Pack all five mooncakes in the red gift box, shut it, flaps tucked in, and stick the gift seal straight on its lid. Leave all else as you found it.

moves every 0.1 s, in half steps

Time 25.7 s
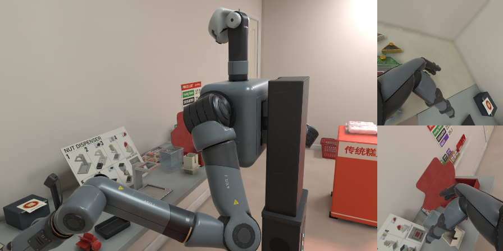C514 R517580597406534490503534594096t517487622i529606624m506607625r482607621e620582517 L399599387449543575565462566096t517513622i529394624m506393625r482393621e525601385

hold
R500496500 L500496500
R500484500e500484500 L500484500e500484500
R500468500e500468500 L500470500e500468500
R500456500e499458502 L500456500e500458500
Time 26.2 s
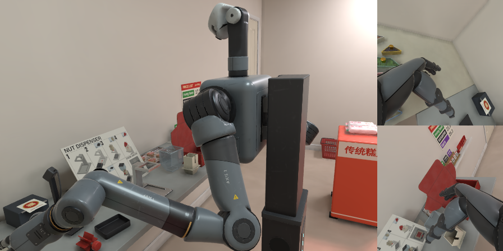C514 R517575597406534490503534594096t517487622i529606624m506607625r482607621e620579518 L399595387449543575565462566096t517513622i529394624m506393625r482393621e524598384

R500448500e501456504 L500448500e497456497
R500448500e501456504 L500448500e497456497
R500456500e500458500 L500456500e500458500
R500460500e501458498 L500460500e500458500
R500460500e500458500 L500458500e500458500
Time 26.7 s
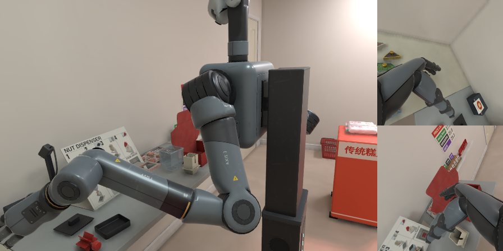C514 R517562597406534491503534594096t517487622i529606624m506607625r482607621e621567518 L399582387449543575565462566096t517513622i529394624m506393625r482393621e524586384

R500460500e500458500 L500458500e500458500
R500458500e500458500 L500456500e500458500
R500458500e500460500 L500460500e500458500
R500462500e499460498 L500464500e501460502
R500474500e498462493 L500474500e505462505
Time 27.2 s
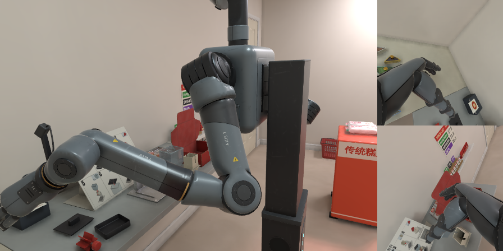C514 R517551597406534490503534594096t517487622i529606624m506607625r482607621e620556518 L399571387449543575565462566096t517513622i529394624m506393625r482393621e524575384

hold
hold
hold
hold
hold
L497498512491502502500t500498501i500502501m500503500r500503500
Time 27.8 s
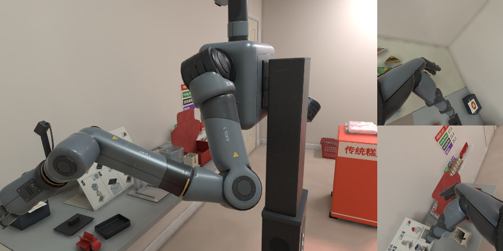C514 R517551597406534490503534594096t517487622i529606624m506607625r482607621e620554517 L399571387449543575565462566096t517513622i529394624m506393625r482393621e525572385

L496498524483502502500t500492502i499508501m500508500r501508500
L491500539474504503500t500489501i499511501m500512500r501512500
L491500549469506506500t500489501i499512500m500512500r501512500
L493500556466508510500t500488500i499511500m500512500r501512500e502502507
L495502557466508511500t500488500i499511500m500512500r501512500e509494490
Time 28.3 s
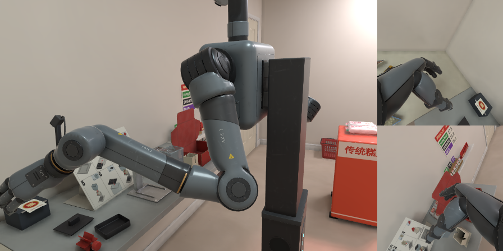C514 R517551597406534490503534594096t517487622i529606624m506607625r482607621e620554517 L398571397450558564569482570074t517499624i528409625m506408625r483408621e524573387

L499504556467510514500t500496500i500502500m500501500r501506500e510494492
R501498498 L502506554469512516500t500487500i499508500m500504500r500504500
L504506553471514517500t500497500i500502500m500503500e516500509
L508508554470516519500t500493500i500505500m500504500e519490491
L513508553474518520500t500503500i500499500r500501500e525488490
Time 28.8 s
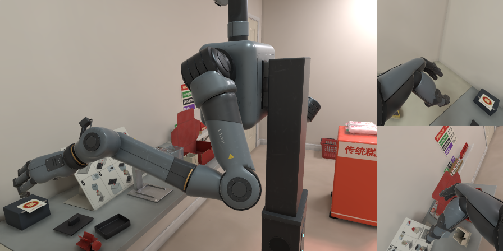C514 R517551597406534491503534594096t517487622i529606624m506607625r482607621e620554517 L398573411447568551577514562055t517488624i527417625m506416625r484416621e528572386

L516510550476520520500m500501500e528492503
L520510547479522523500i500499500e533492509
L523510546481522524500e533486494
L526512542482524522500e528480481
L526512540484526521500
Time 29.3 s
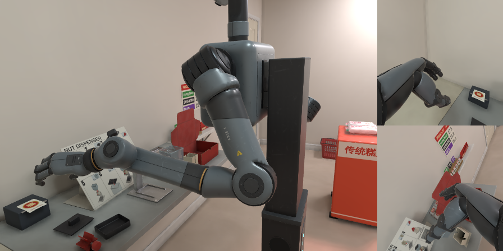C514 R517551597406534490503534594096t517487622i529606624m506607625r482607621e620554517 L404576424443567548582541541057t517490624i527417625m506416625r484416621e536569385

L529512537486528521500
L532510536488530522500
L534510534488530520500
L535510532489532518500
L536508528491532516500
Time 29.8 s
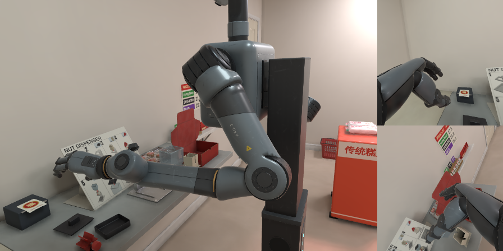C514 R517551597406534490503534594096t517487622i529606624m506607625r482607621e620554517 L413578434444562555579560512057t517490624i527417625m506416625r484416621e542564382

L538508527491534516500
L539508525491534516500
L541506526492534514500
L541506526491534512500
L543506524491536512500
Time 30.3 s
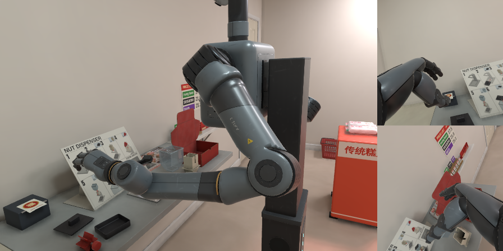C514 R517551597406534490503534594096t517487622i529606624m506607625r482607621e620554517 L424580442455560565569571482057t517490624i527417625m506416625r484416621e541557371

L544504522491536510500
L544502522492536508500
L544502522490536508500
L544500520488536507500e467468460
L544498520488536507500e465466460
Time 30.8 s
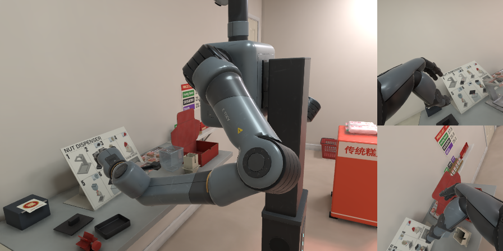C514 R517551597406534490503534594096t517487622i529606624m506607625r482607621e620554517 L437581448472564572552573455057t517490624i527417625m506417625r484416621e534549359

L545498518488536505500
L547498519487536503500
L547496519487534503500
L546494521485534502500
L546494521483536502500
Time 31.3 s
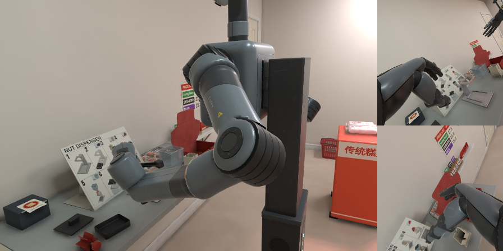C514 R517551597406534490503534594096t517487622i529606624m506607625r482607621e620554517 L450581453493573568531567432057t517490624i527417625m506417625r484416621e522537349

L547492519483534502500
L547490519483534502500
L547490519481534501500
L547490519481532501500
L547488519481532501500
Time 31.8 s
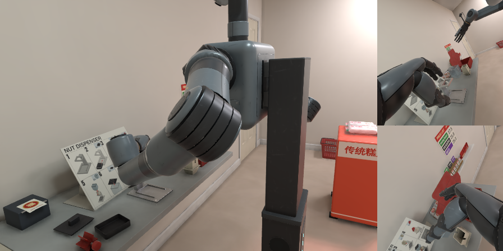C514 R517551597406534490503534594096t517487622i529606624m506607625r482607621e620554517 L463579458511583554506554416057t517490624i527417625m506417625r484416621e503523344

L545488518481530501500
L535490516484524500500
L524492511488516499500
L511496505494508500500
L504498501
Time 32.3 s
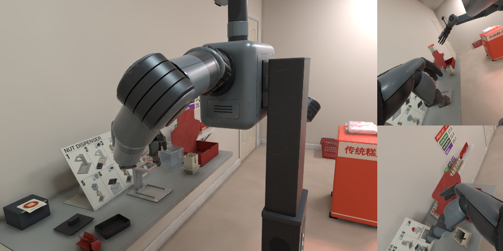C514 R517551597406534491503534594096t517487622i529606624m506607625r482607621e620554517 L472577461519590540489542410057t517490624i527417625m506417625r484416621e488512346

hold
hold
hold
L500500500 B500500495
B500500487
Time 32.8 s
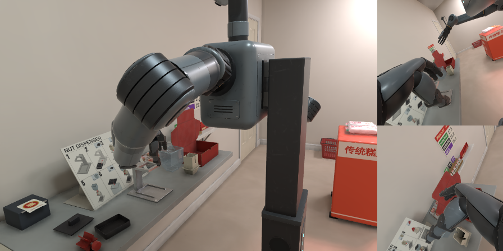C514 R517551597406534491503534594096t517487622i529606624m506607625r482607621e621554517 L472577461519590540489542410057t517490624i527417625m506417625r484416621e488512346

B500500476
R502500501 L500500500500502500500 B500500466
L499500502 B500500457
B500500450
R502500501 B500500443
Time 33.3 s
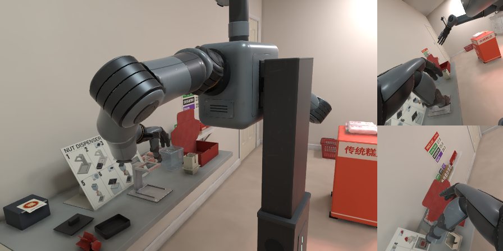C514 R536551600406534503515534593096t517487622i529606624m506607625r482607621e628554508 L473577471525590537476542413057t517490624i527417625m506417625r484416621e474512355

B500500437
R502500501 L502500501 B500500430
R502500501 B500500426
B500500421
B500500419
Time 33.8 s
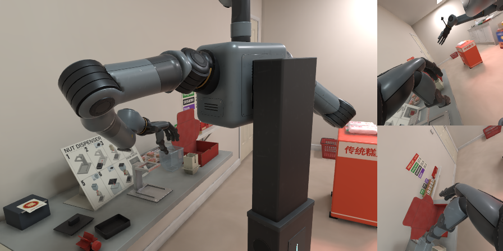C514 R574551599410534527539534586096t517487622i529606624m506607625r482607621e639553486 L480577491533590529454542422057t517490624i527417625m506417625r484416621e450512379

B500500418
B500500417
R501500498 B500500418
B500500420
B500500423
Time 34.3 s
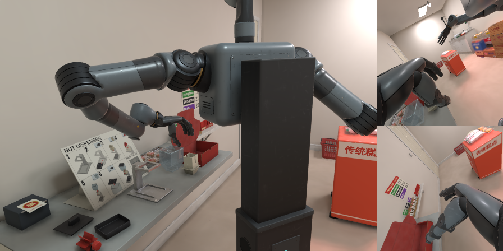C514 R616551586422534553563534570096t517487622i529606624m506607625r482607621e643553458 L493577510540590518433542439057t517490624i527417625m506417625r484416621e431512413

B500500427
B500500433
B500500439
B500500446
B500500454
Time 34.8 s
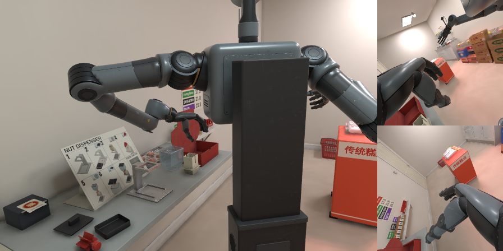C514 R646551566438534570578534553096t517487622i529606624m506607625r482607621e641553435 L508577523544590507420542457057t517490624i527417625m506417625r484416621e424512443

R499500502 B500500463
L498500499 B500500471
R498500501 B500500480
B500500490
R498500501 B503500495
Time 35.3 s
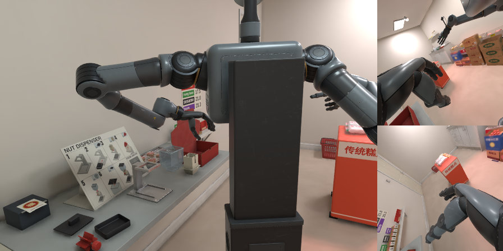C514 R656551556445534576583534545096t517487622i529606623m506607625r482607621e639554426 L515577526544590503416542465057t517490624i527417625m506417625r484416621e424512455

B510500489
L499500502 B521500477
R502502507 B531499463
B540498452
B549497443
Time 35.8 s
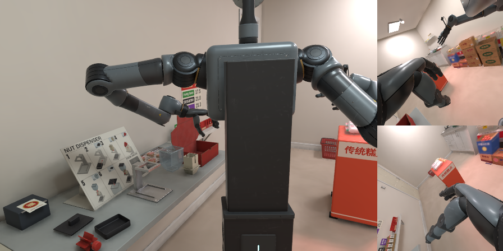C514 R665550557453534581587533537096t517487622i529606623m506607625r482607621e636554430 L522577542544590499413543474057t517490624i527417625m506417625r484416621e425512480

R503502503 L503500505 B556497437
L503500503 B561496432
B565496426
B568495423
L504500501 B569495423
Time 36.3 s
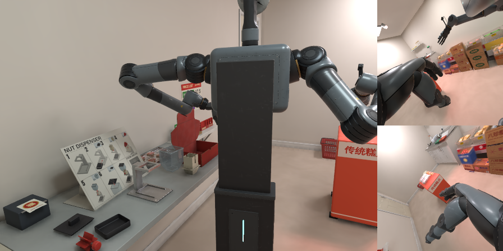C514 R691550557476534591593533513096t517487622i529606623m506607625r482607621e629553442 L549577580542590487410542497057t517490624i527417625m506417625r484416621e439512545

R504502499 B568495423
B565496428
B560496433
B555497439
B546497447
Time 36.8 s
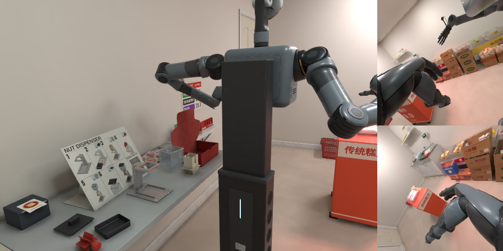C514 R718551550501534594593534487096t517487622i529606623m506607625r482607621e626553455 L587577610537590476412542522057t517490624i527417625m506417625r484416621e471512606

R499498498 B538498457
R497498497 B529498468
R495498497 L495498495 B520499481
R495498497 B509499492
R494496498 L493498496 B504499501
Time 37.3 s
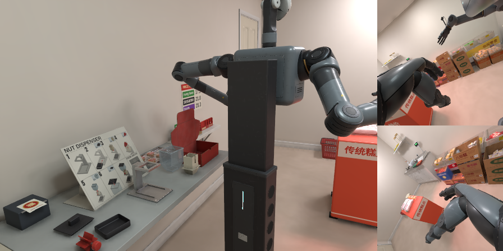C514 R728551546511534593591534477096t517487622i529606623m506607625r482607621e627553461 L604577619534590472415542531057t517490624i527417625m506417625r484416621e488512627

B506499506
B512499513
B518500520
B524500528
R506504508 B529500535
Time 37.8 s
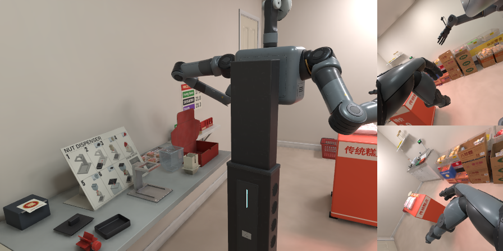C514 R731551558506534594592534482096t517487622i529606623m506607625r482607621e636554469 L604576625536590474413542527057t517490624i527417625m506417625r484416621e488512628

B534501542
R498498501 L496500499500498500500 B540502549
B545502553
B549503556
R502502507 B554503562
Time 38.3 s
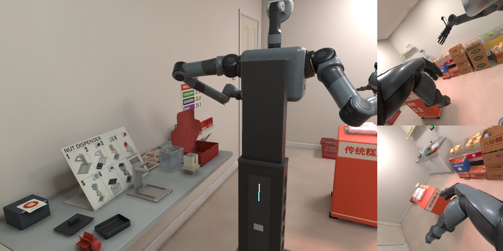C514 R740551600491534594594534497096t517487622i529606623m506607625r482607621e660554497 L603576645540590481410542511057t517490624i527417625m506417625r484416621e489512629

B558504566
B561504568
B564505572
B567506574
B570506576
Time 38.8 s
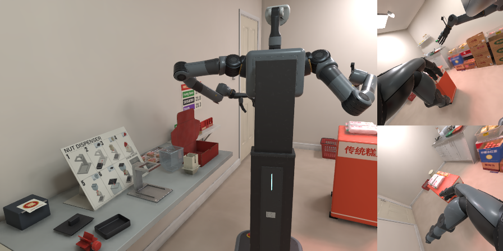C514 R739551666467534588592534522096t517487622i529606623m506607625r482607621e689554546 L596576674543590492410542488057t517490624i527417625m506417625r484416621e489512629

B571506575
B573506576
B573506577
B575506578
L496500501 B574507578
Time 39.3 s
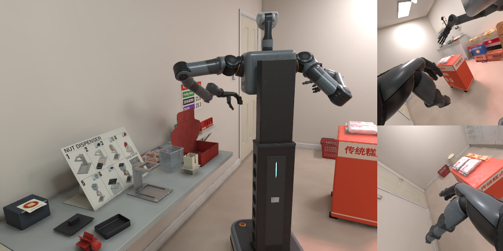C514 R718551740443534575581534547096t517487622i529606623m506607625r482607621e705554610 L578577706544590505418542462057t517490624i527417625m506417625r484416621e489512631

B575507578
B574506576
B573506573
B570506573
B568506572
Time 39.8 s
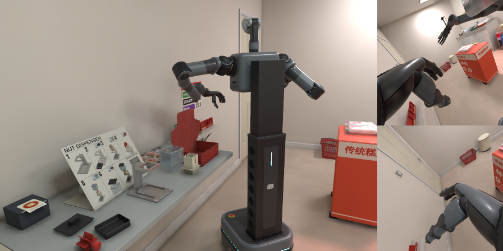C514 R675551805423534554564534569096t517487622i529606623m506607625r482607621e701554676 L551577731540590517432542440057t517490624i527417625m506417625r484416621e488512633

B565505568
B563505564
B559504560
B556504557
B553504553
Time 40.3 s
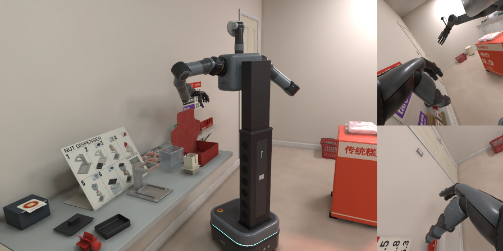C514 R625551848412534533545534583096t517487622i529606623m506607625r482607621e683554730 L524577745535590527450542425057t517490624i527417625m506417625r484416621e488512635

L501500498 B547503547
R501498496 B543503540
B538502535
B533502530
B528501523
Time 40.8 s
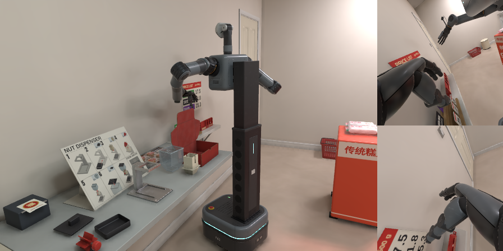C514 R586551869408534518530534589096t517487622i529606623m506607625r482607621e663554762 L504577750530590532463542417057t517490624i527417625m506417625r484416621e487512635

R505498497 B523501518
B517501512
R505500497 B511501507
L504498499 B505500503
hold
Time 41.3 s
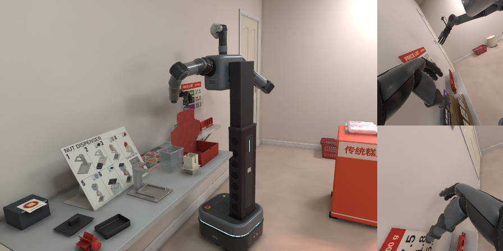C514 R573551875407534513525534591096t517487622i529606623m506607625r482607621e655554772 L496577753528590534468542415057t517490624i527417625m506417625r484416621e485512637

L505498497500502500500
hold
hold
R498500501
L498502501
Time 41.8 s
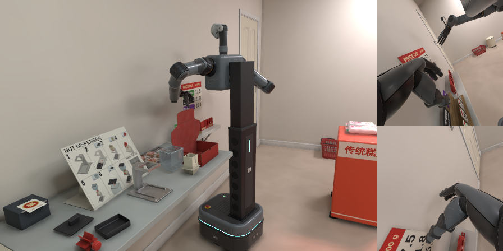C514 R573551874407534513525534591096t517487622i529606623m506607625r482607621e655554772 L497577752529590534467542416057t517490624i527417625m506417625r484416621e485512637

hold
hold
hold
L500502500
L499510496496506501500
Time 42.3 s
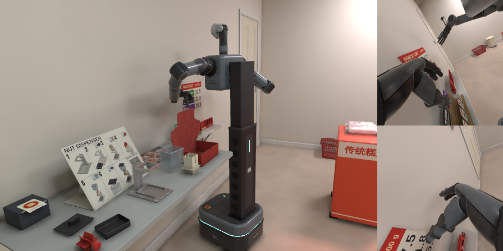C514 R573551874407534513525534591096t517487622i529606623m506607625r482607621e655554772 L497577752529590534467542416057t517490624i527417625m506417625r484416621e485512637

L499520489489514501500
L498532479483520502500
L497540466479524502500
L492540454476526504500
L488536445474524505500
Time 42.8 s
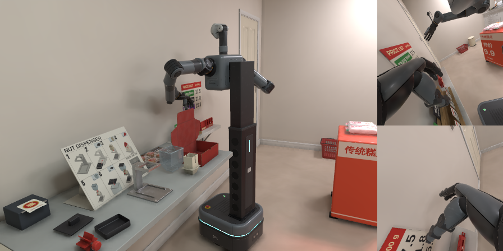C514 R573551874407534513525534591096t517487622i529606623m506607625r482607621e655554772 L496586744531594514451528418057t517490624i527417625m506417625r484416621e476507643

L481534431471522509500
L476534421470518511500
L472528420475512510500
L469524423478508511500
L470518434483504508500
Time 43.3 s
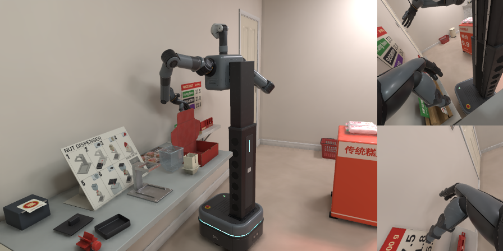C514 R573551874407534513525534591096t517487622i529606623m506607625r482607621e655554772 L489594723523596486438503422057t517490624i527417625m506417625r484416621e472491650

L468516442488502507500
L461520438491500510500
L451522429492498512500
L440526422496494514500
L434528422501492513500
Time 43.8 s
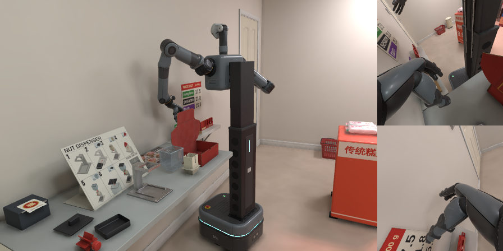C514 R573551874407534513525534591096t517487622i529606623m506607625r482607621e655554772 L477600705514597479440492421057t517490624i527417625m506417625r484416621e471477659

L431532425503490513500
L428534429507488514500
L428536431511488513500
L427538435513486514500
L426544436515484514500
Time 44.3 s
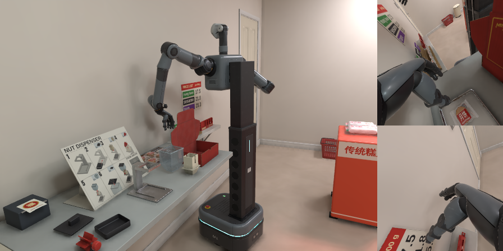C514 R573551874407534513525534591096t517487622i529606623m506607625r482607621e655554772 L457609686505599488450492414057t517490624i527417625m506417625r484416621e473482653

L427550439517484513500
L439560444517486513500
L451566451515486512500
L475560468512490509500
L497546487507494504500
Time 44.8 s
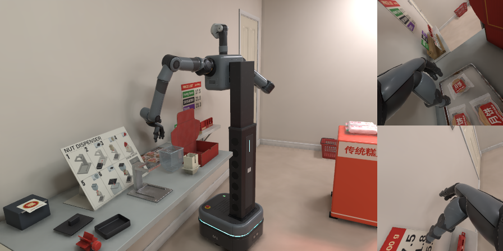C514 R573551874407534513525534591096t517487622i529606623m506607625r482607621e655554772 L442624673495600504462501408057t517490624i527417625m506417625r484416621e474501645

L505524497
L504508501
hold
hold
L508512500
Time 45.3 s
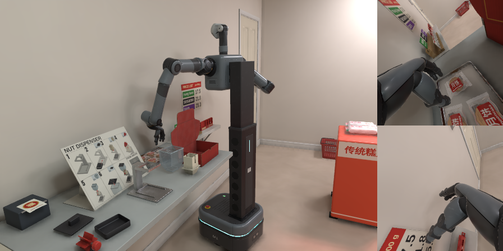C514 R573551874407534513525534591096t517487622i529606623m506607625r482607621e655554772 L443627672495600505463502407057t517490624i527417625m506417625r484416621e475504644

L518528501
L528546503
L532556505
L524554504
L510548501
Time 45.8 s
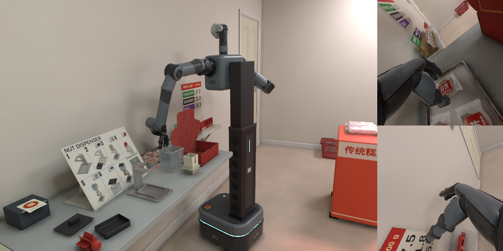C514 R573551874407534513525534591096t517487622i529606623m506607625r482607621e655554772 L449639673495600505463502407057t517490624i527417625m506417625r484416621e477514643

L502542501
L502534501
L500518500
L501514498
Lt500499500
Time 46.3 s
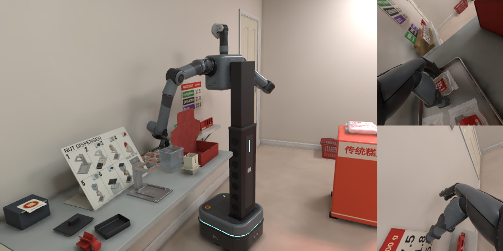C514 R574551875407534513525534591096t517487622i529606623m506607625r482607621e655553772 L449645673494600503463501407058t517491624i527417625m506417625r484416621e478520643

hold
Lt500497500i500503500m500503500r500503500
Lt500495500i500505500m500505500r500505500
Lm500505500
Lm500505500r500505500
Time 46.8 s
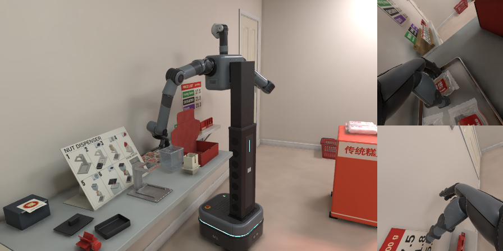C514 R574551874407534513525534591096t517487622i529606623m506607625r482607621e655554772 L449645673494600503463501407055t517491623i527417625m506420625r484420621e478520643

Lt500494500i500505500m500505500r500505500
Lm500505500r500505500
Lt500499500i500505500m500505500r500505500
Lm500506500r500505500
Lm500506500r500505500
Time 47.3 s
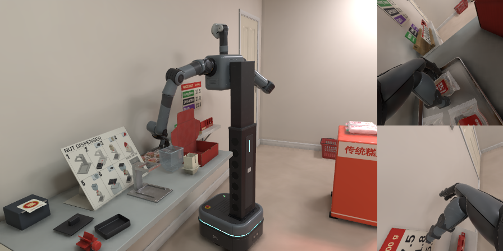C514 R574551874407534513525534591096t517487622i529606623m506607625r482607621e655554772 L449645673494600504463501407052t516491623i527419625m506426625r485427621e478520643

Li500505500m500506499r500505500
Lm500507499r501506500
Li500505500r501506500
Lm500506500r501506500
Li500505500m500506500r501506499
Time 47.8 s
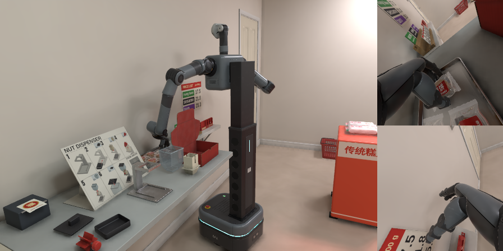C514 R574551874407534513525534591096t517487622i529606623m506607625r482607621e655554772 L450645674495600504463502407050t517493623i526421625m506432625r486433622e478520643

Lm500506499r501507499
Li500505500m500507499r501507499
Li500505500m500507499
Lm500507499r501506500
Li499506500m500507499r501506500
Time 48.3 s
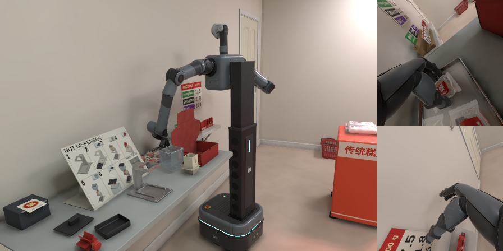C514 R574551874407534513525534591096t517487622i529606623m506607625r482607621e655554772 L450645674495600504463502407047t517493623i526423625m506437626r486440622e478520643

Lm500508499r501507499
Li499506500m500508499r501508499
L496514493499500502500i499507499m500508498r501508499
Li499507499m500502498r501507499
Lr501507499
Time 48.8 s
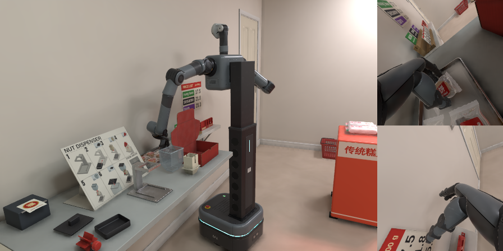C514 R574551875407534513525534591096t517487622i529606623m506607625r482607621e655554772 L450645674494600505463502407043t517494623i526427625m506442626r487446622e478520643

Lm500501499r500503499
Li500505500m500502499
Lm500502499r500503498
hold
Li499506499
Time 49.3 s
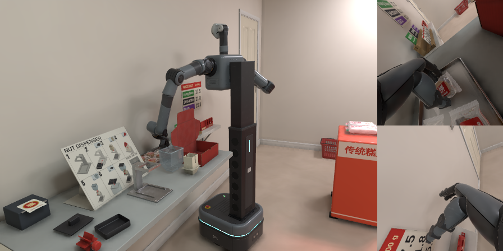C514 R574551875407534513525534591096t517487622i529606623m506607625r482607621e655554772 L450645674495600505463503407043t517494623i526428625m506440625r487447622e478520643

hold
Lm500502499
Li500505500
hold
L498512491
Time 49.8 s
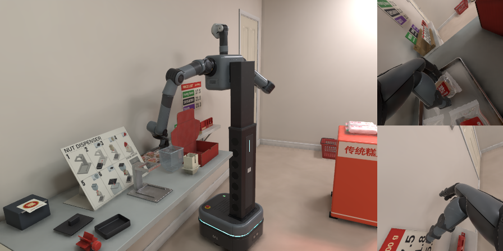C514 R574551875407534513525534591096t517487622i529606623m506607625r482607621e655554772 L449645674494600505463502407042t517494623i525432625m506440625r487447622e478520643

Li499506500
hold
Li499507499
Li499508499
hold
Li499508499
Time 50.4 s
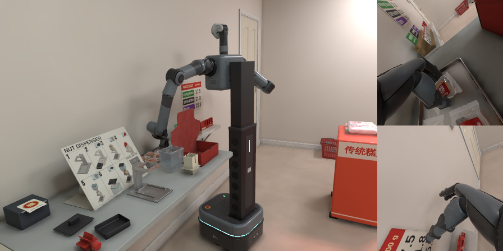C514 R574551875407534513525534591096t517487622i529606623m506607625r482607621e655554772 L450645674495600506463503407042t518495623i525433626m506440625r487447622e478520643

Li499509499
Li499510499
hold
Li499512498
Li499513498
Li499513498
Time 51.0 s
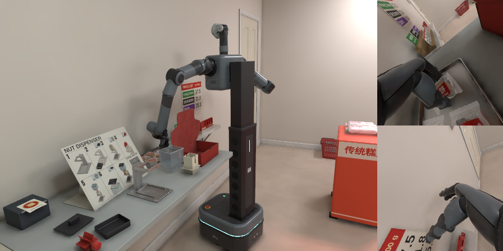C514 R574551875407534513525534591096t517487622i529606623m506607625r482607621e655554772 L450644674495600506463504407041t518495623i525436627m506440625r487447622e478520643

Li499514497
Li499515497
Lt500489500i499512497
Lt500479499i499516495m500505498r500504498
Lt501470497i498520492m500508497r500505498
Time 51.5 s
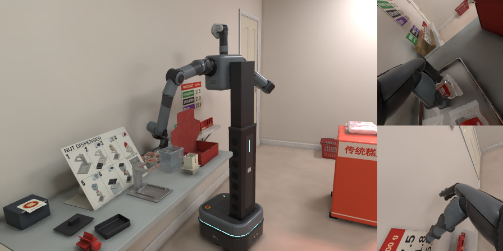C514 R574551875407534513525534591096t517487622i529606623m506607625r482607621e655554772 L450645674495600505463503407034t517494623i524446626m506441625r487447622e478520643

L497508495t501467496i499518493m500508497r500505498
L499500498t502468495i499515494m500507498
L498484501t503468495m500506499
L498466501t503470494i499510495m500506499
L499442502t503472494m500506499r500504498
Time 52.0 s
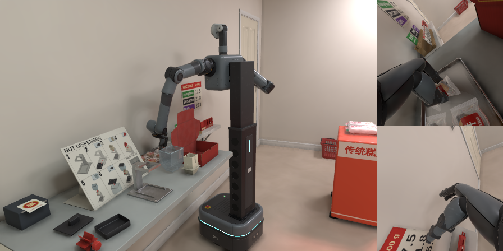C514 R573551874407534513525534591096t517487622i529606623m506607625r482607621e655554772 L449642673494600504463502407013t516482623i523455623m506450623r487449621e478516643

L501428502t503472493m500507498
L502436501m500507498
L500454500
L500478500t503476494
L498494499t504476494m500504499
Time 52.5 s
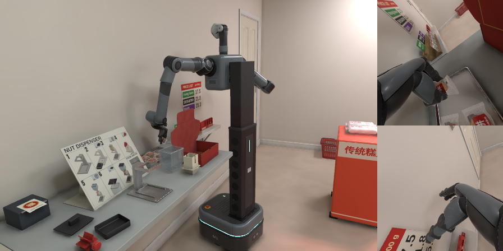C514 R573551874407534513525534591096t517487622i529606623m506607625r482607621e655554772 L449628673494600504463502407006t515477623i523454623m506454623r487452620e476501644

Lt504475494
Lm500505498
hold
hold
Lt504476493
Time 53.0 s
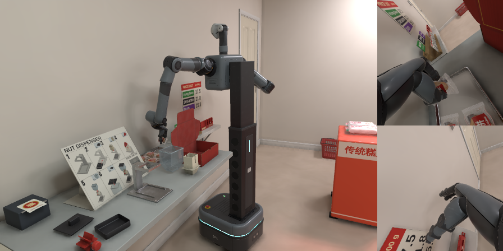C514 R573551874407534513525534591096t517487622i529606623m506607625r482607621e655554772 L449628673494600504463502407005t515476623i523454623m506455623r487452620e476501644

L500500500
L499488489
L495470474
L494454459500498500500
L495446451
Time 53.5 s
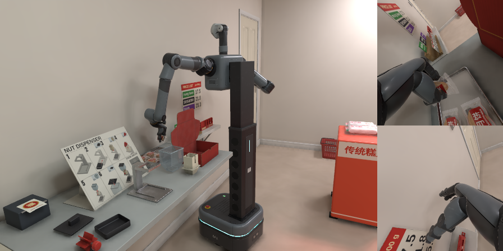C514 R573551874407534513525534591096t517487622i529606623m506607625r482607621e655554772 L448622668494600504463502407005t515476623i523454623m506455623r487452620e475495646

L493438440499498502500
L496428431
L500424425
L503426420501500502500
L510428418
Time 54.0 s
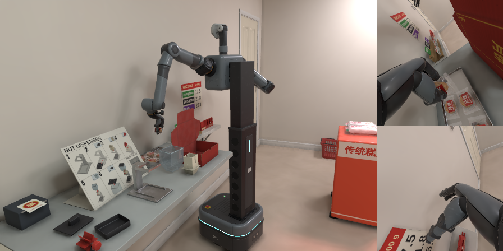C514 R573551874407534513525534591096t517487622i529606623m506607625r482607621e655554772 L448603649492600505464502407005t515476623i523454623m506455623r487452620e473480654

L517430415503502503500
L525436414505504503500
L532442413505506503500
L543448410507508504500
L555456413509508505500
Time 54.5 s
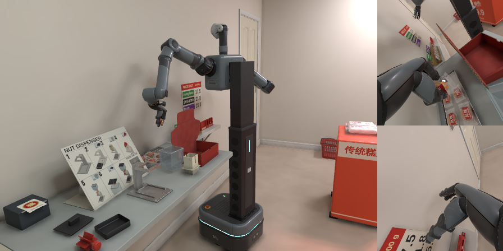C514 R573551874407534513525534591096t517487622i529606623m506607625r482607621e655554772 L455586627489599510460504408005t515475623i523454623m506455623r487452620e473477656

L568466417511510505500
L579476422513514506500
L589490433513516506500
L595504447515516506500
L599518463515516506500
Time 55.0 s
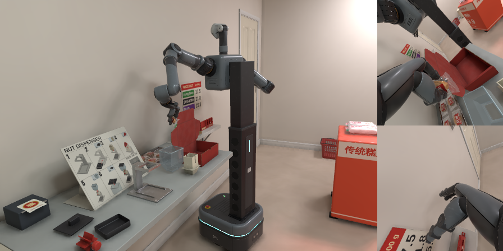C514 R573551874407534513525534591096t517487622i529606623m506607625r482607621e655554772 L476581608485596524448513415004t515475623i523454623m506455623r487452620e477486647

L602528482515516504500
L599536508514516504500
L590544535514514504500
L573546559510510501500
L556546577507506498500
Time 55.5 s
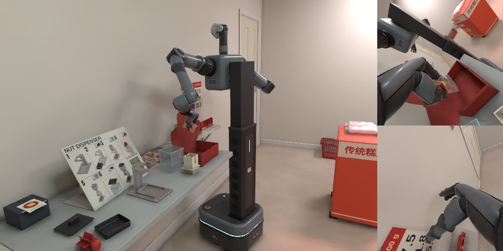C514 R573551874407534513525534591096t517487622i529606623m506607625r482607621e655554772 L501591613485591538438521425004t515475623i523454623m506455623r487452620e481492641

L541544588505504497500
L530546595
L520548595503500497500
L514550593
L510554592501498496500
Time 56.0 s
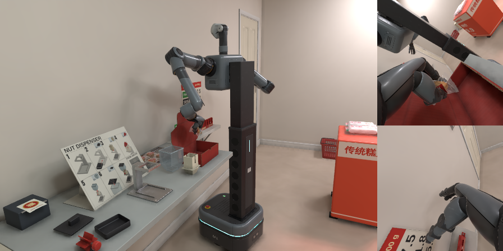C514 R573551874407534513525534591096t517487622i529606623m506607625r482607621e655554772 L508604638488590541437525427004t515475623i523454623m506455623r487452620e479491643

L506558585499498496500
L501558566
L500550539499498498500
L499534518
L500516506
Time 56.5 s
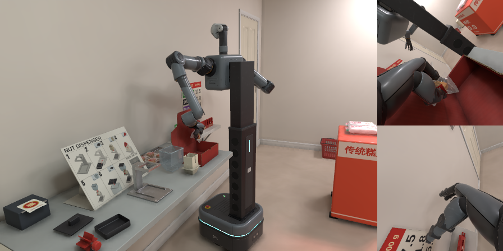C514 R573551874407534513525534591096t517487622i529606623m506607625r482607621e655554772 L509618653489591540439526425004t515475623i523454623m506455623r487452620e481497641

hold
hold
hold
hold
hold
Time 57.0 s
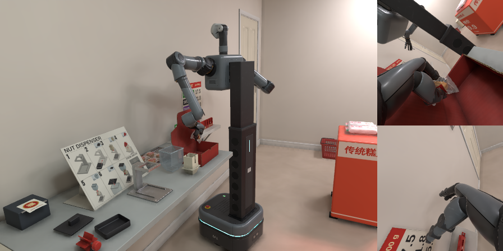C514 R573551874407534513525534591096t517487622i529606623m506607625r482607621e655554772 L509618653489591540439526425004t515475623i523454623m506455623r487452620e481497641

hold
hold
hold
hold
hold
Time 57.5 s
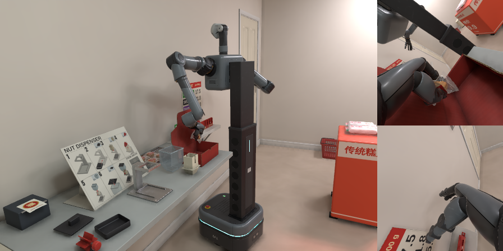C514 R573551874407534513525534591096t517487622i529606623m506607625r482607621e655554772 L509618653489591540439526425004t515475623i523454623m506455623r487452620e481497641

hold
hold
L494522500500502500500
L489546501
L491568502
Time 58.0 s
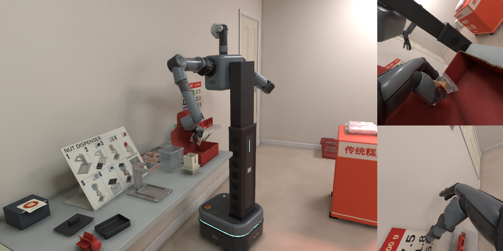C514 R573551874407534513525534591096t517487622i529606623m506607625r482607621e655554772 L508625653490591541438526426003t515474623i523454623m506455623r487452620e482501639

L496580499
L500576500
L500562500
L500548500
L499538502
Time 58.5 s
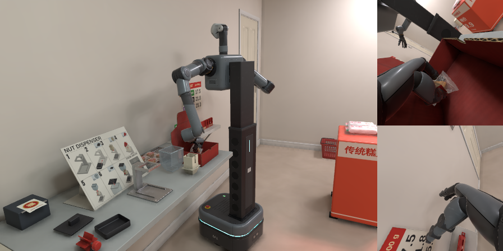C514 R573551874407534513525534591096t517487622i529606623m506607625r482607621e655554772 L507642653490591541438526426003t515474623i523454623m506455623r487452620e488518636

L500522500
hold
hold
Lt503481495i499509496m500504498
Lt503484497i499508497m500503499r500500501
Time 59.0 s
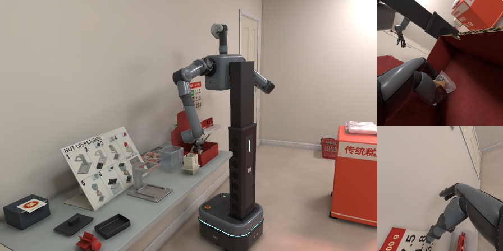C514 R573551874407534513525534591096t517487622i529606623m506607625r482607621e655554772 L507644653489591540438526426004t516474623i523454623m506455623r487452620e489520636

hold
hold
Lt502485497i499506497m500503498r500502499
Lt502489498i500504498m500502499
hold
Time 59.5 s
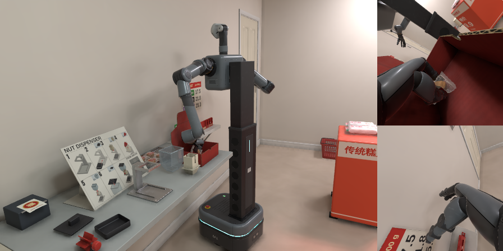C514 R573551874407534513525534591096t517487622i529606623m506607625r482607621e655554772 L508644653489591540438526426004t515475623i523455623m506454624r487452620e489520636

Lt502488498m500501499r500499500
Lt502495499i501492502m500491501r499491502
Lt501506500i502474504m500477502r498478502
Lt501514500i503465502m500469501r497468501
Lt501516500i503470499m500474499
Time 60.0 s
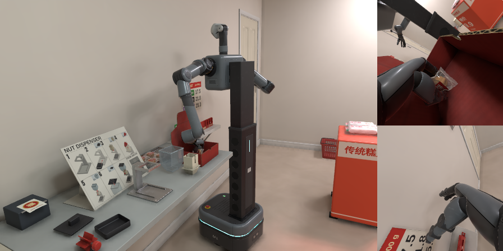C514 R573551874407534513525534591096t517487622i529606623m506607625r482607621e655554772 L508644653489591541438526426033t516479623i526429627m506429626r485426622e489520636

Lt501518500i502484498m500487499r499486499
Lt502516500i501492499m500491500r499494499
Lt503515500i500497500m500495500
Lt503514500
Lt503514500
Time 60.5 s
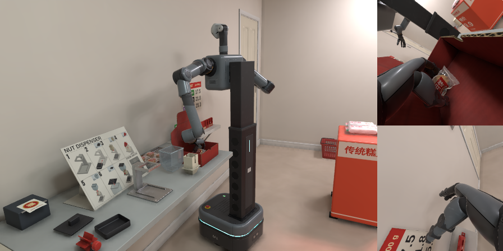C514 R573551874407534513525534591096t517487622i529606623m506607625r482607621e655554772 L508643653489591540438525426056t516488623i527416625m506416625r484416621e489520636

L497502497t503513500
L497486497t504512500
L499466498
L500440500t500498501
L500422500t498492501
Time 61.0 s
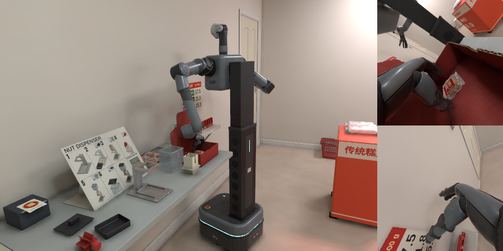C514 R573551874407534513525533591096t517487622i529606623m506607625r482607621e655554772 L507634653489591540438525426066t519499623i527416625m506416625r484416621e486512636

L501412496t498491501
L502410484502496501500t499493500
L506420456500486500500
L507432427500478500500
L504444410498474499500
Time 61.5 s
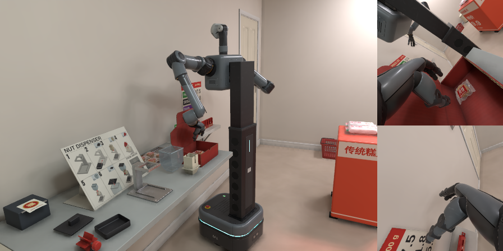C514 R573551874407534513525534591096t517487622i529606623m506607625r482607621e655554772 L508612642485591538447525419057t517490624i527416625m506416625r484416621e482496640

L499452402496470499500
L494458401494466498500
L484458405493464496500
L470456411491464495500
L459456423489466495500
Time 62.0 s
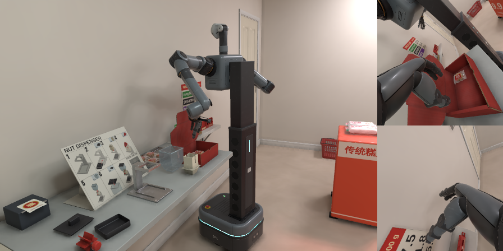C514 R573551874407534513525534591096t517487622i529606623m506607625r482607621e655554772 L503600616478594526476520405057t517490624i527416625m506416624r484416621e485496638

L442452439487466494500
L427448455486466492500
L413448470484466491500
L406450487486468492500
L402458502486470490500
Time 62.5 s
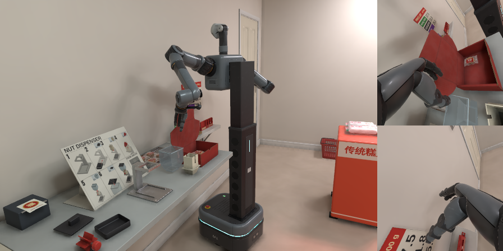C514 R573551874407534513525534591096t517487622i529606623m506607625r482607621e655554772 L482587607481598507507508401057t517490624i527416625m506416625r484416621e479488644

L397464514486470490500
L394476525490468491500
L396488534492466492500
L401502544494464492500
L408516550496464493500
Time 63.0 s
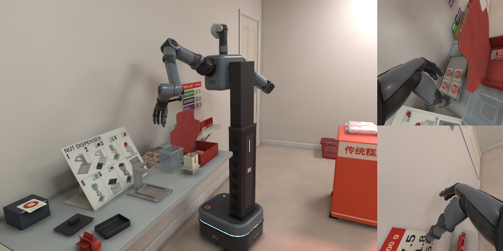C514 R573551874407534513525534591096t517487622i529606623m506607625r482607621e655554772 L454584615490599494538498408057t517490624i527416625m506416625r484416621e472477657

L419532555497464495500
L426546559499464498500
L436558559502464501500
L444566561504464501500
L452574562504466501500
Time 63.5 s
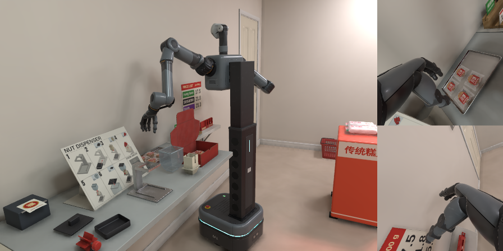C514 R573551874407534513525534591096t517487622i529606623m506607625r482607621e655554772 L436598631495600493567498426057t517490624i527416625m506416624r484416621e472476658

L459580561503468503500
L465582559503470503500
L474582559501474502500
L480580557501478502500
L488576551501482502500
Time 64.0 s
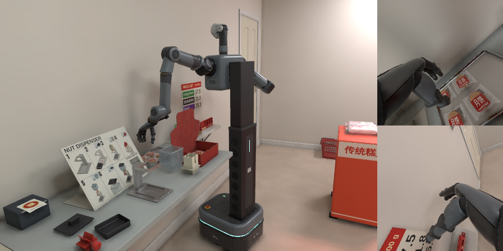C514 R573551874407534513525534591096t517487622i529606623m506607625r482607621e655554772 L428619647495600495583501445057t517490624i527416625m506416625r484416621e473487650

L493562540501490502500
L498544529500496500500
L501522513
hold
hold
hold
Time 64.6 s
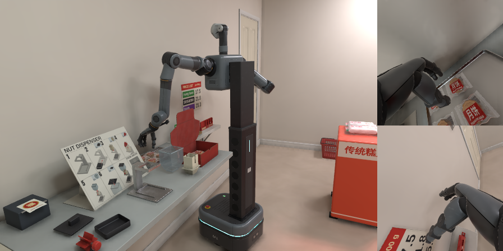C514 R573551874407534513525534591096t517487622i529606623m506607625r482607621e655554772 L428627651495600495585501448057t517490624i527416625m506416625r484416621e474495647

hold
L502512507
L506528516
L510544523
L510552525
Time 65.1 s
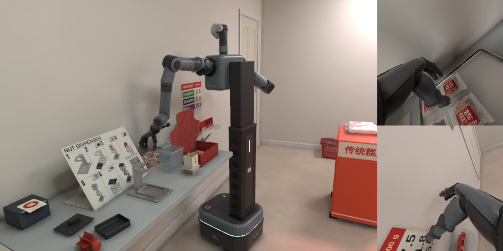C514 R573551874407534513525534591096t517487622i529606623m506607625r482607621e655554772 L429634655495600495585501448057t517490624i527416625m506416625r484416621e475500645

L509552519
L504546509
L501540502
L500532500
L502520499
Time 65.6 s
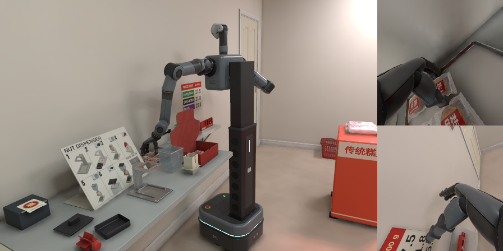C514 R573551874407534513525534591096t517487622i529606623m506607625r482607621e655553772 L430645657495600495585502448057t517490624i527416625m506418624r484416621e476512643

hold
hold
hold
Lt500496500i500504500m500504501r500505500
hold
Lm500505500r500505500
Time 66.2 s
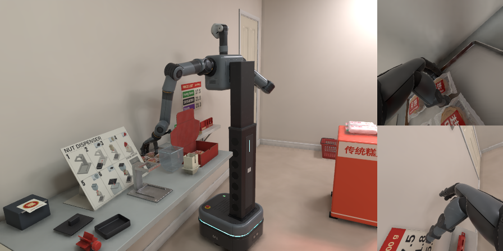C514 R573551874407534513525534591096t517487622i529606623m506607625r482607621e655554772 L430644657494600495585502448053t517489624i527419625m506419625r484419621e476512643

Lt500495500i500505500m500505500r500505500
Li500505500m500505500r500505500
Li500505500m500505500r500505500
Li499506500m500505500r500506500
Lt500495500m500506500r501506499
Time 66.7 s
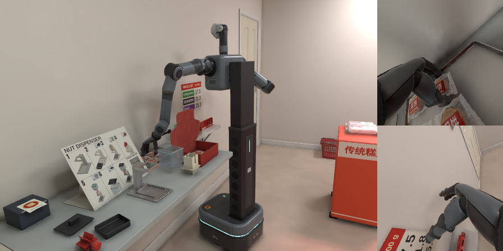C514 R573551874407534513525534591096t517487622i529606623m506607625r482607621e655554772 L429644657495600495585502448048t517488624i526423625m506424625r485425622e476512643

Li499507500r501506499
Li499507500m500506500r501506499
Li499507499m500506499
Lt500499500i499509499m500506499r500505500
Li499509499m500507499r500505500
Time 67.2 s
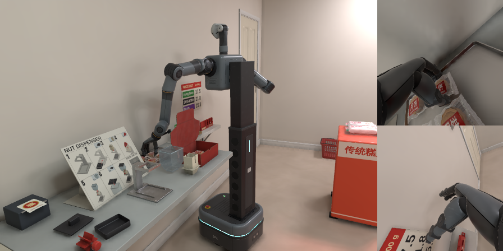C514 R573551874407534513525534591096t517487622i529606623m506607625r482607621e655554772 L429644658495600495585502448043t517489624i526429625m506430625r485430621e476512643

Lr500505500
Li499507500m500506500r501506500
Lt499497500i499507500m500506500r501506500
Li499508499m500506499r501506499
Li499510499m500507499r501507499
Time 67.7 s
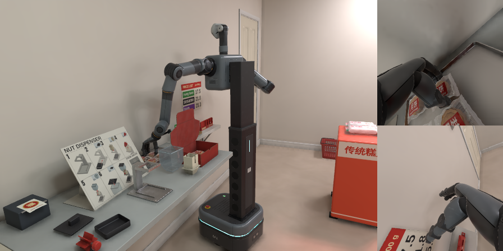C514 R573551874407534513525534591096t517487622i529606623m506607625r482607621e655554772 L429644658494600496585503448042t517493624i525433626m506435625r486436622e476512643

Lt499496500i499510499m500507499r501507499
Lt500497500m500507499
Li499510499m500507499r501507499
Li499511499m500507499r501507499
Lt499496500i499511498m500507499
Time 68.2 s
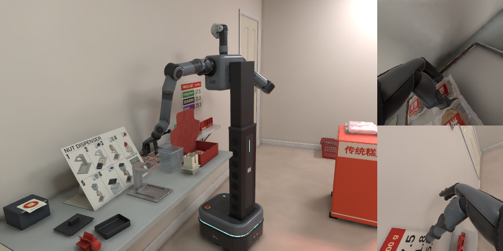C514 R573551874407534513525534591096t517487622i529606623m506607625r482607621e655554772 L429644658494600496585503448040t518496624i525439627m506441626r486442622e476512643

L508510494t499496500i499513498m500508499r501507499
Li499512497m500508499r501507499
Lt499495500m500508498
Li499507498m500504498r501507499
Lt500485500i499510497m500505497
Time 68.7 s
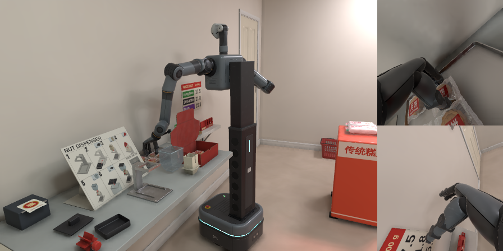C514 R573551874407534513525534591096t517487622i529606623m506607625r482607621e655554772 L429644658494600495585503448036t518498623i524445626m506446626r487447622e476512643

Lt500476499i499515494m500507496
Lt501469497i498519492m500509495r500506497
L505506495t501468496i498519492m500511496r501506497
Lt501469496m500511497
L501492498m500510497r500504498
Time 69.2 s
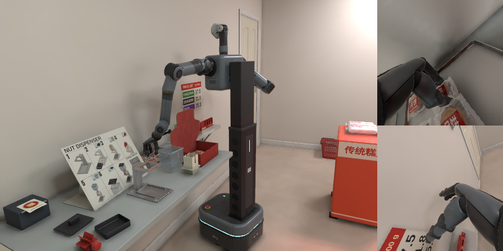C514 R573551874407534513525534591096t517487622i529606623m506607625r482607621e655554772 L430645657496600495585501448020t518489623i523453624m506452625r487450621e476512643

L500476500t500470495
L498452499t500471495
L500430500t501471494
L501428502
L502440501t501472494
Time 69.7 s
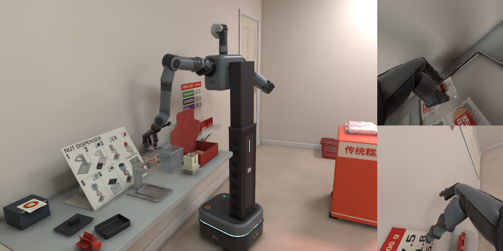C514 R573551874407534513525534591096t517487622i529606623m506607625r482607621e655554772 L430630657495600495585502448014t518483623i523454624m506452625r487450621e474498646

L500462500
hold
L500498500
hold
hold
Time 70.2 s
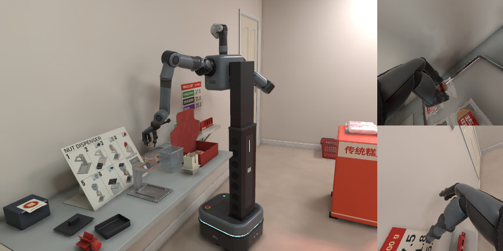C514 R573551874407534513525534591096t517487622i529606623m506607625r482607621e655554772 L430627657495600495585501448012t518482623i523454624m506452625r487450621e474493648

L500500500
hold
hold
L499480489497506503500
L498456477495512505500
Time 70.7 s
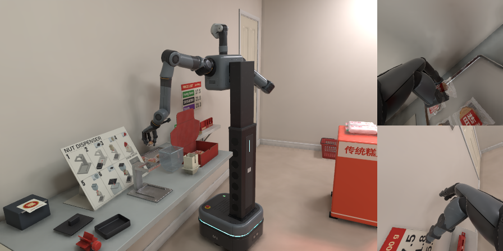C514 R573551874407534513525534591096t517487622i529606623m506607625r482607621e655554772 L430624655494600494584502445012t518482623i523454624m506452625r487450621e473492648

L500434463492520506500
L504420455489526509500
L510412447489530509500
L518412441489532509500
L530418436490534508500
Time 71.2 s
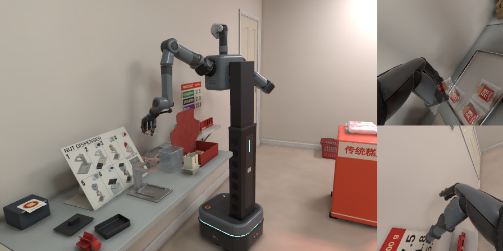C514 R573551874407534513525534591096t517487622i529606623m506607625r482607621e655554772 L432602642483598486567501425012t518482623i523454624m506452625r487450621e472476658

L539422432490536508500
L548432430492536506500
L557438428492536506500
L567448427493536504500
L575456429495536505500
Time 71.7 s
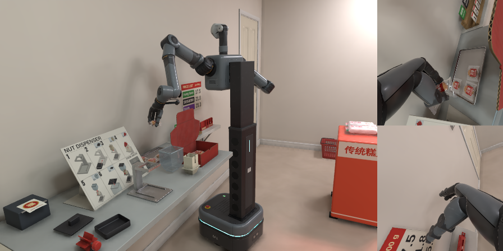C514 R573551874407534513525534591096t517487622i529606623m506607625r482607621e655554772 L447585623473595486538497408012t518482623i523454624m506453625r487450621e472471663

L583468431495536503500
L586480434496536501500
L593488440496536501500
L597496448498534501500
L597506454498534499500
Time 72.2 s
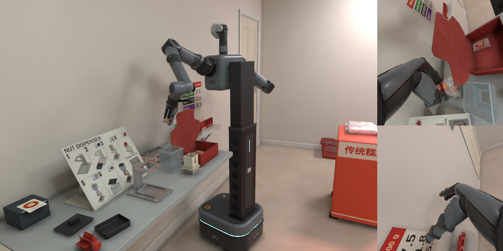C514 R573551874407534513525534591096t517487622i529606623m506607625r482607621e655554772 L471581607467594493506494400012t518481623i523454624m506453625r487450621e474478655

L599516463498536499500
L595524478498536501500
L585530492498536501500
L572538511499536502500
L558544532499534502500
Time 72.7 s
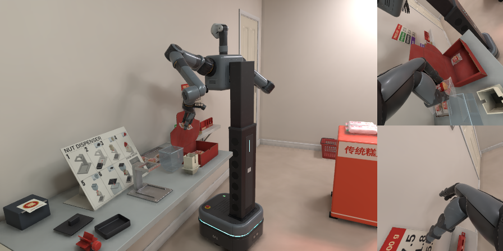C514 R573551874407534513525534591096t517487622i529606623m506607625r482607621e655554772 L494589605464593503473493404012t518481623i523454624m506453625r487450621e479486646

L541552557501534504500
L528558574501534504500
L511562582500530506500
L498566582502524507500
L492570576503520505500
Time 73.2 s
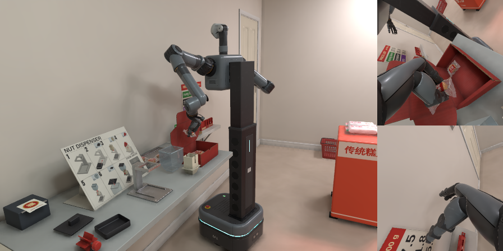C514 R573551874407534513525534591096t517487622i529606623m506607625r482607621e655554772 L498606626461591515448492415011t518481623i523454624m506453625r487450621e478487646

L490572568501516502500
L492562545501510502500
L493548525
L498526508
hold
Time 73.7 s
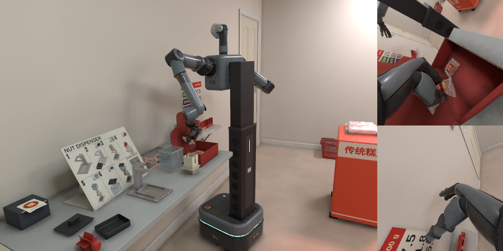C514 R573551874407534513525534591096t517487622i529606623m506607625r482607621e655554772 L497619634461590518443491418011t518481623i523454624m506453625r487450621e479493643

Lt501476495
hold
hold
hold
hold
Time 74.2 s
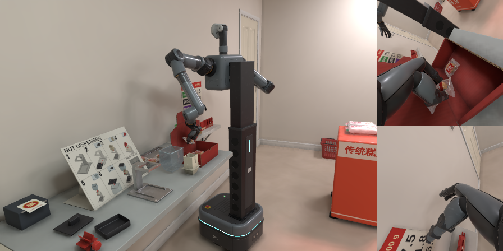C514 R573551874407534513525534591096t517487622i529606623m506607625r482607621e655554772 L497618634461590518443491418010t518479623i523453624m506453625r487450621e479493643

hold
L497522495500502500500
L494546492
L493568494500502500500
L497580497
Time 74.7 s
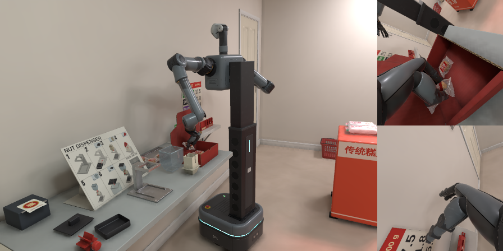C514 R573551874407534513525534591096t517487622i529606623m506607625r482607621e655554772 L496630633461590519442492419009t518479623i523453624m506453625r487450621e482500639

L498574499
L500560500
L500548500
L502538501
L500520500
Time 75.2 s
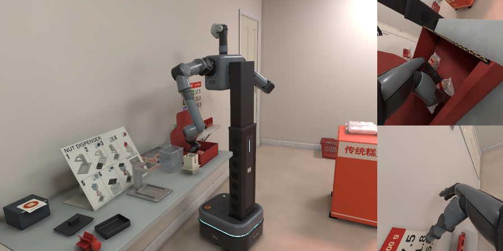C514 R573551874407534513525534591096t517487622i529606623m506607625r482607621e655554772 L496644633461590519442492419009t518479623i523453624m506453625r487450621e488514636

hold
hold
hold
L502500501
hold
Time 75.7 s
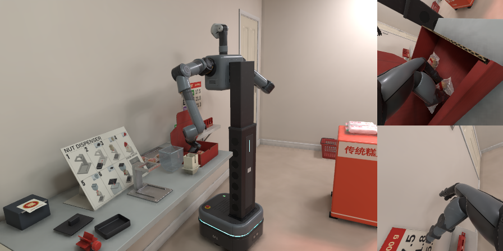C514 R573551874407534513525534591096t517487622i529606623m506607625r482607621e655554772 L496644633461590518442491419009t518479623i523453624m506453625r487450621e488514635

hold
hold
hold
hold
hold
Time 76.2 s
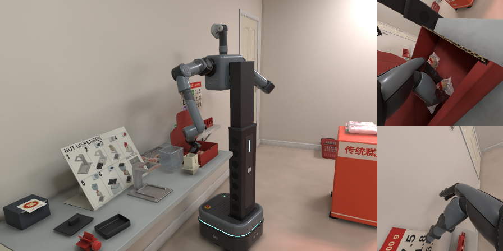C514 R573551874407534513525534591096t517487622i529606623m506607625r482607621e655554772 L496644633461590518442491419009t518479623i523453624m506453625r487450621e488514635

Lt501480496i499510496m500504497r500501499
Lt500490499i501493502m500491500r499492501
Lt499504501i502474503m500475502r498475501
Lt499510500i503469501m500472500r498474500
Lt499508500i503473498m500474497r498480498
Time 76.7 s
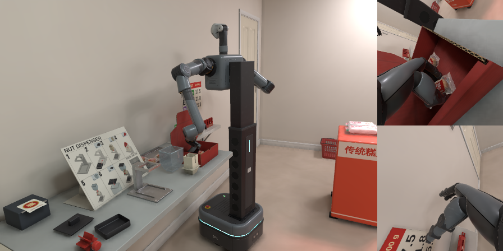C514 R573551874407534513525534591096t517487622i529606623m506607625r482607621e655553772 L496644633461590518442491419042t517487624i525431626m506427626r485425622e488514635

Lt499506500i502479497m500481496r499487498
Lt500503500i502481496m500491498
Lt500501500i502485497m500499500
Lt500499500i501489498r500499500
Lm500502501
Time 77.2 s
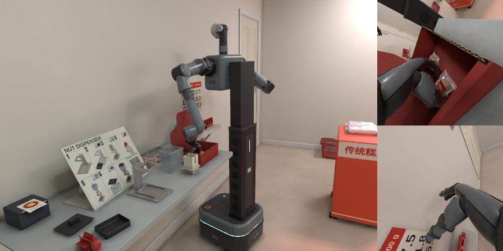C514 R573551874407534513525534591096t517487622i529606623m506607625r482607621e655554772 L496644633461590518442491419062t517491624i528409622m506415624r484416621e488514635

L500494500i500499501
L500476500i500501502
L498454499i499507502
L498430501i499508502
L501416498i499507501
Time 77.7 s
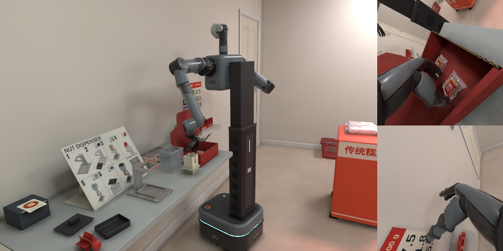C514 R573551874407534513525534591096t517487622i529606623m506607625r482607621e655554772 L496632633461590518442491419059t517490624i527414624m506416624r484416621e485506637

L502410494500498500500
L504416476503492497500
L511430445504484493500
L514446419505476491500
L512464404505470489500
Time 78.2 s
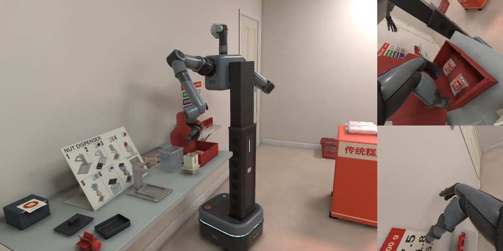C514 R573551874407534513525534591096t517487622i529606623m506607625r482607621e655554772 L498613620464592514453496412058t517490624i527416624m506416624r484416621e482494641

L508476401505466489500
L502484407505466489500
L491486417503466488500
L480488428501468490500
L469488438500468492500
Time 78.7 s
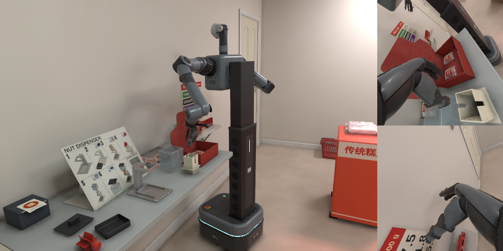C514 R573551874407534513525534591096t517487622i529606623m506607625r482607621e655554772 L496609597471595508483503402058t517490624i527416624m506416624r484416621e490504634

L460488450500468492500
L446488461500468494500
L432488475500468494500
L419486486500466494500
L407486498499464496500
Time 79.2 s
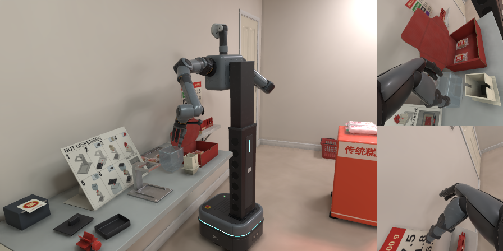C514 R573551874407534513525534591096t517487622i529606623m506607625r482607621e655554772 L478605589476597500514503401058t517490624i527416624m506416624r484416621e491507633

L398488510499462496500
L394494523499464496500
L394498533499464496500
L395502542502462494500
L400508549502462494500
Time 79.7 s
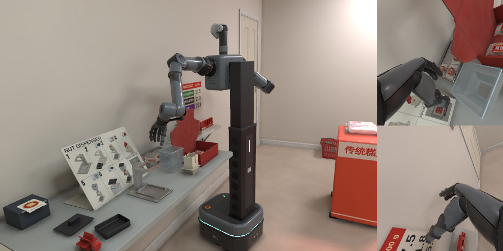C514 R573551874407534513525534591096t517487622i529606623m506607625r482607621e655554772 L450605597483598493548502412058t517490624i527416624m506416624r484416621e483500639

L406514555502464494500
L412520559503464495500
L417526562505464495500
L422532566505462497500
L427540569505464495500
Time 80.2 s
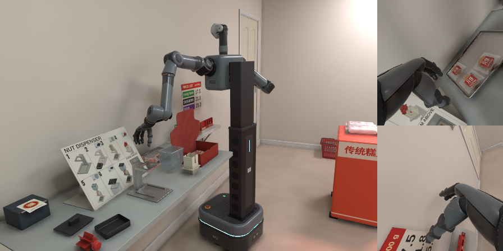C514 R573551874407534513525534591096t517487622i529606623m506607625r482607621e655554772 L428612613491599493575502434058t517490624i527416624m506416624r484416621e477495644

L435548572505466495500
L445556572503470497500
L459560566503478497500
L479550548502488499500
L492536529500494500500
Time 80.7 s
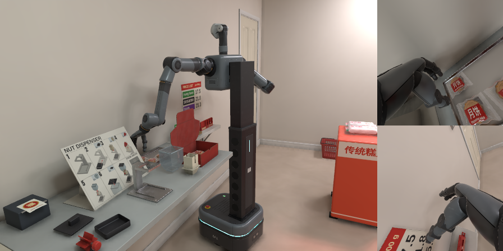C514 R573551874407534513525534591096t517487622i529606623m506607625r482607621e655554772 L417626630496600495587502451058t517490624i527416624m506416624r484416621e476502644

L499518512
hold
hold
hold
L502512509
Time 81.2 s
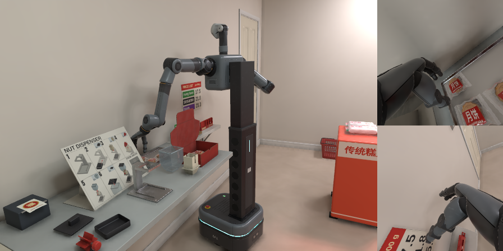C514 R573551874407534513525534591096t517487622i529606623m506607625r482607621e655554772 L417627631495600495587502452058t517490624i527416624m506416624r484416621e476503644

L504528516
L506544522
L508554525e500544500
L505552518e497546503
L502546509
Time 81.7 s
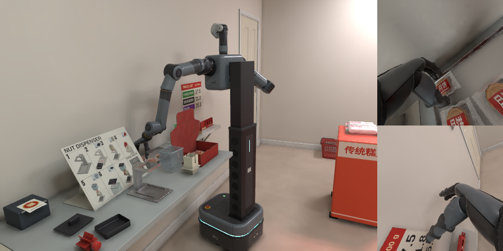C514 R573551874407534513525534591096t517487622i529606623m506607625r482607621e655553772 L418640636495600495587502452058t517490624i527416624m506416624r484416621e476513644

L502540501
L502532499
L504520499m500501500
Li500501501
hold
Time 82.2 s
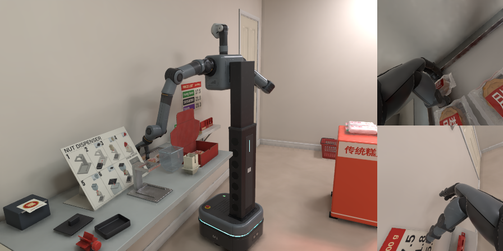C514 R573551874407534513525534591096t517487622i529606623m506607625r482607621e655553772 L418644636495600494587502451057t516490624i527416625m506416624r484416621e477519644

hold
Lt501500500
Lt501498500i500502500m500502501r500502500
Lt501495500i500504500m500505500r500505500
hold
Lt500495500i500504500m500505500r500505500
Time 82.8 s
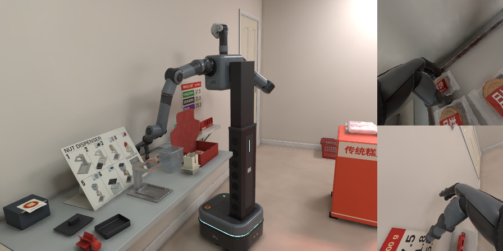C514 R573551874407534513525534591096t517487622i529606623m506607625r482607621e655553772 L418644636495600495587502451053t517489624i527418625m506421624r484420621e477519644

Lt500495500i500505500m500505500r500505500
Lm500505500r500505500
Lm500505500r500505500
Lt500495500i500505500m500505500r500505500
Li500505500m500506500r500505500
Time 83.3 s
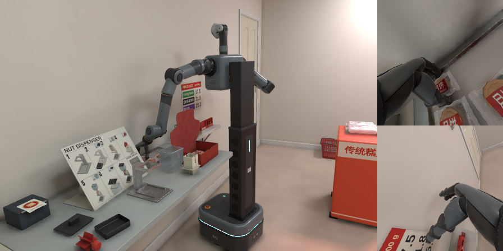C514 R573551874407534513525534591096t517487622i529606623m506607625r482607621e655553772 L418644636495600495587502451049t516488624i527420625m506426625r485426621e477519644

Lm500506500r500505500
Lt500499500i499506500m500506500r500505500
L502508499m500507499r500505500
Li499506500m500507499r500505500
Li499507499m500507499r500505500
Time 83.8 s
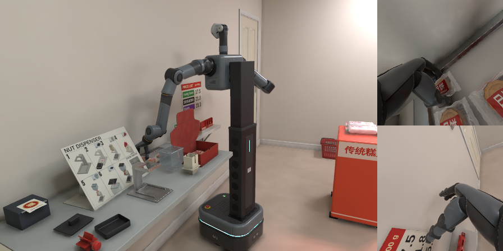C514 R573551874407534513525534591096t517487622i529606623m506607625r482607621e655553772 L418644636494600495587503451046t516490624i526424625m506431625r486432621e477519644

Li499507499m500507499r501506500
Li499507499m500507499r501506500
Lt500498500i500505500m500507499r501507499
Lm500502499r501507499
Li500505500r501507499
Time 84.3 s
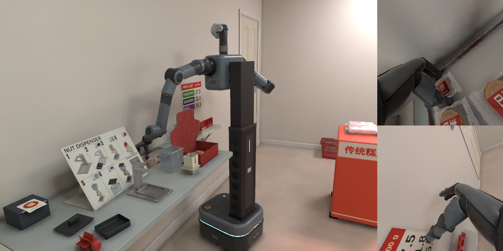C514 R573551874407534513525534591096t517487622i529606623m506607625r482607621e655553772 L418644636494600495587502451044t517492624i526429625m506435625r486438622e477519644

Li499506500m500501499r501507499
Lr501507499
Li499507499r501507499
Li499509499r501507499
Lr500502499
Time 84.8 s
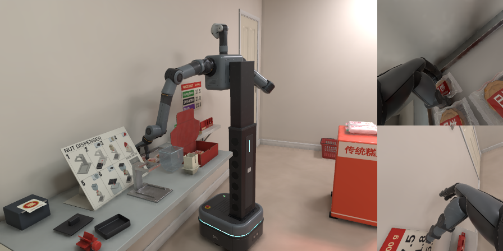C514 R573551874407534513525534591096t517487622i529606623m506607625r482607621e655553772 L418644636494600495587503451043t517493624i525433625m506435625r487443622e477519644

hold
Li499508499
Li499509499
hold
Li499510499
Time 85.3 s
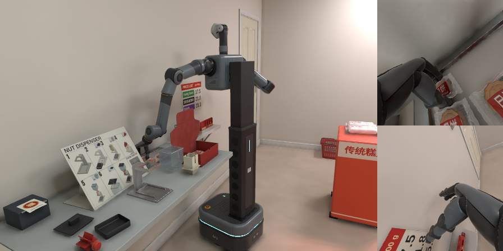C514 R573551874407534513525534591096t517487622i529606623m506607625r482607621e655553772 L418644637494600495587503452042t517494624i525436626m506435625r486441622e477519644

Li499511499
Li499511498
hold
Lt500485500i499512496m500504499r500504499
Lt501476498i499516494m500506498r500505498
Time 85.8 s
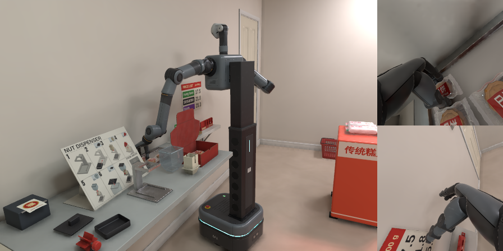C514 R573551874407534513525534591096t517487622i529606623m506607625r482607621e655553772 L418644636494600495587503452037t517492624i525441626m506437625r486442622e477519644

Lt502469496i498519493m500508497r500505498
L505506495t502470495i498519493m500508497r500505498
L505502497t502473495i498519494m500508498
L502488499t501474495i498518494m500508498
L502468499t501475494i498518493m500508498
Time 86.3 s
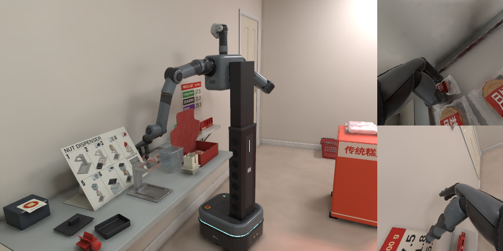C514 R573551874407534513525534591096t517487622i529606623m506607625r482607621e655553772 L418643636495600495588502452021t517482623i524447625m506443624r487443621e477518644

L499442498t501474494i498519492m500508497
L500426500t502474494
L499430502m500507498
L502448501t502475494m500507498
L500472500t503474494m500508498
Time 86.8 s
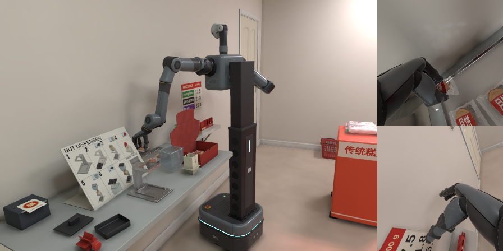C514 R573551874407534513525534591096t517487622i529606623m506607625r482607621e655553772 L418627636495600494587502452016t516480623i524450625m506446624r487444621e475501645

Lt503473494m500508497
L500500500m500508497
Lm500508497
hold
Lt502475493
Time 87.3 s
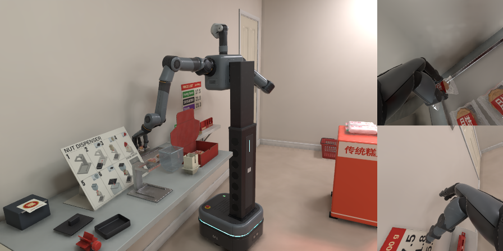C514 R573551874407534513525534591096t517487622i529606623m506607625r482607621e655553772 L418627636495600495587502452013t517478623i524450625m506447625r487444621e474500645

hold
hold
L508486486499506502500
L517472467499512504500
L531456448499518504500m500508496
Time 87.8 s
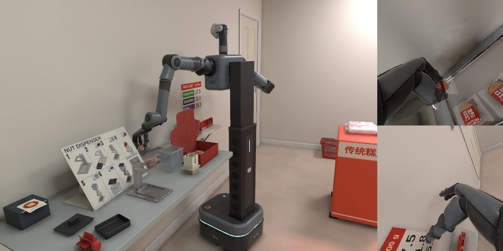C514 R573551874407534513525534591096t517487622i529606623m506607625r482607621e655553772 L421623631493600494584503446012t516477623i524450625m506447625r487444621e475498645

L542446437498524506500
L546438430498528506500
L550440429498530506500
L554444430498530506500
L559446429499530504500
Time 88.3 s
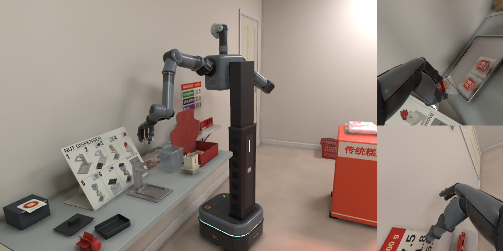C514 R573551874407534513525534591096t517487622i529606623m506607625r482607621e655553772 L434607613486599495567505426012t516477623i524450625m506448625r487444621e476492645

L566448431497530503500
L572454434497532503500
L578460440497534503500
L587466447497536503500
L594474457499536502500t503475494
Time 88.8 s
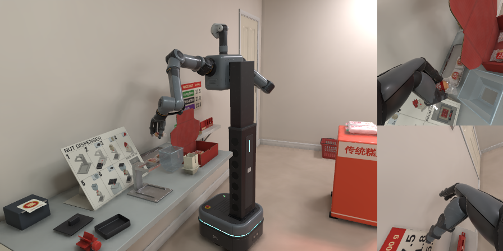C514 R573551874407534513525534591096t517487622i529606623m506607625r482607621e655553772 L455596597481598497540505409011t516477623i524450625m506448625r487444621e480494642

L597482470499536502500
L601494488500534500500
L604504505502536501500t502475493
L598510527504536501500
L594514544506534500500
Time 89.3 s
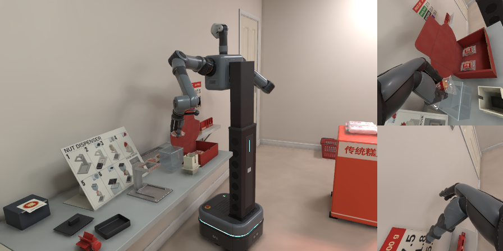C514 R573551874407534513525534591096t517487622i529606623m506607625r482607621e655553772 L482596598480598505508507401010t517476623i524450625m506448624r487444621e484496638

L584516556509534498500
L577518567511534499500
L569520575512532501500m500508497
L563522579512530501500
L560524585513530499500
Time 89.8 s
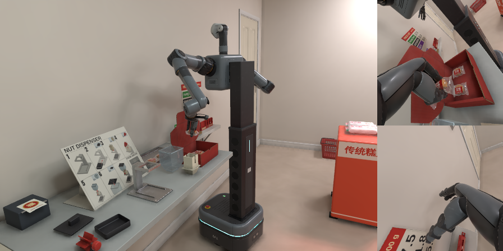C514 R573551874407534513525534591096t517487622i529606623m506607625r482607621e655553772 L502601617483596520479516404008t517474623i524450625m506449625r487445621e483494640

L554526585513530499500
L549530586515528500500
L545536587515526500500
L540546583512526501500
L532552573512522501500
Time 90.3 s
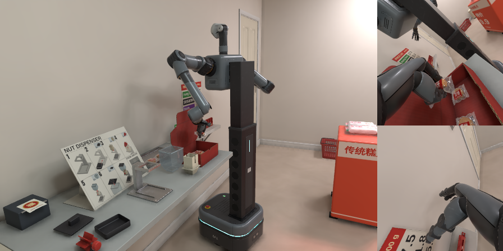C514 R573551874407534513525534591096t517487622i529606623m506607625r482607621e655553772 L514611640488593535455527415006t517473622i524450625m506449625r487445621e482495640

L520550549508514500500
L512542526504508499500
L504524509
hold
hold
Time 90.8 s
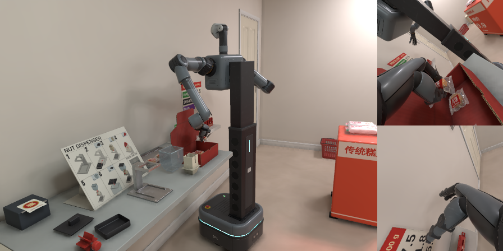C514 R573551874407534513525534591096t517487622i529606623m506607625r482607621e655553772 L517618645490592539451530418006t517472622i524450625m506450625r487445621e485501637

hold
hold
hold
L500500500
L500502500
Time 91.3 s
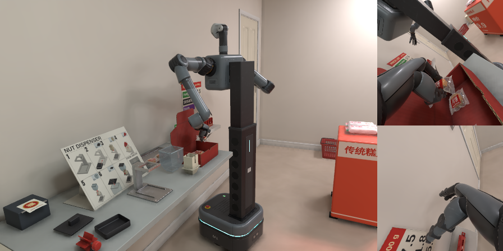C514 R573551874407534513525534591096t517487622i529606623m506607625r482607621e655553772 L517618645490592539451529418006t517472622i524450625m506450625r487445621e485501637

L502516501
L504532501
L504552501
L504564501e517554490
L504560501498502499500
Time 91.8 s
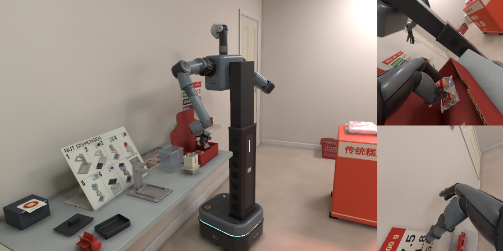C514 R573551874407534513525534591096t517487622i529606623m506607625r482607621e655554772 L518631646491592539451530418006t517472622i524450625m506450625r487445621e488510635

L500546500
L500536500
L500532500
L500520500
hold
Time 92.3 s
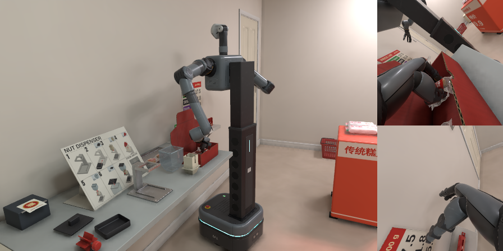C514 R573551874407534513525534591096t517487622i529606623m506607625r482607621e655554772 L518639646491592538451529418006t517472622i524450625m506450625r487445621e491518634

hold
hold
hold
hold
hold
hold
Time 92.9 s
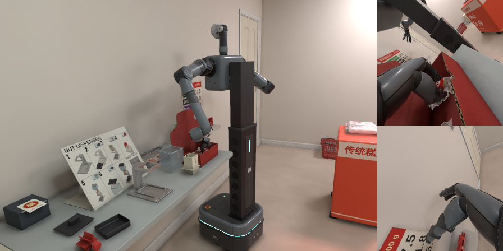C514 R573551874407534513525534591096t517487622i529606623m506607625r482607621e655554772 L518638646491592538451529418006t517472622i524450625m506450625r487445621e491518634

hold
hold
hold
Lt502482495i499513495m500504497r500500499
Lt501495499i500496500m500490500r499490501
Lt500511502i502476502m500474501r498482501
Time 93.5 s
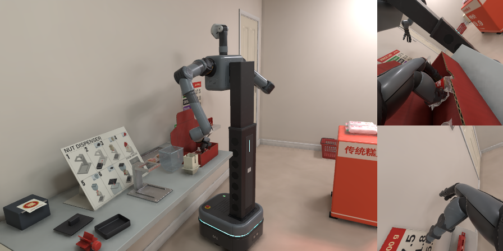C514 R573551874407534513525534591096t517487622i529606623m506607625r482607621e655554772 L518638646491592538451529418016t518475623i524443626m506442626r486439621e491518634

Lt500517501i503470499m500471500r498479501
Lt499515500i502475497m500478498r499484499
Lt499512499i502484497m500487498r499486499
Lt499504500i500495499m500496499r499492499
Lt500499500r500497500
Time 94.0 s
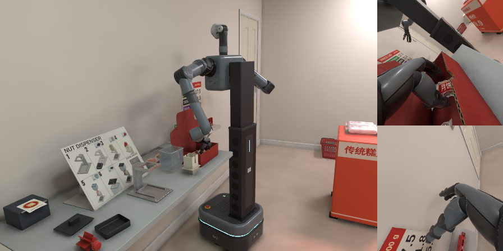C514 R573551874407534513525534591096t517487622i529606623m506607625r482607621e655554772 L518638646491592538451529418061t516493623i527415624m506415624r484415621e491518634

Li500502501
hold
L500492500
L500474500
L500450500
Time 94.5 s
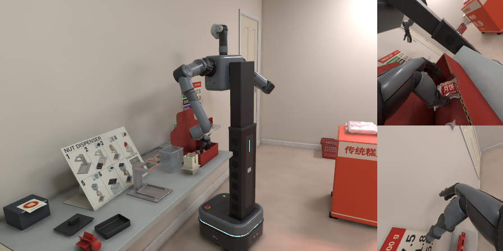C514 R573551874407534513525534591096t517487622i529606623m506607625r482607621e655554772 L518635645491592538451529418058t517490623i527416625m506416624r484416621e490516634

L500428500
L494414492502502501500
L482406481505504503500
L469410463509510506500
L454428442510516509500
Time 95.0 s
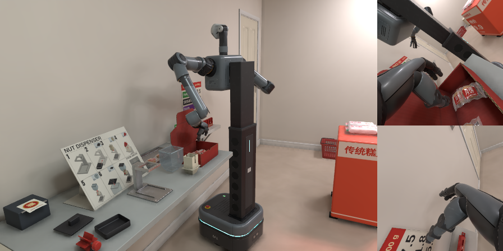C514 R573551874407534513525534591096t517487622i529606623m506607625r482607621e655554772 L513612640490590541445530422058t517490623i527416625m506416624r484416621e483499639

L437442427508522510500
L429452425506528510500
L424454428501532511500
L423452433495534511500
L424450438489534509500
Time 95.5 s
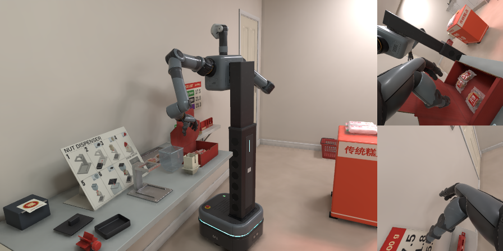C514 R573551874407534513525534591096t517487622i529606623m506607625r482607621e655554772 L494598621494590544424524440058t517490623i527416625m506416624r484416621e480493642

L424448438487532509500
L424448438489528511500
L425450434491520512500
L426454436492514512500
L428464445494508515500
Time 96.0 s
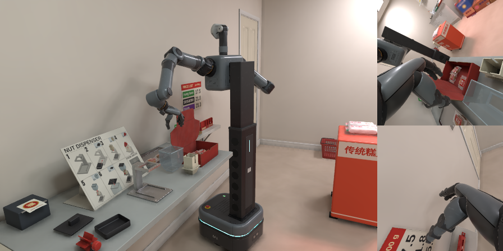C514 R573551874407534513525534591096t517487622i529606623m506607625r482607621e655554772 L473584604492593537411510455058t517490623i527416625m506416624r484416621e478490645

L426478468494506515500
L427498503493510511500
L436520539490514506500
L444538568489518503500
L452550586487522501500
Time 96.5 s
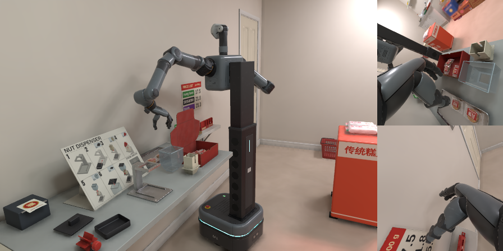C514 R573551874407534513525534591096t517487622i529606623m506607625r482607621e655554772 L456589611490595530406501467058t517490623i527416625m506416624r484416621e476489646

L460554593488524499500
L467554591488524499500
L472554588490522499500
L476554582490520497500
L478552575490518497500
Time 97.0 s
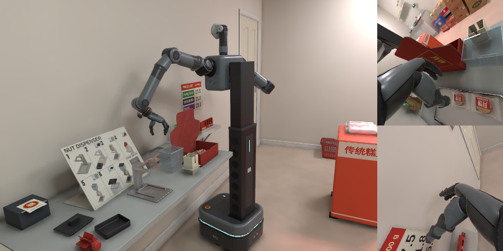C514 R573551874407534513525534591096t517487622i529606623m506607625r482607621e655554772 L448603634497598521401500487058t517490623i527416625m506416624r484416621e474489649

L479552569490518497500
L483552562492518498500
L486556558492516498500
L490562553492516498500
L493562540492514498500
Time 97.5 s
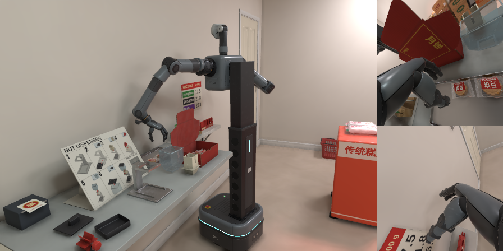C514 R573551874407534513525534591096t517487622i529606623m506607625r482607621e655554772 L444619650502599514400501503058t517490623i527416625m506416624r484416621e473503646

L499554518494508498500
L503540505498504499500
L504520501
L502504499
hold
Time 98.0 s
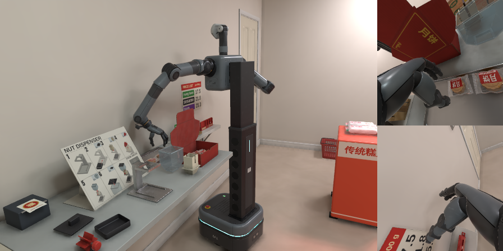C514 R573551874407534513525534591096t517487622i529606623m506607625r482607621e655554772 L444626651503599512400502506058t517490623i527416625m506416624r484416621e473512647

hold
L500516494
L498534483
L499552479e499548510
L500562477
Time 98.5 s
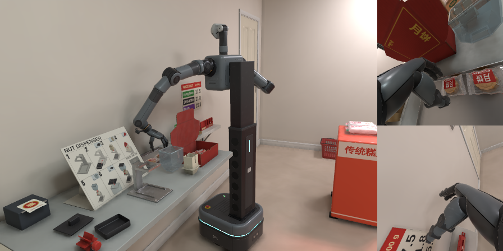C514 R573551874407534513525534591096t517487622i529606623m506607625r482607621e655554772 L444634648503599513400502506058t517490623i527416625m506416624r484416621e473519647

L500556485
L497542495
L488522499
L481510501
L487508501m500501501
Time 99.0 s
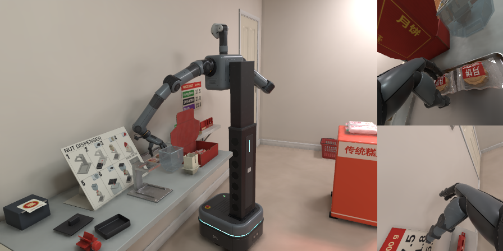C514 R573551874407534513525534591096t517487622i529606623m506607625r482607621e655553772 L442642646503599513400502506058t517490623i527416625m506415624r484416621e472530651

L498512501i500501500m500502501
L504516499
L504518499
L502514499m500503500
L499510502499500502500
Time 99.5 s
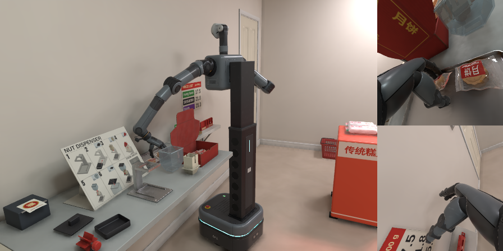C514 R573551874407534513525534591096t517487622i529606623m506607625r482607621e655553772 L443644646503599512400503506058t517490623i527416625m506415624r484416621e473533653

L498506501i500502499
hold
hold
hold
Lt500495500i499506500m500506500r500505500
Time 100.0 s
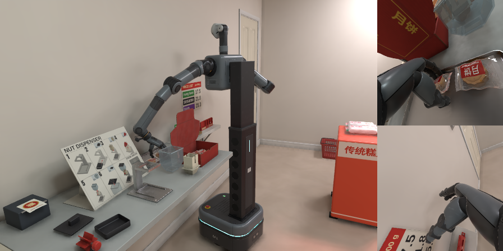C514 R573551874407534513525534591096t517487622i529606623m506607625r482607621e655553772 L443645646503599512400502506056t517490623i527418624m506416624r484416621e473533652

Lm500505500
Lm500505500r500505500
Lt500495500i500504500m500505500r500505500
Li500504500r500505500
Lm500504500r500505500
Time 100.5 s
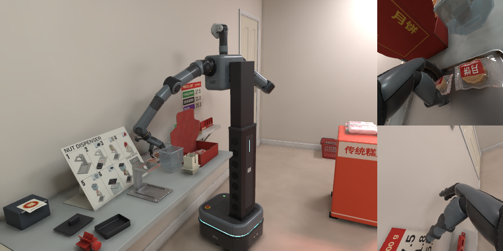C514 R573551874407534513525534591096t517487622i529606623m506607625r482607621e655553772 L442645646502599512400501506046t517486623i526425624m506423624r485424621e473533652

Lt500495500i500503500m500504500r500505500
Li500503500m500504500r500505500
Lt500495500i500503500m500504500r500505500
Lt500495500i500503500m500504500r500505500
Lt500495500i500503500m500504500r500506500
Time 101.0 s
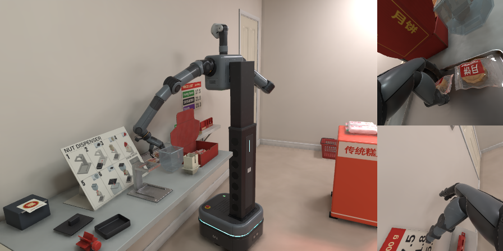C514 R573551874407534513525534591096t517487622i529606623m506607625r482607621e655553772 L442645646502599512400501506041t516485623i526428624m506426624r485431621e473533652

Lt500494500i500503500m500504500r501506500
Li500503500m500505500r501506500
Li500504500r501506499
Lt501494500m500505500r501507499
Lt501493500i500504500m500505500r501507499
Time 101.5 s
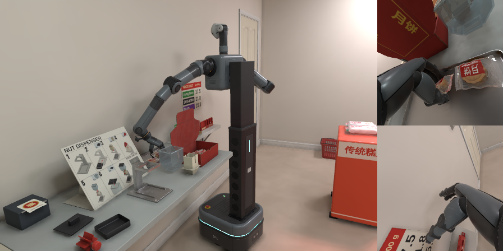C514 R573551874407534513525534591096t517487622i529606623m506607625r482607621e655553772 L442644646502599512400501506035t516483624i525431625m506431625r486439621e473533652

Li500504500m500505500
Lt500493500i500505500m500505500r500506500
Lt500492500i500505500m500506500r501506500
Li499506500m500506500r501506500
Lt501492499i499507499m500507499r501507499
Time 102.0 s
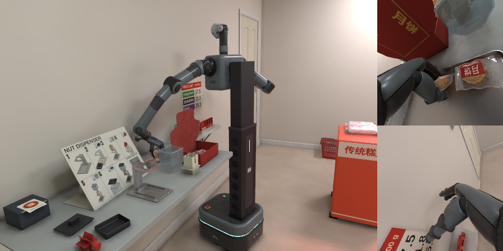C514 R573551874407534513525534591096t517487622i529606623m506607625r482607621e655553772 L443644646502599512400502506024t516476624i525435625m506438625r487446622e473533652

Lt501492499i499507499m500507499r501506499
Lt500493499i499507499m500506499r500505499
Lt500494500m500506500
Lt500497500i499506500m500506500
Lt500499500i499507500m500507499r500502500
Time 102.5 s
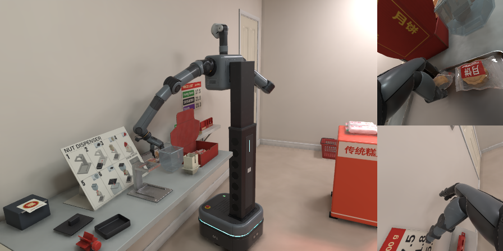C514 R573551874407534513525534591096t517487622i529606623m506607625r482607621e655553772 L443644646503599512400502506015t516473624i525440626m506443626r487451621e473533652

Li499508499m500508498
Li499510498m500508498
Li499510498m500507498
Li499509498m500503498
Lt501493499i499506498m500503498
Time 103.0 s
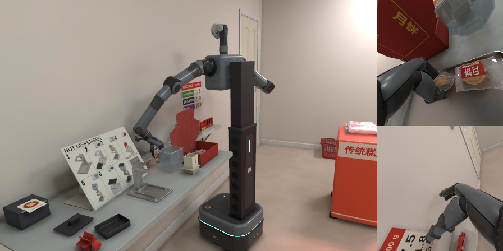C514 R573551874407534513525534591096t517487622i529606623m506607625r482607621e655553772 L443644646503599512400502506013t516476624i524445626m506447626r487452621e473533652

Lt502484496i499509496m500506497
Lt503475493i499513494m500509496
Lt503471491i499516493m500510495
hold
L498504501
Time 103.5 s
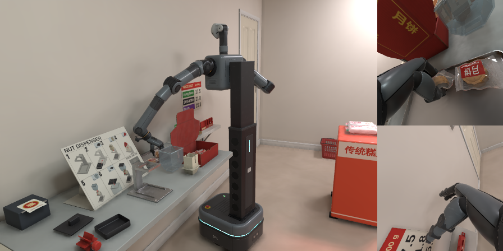C514 R573551874407534513525534591096t517487622i529606623m506607625r482607621e655553772 L443644646503599512400502506005t516468623i524447625m506448626r487452621e473533652

L498494501m500510495
L498476501i499515494m500511495
L501452498t504477492
L502432499t503480494i499513495m500511495
L502428501t503482494m500510495
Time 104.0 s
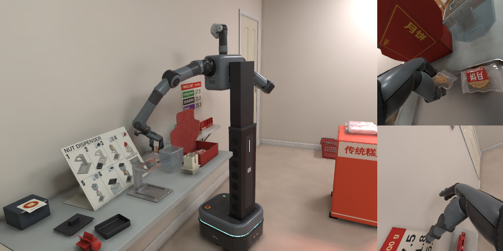C514 R573551874407534513525534591096t517487622i529606623m506607625r482607621e655553772 L443633646502599512400501506005t516468623i524447625m506447627r487452621e472523649

L499438502t503479494i499514495m500511495
L500460500t504477492i499515494m500512494
L500484500t504476492i499516493
L500498500t504478493i499515494
Lt503485496i499510496m500509496
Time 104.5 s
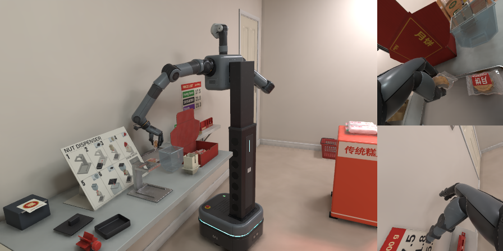C514 R573551874407534513525534591096t517487622i529606623m506607625r482607621e655553772 L443626646502599512400502506004t515469623i524448625m506448627r487452621e472514647

Lt503488497i499508497m500508496
hold
hold
hold
L499482489501496498500
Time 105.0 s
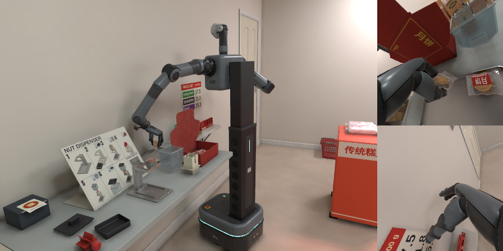C514 R573551874407534513525534591096t517487622i529606623m506607625r482607621e655553772 L443626646503599512400502505006t516470624i524447625m506448627r487452621e472514647

L500460475501490498500
L505436460501484496500
L509420451502480494500
L511412443502478494500t502484496i499510496m500509496
L514414440502478494500t502482495i499512496
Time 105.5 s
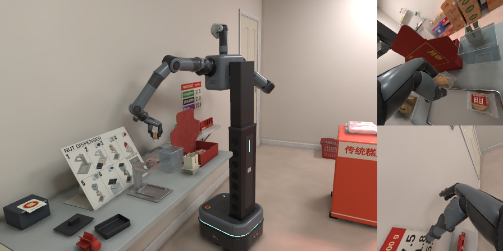C514 R573551874407534513525534591096t517487622i529606623m506607625r482607621e655553772 L445607634504599514401506489006t516470624i524448625m506448627r487452621e474500646

L519420437503478497500t502480494i499513495m500510495
L524424434505478497500t503478493i499514495
L533428432505478497500t504475492i499515494m500511494
L542434429506478500500t504473491i499516493m500512494
L553442427506476502500
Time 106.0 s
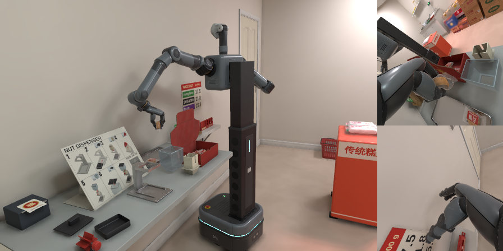C514 R573551874407534513525534591096t517487622i529606623m506607625r482607621e655553772 L453587616503598519405509469004t515469624i524449625m506448627r487452621e475488649

L565452428508474502500
L581470439509472505500
L592490450508470508500
L597510472506468510500
L597524495504466509500
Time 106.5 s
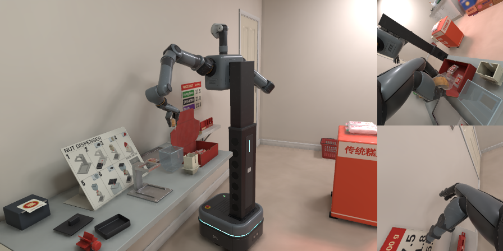C514 R573551874407534513525534591096t517487622i529606623m506607625r482607621e655553772 L476584603490596525417506444004t514469624i524449625m506448627r487451621e477486647

L590536520502466509500
L583544539500466508500
L578552550498466508500
L572558557498466508500
L564564561498468508500
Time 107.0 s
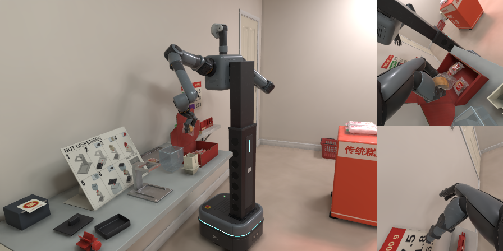C514 R573551874407534513525534591096t517487622i529606623m506607625r482607621e655553772 L496598615475595519439500421004t514469624i524449625m506448627r487451621e478486646

L556568561498470506500
L547574556498474506500
L538576552497478503500
L525564536498486501500
L512548518
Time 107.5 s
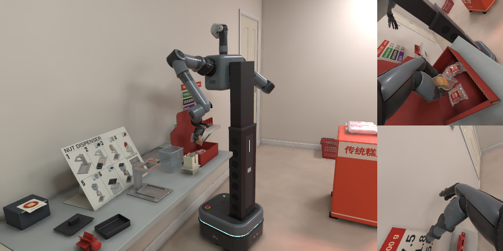C514 R573551874407534513525534591096t517487622i529606623m506607625r482607621e655553772 L506616627468594512456497410004t514469624i524449625m506448627r487451621e482494641

L503526505500498500500
hold
L500498500t505477492i499514494m500511494
Lt504484495i499510496m500509495
Lt504486497i499508497m500508496
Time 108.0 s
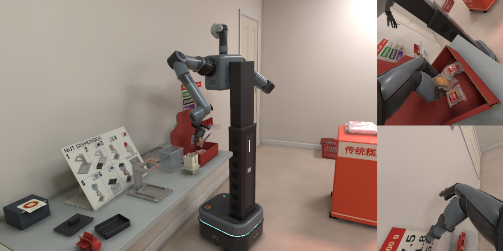C514 R573551874407534513525534591096t517487622i529606623m506607625r482607621e655553772 L507618627468594512456497410005t514470624i524449625m506448627r487452621e483496639

L500500500
hold
hold
hold
L501522498
L499546496
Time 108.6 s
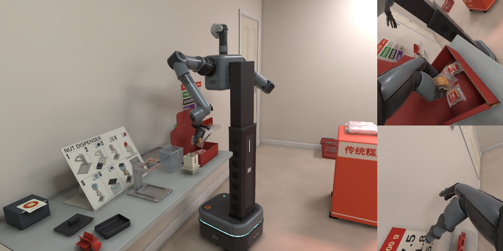C514 R573551874407534513525534591096t517487622i529606623m506607625r482607621e655553772 L506620627468594512456497410006t515471624i524448625m506448627r487452621e483498639

L499568496
L501580496t503482495i499511496m500508496
L502574501t503480494i499512495m500509495
L499560502t503477493i499514495m500510495
L499546502t504475492i499515494
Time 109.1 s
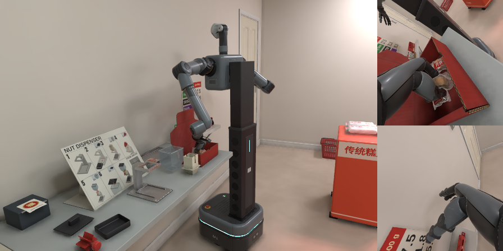C514 R573551874407534513525534591096t517487622i529606623m506607625r482607621e655553772 L506639627468594513456497410005t515470624i524449625m506449627r487452621e490513634

L500536500t504473491i499515494m500511494
L500520500t505473490i499516493
L502508501t504479494i499512495m500509495
L500502500t504482495i499510496e493504504
Lt505480494i499512495
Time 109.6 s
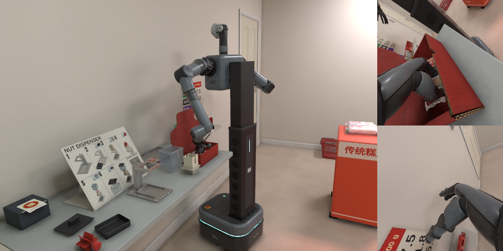C514 R573551874407534513525534591096t517487622i529606623m506607625r482607621e655554772 L507644627468594512456497410005t514470624i524449625m506449626r487452621e491517634

Lt505477493i499514495m500510495
Lt505475492i499515494
Lt505473490i499517493m500511494
Lt505472490
hold
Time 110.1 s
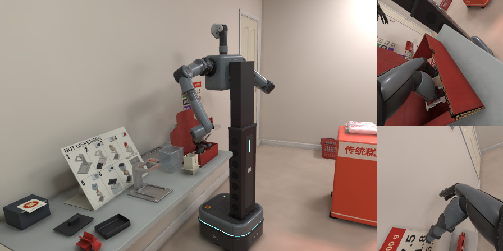C514 R573551874407534513525534591096t517487622i529606623m506607625r482607621e655554772 L507644627468594512456497410004t514470624i524450625m506449626r487452621e491517634

hold
hold
hold
hold
Lt505480494i499507497m500503497r499494501
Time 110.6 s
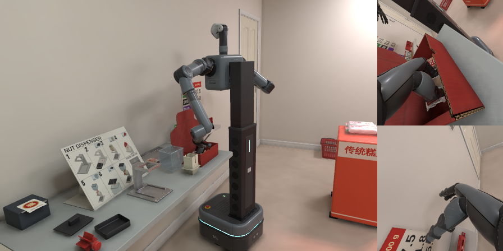C514 R573551874407534513525534591096t517487622i529606623m506607625r482607621e655554772 L507644627468594512456497410004t514470624i524450625m506449626r487452621e491517634

Lt503500499i501487501m500489500r499484502
Lt503517500i503472501m500473500r497466502
Lt502521500i503470499m500470500r497471500
Lt501521499i502476498m500476497r498478498
Lt500509499i501489498m500483496r499485496
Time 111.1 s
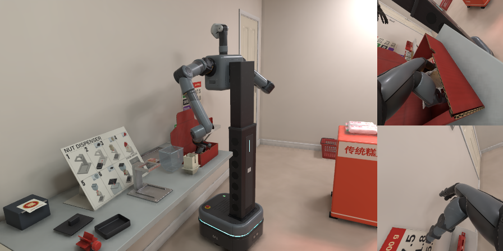C514 R573551874407534513525534591096t517487622i529606623m506607625r482607621e655554772 L506644627468594512456497410053t517488624i527419625m506419625r485420622e491517634

Li500497499m500492497r499489497
Lm500499500r499491498
L500484500m500504502r500500501
L500464500t500499501m500505502r501505502
L500440500i500501500r501507502
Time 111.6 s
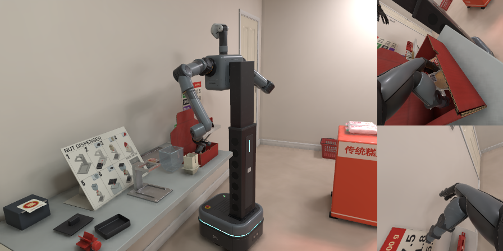C514 R573551874407534513525534591096t517487622i529606623m506607625r482607621e655554772 L506640627468594512456497410059t517491623i527416624m506415624r484412620e490514634

L498422499
L495410497500504500500
L491404494500508500500
L484420483499518498500
L474442474499530496500
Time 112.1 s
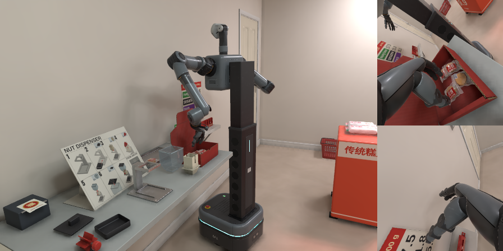C514 R573551874407534513525534591096t517487622i529606623m506607625r482607621e655554772 L505618625469594513450495413057t517490624i527416624m506417625r484416621e482496640

L465460468499536496500
L462472465497538495500
L460480464497538495500
L458484464497538497500
L456486465495538497500
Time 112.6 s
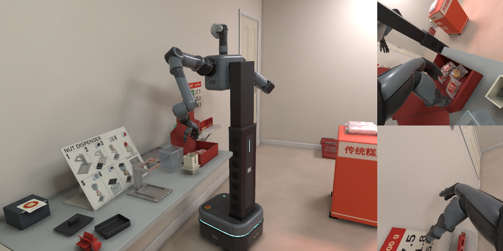C514 R573551874407534513525534591096t517487622i529606623m506607625r482607621e655554772 L495610616479596519423496436057t517490624i527416624m506417625r484417621e479490644

L456488465495538495500
L454488463495538495500
L450490462495538495500
L447490459493538496500
L445488458493538496500
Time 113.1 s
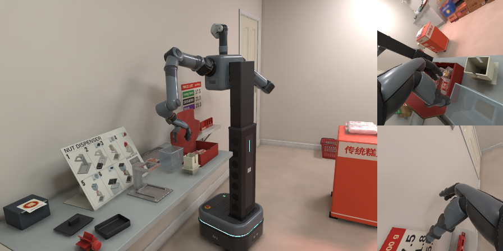C514 R573551874407534513525534591096t517487622i529606623m506607625r482607621e655554772 L482607606490598520405497468057t517490624i527416624m506417625r484417621e478491645

L439488459493538494500
L434488459493536494500
L429490462493536496500
L426492466493538496500
L426494476493538496500
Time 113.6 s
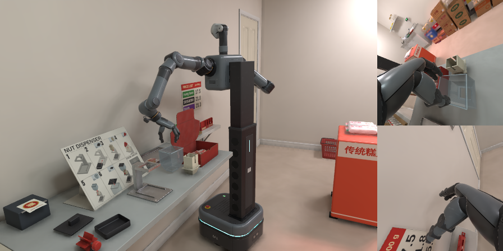C514 R573551874407534513525534591096t517487622i529606623m506607625r482607621e655554772 L465603595501599515400501502057t517490624i527416624m506417625r484417621e478497643

L428496489492538498500
L434500507492538500500
L437506524494538500500
L449512544494538500500
L459516559496538501500
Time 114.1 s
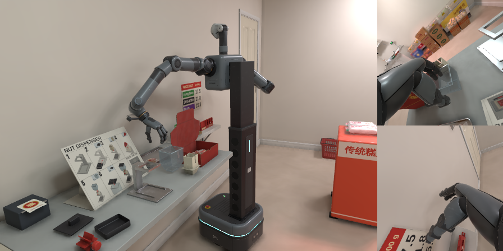C514 R573551874407534513525534591096t517487622i529606623m506607625r482607621e655554772 L448604598506599508407503537057t517490624i527416624m506417625r484417621e475500645

L466522574498540501500
L471528583499538502500
L475534591499538502500
L479540592499538502500
L481552586499536502500
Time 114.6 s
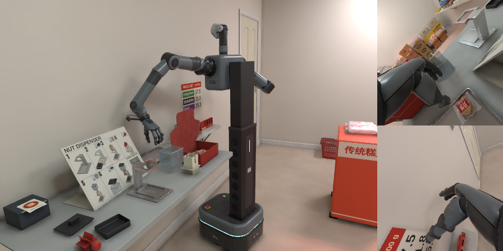C514 R573551874407534513525534591096t517487622i529606623m506607625r482607621e655554772 L440612620507600504427502568057t517490624i527416624m506417625r484417621e472497648

L482562576502532501500
L484560550502522501500
L487552519500512500500
L491532502
L499512498
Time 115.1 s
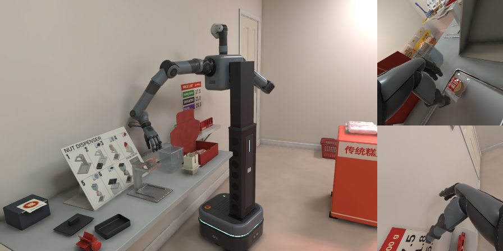C514 R573551874407534513525534591096t517487622i529606623m506607625r482607621e655554772 L436626631507600503440502580057t517490624i527416624m506417625r484417621e470508649

L502500499499500502500
hold
L500498500
hold
L495514495
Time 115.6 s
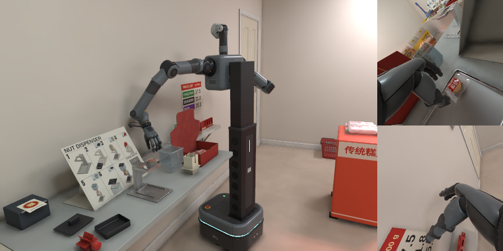C514 R573551874407534513525534591096t517487622i529606623m506607625r482607621e655554772 L436626631506600503440502580057t517490624i527416624m506417625r484417621e470508649

L489530487
L484548481
L483560479
L488558484
L493546494
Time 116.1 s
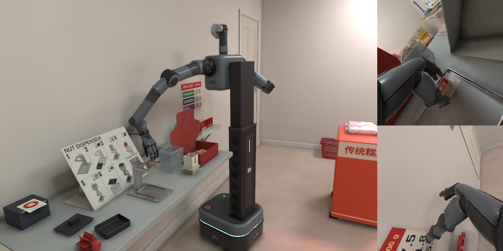C514 R573551874407534513525534591096t517487622i529606623m506607625r482607621e655554772 L433639626507600503440502580057t517490624i527416624m506417625r484417621e470523652

L491528510
L486512521
L487508517
L494512507i500502501
L501518498
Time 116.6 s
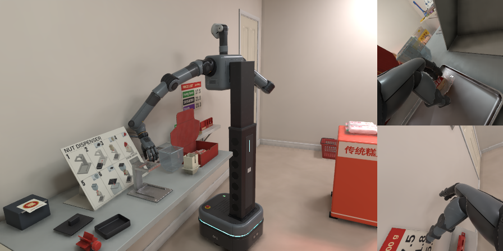C514 R573551874407534513525534591096t517487622i529606623m506607625r482607621e655554772 L431642629507600502440503580058t517490624i527415624m506416625r484417621e469529654

L503520497
L502518501i500503500
Li500504500
Lr500499500
Lt500499500i500502500m500501500r500502500
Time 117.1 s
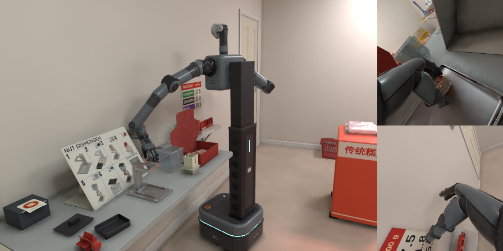C514 R573551874407534513525534591096t517487622i529606623m506607625r482607621e655554772 L431644628507600502440503580057t517489624i527415625m506416625r484417621e469531655

Lt500495500i500504500m500502500r500504500
Lr500505500
Lt501490499i499507500m500504500
Lt501481497i499512499m500507499r500502500
Lt502477496i499515499m500509499r500502500
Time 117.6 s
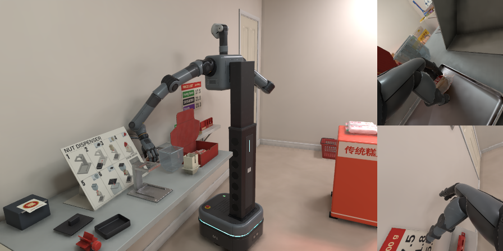C514 R573551874407534513525534591096t517487622i529606623m506607625r482607621e655554772 L431644628507600502440503580046t517481623i527418624m506419625r485422621e469531655

Lt501480495i499516498m500510498r500505500
L499504504t501485496i499514498m500510498r501507500
L499498504t501490497i499512498m500509499r501508500
L499486502t501492499i499510499m500507500r501507500
L500472500t501492499i499510499m500506500r501506500
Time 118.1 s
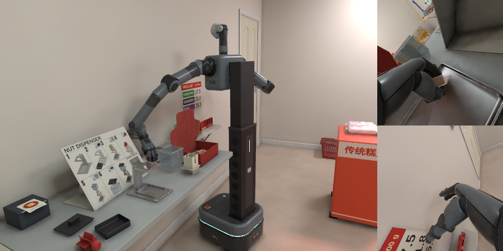C514 R573551874407534513525534591096t517487622i529606623m506607625r482607621e655554772 L431644628507600502440502580014t518462619i525432623m506431623r485431621e469529654

L500454500t501492498i499510498m500506499r500505500
L501434498t501490497i499511497m500507498r500505500
L500428500i499511497m500507498
L500440500t501490497r500503500
L500462500t501490497i499511497m500506499r500503500
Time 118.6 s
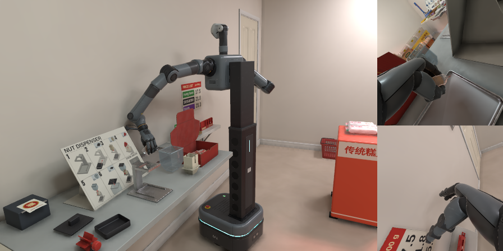C514 R573551874407534513525534591096t517487622i529606623m506607625r482607621e655554772 L431629628506600502440502580009t518461620i525436624m506435623r486437621e469514650

L500484500t501489496m500506499
hold
Lt501488496i499511497m500506498r500502499
Lm500506498
Li499512497m500507498r500502500
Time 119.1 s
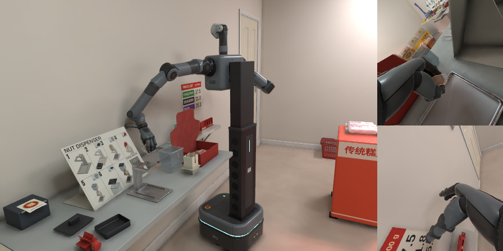C514 R573551874407534513525534591096t517487622i529606623m506607625r482607621e655554772 L431627628506600503440502580007t518460620i525436624m506436624r486439621e469512650

Lt501488496r500503500
Li499513496m500507498
L501498498t501487495m500507498
L505486491502492501500r500502499
L510468480502484501500m500507498
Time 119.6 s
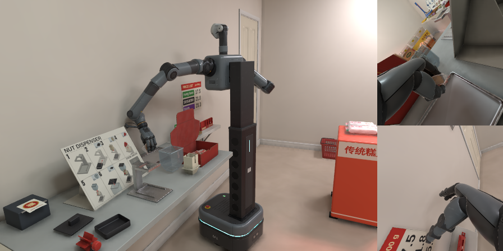C514 R573551874407534513525534591096t517487622i529606623m506607625r482607621e655554772 L431626628506600503438501579006t518460621i525437624m506438624r486441621e469511649

L515450467504476501500
L519438462506468502500t501486495i499513496r500502500
L522432458504466501500
L526434459504466501500
L529438462504466501500m500507498r500503499
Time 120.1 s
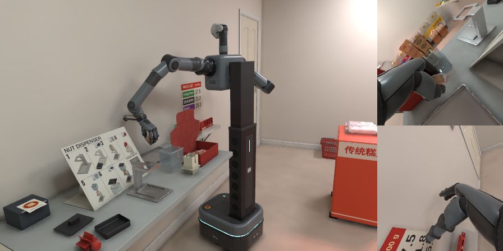C514 R573551874407534513525534591096t517487622i529606623m506607625r482607621e655554772 L436610618503600508419498559006t518460621i525438625m506439624r486441622e472498648

L531440463504468499500t501485494
L535440464504468499500
L536442466504468501500i499513495m500507497
L542444468504468501500
L550444470504466501500
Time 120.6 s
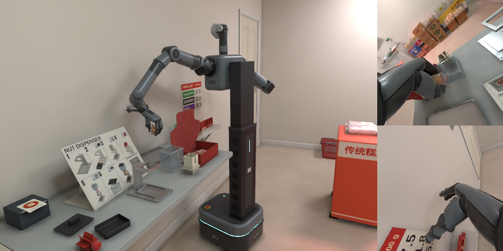C514 R573551874407534513525534591096t517487622i529606623m506607625r482607621e655554772 L446594609499599512405496531005t518460621i525438624m506439624r486442622e474485650

L559444473504466501500
L571446474504464501500
L583454483504462499500
L593464492504462499500
L600478506506462500500
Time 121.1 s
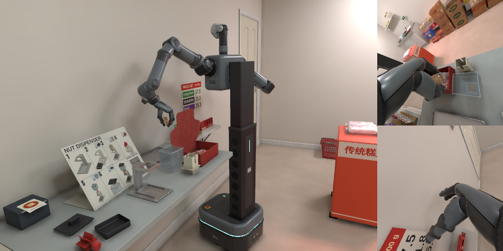C514 R573551874407534513525534591096t517487622i529606623m506607625r482607621e655554772 L466582603494599514400495497005t518461621i525438624m506439624r486442621e475474655

L601492517506462500500
L594508529508464500500
L585520539510464501500
L573528545512464501500
L562534548512464501500
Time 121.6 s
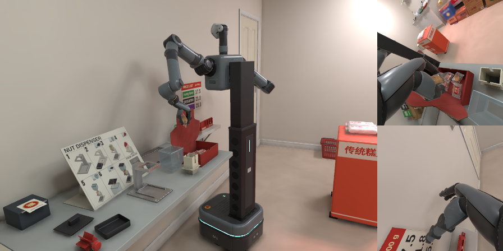C514 R573551874407534513525534591096t517487622i529606623m506607625r482607621e655554772 L490584612487597519407495463005t517461621i525439624m506439624r487443621e477472656

L551538549512464501500
L545540549512464501500
L540544550514464502500
L536548551514464504500
L531552552514464504500
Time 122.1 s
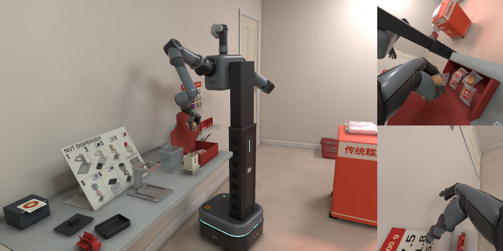C514 R573551874407534513525534591096t517487622i529606623m506607625r482607621e655554772 L501596626478594525425500434005t517461621i525439624m506439624r487443621e477479650

L530558552512466503500
L526568550512466503500i499512496
L520576549512468503500
L513570535508478502500
L505554518504490501500
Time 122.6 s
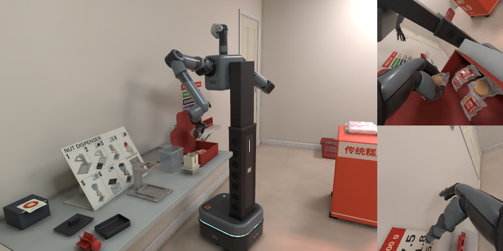C514 R573551874407534513525534591096t517487622i529606623m506607625r482607621e655554772 L507614638468591527447507415005t517461621i525438624m506439624r487443621e479496642

L502530507502496501500
hold
hold
hold
hold
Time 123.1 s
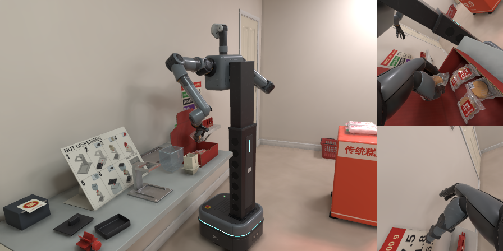C514 R573551874407534513525534591096t517487622i529606623m506607625r482607621e655554772 L507618639467590527449507414005t517461621i525438624m506439624r487443621e480499641

hold
hold
hold
L500518500
L500536500
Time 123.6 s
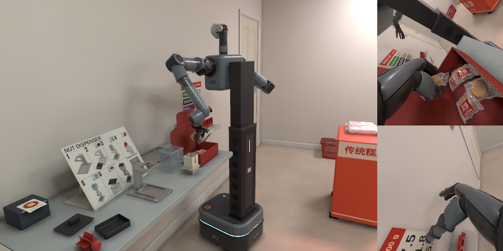C514 R573551874407534513525534591096t517487622i529606623m506607625r482607621e655554772 L507621639467590527449507414005t517461621i525439624m506439624r487443621e480500641

L498554499e502550494
L499562498
L500558500
L502546501
L502536501
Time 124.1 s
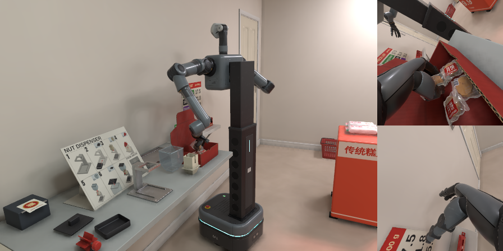C514 R573551874407534513525534591096t517487622i529606623m506607625r482607621e655553772 L507635639467590528449508415005t517461621i525439624m506439624r487443621e481513639

L502530501t502484494
L500518500
hold
hold
Li499513496
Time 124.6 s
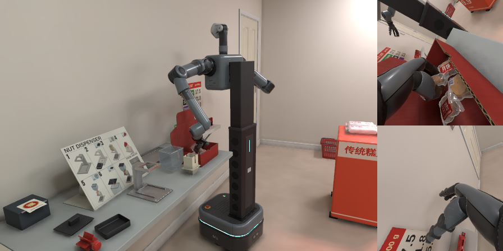C514 R573551874407534513525534591096t517487622i529606623m506607625r482607621e655553772 L507638639467590527449507414005t517461621i525439624m506439624r487443621e482517639

hold
hold
Lm500508497r500502500
hold
hold
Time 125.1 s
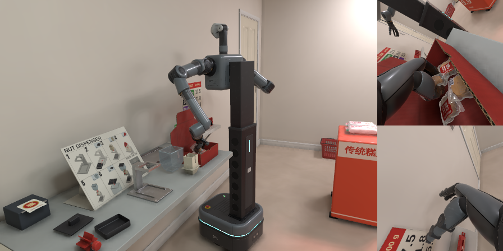C514 R573551874407534513525534591096t517487622i529606623m506607625r482607621e655553772 L507638639467590527449507414005t517461621i525439625m506440624r487443622e482517639

Lr500502499
hold
Li499513495
hold
hold
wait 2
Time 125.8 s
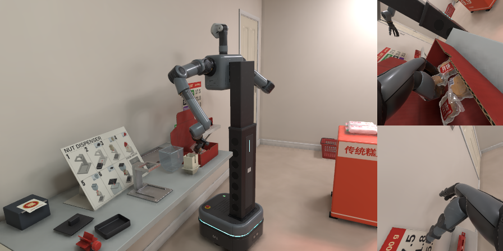C514 R573551874407534513525534591096t517487622i529606623m506607625r482607621e655553772 L507638639467590527449507414005t517461621i525439624m506440624r487444621e482517639

hold
hold
hold
hold
hold
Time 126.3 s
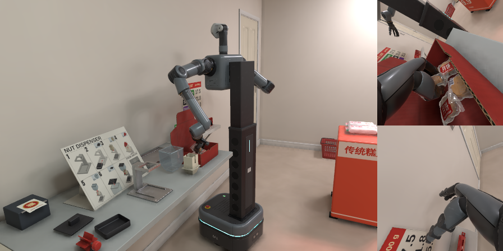C514 R573551874407534513525534591096t517487622i529606623m506607625r482607621e655553772 L507638639467590527449507414005t516461621i525440624m506440624r487444621e482517639

hold
hold
hold
Lt504483494
hold
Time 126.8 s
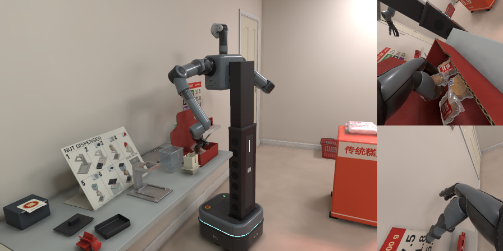C514 R573551874407534513525534591096t517487622i529606623m506607625r482607621e655553772 L507638639467590527449507414005t516461622i525440624m506440624r487444621e482517639

hold
Lr500502500
Lt503482493
hold
hold
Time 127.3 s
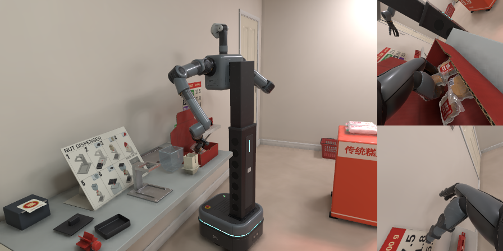C514 R573551874407534513525534591096t517487622i529606623m506607625r482607621e655553772 L507638639467590527449507414004t516461622i525440624m506440624r487444622e482517639

hold
hold
Lm500508497
hold
Lt504484494i499512496m500507498
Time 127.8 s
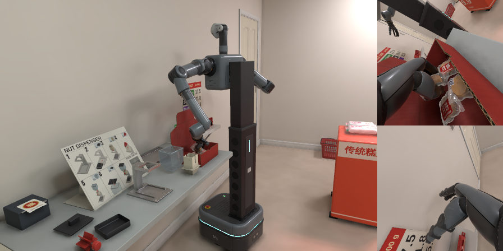C514 R573551874407534513525534591096t517487622i529606623m506607625r482607621e655553772 L507638639467590527449507414004t515461622i525440624m506440625r487444622e482517639

Lt503495498i500503498m500499499r499493500
Lt502516502i501487501m500485501r498483500
Lt501528502i502479500m500480500r498479500
Lt501529501i502479500m500483500
Lt500520500i502483499m500488499r499490499
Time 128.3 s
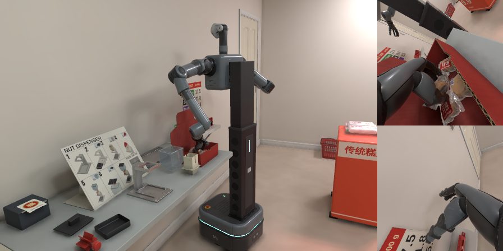C514 R573551874407534513525534591096t517487622i529606623m506607625r482607621e655553772 L507638639467590527449507414051t517487624i527419625m506421625r485423622e482517639

Lt500509499i501493499r499492499
Lt500501500i500499500
Li500502500
hold
L500496500t500499500i500502500
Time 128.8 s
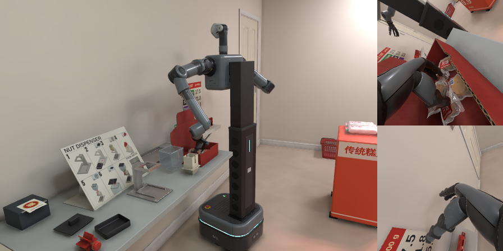C514 R573551874407534513525534591096t517487622i529606623m506607625r482607621e655553772 L507638639467590527449507414058t517491624i527416624m506416624r484417621e482517639

L500480500
L500460500
L500440500
L500430500
L500434500
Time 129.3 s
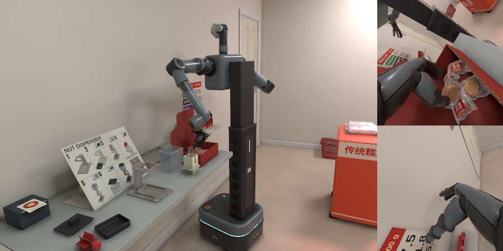C514 R573551874407534513525534591096t517487622i529606623m506607625r482607621e655553772 L507624639467591527449507414057t517490623i527417624m506416624r484417621e480506640

L499450502
L500474500
hold
hold
hold
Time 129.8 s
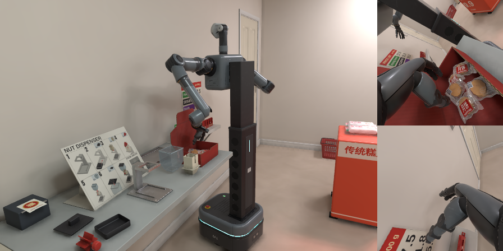C514 R573551874407534513525534591096t517487622i529606623m506607625r482607621e655553772 L507619639467590527449507414057t517490623i527417624m506416624r484417621e479500641

hold
hold
hold
hold
hold
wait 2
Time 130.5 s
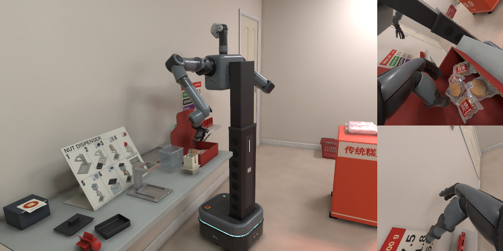C514 R573551874407534513525534591096t517487622i529606623m506607625r482607621e655553772 L507619639467590527449507414057t517490623i527417624m506416624r484417621e479501641

hold
hold
B498500499
B493500495
B485500490
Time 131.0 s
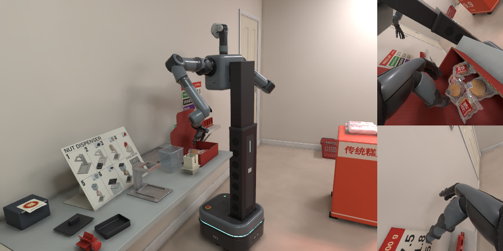C514 R575551873407534514526534591096t517487622i529606623m506607625r482607621e656553771 L507619638468591527448507415057t517490623i527417624m506416624r484417621e480501641

B478500484
B471501479
L503500497 B464501474
R505498497 B457501471
B451501469
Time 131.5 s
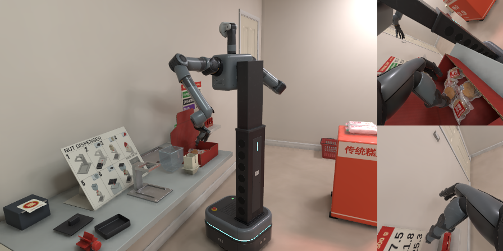C514 R602551859409534522534534588096t517487622i529606623m506607625r482607621e671553752 L513619631470590530441507420057t517490623i527417624m506416624r484417621e485500637

L501500498 B446502463
B442502460
B437503458
B434503456
B431503453
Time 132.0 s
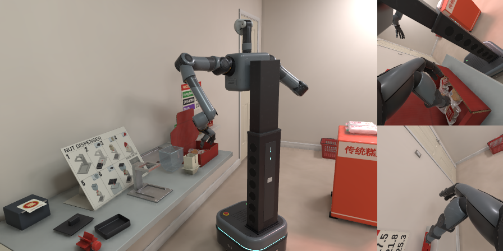C514 R645551828413534536547534581096t517487622i529606623m506607625r482607621e695553713 L520619618475590535429507430057t517490623i527417624m506416624r484417621e494500628

B429503453
R501498496 B428503452
B427503451
B428504451
B429504452
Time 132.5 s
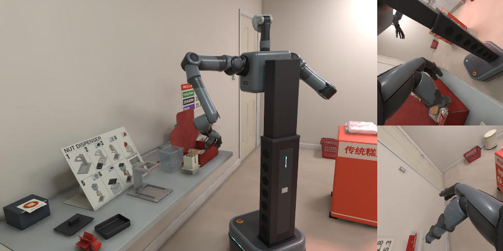C514 R689551784422534552562534571096t517487622i529606623m506607625r482607621e716553662 L527619600482590539417507445057t517490623i527417624m506416624r484417621e503500615

B431503454
B433503458
B436503458
R498500501 B440503460
B445502464
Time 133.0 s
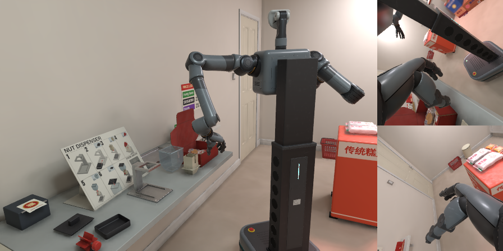C514 R719551738431534564572534560096t517487622i529606623m506607625r482607621e727553612 L530619583489590541409507459057t517490623i527417624m506416624r484417621e508500602

B451502468
B456502472
B463501476
R498502506 B469501481
B477501485
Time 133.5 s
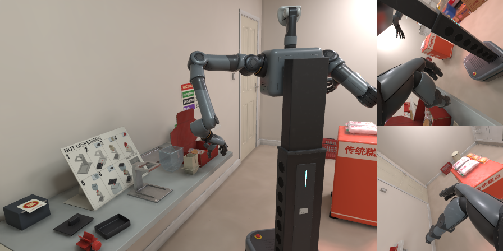C514 R733551709437534570578534553096t517487622i529606623m506607625r482607621e729553581 L530619573493590542406507468057t517490623i527417624m506416624r484417621e511500593

R498502506 L499500502 B484501489
B491501494
B497501499
B501501506
B502501515
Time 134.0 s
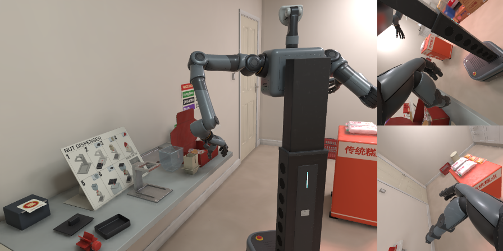C514 R733551707437534570578534553096t517487622i529606623m506607625r482607621e730553575 L531619570493590542406507468057t517490623i527417624m506416624r484417621e511501590

B502501526
R498498499 L501500498500498500500 B503501536
B504501545
R498500501 B504501552
L500500500 B504501559
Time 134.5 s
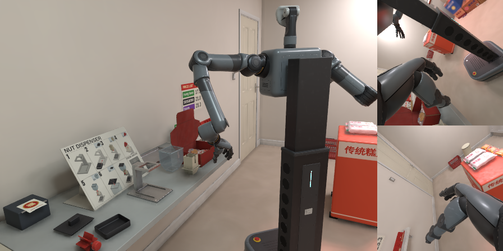C514 R714551723427534559568534565096t517487622i529606623m506607625r482607621e731553591 L536619554486590540412507452057t517490623i527417624m506416624r484417621e513501573

B505501566
B505501571
R498500499 B505501575
B506501578
B506501581
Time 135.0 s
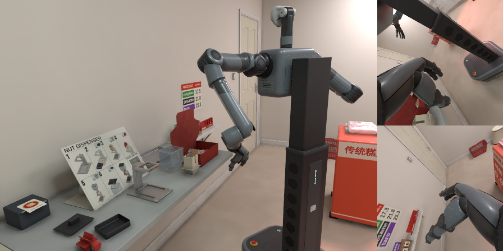C514 R675551742413534536547534581096t517487622i529606623m506607625r482607621e729553619 L551619530475590535429507430057t517490623i527417624m506416624r484417621e524501543

B506501581
B505501580
B505501579
B505501576
B505501572
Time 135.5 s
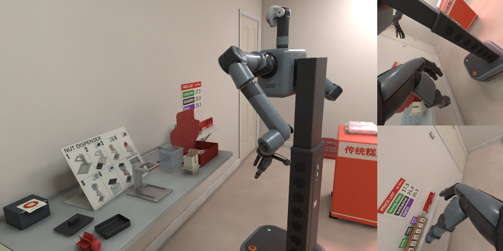C514 R630551749406534509521534592096t517487622i529606623m506607625r482607621e717553648 L574619511466590526453507412057t517490623i527417624m506416624r484417621e544501514

B505501568
B504501562
B503501555
B503501547
B503501539
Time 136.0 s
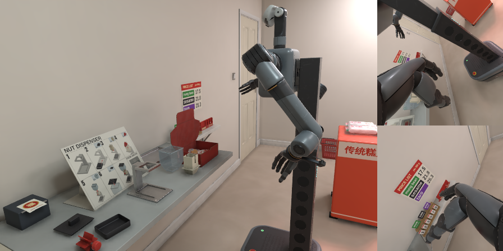C514 R597551746407534489502534594096t517487622i529606623m506607625r482607621e703553666 L593619501461590518473507404057t517490623i527417624m506416624r484417621e564501498

R502500501 B502501530
R501500502 L498500501 B501501520
B500501511
R504500501
hold
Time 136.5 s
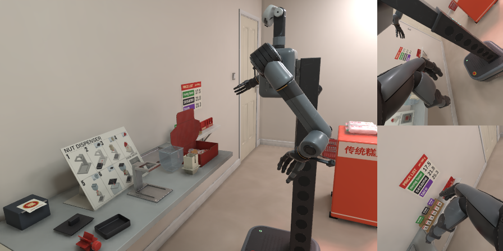C514 R590551744407534485497534594096t517487622i529606623m506607625r482607621e699553671 L597620500460590516477507403057t517490623i527417624m506416624r484417621e570501494

L500500500
hold
hold
R498500499 B500500500
R492494498497500505500
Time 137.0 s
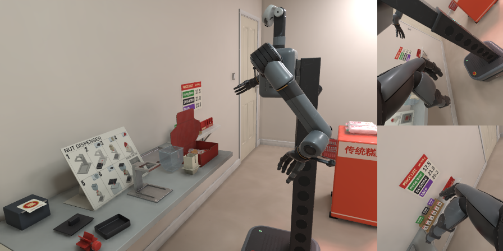C514 R590551744407534485497534594096t517487622i529606623m506607625r482607621e699553671 L597620500460590516477507403057t517490623i527417624m506416624r484417621e571501494

R483486493492500512500e496502507
R470478488487500519500e496502514
R459470483480500528500e491504518
R449460480472500534500e488508522
R443452474464500542500e484510527
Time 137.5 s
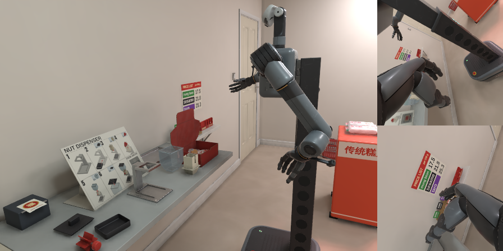C514 R579542740402507481487549586096t517487622i529606623m506607625r482607621e697555675 L597619500460590516477507403057t517490623i527417624m506416624r484417621e570501494

R439444471456498546500e481510530
R439438467447496550500e478510535
R439434465438494552500e477510539
R442434463430492553500e474510541
R445434464421488553500e470508542
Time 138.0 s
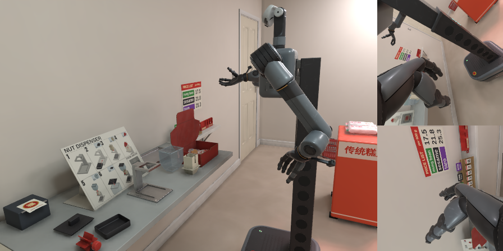C514 R563523731413452490453574548096t517487622i529606623m506607625r482607621e691557685 L597620500460590516477507403057t517490623i527417624m506416624r484417621e570501494

R449440467412484551500e468506543
R452448470404482547500e465504546
R452456472399478545500e464502548
R453468473394476540500e462498548
R453484475392474533500e463496546
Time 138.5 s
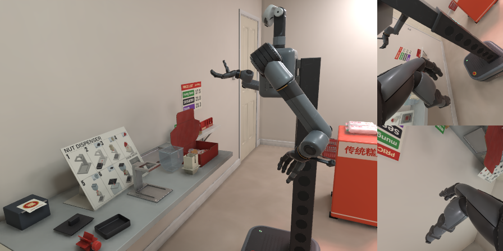C514 R551510725437431536422555470096t517487622i529606623m506607625r482607621e681558698 L597619500460590516477507403057t517490623i527417624m506416624r484417621e570501494

R453496475389472528500e461494545
R453510475388472522500e463490546
R453520473390474518500e463486544
R455530473393476512500e464482542
R458540472396478509500e466480541
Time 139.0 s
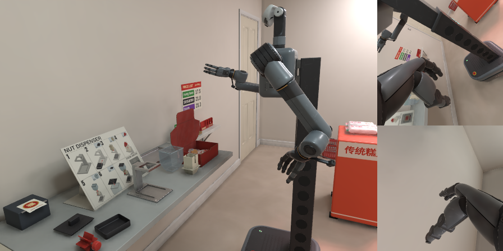C514 R538517719434480572430483431096t517487622i529606623m506607625r482607621e671555710 L597620500460590516477507403057t517490623i527417624m506416624r484417621e570501494

R460546471399482506500e469478539
R466550472404488503500e469476537
R472552474411492499500e473476532
R478554475418496496500e476478529
R481552478424500496500e476476527
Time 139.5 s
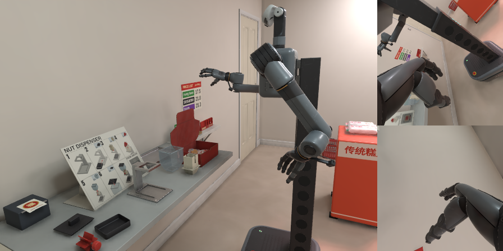C514 R529533712429537560434434464096t517487622i529606623m506607625r482607621e663550719 L597620500460590516477507403057t517490623i527417624m506416624r484417621e570501494

R486550484433504496500e479476525
R491546487443506497500e484478521
R496542491451508497500e487482517
R498534493460508495500e488484515
R499528496468506495500e491486512
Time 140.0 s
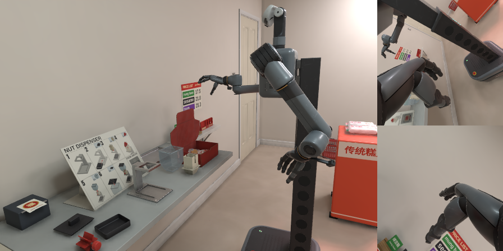C514 R528545709434563541431427503096t517487622i529606623m506607625r482607621e658545724 L597620500460590516477507403057t517490623i527417624m506416624r484417621e570501494

R501520496476506498500e494488509
R501514498484506498500e495494505
R501508498492502500500e497494503
R500502500e500498500
R500500500500500500500
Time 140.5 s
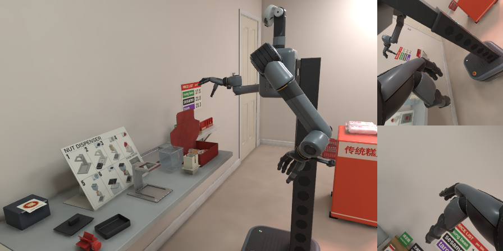C514 R528548708436568536431428512096t517487622i529606623m506607625r482607621e657543725 L597620500460590516477507403057t517490623i527417624m506416624r484417621e570501494

hold
hold
R497500495t500503501i500497501m500496500r500496500 L484490512t500504500i500496500m500496500r500496500
R494502490t500509502i499491501m500491500r501491500 L464480525499500498500t500506500i501493500m500494500r499493500
R491504487t500511502i499489501m500488500r501488500 L441468540497500495500m500494500
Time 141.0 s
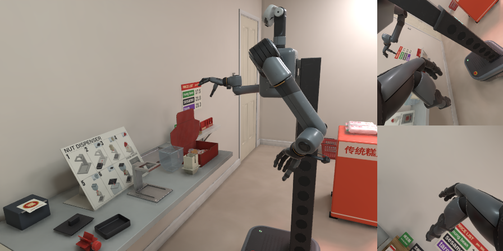C514 R527548707436568536431428512091t517493623i528599625m506601625r483600621e656544725 L592617503462591515478507403066t517494624i527412624m506412624r484412621e569497495

R488506484t500511501i499488500m500488500r501488500 L426460552498500493500
R483506479498502499500t500511500i499489500m500488500r501488500 L418456559498500491500
R483510472t500510500i499488500m500488500r501488500 L415458560498500491500
R482508468496502501500t500510500i499488500m500488500r501488500 L416460558500500492500
R478508465494502500500t500510500i499489500m500488500r501488500 L414460558502498492500
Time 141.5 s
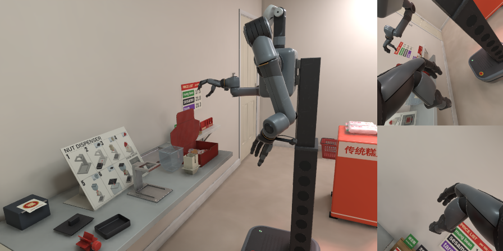C514 R522550700436569535432429515056t517509624i527581625m506582625r484582621e649550722 L570605519469594513478506403070t517496623i528410624m506410624r484410621e565476503

R478510465494504498500t500509500i499490500m500489500r501490500e458524487 L416462558502498492500
R477512463494504498500t500509500i500495500m500495500r500495500 L415464562504498493500
R477510463492504500500t500498500i500499500m500499500r500497500 L413466561504498493500
R476510465492504498500t500504499i500496499m500498499 L413468561504498493500
R476508465492506498500t500501500i500499500m500498500 L413470559506498493500
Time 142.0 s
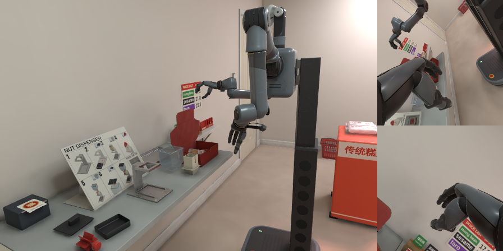C514 R516554690439572533431431523041t517516624i526573624m506574624r485574621e637558717 L547596535476596515481510402070t517496623i528410624m506410624r484410621e566466510

R476510465492506498500t500505500i500499500 L413472561508496494500
R477508463492506498500t500506499i500497500m500498500 L415476560508496494500
R477508463490506497500t500502500i500500501m500499500e457516476 L415478562510496494500
R476506465490506497500t500501500i500501500m500501500 L412480563510494494500
R476506465490504497500i500502500m500501500 L412482563512492495500
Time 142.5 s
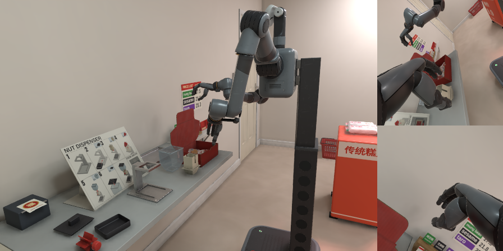C514 R510556680442576531432435532036t517520624i526573625m506573624r485574621e625563709 L524590553481596521486519403070t517496623i528410624m506410624r484410621e564468509

R476504465491504495500 L414484564514492495500
R477502463493506496500 L414488564514492495500
R477500463493504496500 L414492564516490496500
R477500463493504494500 L414494564518488496500
R477498463493504494500e454498471 L416498566519486499500
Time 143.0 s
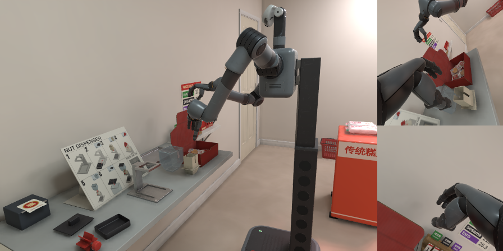C514 R504557670447580528430440540036t517520624i526573625m506573624r485574621e614566700 L501587570483593533496533406070t517496623i528410624m506410624r484410621e560486502

R477496463493502494500 L415502568521484499500
R477496463496502493500 L417508569523482500500
R477496463496502493500 L419512569525482500500
R477496463496502493500 L421518570527480501500
R477498463496500493500 L423522570527478501500
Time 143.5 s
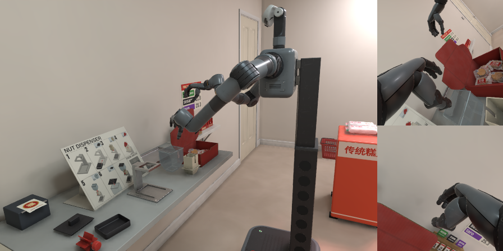C514 R497556659453585525427447544036t517520624i526573625m506573624r485574621e602564691 L479589590477584550511553416070t517496623i528410624m506410624r484410621e553515502

R477500463498500493500e461480485 L431524564526476503500
R480504466498500493500e459470499 L440526560526476503500
R483506471498498493500e464470505 L450528555526478505500
R486512475500498494500e472474505 L455528550523478506500
R490518483499500496500e483484502 L459530543522478504500
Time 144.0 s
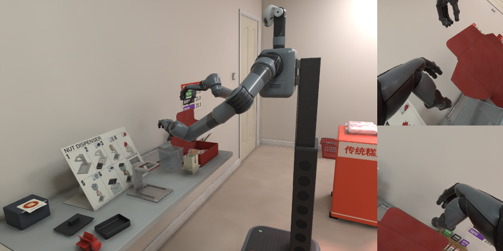C514 R492558652458588524424452544036t517520624i526573625m506573624r485573621e593558689 L463596605464570562525571434070t517496623i528410624m506410624r484410621e551541513

R493522488499500496500 L464530542522478504500
R496522491 L466530543521478506500
R499520496 L468532541521478506500
R501518498 L476528535517480505500
R500514500 L484522527512484503500
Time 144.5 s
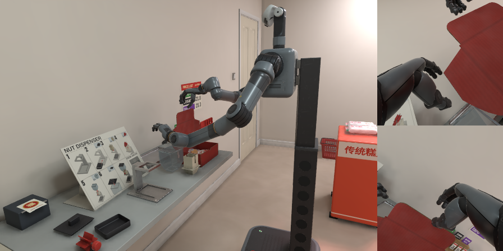C514 R492564650460588524423453544036t517520624i526573625m506573624r485573621e592558688 L454602615450556566533583454070t517496623i528410624m506410624r484410621e553559530

L492512514506492502500
hold
hold
hold
R502514501
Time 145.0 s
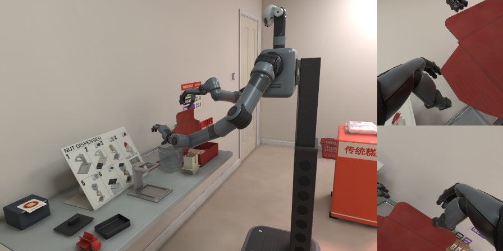C514 R492564650459588524424453544036t517520624i526573625m506573624r485573621e592558688 L453603616448555566534584457070t517496623i528410624m506410624r484410621e554562533

R503528503
R505538503
R507542504
R505538503
R506530502
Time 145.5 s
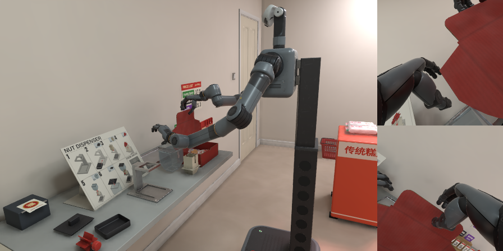C514 R493574651460588524424453544036t517520624i526573625m506573624r485573621e596561689 L453603616448555566534584456070t517496623i528410624m506410624r484410621e554562533

R504518501
hold
R500500500
hold
Rt500503500i500497500m500498500r500497500
Rt500506500i500495500m500495500r500495500
Ri500495500r500495500
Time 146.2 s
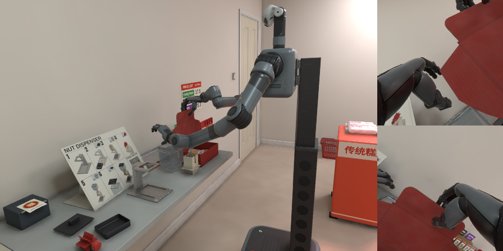C514 R493576651460588524423453544032t517523624i526571625m506571624r485571621e597562689 L453603616448555566534584456070t517496623i528410624m506410624r484410621e554562533

Rt500505500i499495500m500495500r500495500
Rt500504500i499495500m500495500r500495500
Rt500504500i499495500m500495500r500495500
Rt500504500i499494500m500495500r500495500
Rt500505500i499494500m500495500r500495500
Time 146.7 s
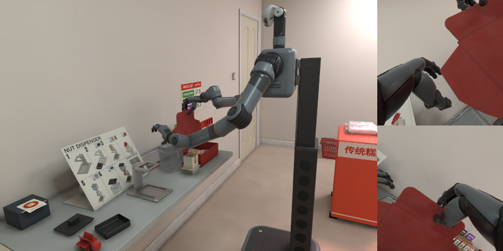C514 R493576651460588524423453544017t517530624i525563625m506564624r486563621e597562689 L453603616448555566534584456070t517496623i528410624m506410624r484410621e554562533

Rt500505500i499494500m500495500r500494500
Rt500505500i499494500m500495500r501494500
Rt500505500i499494500m500495500r501494500
Rt499505500i499494500m500495500r501494500
Rt499505500m500495500r500495499
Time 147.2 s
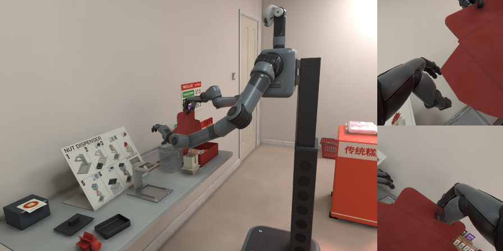C514 R493576651460588524423453544003t517536624i524555626m506556625r487556622e597562689 L453603616448555566534584456070t517496623i528410624m506410624r484410621e554562533

Rt500502499i500497499m500497500r500498499
Rt501511496i499492497m500499499r500497499
Rt503521491i499487494m500497497r500497499
Rt504528488i499485493m500495496r500496498
R502500499505500505500i499485493r500495498
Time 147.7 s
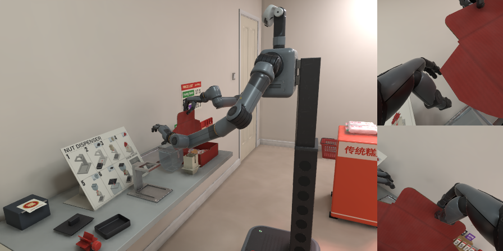C514 R493576651460588524423453544000t517538623i524553625m506554624r487554621e597562689 L453603616448555566534584456070t517496623i528410624m506410624r484410621e554562533

R505500497509500513500m500494497e503498511
R509502496511500522500t504525489
R512502495515500529500
R513504491516500531500
R515506492516500531500
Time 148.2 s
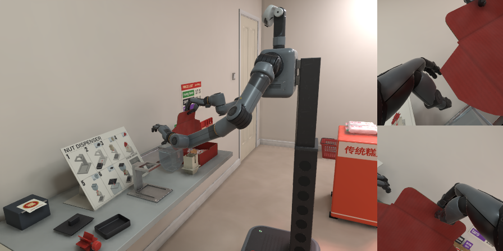C514 R495576650443575533435434537000t517538623i524553625m506554624r487554621e599563691 L453603616448555566534584456070t517496623i528410624m506410624r484410621e554562533

R517510492518500532500
R517514490518500532500
R518514488515500529500e498500499
R518514488514500526500e497498497
R517522490513500522500
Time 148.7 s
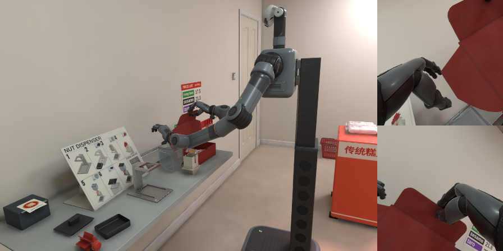C514 R499578647426552542455415526000t517538623i524554625m506554624r487554621e600563691 L453603616448555566533584456070t517496623i528410624m506410624r484410621e554562533

R517532490510500517500
R514540493507500512500 L500502500
R509546498508502510500t504523490i499483492r500494498
R502550501506502510500
R497550503504500507500
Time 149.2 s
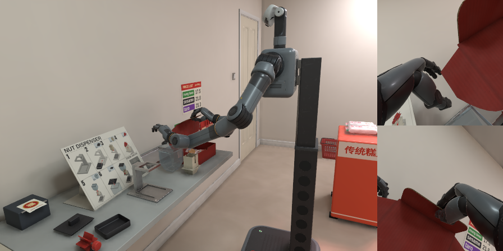C514 R503586645420538546467407518000t517540623i524553625m506554623r487553621e601565686 L453603616448555566533584456070t517496623i528410624m506410624r484410621e554562534

R497546505503500505500
R497540503501500502500
R497526503t505525489i499485494m500496499
R497516503
hold
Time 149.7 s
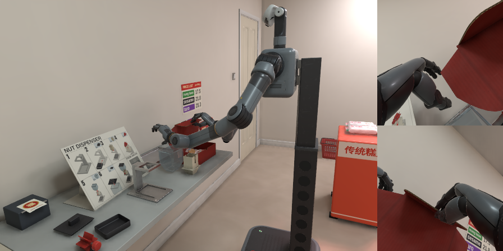C514 R503592645418532547472405516000t517538623i524553625m506554624r487553621e601566683 L453603616448555566533584456070t517496623i528410624m506410624r484410621e554562534

R495512505497502495500
hold
hold
hold
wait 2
R497520505496500493500t504520492i499488495m500496498r500496498
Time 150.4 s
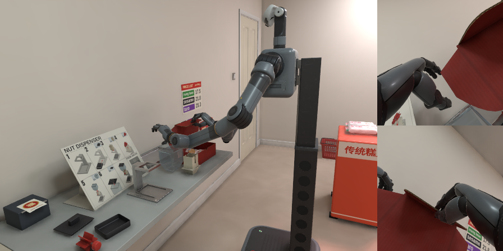C514 R503592645418532547472405515000t517538623i524553625m506555624r487553621e601566683 L453603616448555566533584456070t517496623i528410624m506410624r484410621e554562534

R497530503494500490500t501507498i500496499m500498500r500499499
R497536505493502488500t500499500i500501500m500500499r500501500
R494536507492502485500m500500499
R490534508492500485500t500501499i500500499m500499499r500500499
R490532508490500485500t500502499i500500499m500499499r500500499
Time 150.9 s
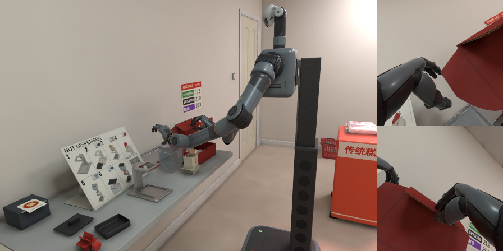C514 R503598645420539546466408518012t516530625i524557626m506561625r487558622e602568681 L453603616448555566533584456070t517496623i528410624m506410624r484410621e554562533

R490532508490500485500t501501498i500505499m500501499r500504500
R490528506490500485500t501494499i501513500m500507499r499511499
R493526504492500485500t500487500i501514500m500513499r499515499
R499518502493502488500t500483501i502517500m500518499r498517499
R516504494t500482500i502517500m500521498r498518500e505502505
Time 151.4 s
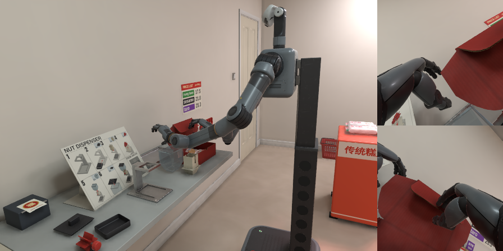C514 R502605646426551543455414525036t517522624i526571625m506576624r485571621e603568681 L453603616448555566533584456070t517496623i528410624m506410624r484410621e554562533

R533490484500500500500t500481500i502519500m500521498r499514501
R544482477501500504500t500487499i501515499m500514499r499513500
R549478472503500505500t500493500i501511499m500502501
R553476471503500505500i500505499m500496502r499506499
R557476472503502505500i500499500
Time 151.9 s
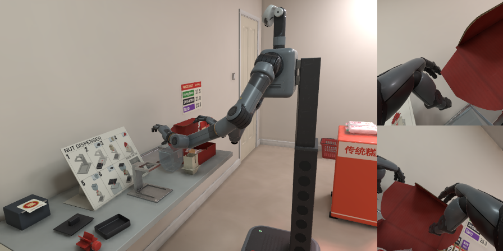C514 R513600639424549543457413524073t517503624i528594624m506593624r484590621e607570683 L453603616448555566533584456070t517496623i528410624m506410624r484410621e554562533

R554472486501502504500i500496501r500501500
R547466509498502501500m500499500r500499500e519498530
R531466548496502501500i500498500e520488555
R515468583494504500500e526480571
R503476602494504498500e530474581
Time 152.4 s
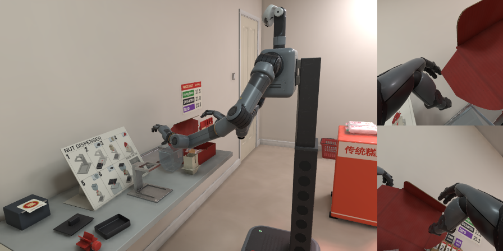C514 R524592646424549544459413527070t517503624i527590625m506590624r483591621e614569694 L453603616448555566533584456070t517496623i528410624m506410624r484410621e554562534

R499482610494502498500e534466582
R503488611495498497500e540458581
R508494610497496495500e545452580
R510502608499494496500e546444577
R506510609502490494500e545438572
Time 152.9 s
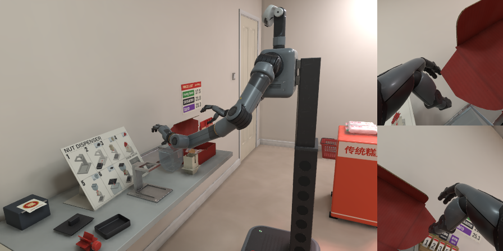C514 R525589676426554540455416529070t517503624i528590625m506590624r483591621e625557716 L453603616448555566533584456070t517496623i528410624m506410624r484410621e554562533

R493522604503482495500e533434561
R472536594503476495500e516440548
R453544574503472497500e491456527
R438548552503472497500e470474511
R431544531502472499500
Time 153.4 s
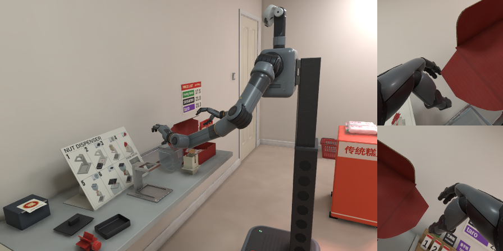C514 R516599698421556525447417516070t517503624i528590624m506590624r483591621e626544726 L453603616448555566533584456070t517496623i528410624m506410624r484410621e554562533

R433540519502474501500
R445532512500480500500
R459524506500486500500
R479512501
hold
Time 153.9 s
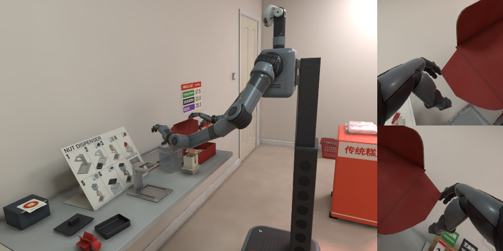C514 R503606701417555512445416507070t517503624i528590625m506590624r483590621e616544723 L453604616448555566534583456070t517496623i528410624m506410624r484410621e554562533

R500498500500500500500
hold
R498500501 L499498504
R486502496500504500500 L493498519500502500500
R475502493500508500500 L490498537500504500500
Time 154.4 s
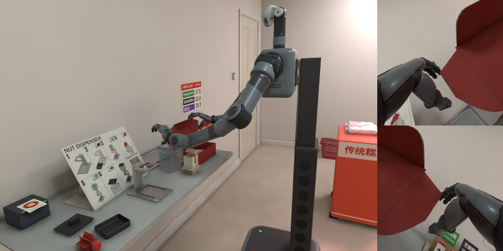C514 R502606701417555513446416507070t517503624i528590624m506590624r483590621e615545722 L453603618449555566533584456070t517496623i528410624m506410624r484410621e553562535

R474502489498508499500 L491498541500504500500
R480502488499510498500 L497498534
R503500480501512498500 L515498512501496498500
R526498472500514500500 L535498493500490500500
R535498464499518502500e516526486 L549500486500482500500
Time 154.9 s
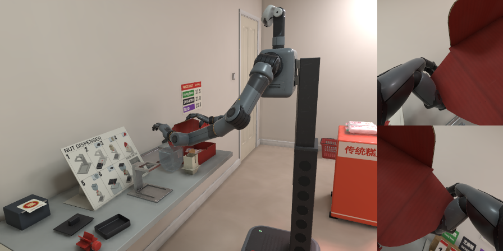C514 R500607697420556521445417513070t516504624i528590624m506590624r483590621e615550718 L454603623448555565534583457070t515496623i528410624m506410624r484410621e555564537

R531498455499524502500e509534473 L556498492502474501500
R521498446499530502500e501544459 L557502503502470501500
R512500447500532500500t504500500 L552508508500470500500t504500501
R504502454500526500500t504501500 L540514513500474500500
R498502462500520500500 L529514514500478500500t503500500
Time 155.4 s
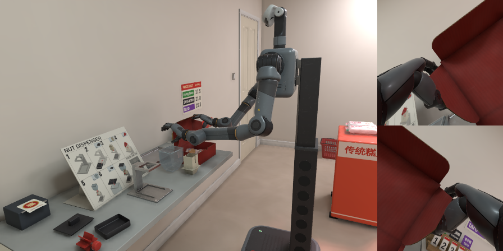C514 R506607686426556538450417525070t516503624i528590625m506590624r483590621e615559709 L467604623435555552543583466070t516497624i528410624m506410624r484410621e582578546

R496502478t503500500 L518510511t503500500
R496502491t502500500 L507506506500494500500
L499502502t502500500
R498500499499502502500 Lt501500500
hold
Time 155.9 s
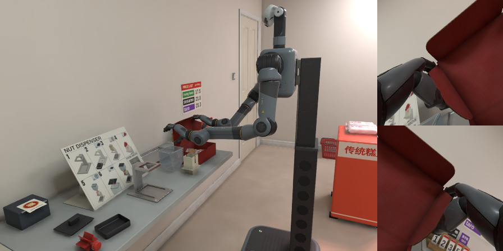C514 R506607683428556542452417528070t518504624i528590624m506590624r483590621e614562706 L469605624432555548545583468070t518496624i528410624m506410624r484410621e588579552

Rt500499500
Lt499500500
R495492503499500496500 L497492503497500495500
R493480504495498488500t499500500 L495480505492502490500
R487462509489496478500 L490464508486506482500
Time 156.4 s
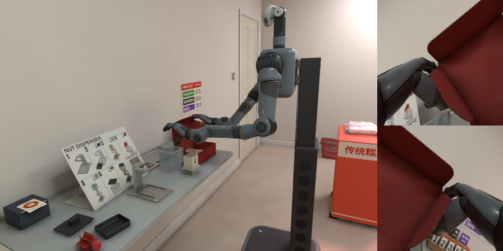C514 R505605683430559540448419529071t518503623i528590624m506590624r483590621e615560708 L469604624434559547548581466070t517496624i528410624m506410624r484410621e588579552

R487450511485494471500 L487454509480508474500
R485444510484490469500t500501500e505462543 L485448508479508471500
R483448508484488469500e497458541 L487452509479508471500
R485462502487484472500 L491466510480514476500
R489484495490476477500 L497486510480522480500
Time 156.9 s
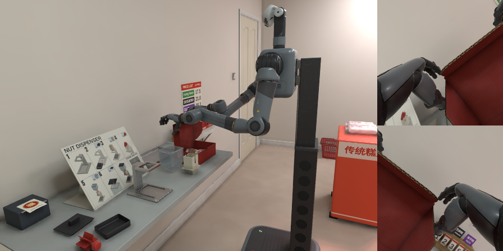C514 R501594685447581524426441532070t516504623i528590624m506590624r483590621e616551718 L466593627455581539561559447070t517497624i528410624m506410624r484410621e578578551

R492500492493472479500 L504500509482528483500
R492504490494470478500t501500500 L508504510484532483500
R495504482495468480500 L513504512487532486500
R496502476496466484500 L519504515488534491500
R498502470497466489500 L526502519489536493500
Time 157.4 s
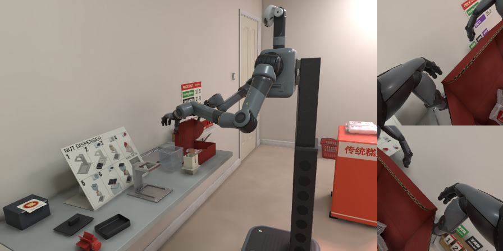C514 R500595680459591505410458511070t516503623i528590624m506590624r483590621e615542724 L470594630477591536548542423070t516497624i528410624m506410624r484410621e560567537

R497502466500468492500e483468510 L530500519493534496500
R506504464502474494500t502501501 L537504510497526497500e485484488
R521510462499482496500t503502501 L544508497499518498500
R536518460498490499500t505504501 L551518487t504496501
R546526461 L553528479502502499500t506495501
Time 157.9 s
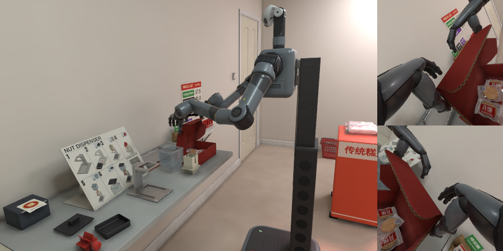C514 R503597671463593497408463490074t513500623i528590624m506590624r483590621e614538726 L479596630486593535531538413074t513501623i528410624m506410624r484410621e557563531

R548536461497502505500t507506501 L554536477504500499500t507493501
R543544464496502507500t508506501e534550480 L550544476506498500500t507493501
R538554467498502508500t508506501e533552476 L546554477508498500500t508493501
R535556470498502508500t508506501e535554472 L539556479508498500500t506493501
R528556474496502507500t509505501e536554468 L531558484508498502500
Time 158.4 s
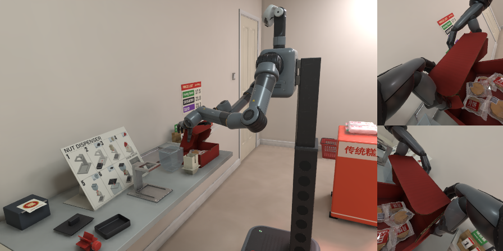C514 R514608663459591496410458490070t516504624i528590624m506590624r483590621e623549721 L492607624486591540530542414070t518496624i528410624m506410624r484410621e569564524

R519550484498502508500e529548469 L522554489508498502500
R510534494498502506500e518530478 L512538495
R502516499t502502500 L504520501502498501500t501498500
Rt500502500 Lt500499500
Rt500501500
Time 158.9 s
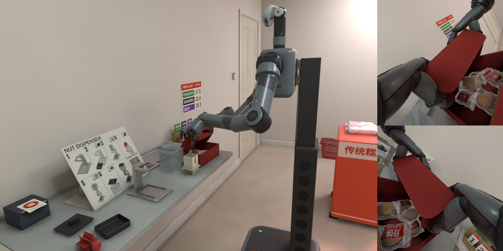C514 R517616661455589496411455491068t521505624i528590624m506590624r483590621e627556717 L495615622485589543530545416068t520494624i528410624m506410624r484410621e572565523

Rt499501500 Lt499500500
Rt499500500 Lt499500500
Rt498500500 Lt499500500
Lt499500500
Rt499501500 Lt499500500
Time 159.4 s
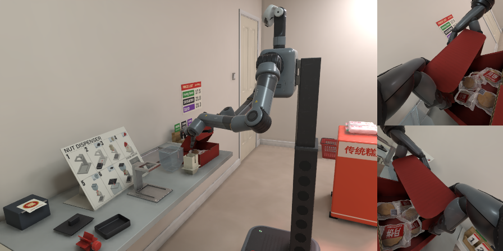C514 R517615661455589496411455491070t518504624i528590624m506590624r483590621e627556717 L495615622485589543530545416069t518496624i528410624m506410624r484410621e572565523

Rt499501500
hold
hold
hold
R507508496 L505506495
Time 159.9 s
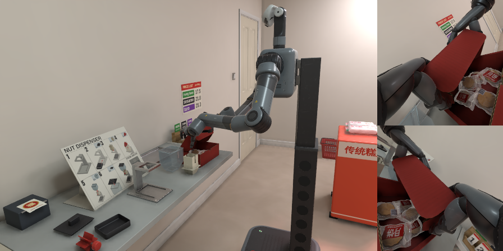C514 R517615661455589496411455491070t516503624i528590624m506590624r483590621e627556717 L495615622485589543530545416070t517496624i528410624m506410624r484410621e572565523

R517516490 L511510491500500500500
R524518488 L513512489500502500500
R522516489 L514512487
R515510492 L508508492500502500500i500503501
Rt502501500
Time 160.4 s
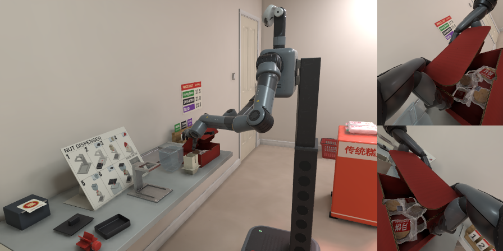C514 R522619659455589496411455491071t516504624i528592624m506590624r483590621e631558715 L498617620486589543528545415071t516497624i528408624m506410624r484410621e574564521

Ri500497501 Li500504501
hold
Li500504500
Rt501501500i500496500 Li500504500
hold
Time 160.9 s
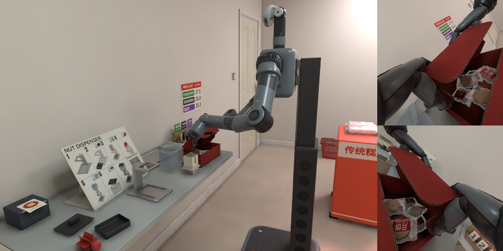C514 R522619658455589496411455491071t517504623i528591625m506590624r483590621e631558715 L498617620486589543528545415071t516497624i528409625m506410624r484410621e574564521

R507496496 L508496494i500504500
R520488489 L516488488
R521488491501494496500 L504478478
R511494497502486494500i500497500 L483470472
R501498502503478490500 L469464469498498499500t501498500i500499500
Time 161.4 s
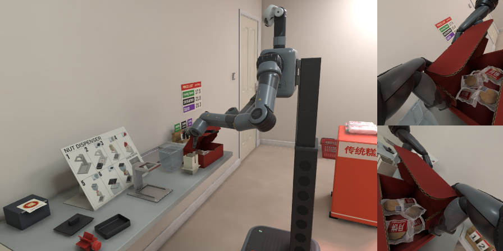C514 R526617657457590494411457487070t517503623i527590625m506590624r483590621e632556718 L498613616486589543528545415069t517496624i527413625m506410624r484410621e575561517

R498500506504472486500 L469460469495494497500t501499500i500498500
R500502506504472486500 L484462475491492495500t500501500i500497500
R503502505503478490500i500497501 L507468483487488494500
R503500503502488494500 L523472490485488494500
Rt499499500 L530474496485488494500
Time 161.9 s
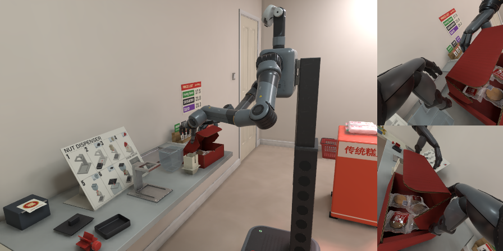C514 R526617658468594489412466468069t517504623i527590625m506590624r483590621e626547724 L496604610487593533537536414070t517496624i527410625m506410624r484410621e576558513

L531476500484490491500
L534478503482492489500
L535480509482490489500
Ri500498500 L537482518483488487500
L537482524483486487500
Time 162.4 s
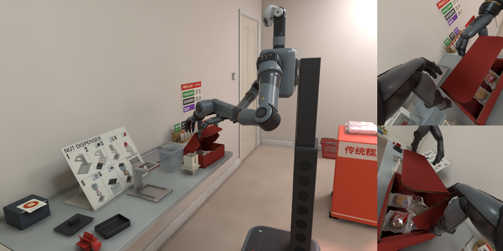C514 R526617658468594489412466468070t517503623i527589625m506590624r483590621e625546724 L505598611494598517548518414070t517496624i528410625m506410624r484410621e579561515

Ri500499500 L537484531481480487500
L536488537481476487500
R500502500 L537490539481472487500
Rt501501500i500501499 L537496541481470487500t503496500
L533504540481470487500t501499500
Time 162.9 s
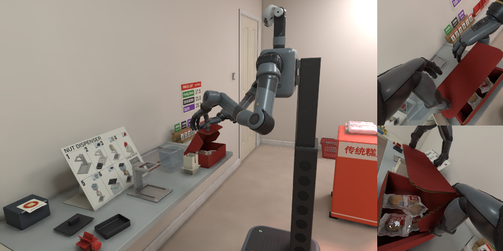C514 R526617658468594489412466468070t516502623i527589625m506590624r483590621e625546724 L516595619504600499568497427070t517497623i528410625m506410624r484410621e576569527

Rt501502500 L526518534484476490500
L516534525489484493500
R489500509 L507544514493492496500
R474500526t501501501i500500501 L500544508
R460510541501500498500 L497532503t500499500
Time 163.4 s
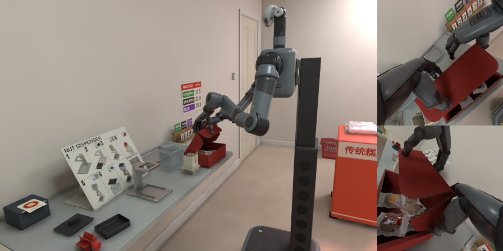C514 R523617661468594489412466468069t517504623i527589624m506590624r483590621e625546724 L519603625511599491577486438072t517498623i528409625m506410624r484410621e574573536

R451526551501500496500 Li500501500
R450542555501502496500 L500506500
R455554552502502494500t500499499 Lt500496500i500502500
R464558540502502494500 Lt500496501
R477558523 Lt500496501i500503501
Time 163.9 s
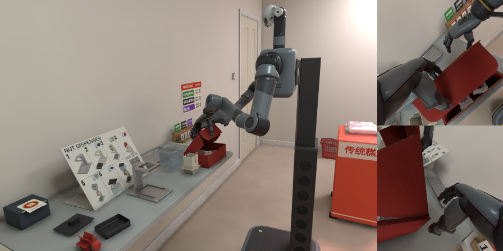C514 R511629674472596490410470468070t517504624i527590625m506590624r483590621e618550719 L519605625510599491577486438073t516498623i528409624m506410624r484410621e575573536

R494548500 Lt500495501
R504530485
R507512483 Lt500497500i500502500m500501500r500503500
Lt501494500i500504500m500502500r501506500
Li500505500
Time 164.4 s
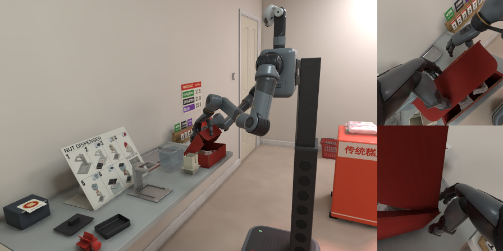C514 R512636672472596490410471469070t517503623i527590625m506590624r483590621e619557713 L519605625510599491577487438071t516497624i528409625m506410624r484412621e575573536

Lm500502500
Lt500495500m500502500r500502500
R500500500 Lt500497500i500503500m500501500
Lt500498500
R507500498 L502506499502500501500t500500501i500502500
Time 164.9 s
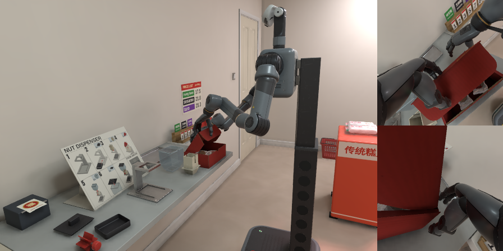C514 R512636672472596490410471469070t517503623i527590625m506590624r483590621e619557713 L519605625510599491577487438068t517495624i528410624m506412624r484416621e575573536

R520498495501498498500 L507510496505498505500t500501500
R531498492 L514512495508498510500i500501500m500499500
R534498490500496500500 L518516495509498513500
R532500488 L518518495511496513500
R521500485 L520518495511496513500t500499500
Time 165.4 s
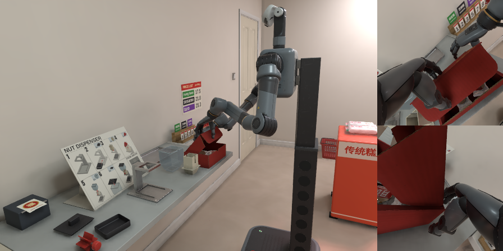C514 R519636670473596490410471466070t517503623i527590625m506590624r483590621e624556716 L522608624502600499579498439071t516497623i528410624m506411624r484416621e583573532

R510500486 L520518495511498513500
R504500493 L516516496509498513500t500499500
L511512497506500508500
L509508498503500503500t501499500
L504504499
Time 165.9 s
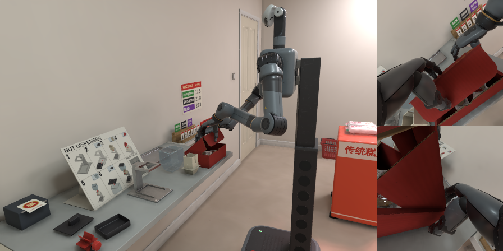C514 R520636668473596490410471467070t517503623i527590625m506590624r483590621e625557716 L525611624493600505580509441071t516498623i528410624m506410624r484416621e591572528

Ri500500499
hold
hold
Li500501500
L499504502
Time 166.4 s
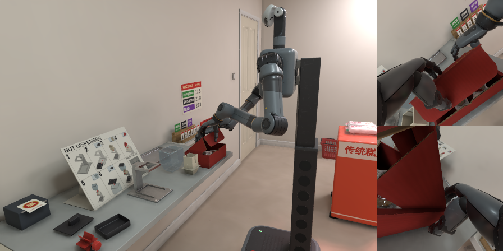C514 R520636668473596490410471466070t517503623i527590624m506590624r483590621e625557716 L525611624493600506580509441071t516498623i528410624m506410624r484416621e592572528

R504500499500498500500 L497516505501500502500
R506498500 L494528509503500503500
L491534510503500503500
Ri500499501 L490532508505500505500
R501500498 L498532501508500510500
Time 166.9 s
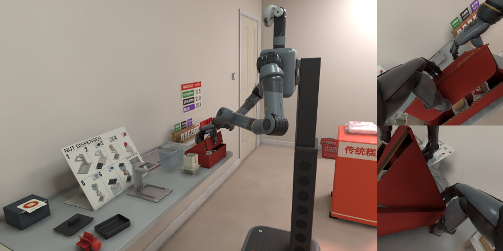C514 R521636668473596490410472466071t517503623i528591624m506590624r483590621e625556716 L523618626488599509580515441073t516500623i528410624m506410624r484416621e593573529

L505530495509500513500
L515524492501502502500
Ri500498500 L517522490492504490500
L514524493485504479500
L511526497480504474500t500496501i500503501
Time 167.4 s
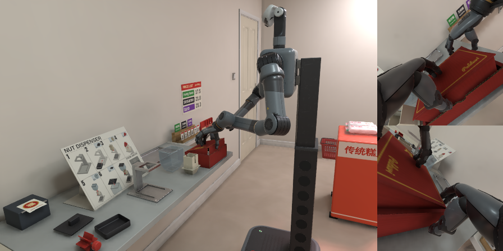C514 R521636668473596490410471466070t517503623i527589625m506590624r483590621e625556716 L526623624493600505579509439076t517500623i528409624m506406624r484416621e594572528

L508524500482504474500t500493501i500504501m500506501
L506522500487504480500t500490501i500505501r500501500
L504514499491502489500t500488500i500506500m500507500
Lt500502500i500498500m500501500r499493500
Lm500501500
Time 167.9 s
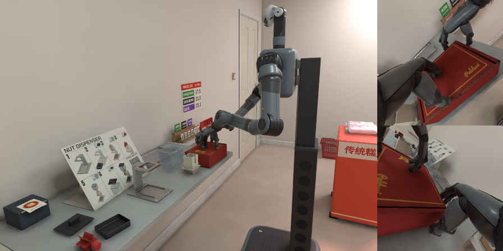C514 R521636668473596490411471466070t517503623i527589625m506590624r483590621e625556716 L527626624503600497578496438064t517492624i527414625m506410624r484414621e588573531

Li500495500
Lr500498500
Li500496500m500502501
L500500500500500500500
L500500500m500502501
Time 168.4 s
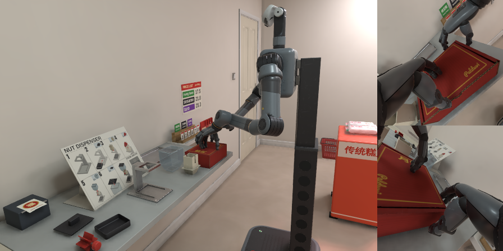C514 R521636668473596490410471466070t517503623i527589625m506590624r483590621e625556716 L527626624502600497578497438071t517497624i528409625m506409625r484410621e588573531

Ri500501500 Li500500499
Li500501500m500502500
hold
Li500501500
hold
L500504500499500498500
R499500498499500502500 L501510498499500496500
hold
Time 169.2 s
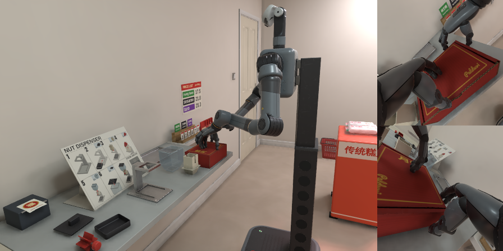C514 R521636668473596489411471466071t517503623i528590625m506590624r483590621e626557716 L527626624503600497578496438070t517497624i527410625m506411624r484410621e588573531

hold
R492488512
R486472527 L501510498
R483452539 L495510503
R488438542 L488508507m500500501
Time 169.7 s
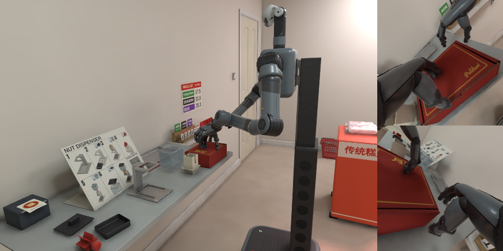C514 R519630673472596489411470466071t517503623i528590625m506590624r483590621e624552720 L527626624503600498578496438069t517497624i527411625m506412624r484410621e588573531

R495424540498496501500 L478508511
R505414535495492503500 L467510516i500498500m500495501
R518408524495488505500 L462510519m500494501
R532408513492484508500 L464510517497500497500i500497500m500493501
R541410503491480510500 L469510514m500492501
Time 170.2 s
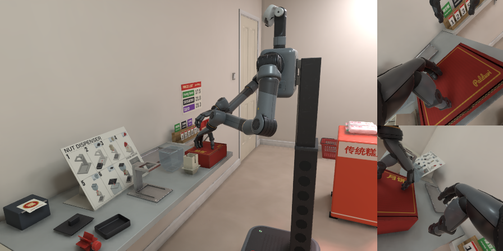C514 R522606680469594483415465460071t517503623i528590625m506590624r483590621e630535731 L520626628504600498578496438067t517497624i527413625m506415624r484410621e581574536

R544412497491480512500 L477508510i500495500m500491501
R543414493492480512500 L486490505m500491501
R546414492492482512500 L492468500i500495500m500491501
R546412492494482513500 L488438497502502501500i500499500m500498500
R550412493494482515500 L486416490507504504500i500502500m500503500
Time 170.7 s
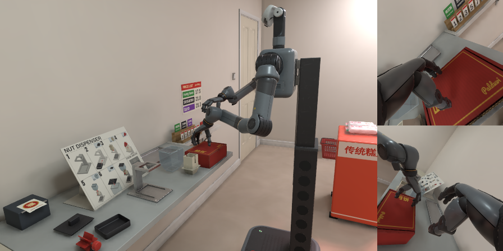C514 R534582678463588472428453449071t517503623i528590625m506590624r483590621e646524735 L516619630504600497578495437074t517497624i528408625m506405625r484410621e578574537

R548414490492482514500 L475406479517508507500m500505500
R544422491492482512500 L463410467526514511500
R533438494494484509500e532476496 L454418463529516514500
R520458495495488505500e524490496 L452430464529516514500
R509478498e513498497 L453434467527516516500
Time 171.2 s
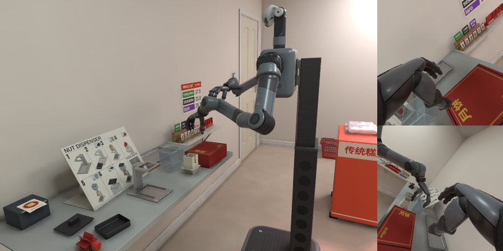C514 R544563676459582461441443442071t517503623i528590625m506590624r483590621e657517734 L506596622495598519569518430071t517497624i528410625m506410625r484410621e576567524

R502494501498498501500e504500499 L455434467524514517500
L455426469525514521500
L456418471525516523500
L455412473522516527500
L456412478518514526500
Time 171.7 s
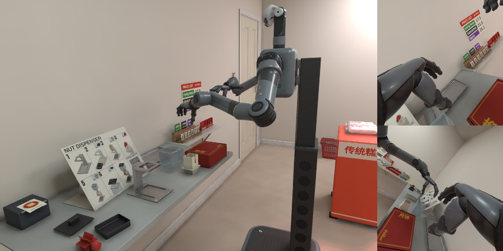C514 R544562676459582460442442442071t517503623i528590625m506590624r483590621e658517734 L493574615480588542552546428071t517497624i528410625m506410625r484410621e573553510

L465428484513510522500
L475450491508506517500
L488476497504504509500
R502500501 L496492499
hold
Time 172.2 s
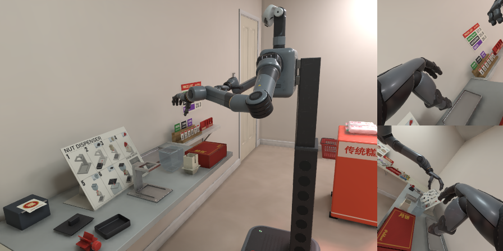C514 R544562676459582460442442442071t517503623i528590625m506590624r483590621e658517734 L487562613472582549540557428071t517497624i528410625m506410625r484410621e569544505

hold
hold
hold
B500500504
B500500512
B500500523
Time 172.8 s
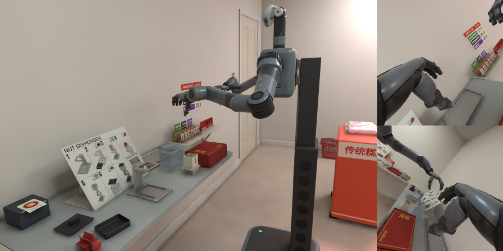C514 R543562674460582459443442441071t517503623i528590625m506590624r483590621e656517734 L487562611471582549542557429071t517497624i528410625m506410625r484410621e570545504

R499500498 B500500533
L499500496 B500500541
B500500548
B500500555
R501500498 B500500561
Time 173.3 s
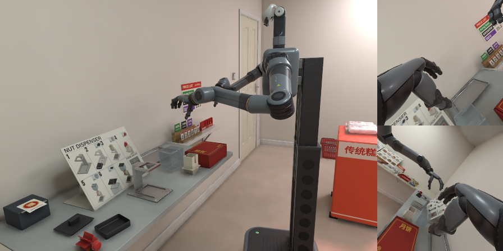C514 R533562657467582453454442432071t517503623i528590625m506590624r483590621e636517736 L488562585463582543554557437071t517497624i528410625m506410625r484410621e587544495

L501500498502498501500 B500500567
B500500572
L501500498500500500500 B500500576
B500500579
B500500581
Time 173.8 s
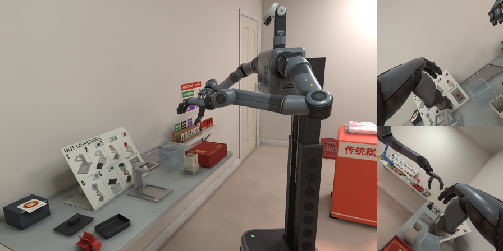C514 R522562627482582445474442422071t517503623i528590625m506590624r483590621e601517732 L500562546452582531569557455071t517497624i528410625m506410625r484410621e618545487

R500500500 B500500584
B500500585
B500500583
B500500581
B500500578
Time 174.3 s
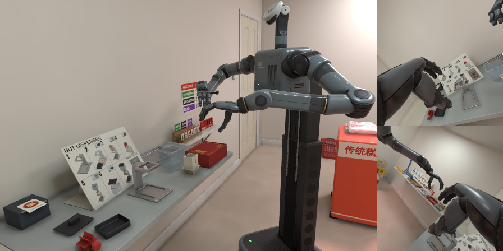C514 R521562593499582443499443418071t517503623i528590625m506590624r483590621e563517716 L524562508445582515579557478071t517497624i528410625m506410625r484410621e655545488

B500500574
B500500570
B500500564
B500500557
B500500550
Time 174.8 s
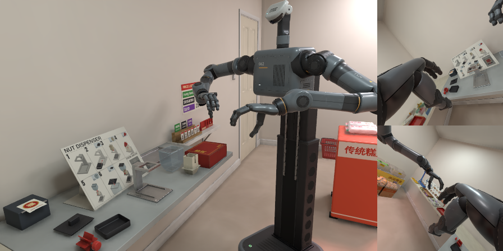C514 R527562566513582444519443420071t517503623i528590625m506590624r483590621e538517695 L551562485443582502582557498071t517497624i528410625m506410625r484410621e683545498

L499500502 B500500542
B500500534
B500500525
R499500504 L498498501 B500500516
L497498503 B500500507
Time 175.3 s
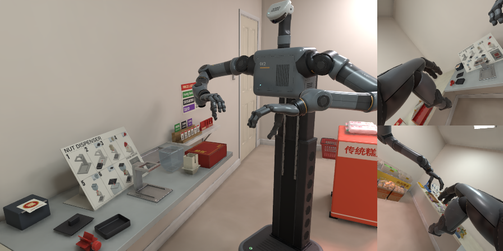C514 R532562556518582446527443423071t517503623i528590625m506590624r483590621e528517683 L563562477443582496582557506071t517497624i528410625m506410625r484410621e696545504

B506500507
B517500517
L497502495 B531501533
B543502547
R492504485 L493510486 B553503556
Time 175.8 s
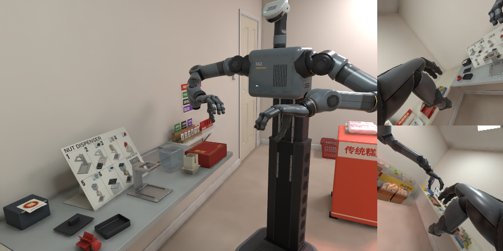C514 R527562536524582448535442426071t517503623i528590625m506590624r483590621e513517666 L567562461444582489581557515071t517497624i528410625m506410625r484410621e696545503

B559503561
B561504562
L504498501 B559503561
R506498502 B554503556
B546502547
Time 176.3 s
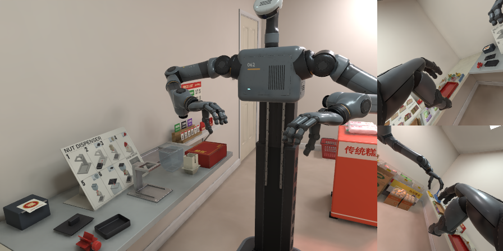C514 R523562490536582455551443436071t517503623i528590625m506590624r483590621e480517614 L579563427448582477575557533071t517497624i528410625m506410625r484410621e695545497

R503498503 B535502536
R502498507500500500500 B521501520
L502494509 B509501505
R502494515 L501492513 B505500492
B510500484
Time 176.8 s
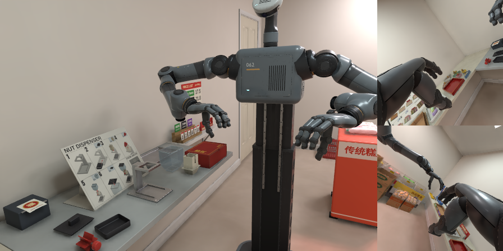C514 R523562481537582456554443438071t517503623i528590625m506590624r483590621e472517597 L581562419448582475574557536071t517497624i528410625m506410625r484410621e694545494

R498500501 L498500501 B518500476
L492506490 B525500467
B532499457
R495504495 L493504494 B538498448
R497500505 B544498441
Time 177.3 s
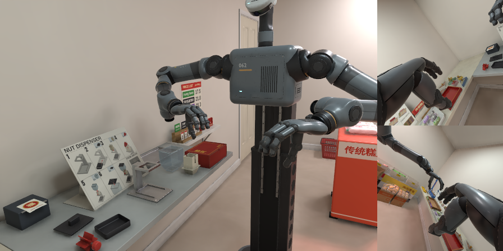C514 R502562478531582452544443431071t517503623i528590625m506590624r483590621e469517601 L551563409445582483578557525071t517497624i528410625m506410625r484410621e677545470

B549497434
L496500501 B552497429
B556496424
B560495421
L496500501500502500500 B562495418
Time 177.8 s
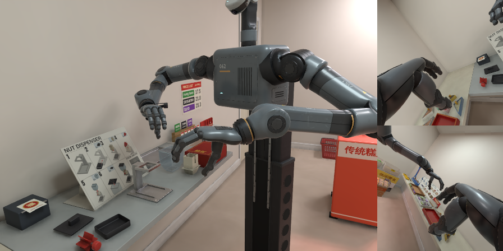C514 R465562483516582445523443421071t517503623i528590625m506590624r483590621e467517610 L492562403443582499582557503071t517497624i528410625m506410625r484410621e632546429

B562495418
B563495418
B563494418
B562495420
B560495424
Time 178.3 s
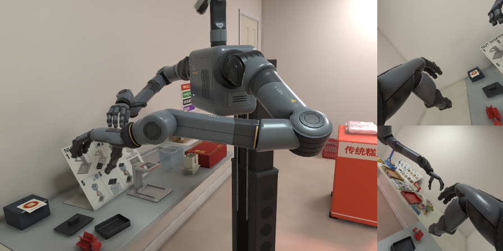C514 R426562501499582443499443418071t517503623i528590625m506590624r483590621e467517621 L428562417445582516579557477071t517497624i528410625m506410625r484410621e568545398

B557495429
B554496432
B549496439
L504498501 B544497446
B538497452
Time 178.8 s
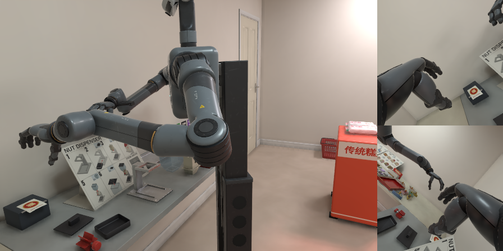C514 R400562523485582444479443421071t517503623i528590625m506590624r483590621e469517630 L381563441451582529571557459071t517497624i528410625m506410625r484410621e511545388

B532498461
B526498468
R504498499 L507498498 B520499477
R502498499 L505498497500498500500 B512499486
R503498497 B505499494
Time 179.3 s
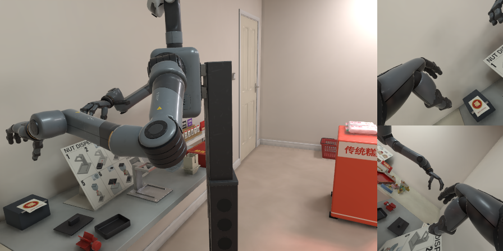C514 R390562533480582446471443423071t517503623i528590625m506590624r483590621e470517633 L364563453454582533567557453071t517497624i528410625m506410625r484410621e485545389

L507496498
hold
hold
hold
hold
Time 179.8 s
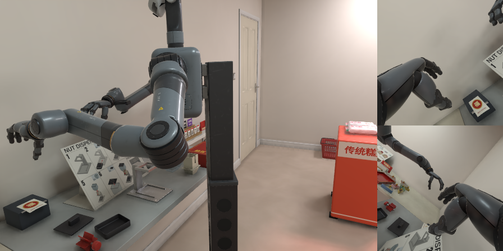C514 R391562533480582446471443423071t517503623i528590625m506590624r483590621e469517633 L365562453454582533567557453071t517497624i528410625m506410625r484410621e485545389

hold
hold
hold
hold
L497520505502498501500t500499500i500502500m500502500r500502500 B500500500
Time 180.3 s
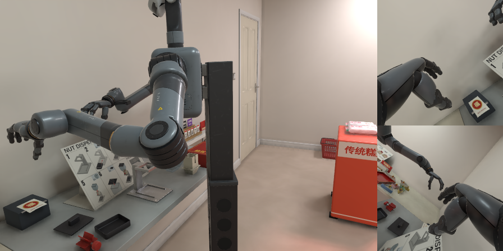C514 R391562533480582446471443423071t517503623i528590625m506590624r483590621e470517634 L365563453453582533567557453071t517497624i528410625m506410625r484410621e485545389

L491546510506496502500t500494500i499508500m500508500r501508500
L485572517509494505500t500489500i499512500m500512500r501512500
L484590522512492509500t500490500i499512500m500512500r501512500
L487602525512490516500t500490500i499511500m500511500r501511500
L490604528512488518500t500491500i500505500m500506500r500505500
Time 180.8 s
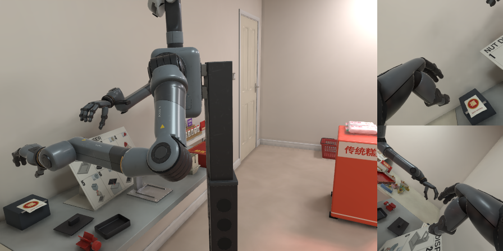C514 R391562533480582446471443423071t517503623i528590625m506590624r483590621e470517634 L361585458444574537565567463043t517485624i526425625m506425625r485425621e486559400

L494604531509488519500t500501500i500501500m500501500r500504500
L493602535505488518500t500496499i500504499m500503499
L485598533502490515500t500499500i500502500m500502500
L477592531499492510500t500496499m500502499
L475572522498496506500t500490498i500505499m500503499
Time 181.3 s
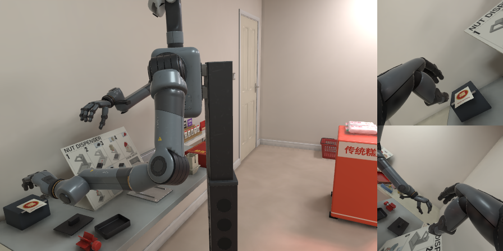C514 R391562533480582446471443423071t517503623i528590625m506590624r483590621e470517634 L357611467432565534558576471035t517480623i526428625m506428625r485427621e484570415

L479548515t500498500i500501500m500500499
L488522507t500494500i500503500m500501500
L498508501t500503501i500497501m500498501
hold
hold
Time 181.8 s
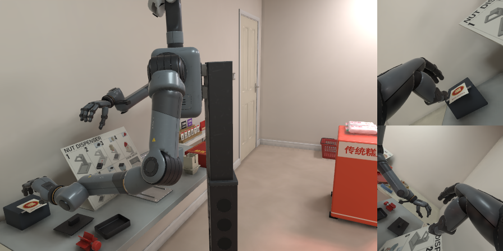C514 R391562533480582446471443423071t517503623i528590625m506590624r483590621e470517634 L354615468432564534557577471033t517477623i526429625m506428625r485427621e479572417

L499514504501500502500
L495532509501502502500
L494548515501504502500
L489554518501504502500
L483546518501504502500
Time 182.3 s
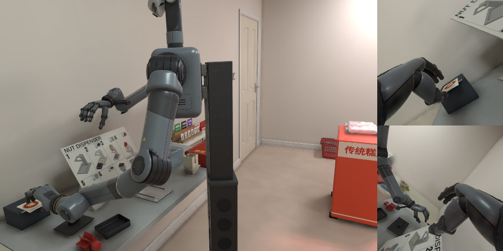C514 R391562533480582446471443423071t517503623i528590625m506590624r483590621e470517634 L352625472431562537555578471034t517478623i526428625m506428625r485427621e471571418

L478532519
L477520517
L479512515500500500500
L485504508
hold
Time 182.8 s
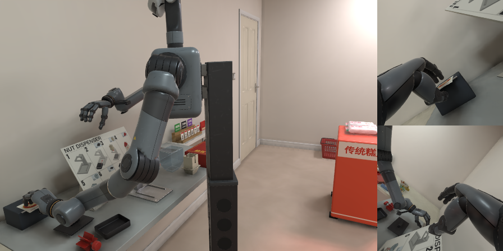C514 R391562533480582446471443423071t517503623i528590625m506590624r483590621e470517634 L347629475431561538554579471034t517478623i526428625m506428625r485427621e463572423

hold
hold
hold
Lt500497500i500504500m500503500r500503500
Lt500495500i499506500m500506500r500505500
hold
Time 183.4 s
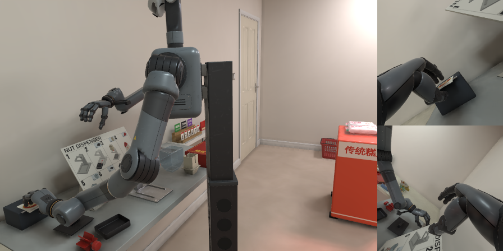C514 R391562533480582446471443423071t517503623i528590625m506590624r483590621e470517634 L347629475431562538554579471029t517476623i525431625m506430625r485430621e463572423

Lt500496500i499506500m500506500r500505500
Lt500496500i499506500m500506500r500505500
Li499506500m500506500r500505500
Lt500496500i499507500m500506500r500505500
Lt500496500i499507500m500506500r500505500
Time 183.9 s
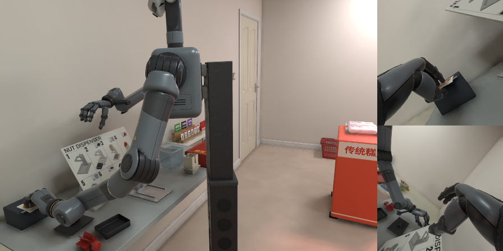C514 R391562533480582446471443423071t517503623i528590625m506590624r483590621e470517634 L347629475431562538554579471014t517470624i525440625m506439625r486437621e463572423

Lt500496500i499507499m500506499r500505500
Lt500496500i499506499m500506499r500505500
Lt500496500m500506500r500505500
Lt500495500i500501500r500505500
Lt500495500m500499500r500505500
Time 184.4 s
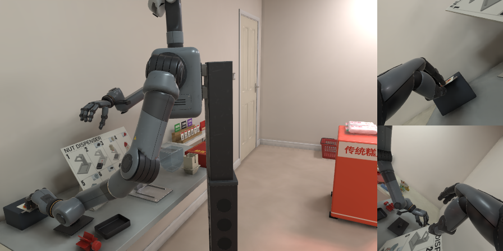C514 R391562533480582446471443423071t517503623i528590625m506590624r483590621e470517634 L347629475431561538554579471002t517465624i524447625m506447625r487445621e463572423

L500502500t500494500m500499499
Lt500494500
Lt500496499i500504499m500505499r500505500
Lt501492497i499508497m500507498
Lt501489495i499511496m500508497
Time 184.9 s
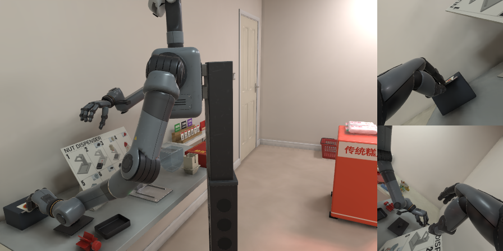C514 R391562533480582446471443423071t517503623i528590625m506590624r483590621e470517634 L348629475431561538554579471000t517462624i524447625m506447625r487451621e463572422

L500500500i499509496m500506497
L505490497e508496488
L510476492500500500500t502489496m500505498
L522460487501500502500
L532448482503500505500
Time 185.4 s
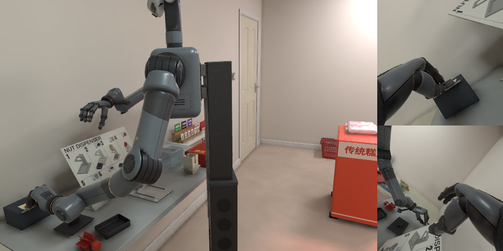C514 R391562534480582446471443423071t517503623i528590625m506590624r483590621e470517634 L349624474430561538554579471000t517460623i524448624m506448625r487452621e467571419

L536442481502500507500
L536444481502500507500
L531452484505500505500
L525462486505500505500
L512478493
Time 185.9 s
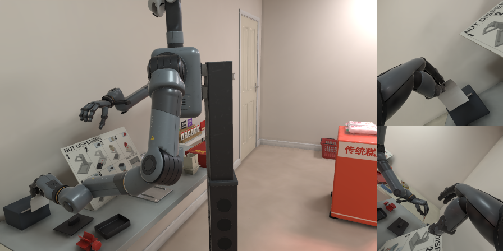C514 R391562533480582446471443423071t517503623i528590625m506590624r483590621e470517634 L358611469427556539550583473000t517460623i524448624m506448625r487452621e480569412

hold
L500500500
hold
L500498500
L500482500
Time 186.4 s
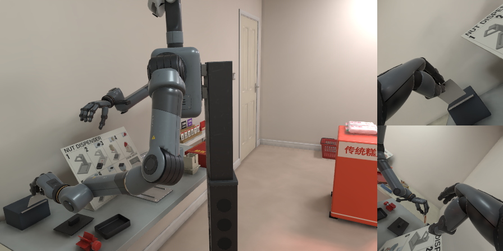C514 R391562533480582446471443423071t517503623i528590625m506590624r483590621e470517634 L358610469427556539549583473000t517460623i524448624m506448625r487452621e480569412

L500462500
L501440498
L500428500
L500438500
L500456500
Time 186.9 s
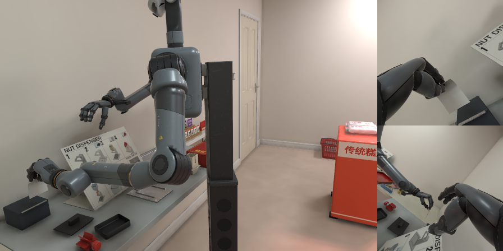C514 R391562533480582446471443423071t517503623i528590625m506590624r483590621e470517634 L359595469427556539549583473000t517460623i524448624m506448625r487453621e486569412

L500476500
hold
hold
hold
B497500504
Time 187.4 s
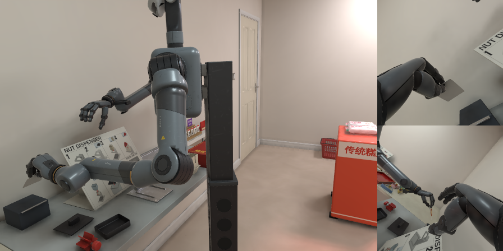C514 R391562533480582446471443423071t517503623i528590625m506590624r483590621e470517634 L359592469427556540549583473000t517460623i524448624m506448625r487453621e487569413

B492500511
B486500520
L505496497 B480499528
B474499535
R505498497 L505498497 B469499541
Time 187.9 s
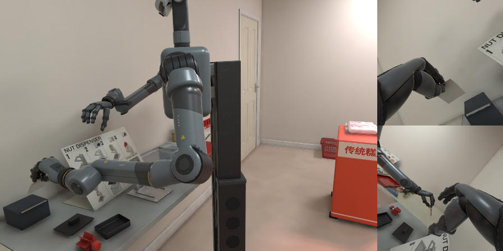C514 R397562524485582445478443421071t517503623i528590625m506590624r483590621e468517631 L371592457424556533551583478000t517460623i524448624m506448625r487453621e503569412

B465499547
B460498555
L502498499 B455497562
R504498499 B451497567
B448497570
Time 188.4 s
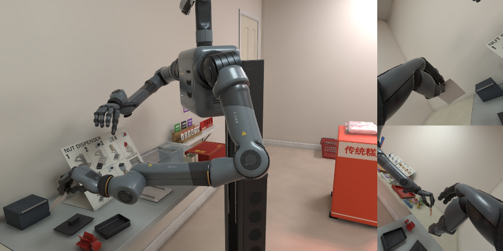C514 R418562504497582443495443418071t517503623i528590625m506590624r483590621e464517623 L407592432419556516555583489000t517460623i524448624m506448625r487453621e546569416

R504498499 B446496574
B444496578
L499500502 B442495580
B440495582
B439495583
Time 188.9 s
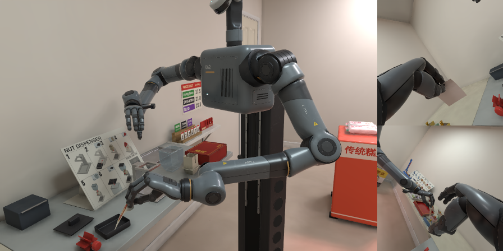C514 R454562483514582444519443420071t517503623i528590625m506590624r483590621e462517611 L464592412418556491556583506000t517460623i524448624m506448625r487453621e602569438

B439495581
B440495581
B442495580
B443495577
B444496575
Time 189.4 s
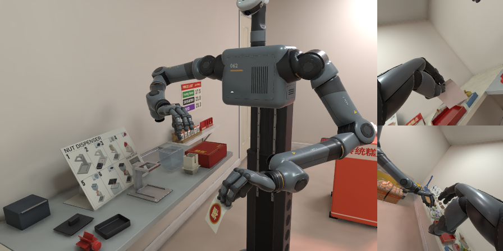C514 R495562475530582451543443430071t517503623i528590625m506590624r483590621e464517599 L526592410424556467551583522000t517460623i524448624m506448625r487453621e650569476

B447496571
B451496567
B455497562
B459497554
R494502498 L494502498 B464498548
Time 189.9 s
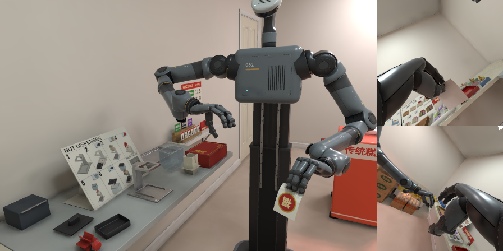C514 R529562478541582460559443443071t517503623i528590625m506590624r483590621e468517590 L576592423434556449544583534000t517460623i524448624m506448625r487453621e678569517

B469498542
B474498533
L497502497 B479499526
R496500499 B485499517
L495500497 B490499511
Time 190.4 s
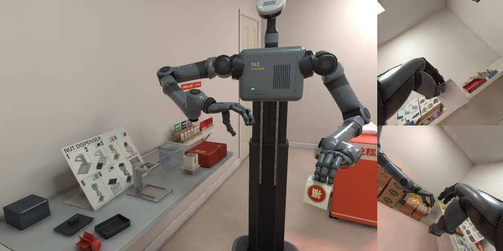C514 R546562483546582465566443451071t517503623i528590625m506590624r483590621e471517586 L598592434441556441539583539000t517460623i524448624m506448625r487453621e688569540

hold
B496499497
L499502498 B492499488
B484499477
R502498509 B478500465
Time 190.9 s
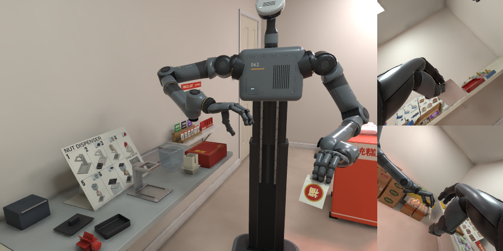C514 R545563487545582465565443449071t517503623i528590625m506590624r483590621e473517593 L596593437441556442540583539000t517460623i524448624m506448625r487452621e689569543

L499494510 B471501452
R498498508 L498496508 B465502440
B460502432
L499500502 B455503427
B451504421
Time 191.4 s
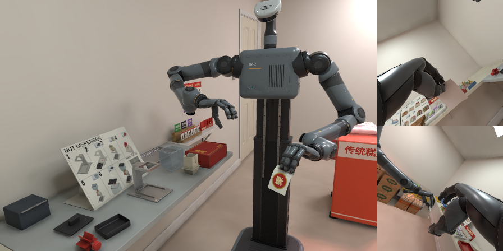C514 R535563518538582457554443438071t517503623i528590625m506590624r483590621e484517635 L576592459431556454547583531000t517460623i524448624m506448625r487453621e687569546

L501498502 B448505416
B445505415
R501498502 B442506414
B442506413
B443506414
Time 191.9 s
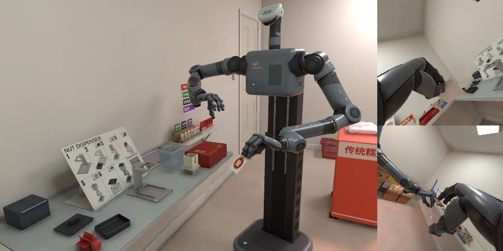C514 R531562570523582447533442425071t517503623i528590625m506590624r483590621e518517696 L552592501420556477554583515000t517460623i524448624m506448625r487452621e684569549

B443506418
B444506421
Lt503490496 B447506427
B450505433
R501500496 L501500496 B454504439
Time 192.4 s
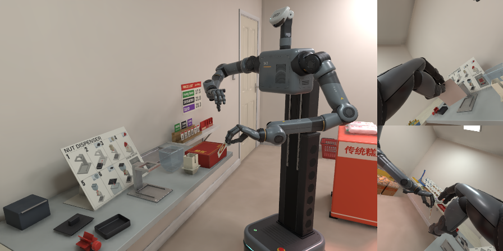C514 R543562618507582443509442419071t517503623i528590625m506590624r483590621e567517742 L543592545417556502556583499000t517461623i524448624m506448625r487452621e682569553

B459504445
B464503451
R497502495 L499502496 B469503460
B476502470
B483502479
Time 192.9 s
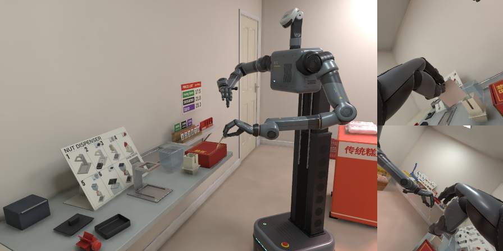C514 R557562645496582443495442418071t517503623i528590625m506590624r483590621e604517763 L545592573419556517554583489000t517461623i524449624m506448625r487453621e683569556

B489502488
R495502495 L497504495
hold
hold
hold
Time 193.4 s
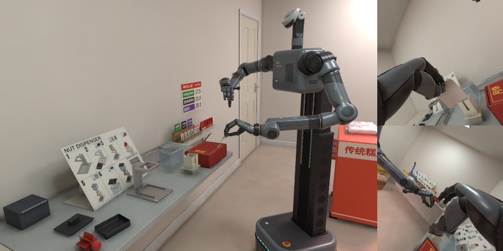C514 R560562646495582443493443418071t517503623i528590625m506590624r483590621e608517764 L546592575419556518554583488000t517461623i524449624m506448625r487453621e685569556

hold
hold
hold
hold
hold
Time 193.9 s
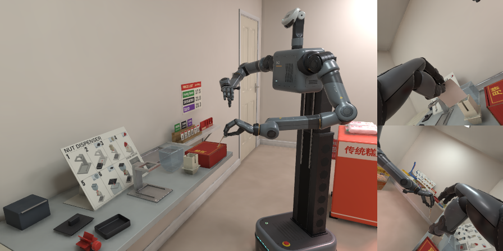C514 R560562647495582443493443418071t517503623i528590625m506590624r483590621e609517765 L546592576419556519554583488000t517461623i524449624m506448625r487453621e684569556

hold
R496512501503506497500 L494502515501502502500 B500500500
R491526504508514492500 L485504531
R484540506514522487500 L473510547501506504500
R479550507517526484500 L462514562502510509500
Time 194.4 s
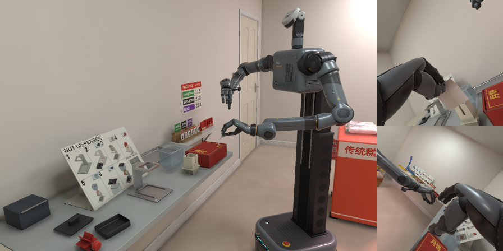C514 R558568648494585448482448417071t517503623i528590625m506590624r483590621e607516764 L542593582418554521552584487000t517461623i524449624m506448625r487452621e680571558

R477558508517530484500 L458518570504512509500
R476562512517532484500 L457520573504514509500
R477562515516532486500 L459520574502514509500
R477560515516532486500 L461516576502516509500
R477560515514530485500 L463510577502516507500
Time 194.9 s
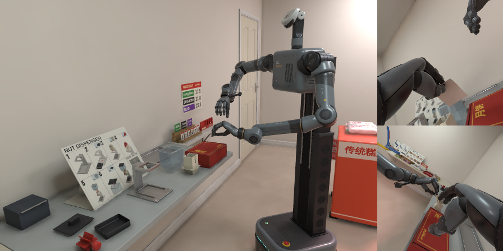C514 R552584652495593463451466420071t517503623i528590625m506590624r483590621e601514761 L531598603417546533543589483000t517461623i524449624m506448625r487453621e662572559

R475562514516532486500 L462506579502514507500t502490497
R475562514518532486500 L465504582503514505500
R473560515518530486500 L467502582503512505500
R473558515520530487500 L472506580501512504500
R474556514520530487500 L479512577501510502500
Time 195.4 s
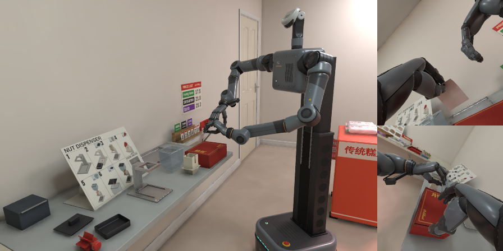C514 R544601656500598479426486434071t517503623i528590625m506590624r483590621e591513754 L522599625420541544535591480000t517461623i524448624m506448625r487452621e645571567

R474556512523530485500e457500461 L488522561501508502500
R475552510522526487500e454500454 L499530541502506501500
R478538506519520491500e466502464 L508534517
R485526502514514493500e476502473 L510532503500502500500
R494512500507508496500e488504484 L509520498
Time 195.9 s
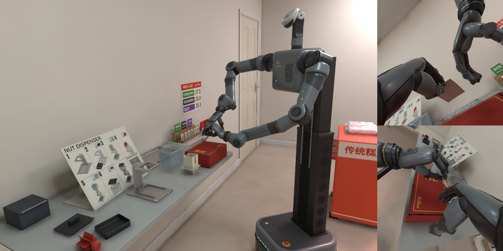C514 R538613660508600495413504451071t517503623i528590625m506590624r483590621e582514744 L521607634421539548534592480000t517461623i524448624m506448625r487453621e638571573

Re495500495
hold
R500500500
L498502499
R495500503 L490514497502500501500
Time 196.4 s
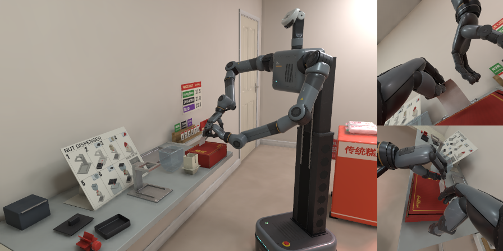C514 R538614660508600496412505452071t517503623i528590625m506590624r483590621e581514744 L522608634422539548534592479000t517461623i524448624m506448625r487453621e638571573

R491500504 L487522494501500502500
R487502501 L498524491500500500500
R488504492 L514524487497500495500e503498488
R486506484 L523524483496500493500
R483508479 L526524482494500492500
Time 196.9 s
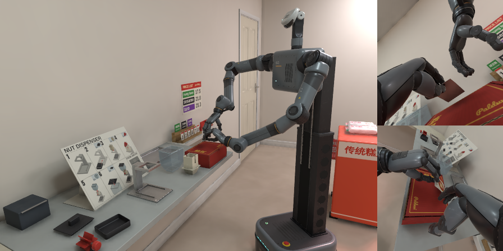C514 R535615659508600496412505452071t517503623i528590625m506590624r483590621e580515742 L523614632422542548535591478000t517461623i524448624m506448625r487453621e637570573

R482510474 L523524485494500492500
R478512473 L515524490494500490500
R477512471 L512520495496500493500
R480512468 L510522494496500493500
R482514466 L510520494
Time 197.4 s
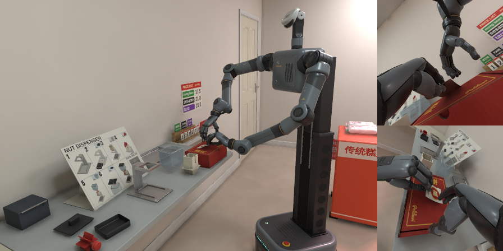C514 R529618651509600496412506452071t517503623i528590625m506590624r483590621e575519734 L527621629426549545542587474000t517461623i524448624m506448625r487453621e641571571

R484516467 L507518496497502495500
R487520472 L505514497497500495500
R489524478 L503510497497500495500
R493528488 L502506499
R497528495 L500502500
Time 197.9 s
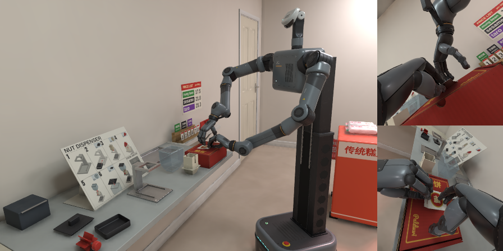C514 R526624644508600496412506452071t517503623i528590625m506590624r483590621e573524727 L529624628428553545545585472000t517461623i524448624m506448625r487453621e641571570

R500520500
hold
hold
Rm500501501
hold
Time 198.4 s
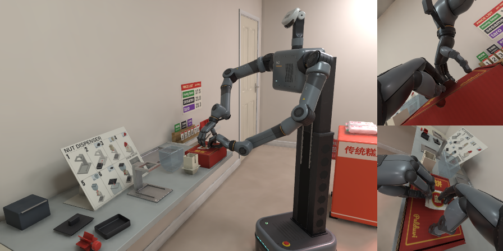C514 R526626644507600496412504452070t517503623i528590625m506589624r483590621e574526726 L529624628428553545545585472000t517461623i524449624m506448625r487453621e641571570

Lt501491497m500505497
L498498501t501496499i500503499m500502499
Rm500502501 L493494502499500498500t500501500i500499500m500499500
L491490504497500495500r500499500
L490488506497500495500t500502500i500498500m500498500r500498500
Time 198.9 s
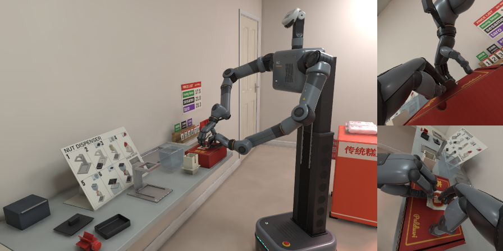C514 R526626644507600496412504452070t517503623i528590625m506589624r483590621e574526726 L528623628429555544547584471000t517462623i524448624m506447625r487452621e641571570

L490492506495500495500t500502500i500497500m500498500r500497500
Rm500503501 L491492504496500493500t500504500i500496500m500496500r500496500
L493496504492500485500t500511500i501490500m500489500r499484501
L493500504487500478500t500514500i501489501m500489500r499487500
L493504504485500473500t500513500
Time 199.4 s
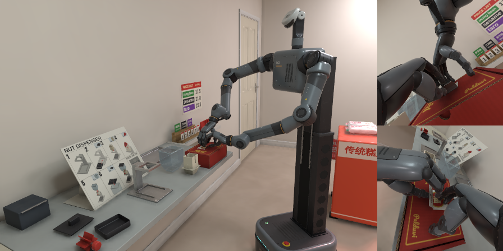C514 R526626644507600496412504452070t517503623i528590625m506589625r483590621e574526727 L526622630436565540556576466017t517471623i525439624m506438625r486439622e643572570

R502506501 L495504503483500472500t500510500m500496500r499494499
Rm500503501 L500502500484500475500
L505502495488500482500
L510502492492500490500t500502501
Ri500499500 L518500488t500501501
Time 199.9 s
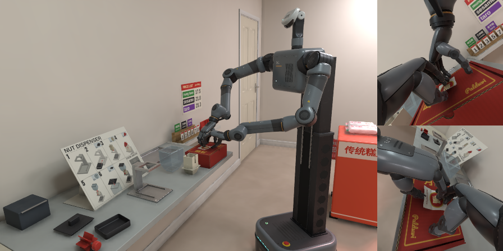C514 R526626644507600496412504452070t517503623i528590625m506590625r483590621e574527727 L527623629449580531568559457028t517478623i525435625m506434625r486433621e647575574

R501506502502500499500m500503501 L523500483t499500501
L523500483
L516500488t499500500
Rm500502500
hold
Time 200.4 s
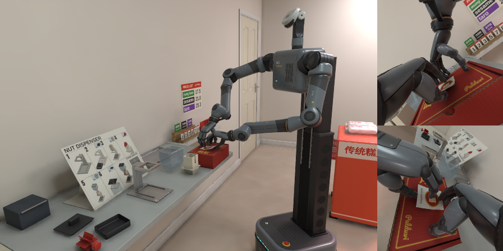C514 R526626644507600496412504452070t517503623i527589625m506591625r483590621e573526726 L531623627450581531569559457026t517476624i525435625m506434625r486433621e652575572

Lt499500500
hold
Lt499499500
hold
Rm500501500 L499502498
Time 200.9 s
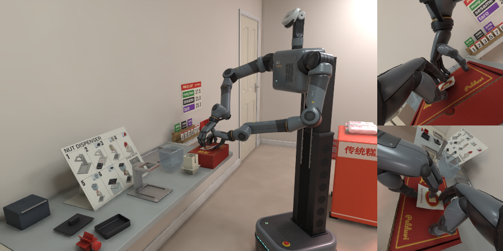C514 R526626644507600496412504452071t517503623i527589625m506591625r483590621e573526726 L531623626450581531569559457025t517476624i525435625m506434625r486433621e652575572

Lt499499500
hold
hold
Rm500500501
Lt500499500
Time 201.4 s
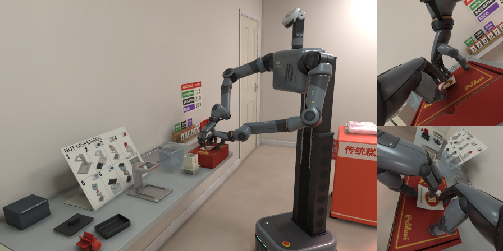C514 R526626644507600496412504452071t517503623i527589625m506591624r483590621e573526726 L531623626450581531569559457024t516475624i525435625m506434625r486433621e652575571

R499506502 L498500501t501498500
R501510502
R501514504 L498500501497500495500
R501516504 L500502500495500488500
R501516504m500501501e498502493 L500502500492500483500
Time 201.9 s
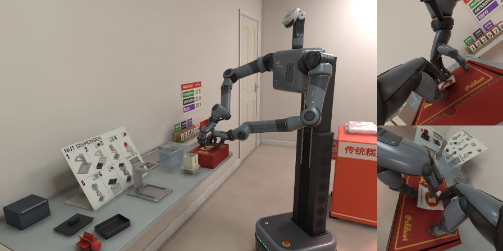C514 R525626644506600496412504452070t517503623i527589625m506590624r483590621e574527726 L531623626453583529571556456022t517473624i525435625m506434625r486433621e651575572

R503516505e496498493 L500502500489500480500
L501502498489500480500
L505504495492500485500
L510502492496500493500
Rm500502502 L516502488e521504499
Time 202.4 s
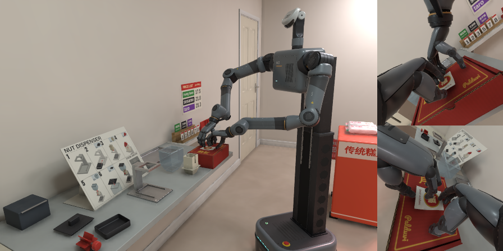C514 R525626644506600496412503452070t517503623i527589625m506589624r483590621e573527726 L533624625465591522577542453022t517473624i525434625m506434625r486433621e652576575

L513500491e519504499
Rm500503502
hold
hold
hold
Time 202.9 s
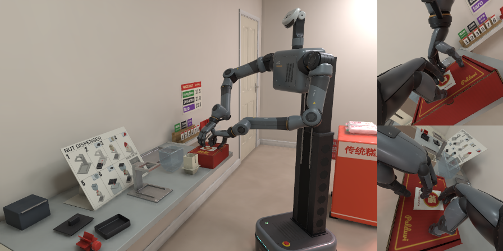C514 R525626644505600496412503452070t517503623i527589625m506589624r483590621e573527726 L535624624465591522577542453022t517473624i525434625m506434625r486433621e654577575

hold
L496502499
L494502500
Rm500503502
Rm500504502
hold
L498502499
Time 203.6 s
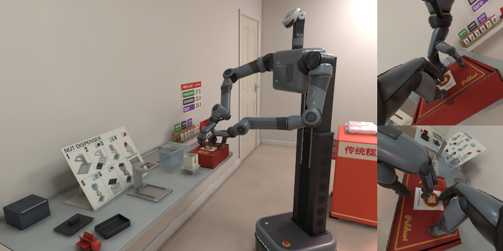C514 R525626644505600496412503452070t517503623i527589625m506590625r483590621e573527726 L535624624465591522577542453022t517473624i525434625m506434625r486433621e653576575

R501506504 L508498494501498502500
R501490504502498494500m500504501 L525492486503496505500
R506480493 L543492479504496509500
R515474475501496498500m500501499 L559494474507498512500
R526480459501496498500m500498499 L570504471508498515500
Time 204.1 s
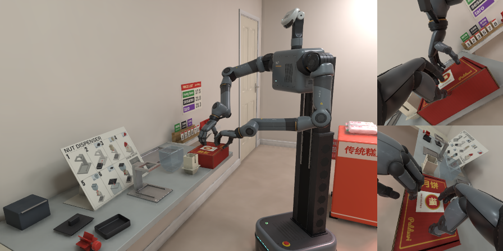C514 R527622641508600497413505450071t517503623i527589625m506593625r483590621e572524726 L545622619457587525575550456022t517473624i525434625m506434625r486433621e665577572

R531490448m500497499 L572516472510498517500
R524510459500498500500 L558534478510500517500
R509528484 L537548487508500515500
R498530499e501512490 L516558494507500512500
R498518501e500504494 L502558501506500510500
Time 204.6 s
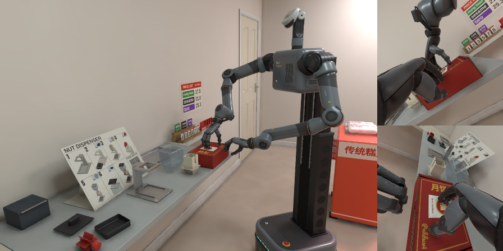C514 R531626634508600497414505449070t517503623i527589625m506590625r483590621e571527721 L556633615445578531568563461022t517473624i525434625m506434625r486433621e674574562

R499494502 L498552501504500507500
R501472502 L499542502503500505500
R520470489 L499526502
R549484474
R548508476
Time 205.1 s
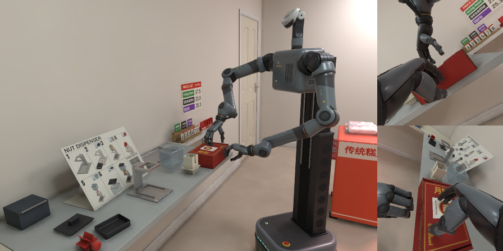C514 R538622631508600496414505449070t517503623i527589625m506590625r483590621e571526721 L555640616443576532565565462022t517473624i525434625m506434625r486433621e667574562

R522526489
R505528497 L500502500
R500520500
R498494499
R499470502e493476504
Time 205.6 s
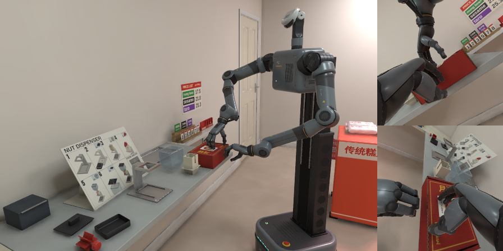C514 R539625630508600497414505449070t517503623i527589625m506590625r483590621e572530720 L555640616443576532566565462022t517473624i525434625m506434625r486433621e667574562

R507468519e498470522
R520486541e510482540
R518510540
R509528519
R501528502
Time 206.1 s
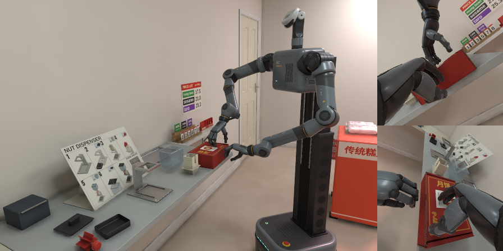C514 R542625637508600497414505449070t517503623i527589625m506590625r483590621e574527726 L555640616443576532566565462022t517473624i525434625m506434625r486433621e667574562

R499518498 L499500498502500501500
R499494498 L501500498
R502470501
R501468502
hold
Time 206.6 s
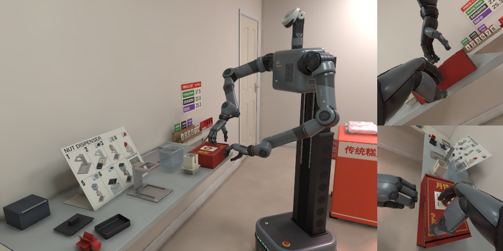C514 R542621637508600497414505449070t517503623i527589625m506590625r483590621e574526727 L555640616443575533565566463022t517473624i525434625m506434625r486433621e667573562

hold
hold
hold
hold
R500498500
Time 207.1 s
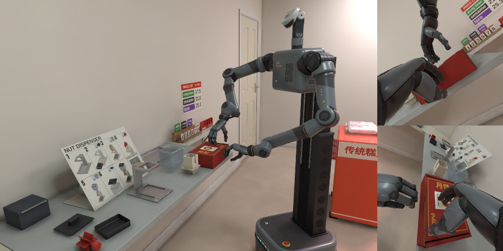C514 R542622637508600497414505449070t517503623i527589625m506590625r483590621e574526727 L555640616443575533565566463022t517473624i525434625m506434625r486433621e667573562

L504498501
hold
hold
hold
R504484507 L487500509
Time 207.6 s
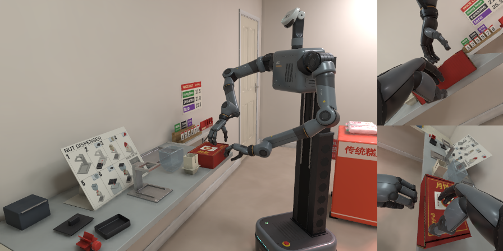C514 R542621637508600497414505449070t517503623i527589625m506590625r483590621e574526727 L555640616443575533565566463022t517473624i525434625m506434625r486433621e668573561

R510466515e501470521 L473502515
R521450530498504508500e512468540 L466500520
R534446544496508514500 L465500522
R547452556494512521500 L468498520
R554460560491514527500 L470498519
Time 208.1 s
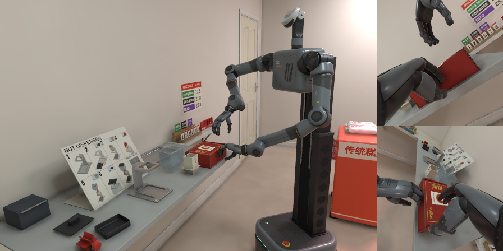C514 R550609647495600494411493455070t517503623i527589625m506590625r483590621e579520739 L546640621443575533565566463022t517473624i525434625m506434624r486433621e660575566

R556466561490514528500 L470500519
R555468558492514529500e549500555 L470500519
R553470556493514527500e546498546 L468500518
R548472552491514525500e543498539 L469500516
R540478542493512519500 L471500515
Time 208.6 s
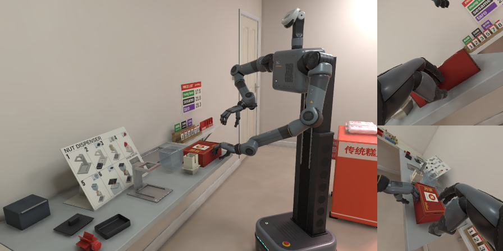C514 R563600662469594488411467468070t517503623i527589625m506590625r483590621e593520754 L538640626443575533565566463022t517473624i525434625m506434624r486433621e652575571

R530484529496508514500 L475500514
R514492516498504508500 L485500510
Lm500498501
hold
hold
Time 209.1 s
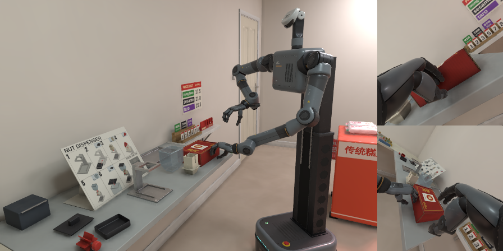C514 R565598665465593488412463470070t517503623i527589625m506590625r483590621e596520756 L536640627443575533565566463022t517473624i525434625m506434625r486433621e649575573

hold
Lm500499500
L508496494t500505500i501495500m500494500r500495500
L525486484t500510500i501489500m500489499r499490500
L541470472499500498500t500515500i501484500m500485500r499489501
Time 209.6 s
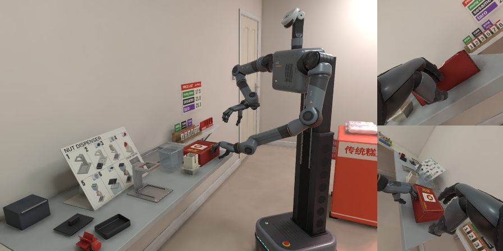C514 R565598665465593488412463470070t517503623i527589625m506590625r483590621e596520756 L539638625443576533566565463036t517479624i526427625m506426625r485427621e652575572

L549448457497502495500t500515500i501485500m500486500r499488500
L547428449496504493500m500491500r499490500
L540418444494506490500
L533414447492508490500
L529414448492508490500
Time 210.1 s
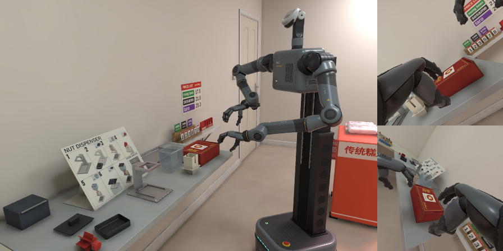C514 R565598665465593488412463470070t517503623i527589625m506590625r483590621e596520756 L551618611451582530569558456060t517491624i527415625m506415625r484415621e670571557

L525424455494508490500
L522444466496506491500
L513466481
hold
L500498500
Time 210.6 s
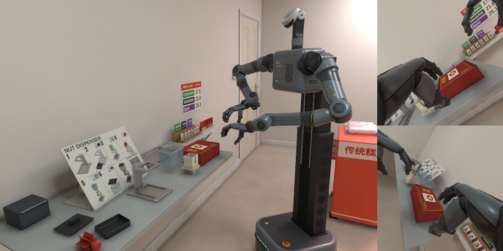C514 R566598665465593488412463470070t517503623i527589625m506590625r483590621e596520756 L555608605456585530570553452060t517492624i527415625m506415625r484415621e673564546

L498500499e498500499
hold
hold
hold
hold
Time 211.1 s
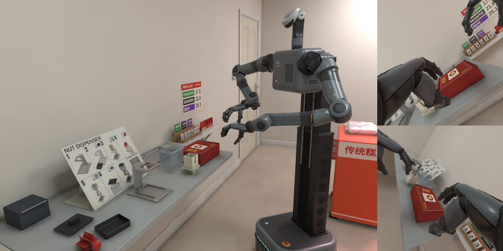C514 R565598665465593488412463470070t517503623i527589625m506590625r483590621e596520756 L554608605456585530570553452060t517492624i527415625m506415625r484415621e673564546

hold
hold
hold
hold
hold
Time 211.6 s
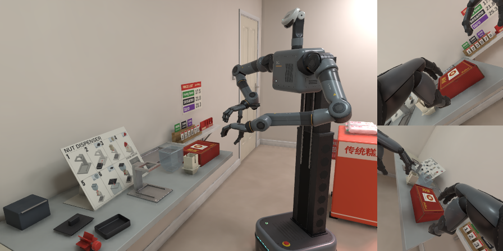C514 R565598665465593488412463470070t517503623i527589625m506590625r483590621e596520756 L554608605456585530570553452060t517492624i527415625m506415625r484415621e673564546

done
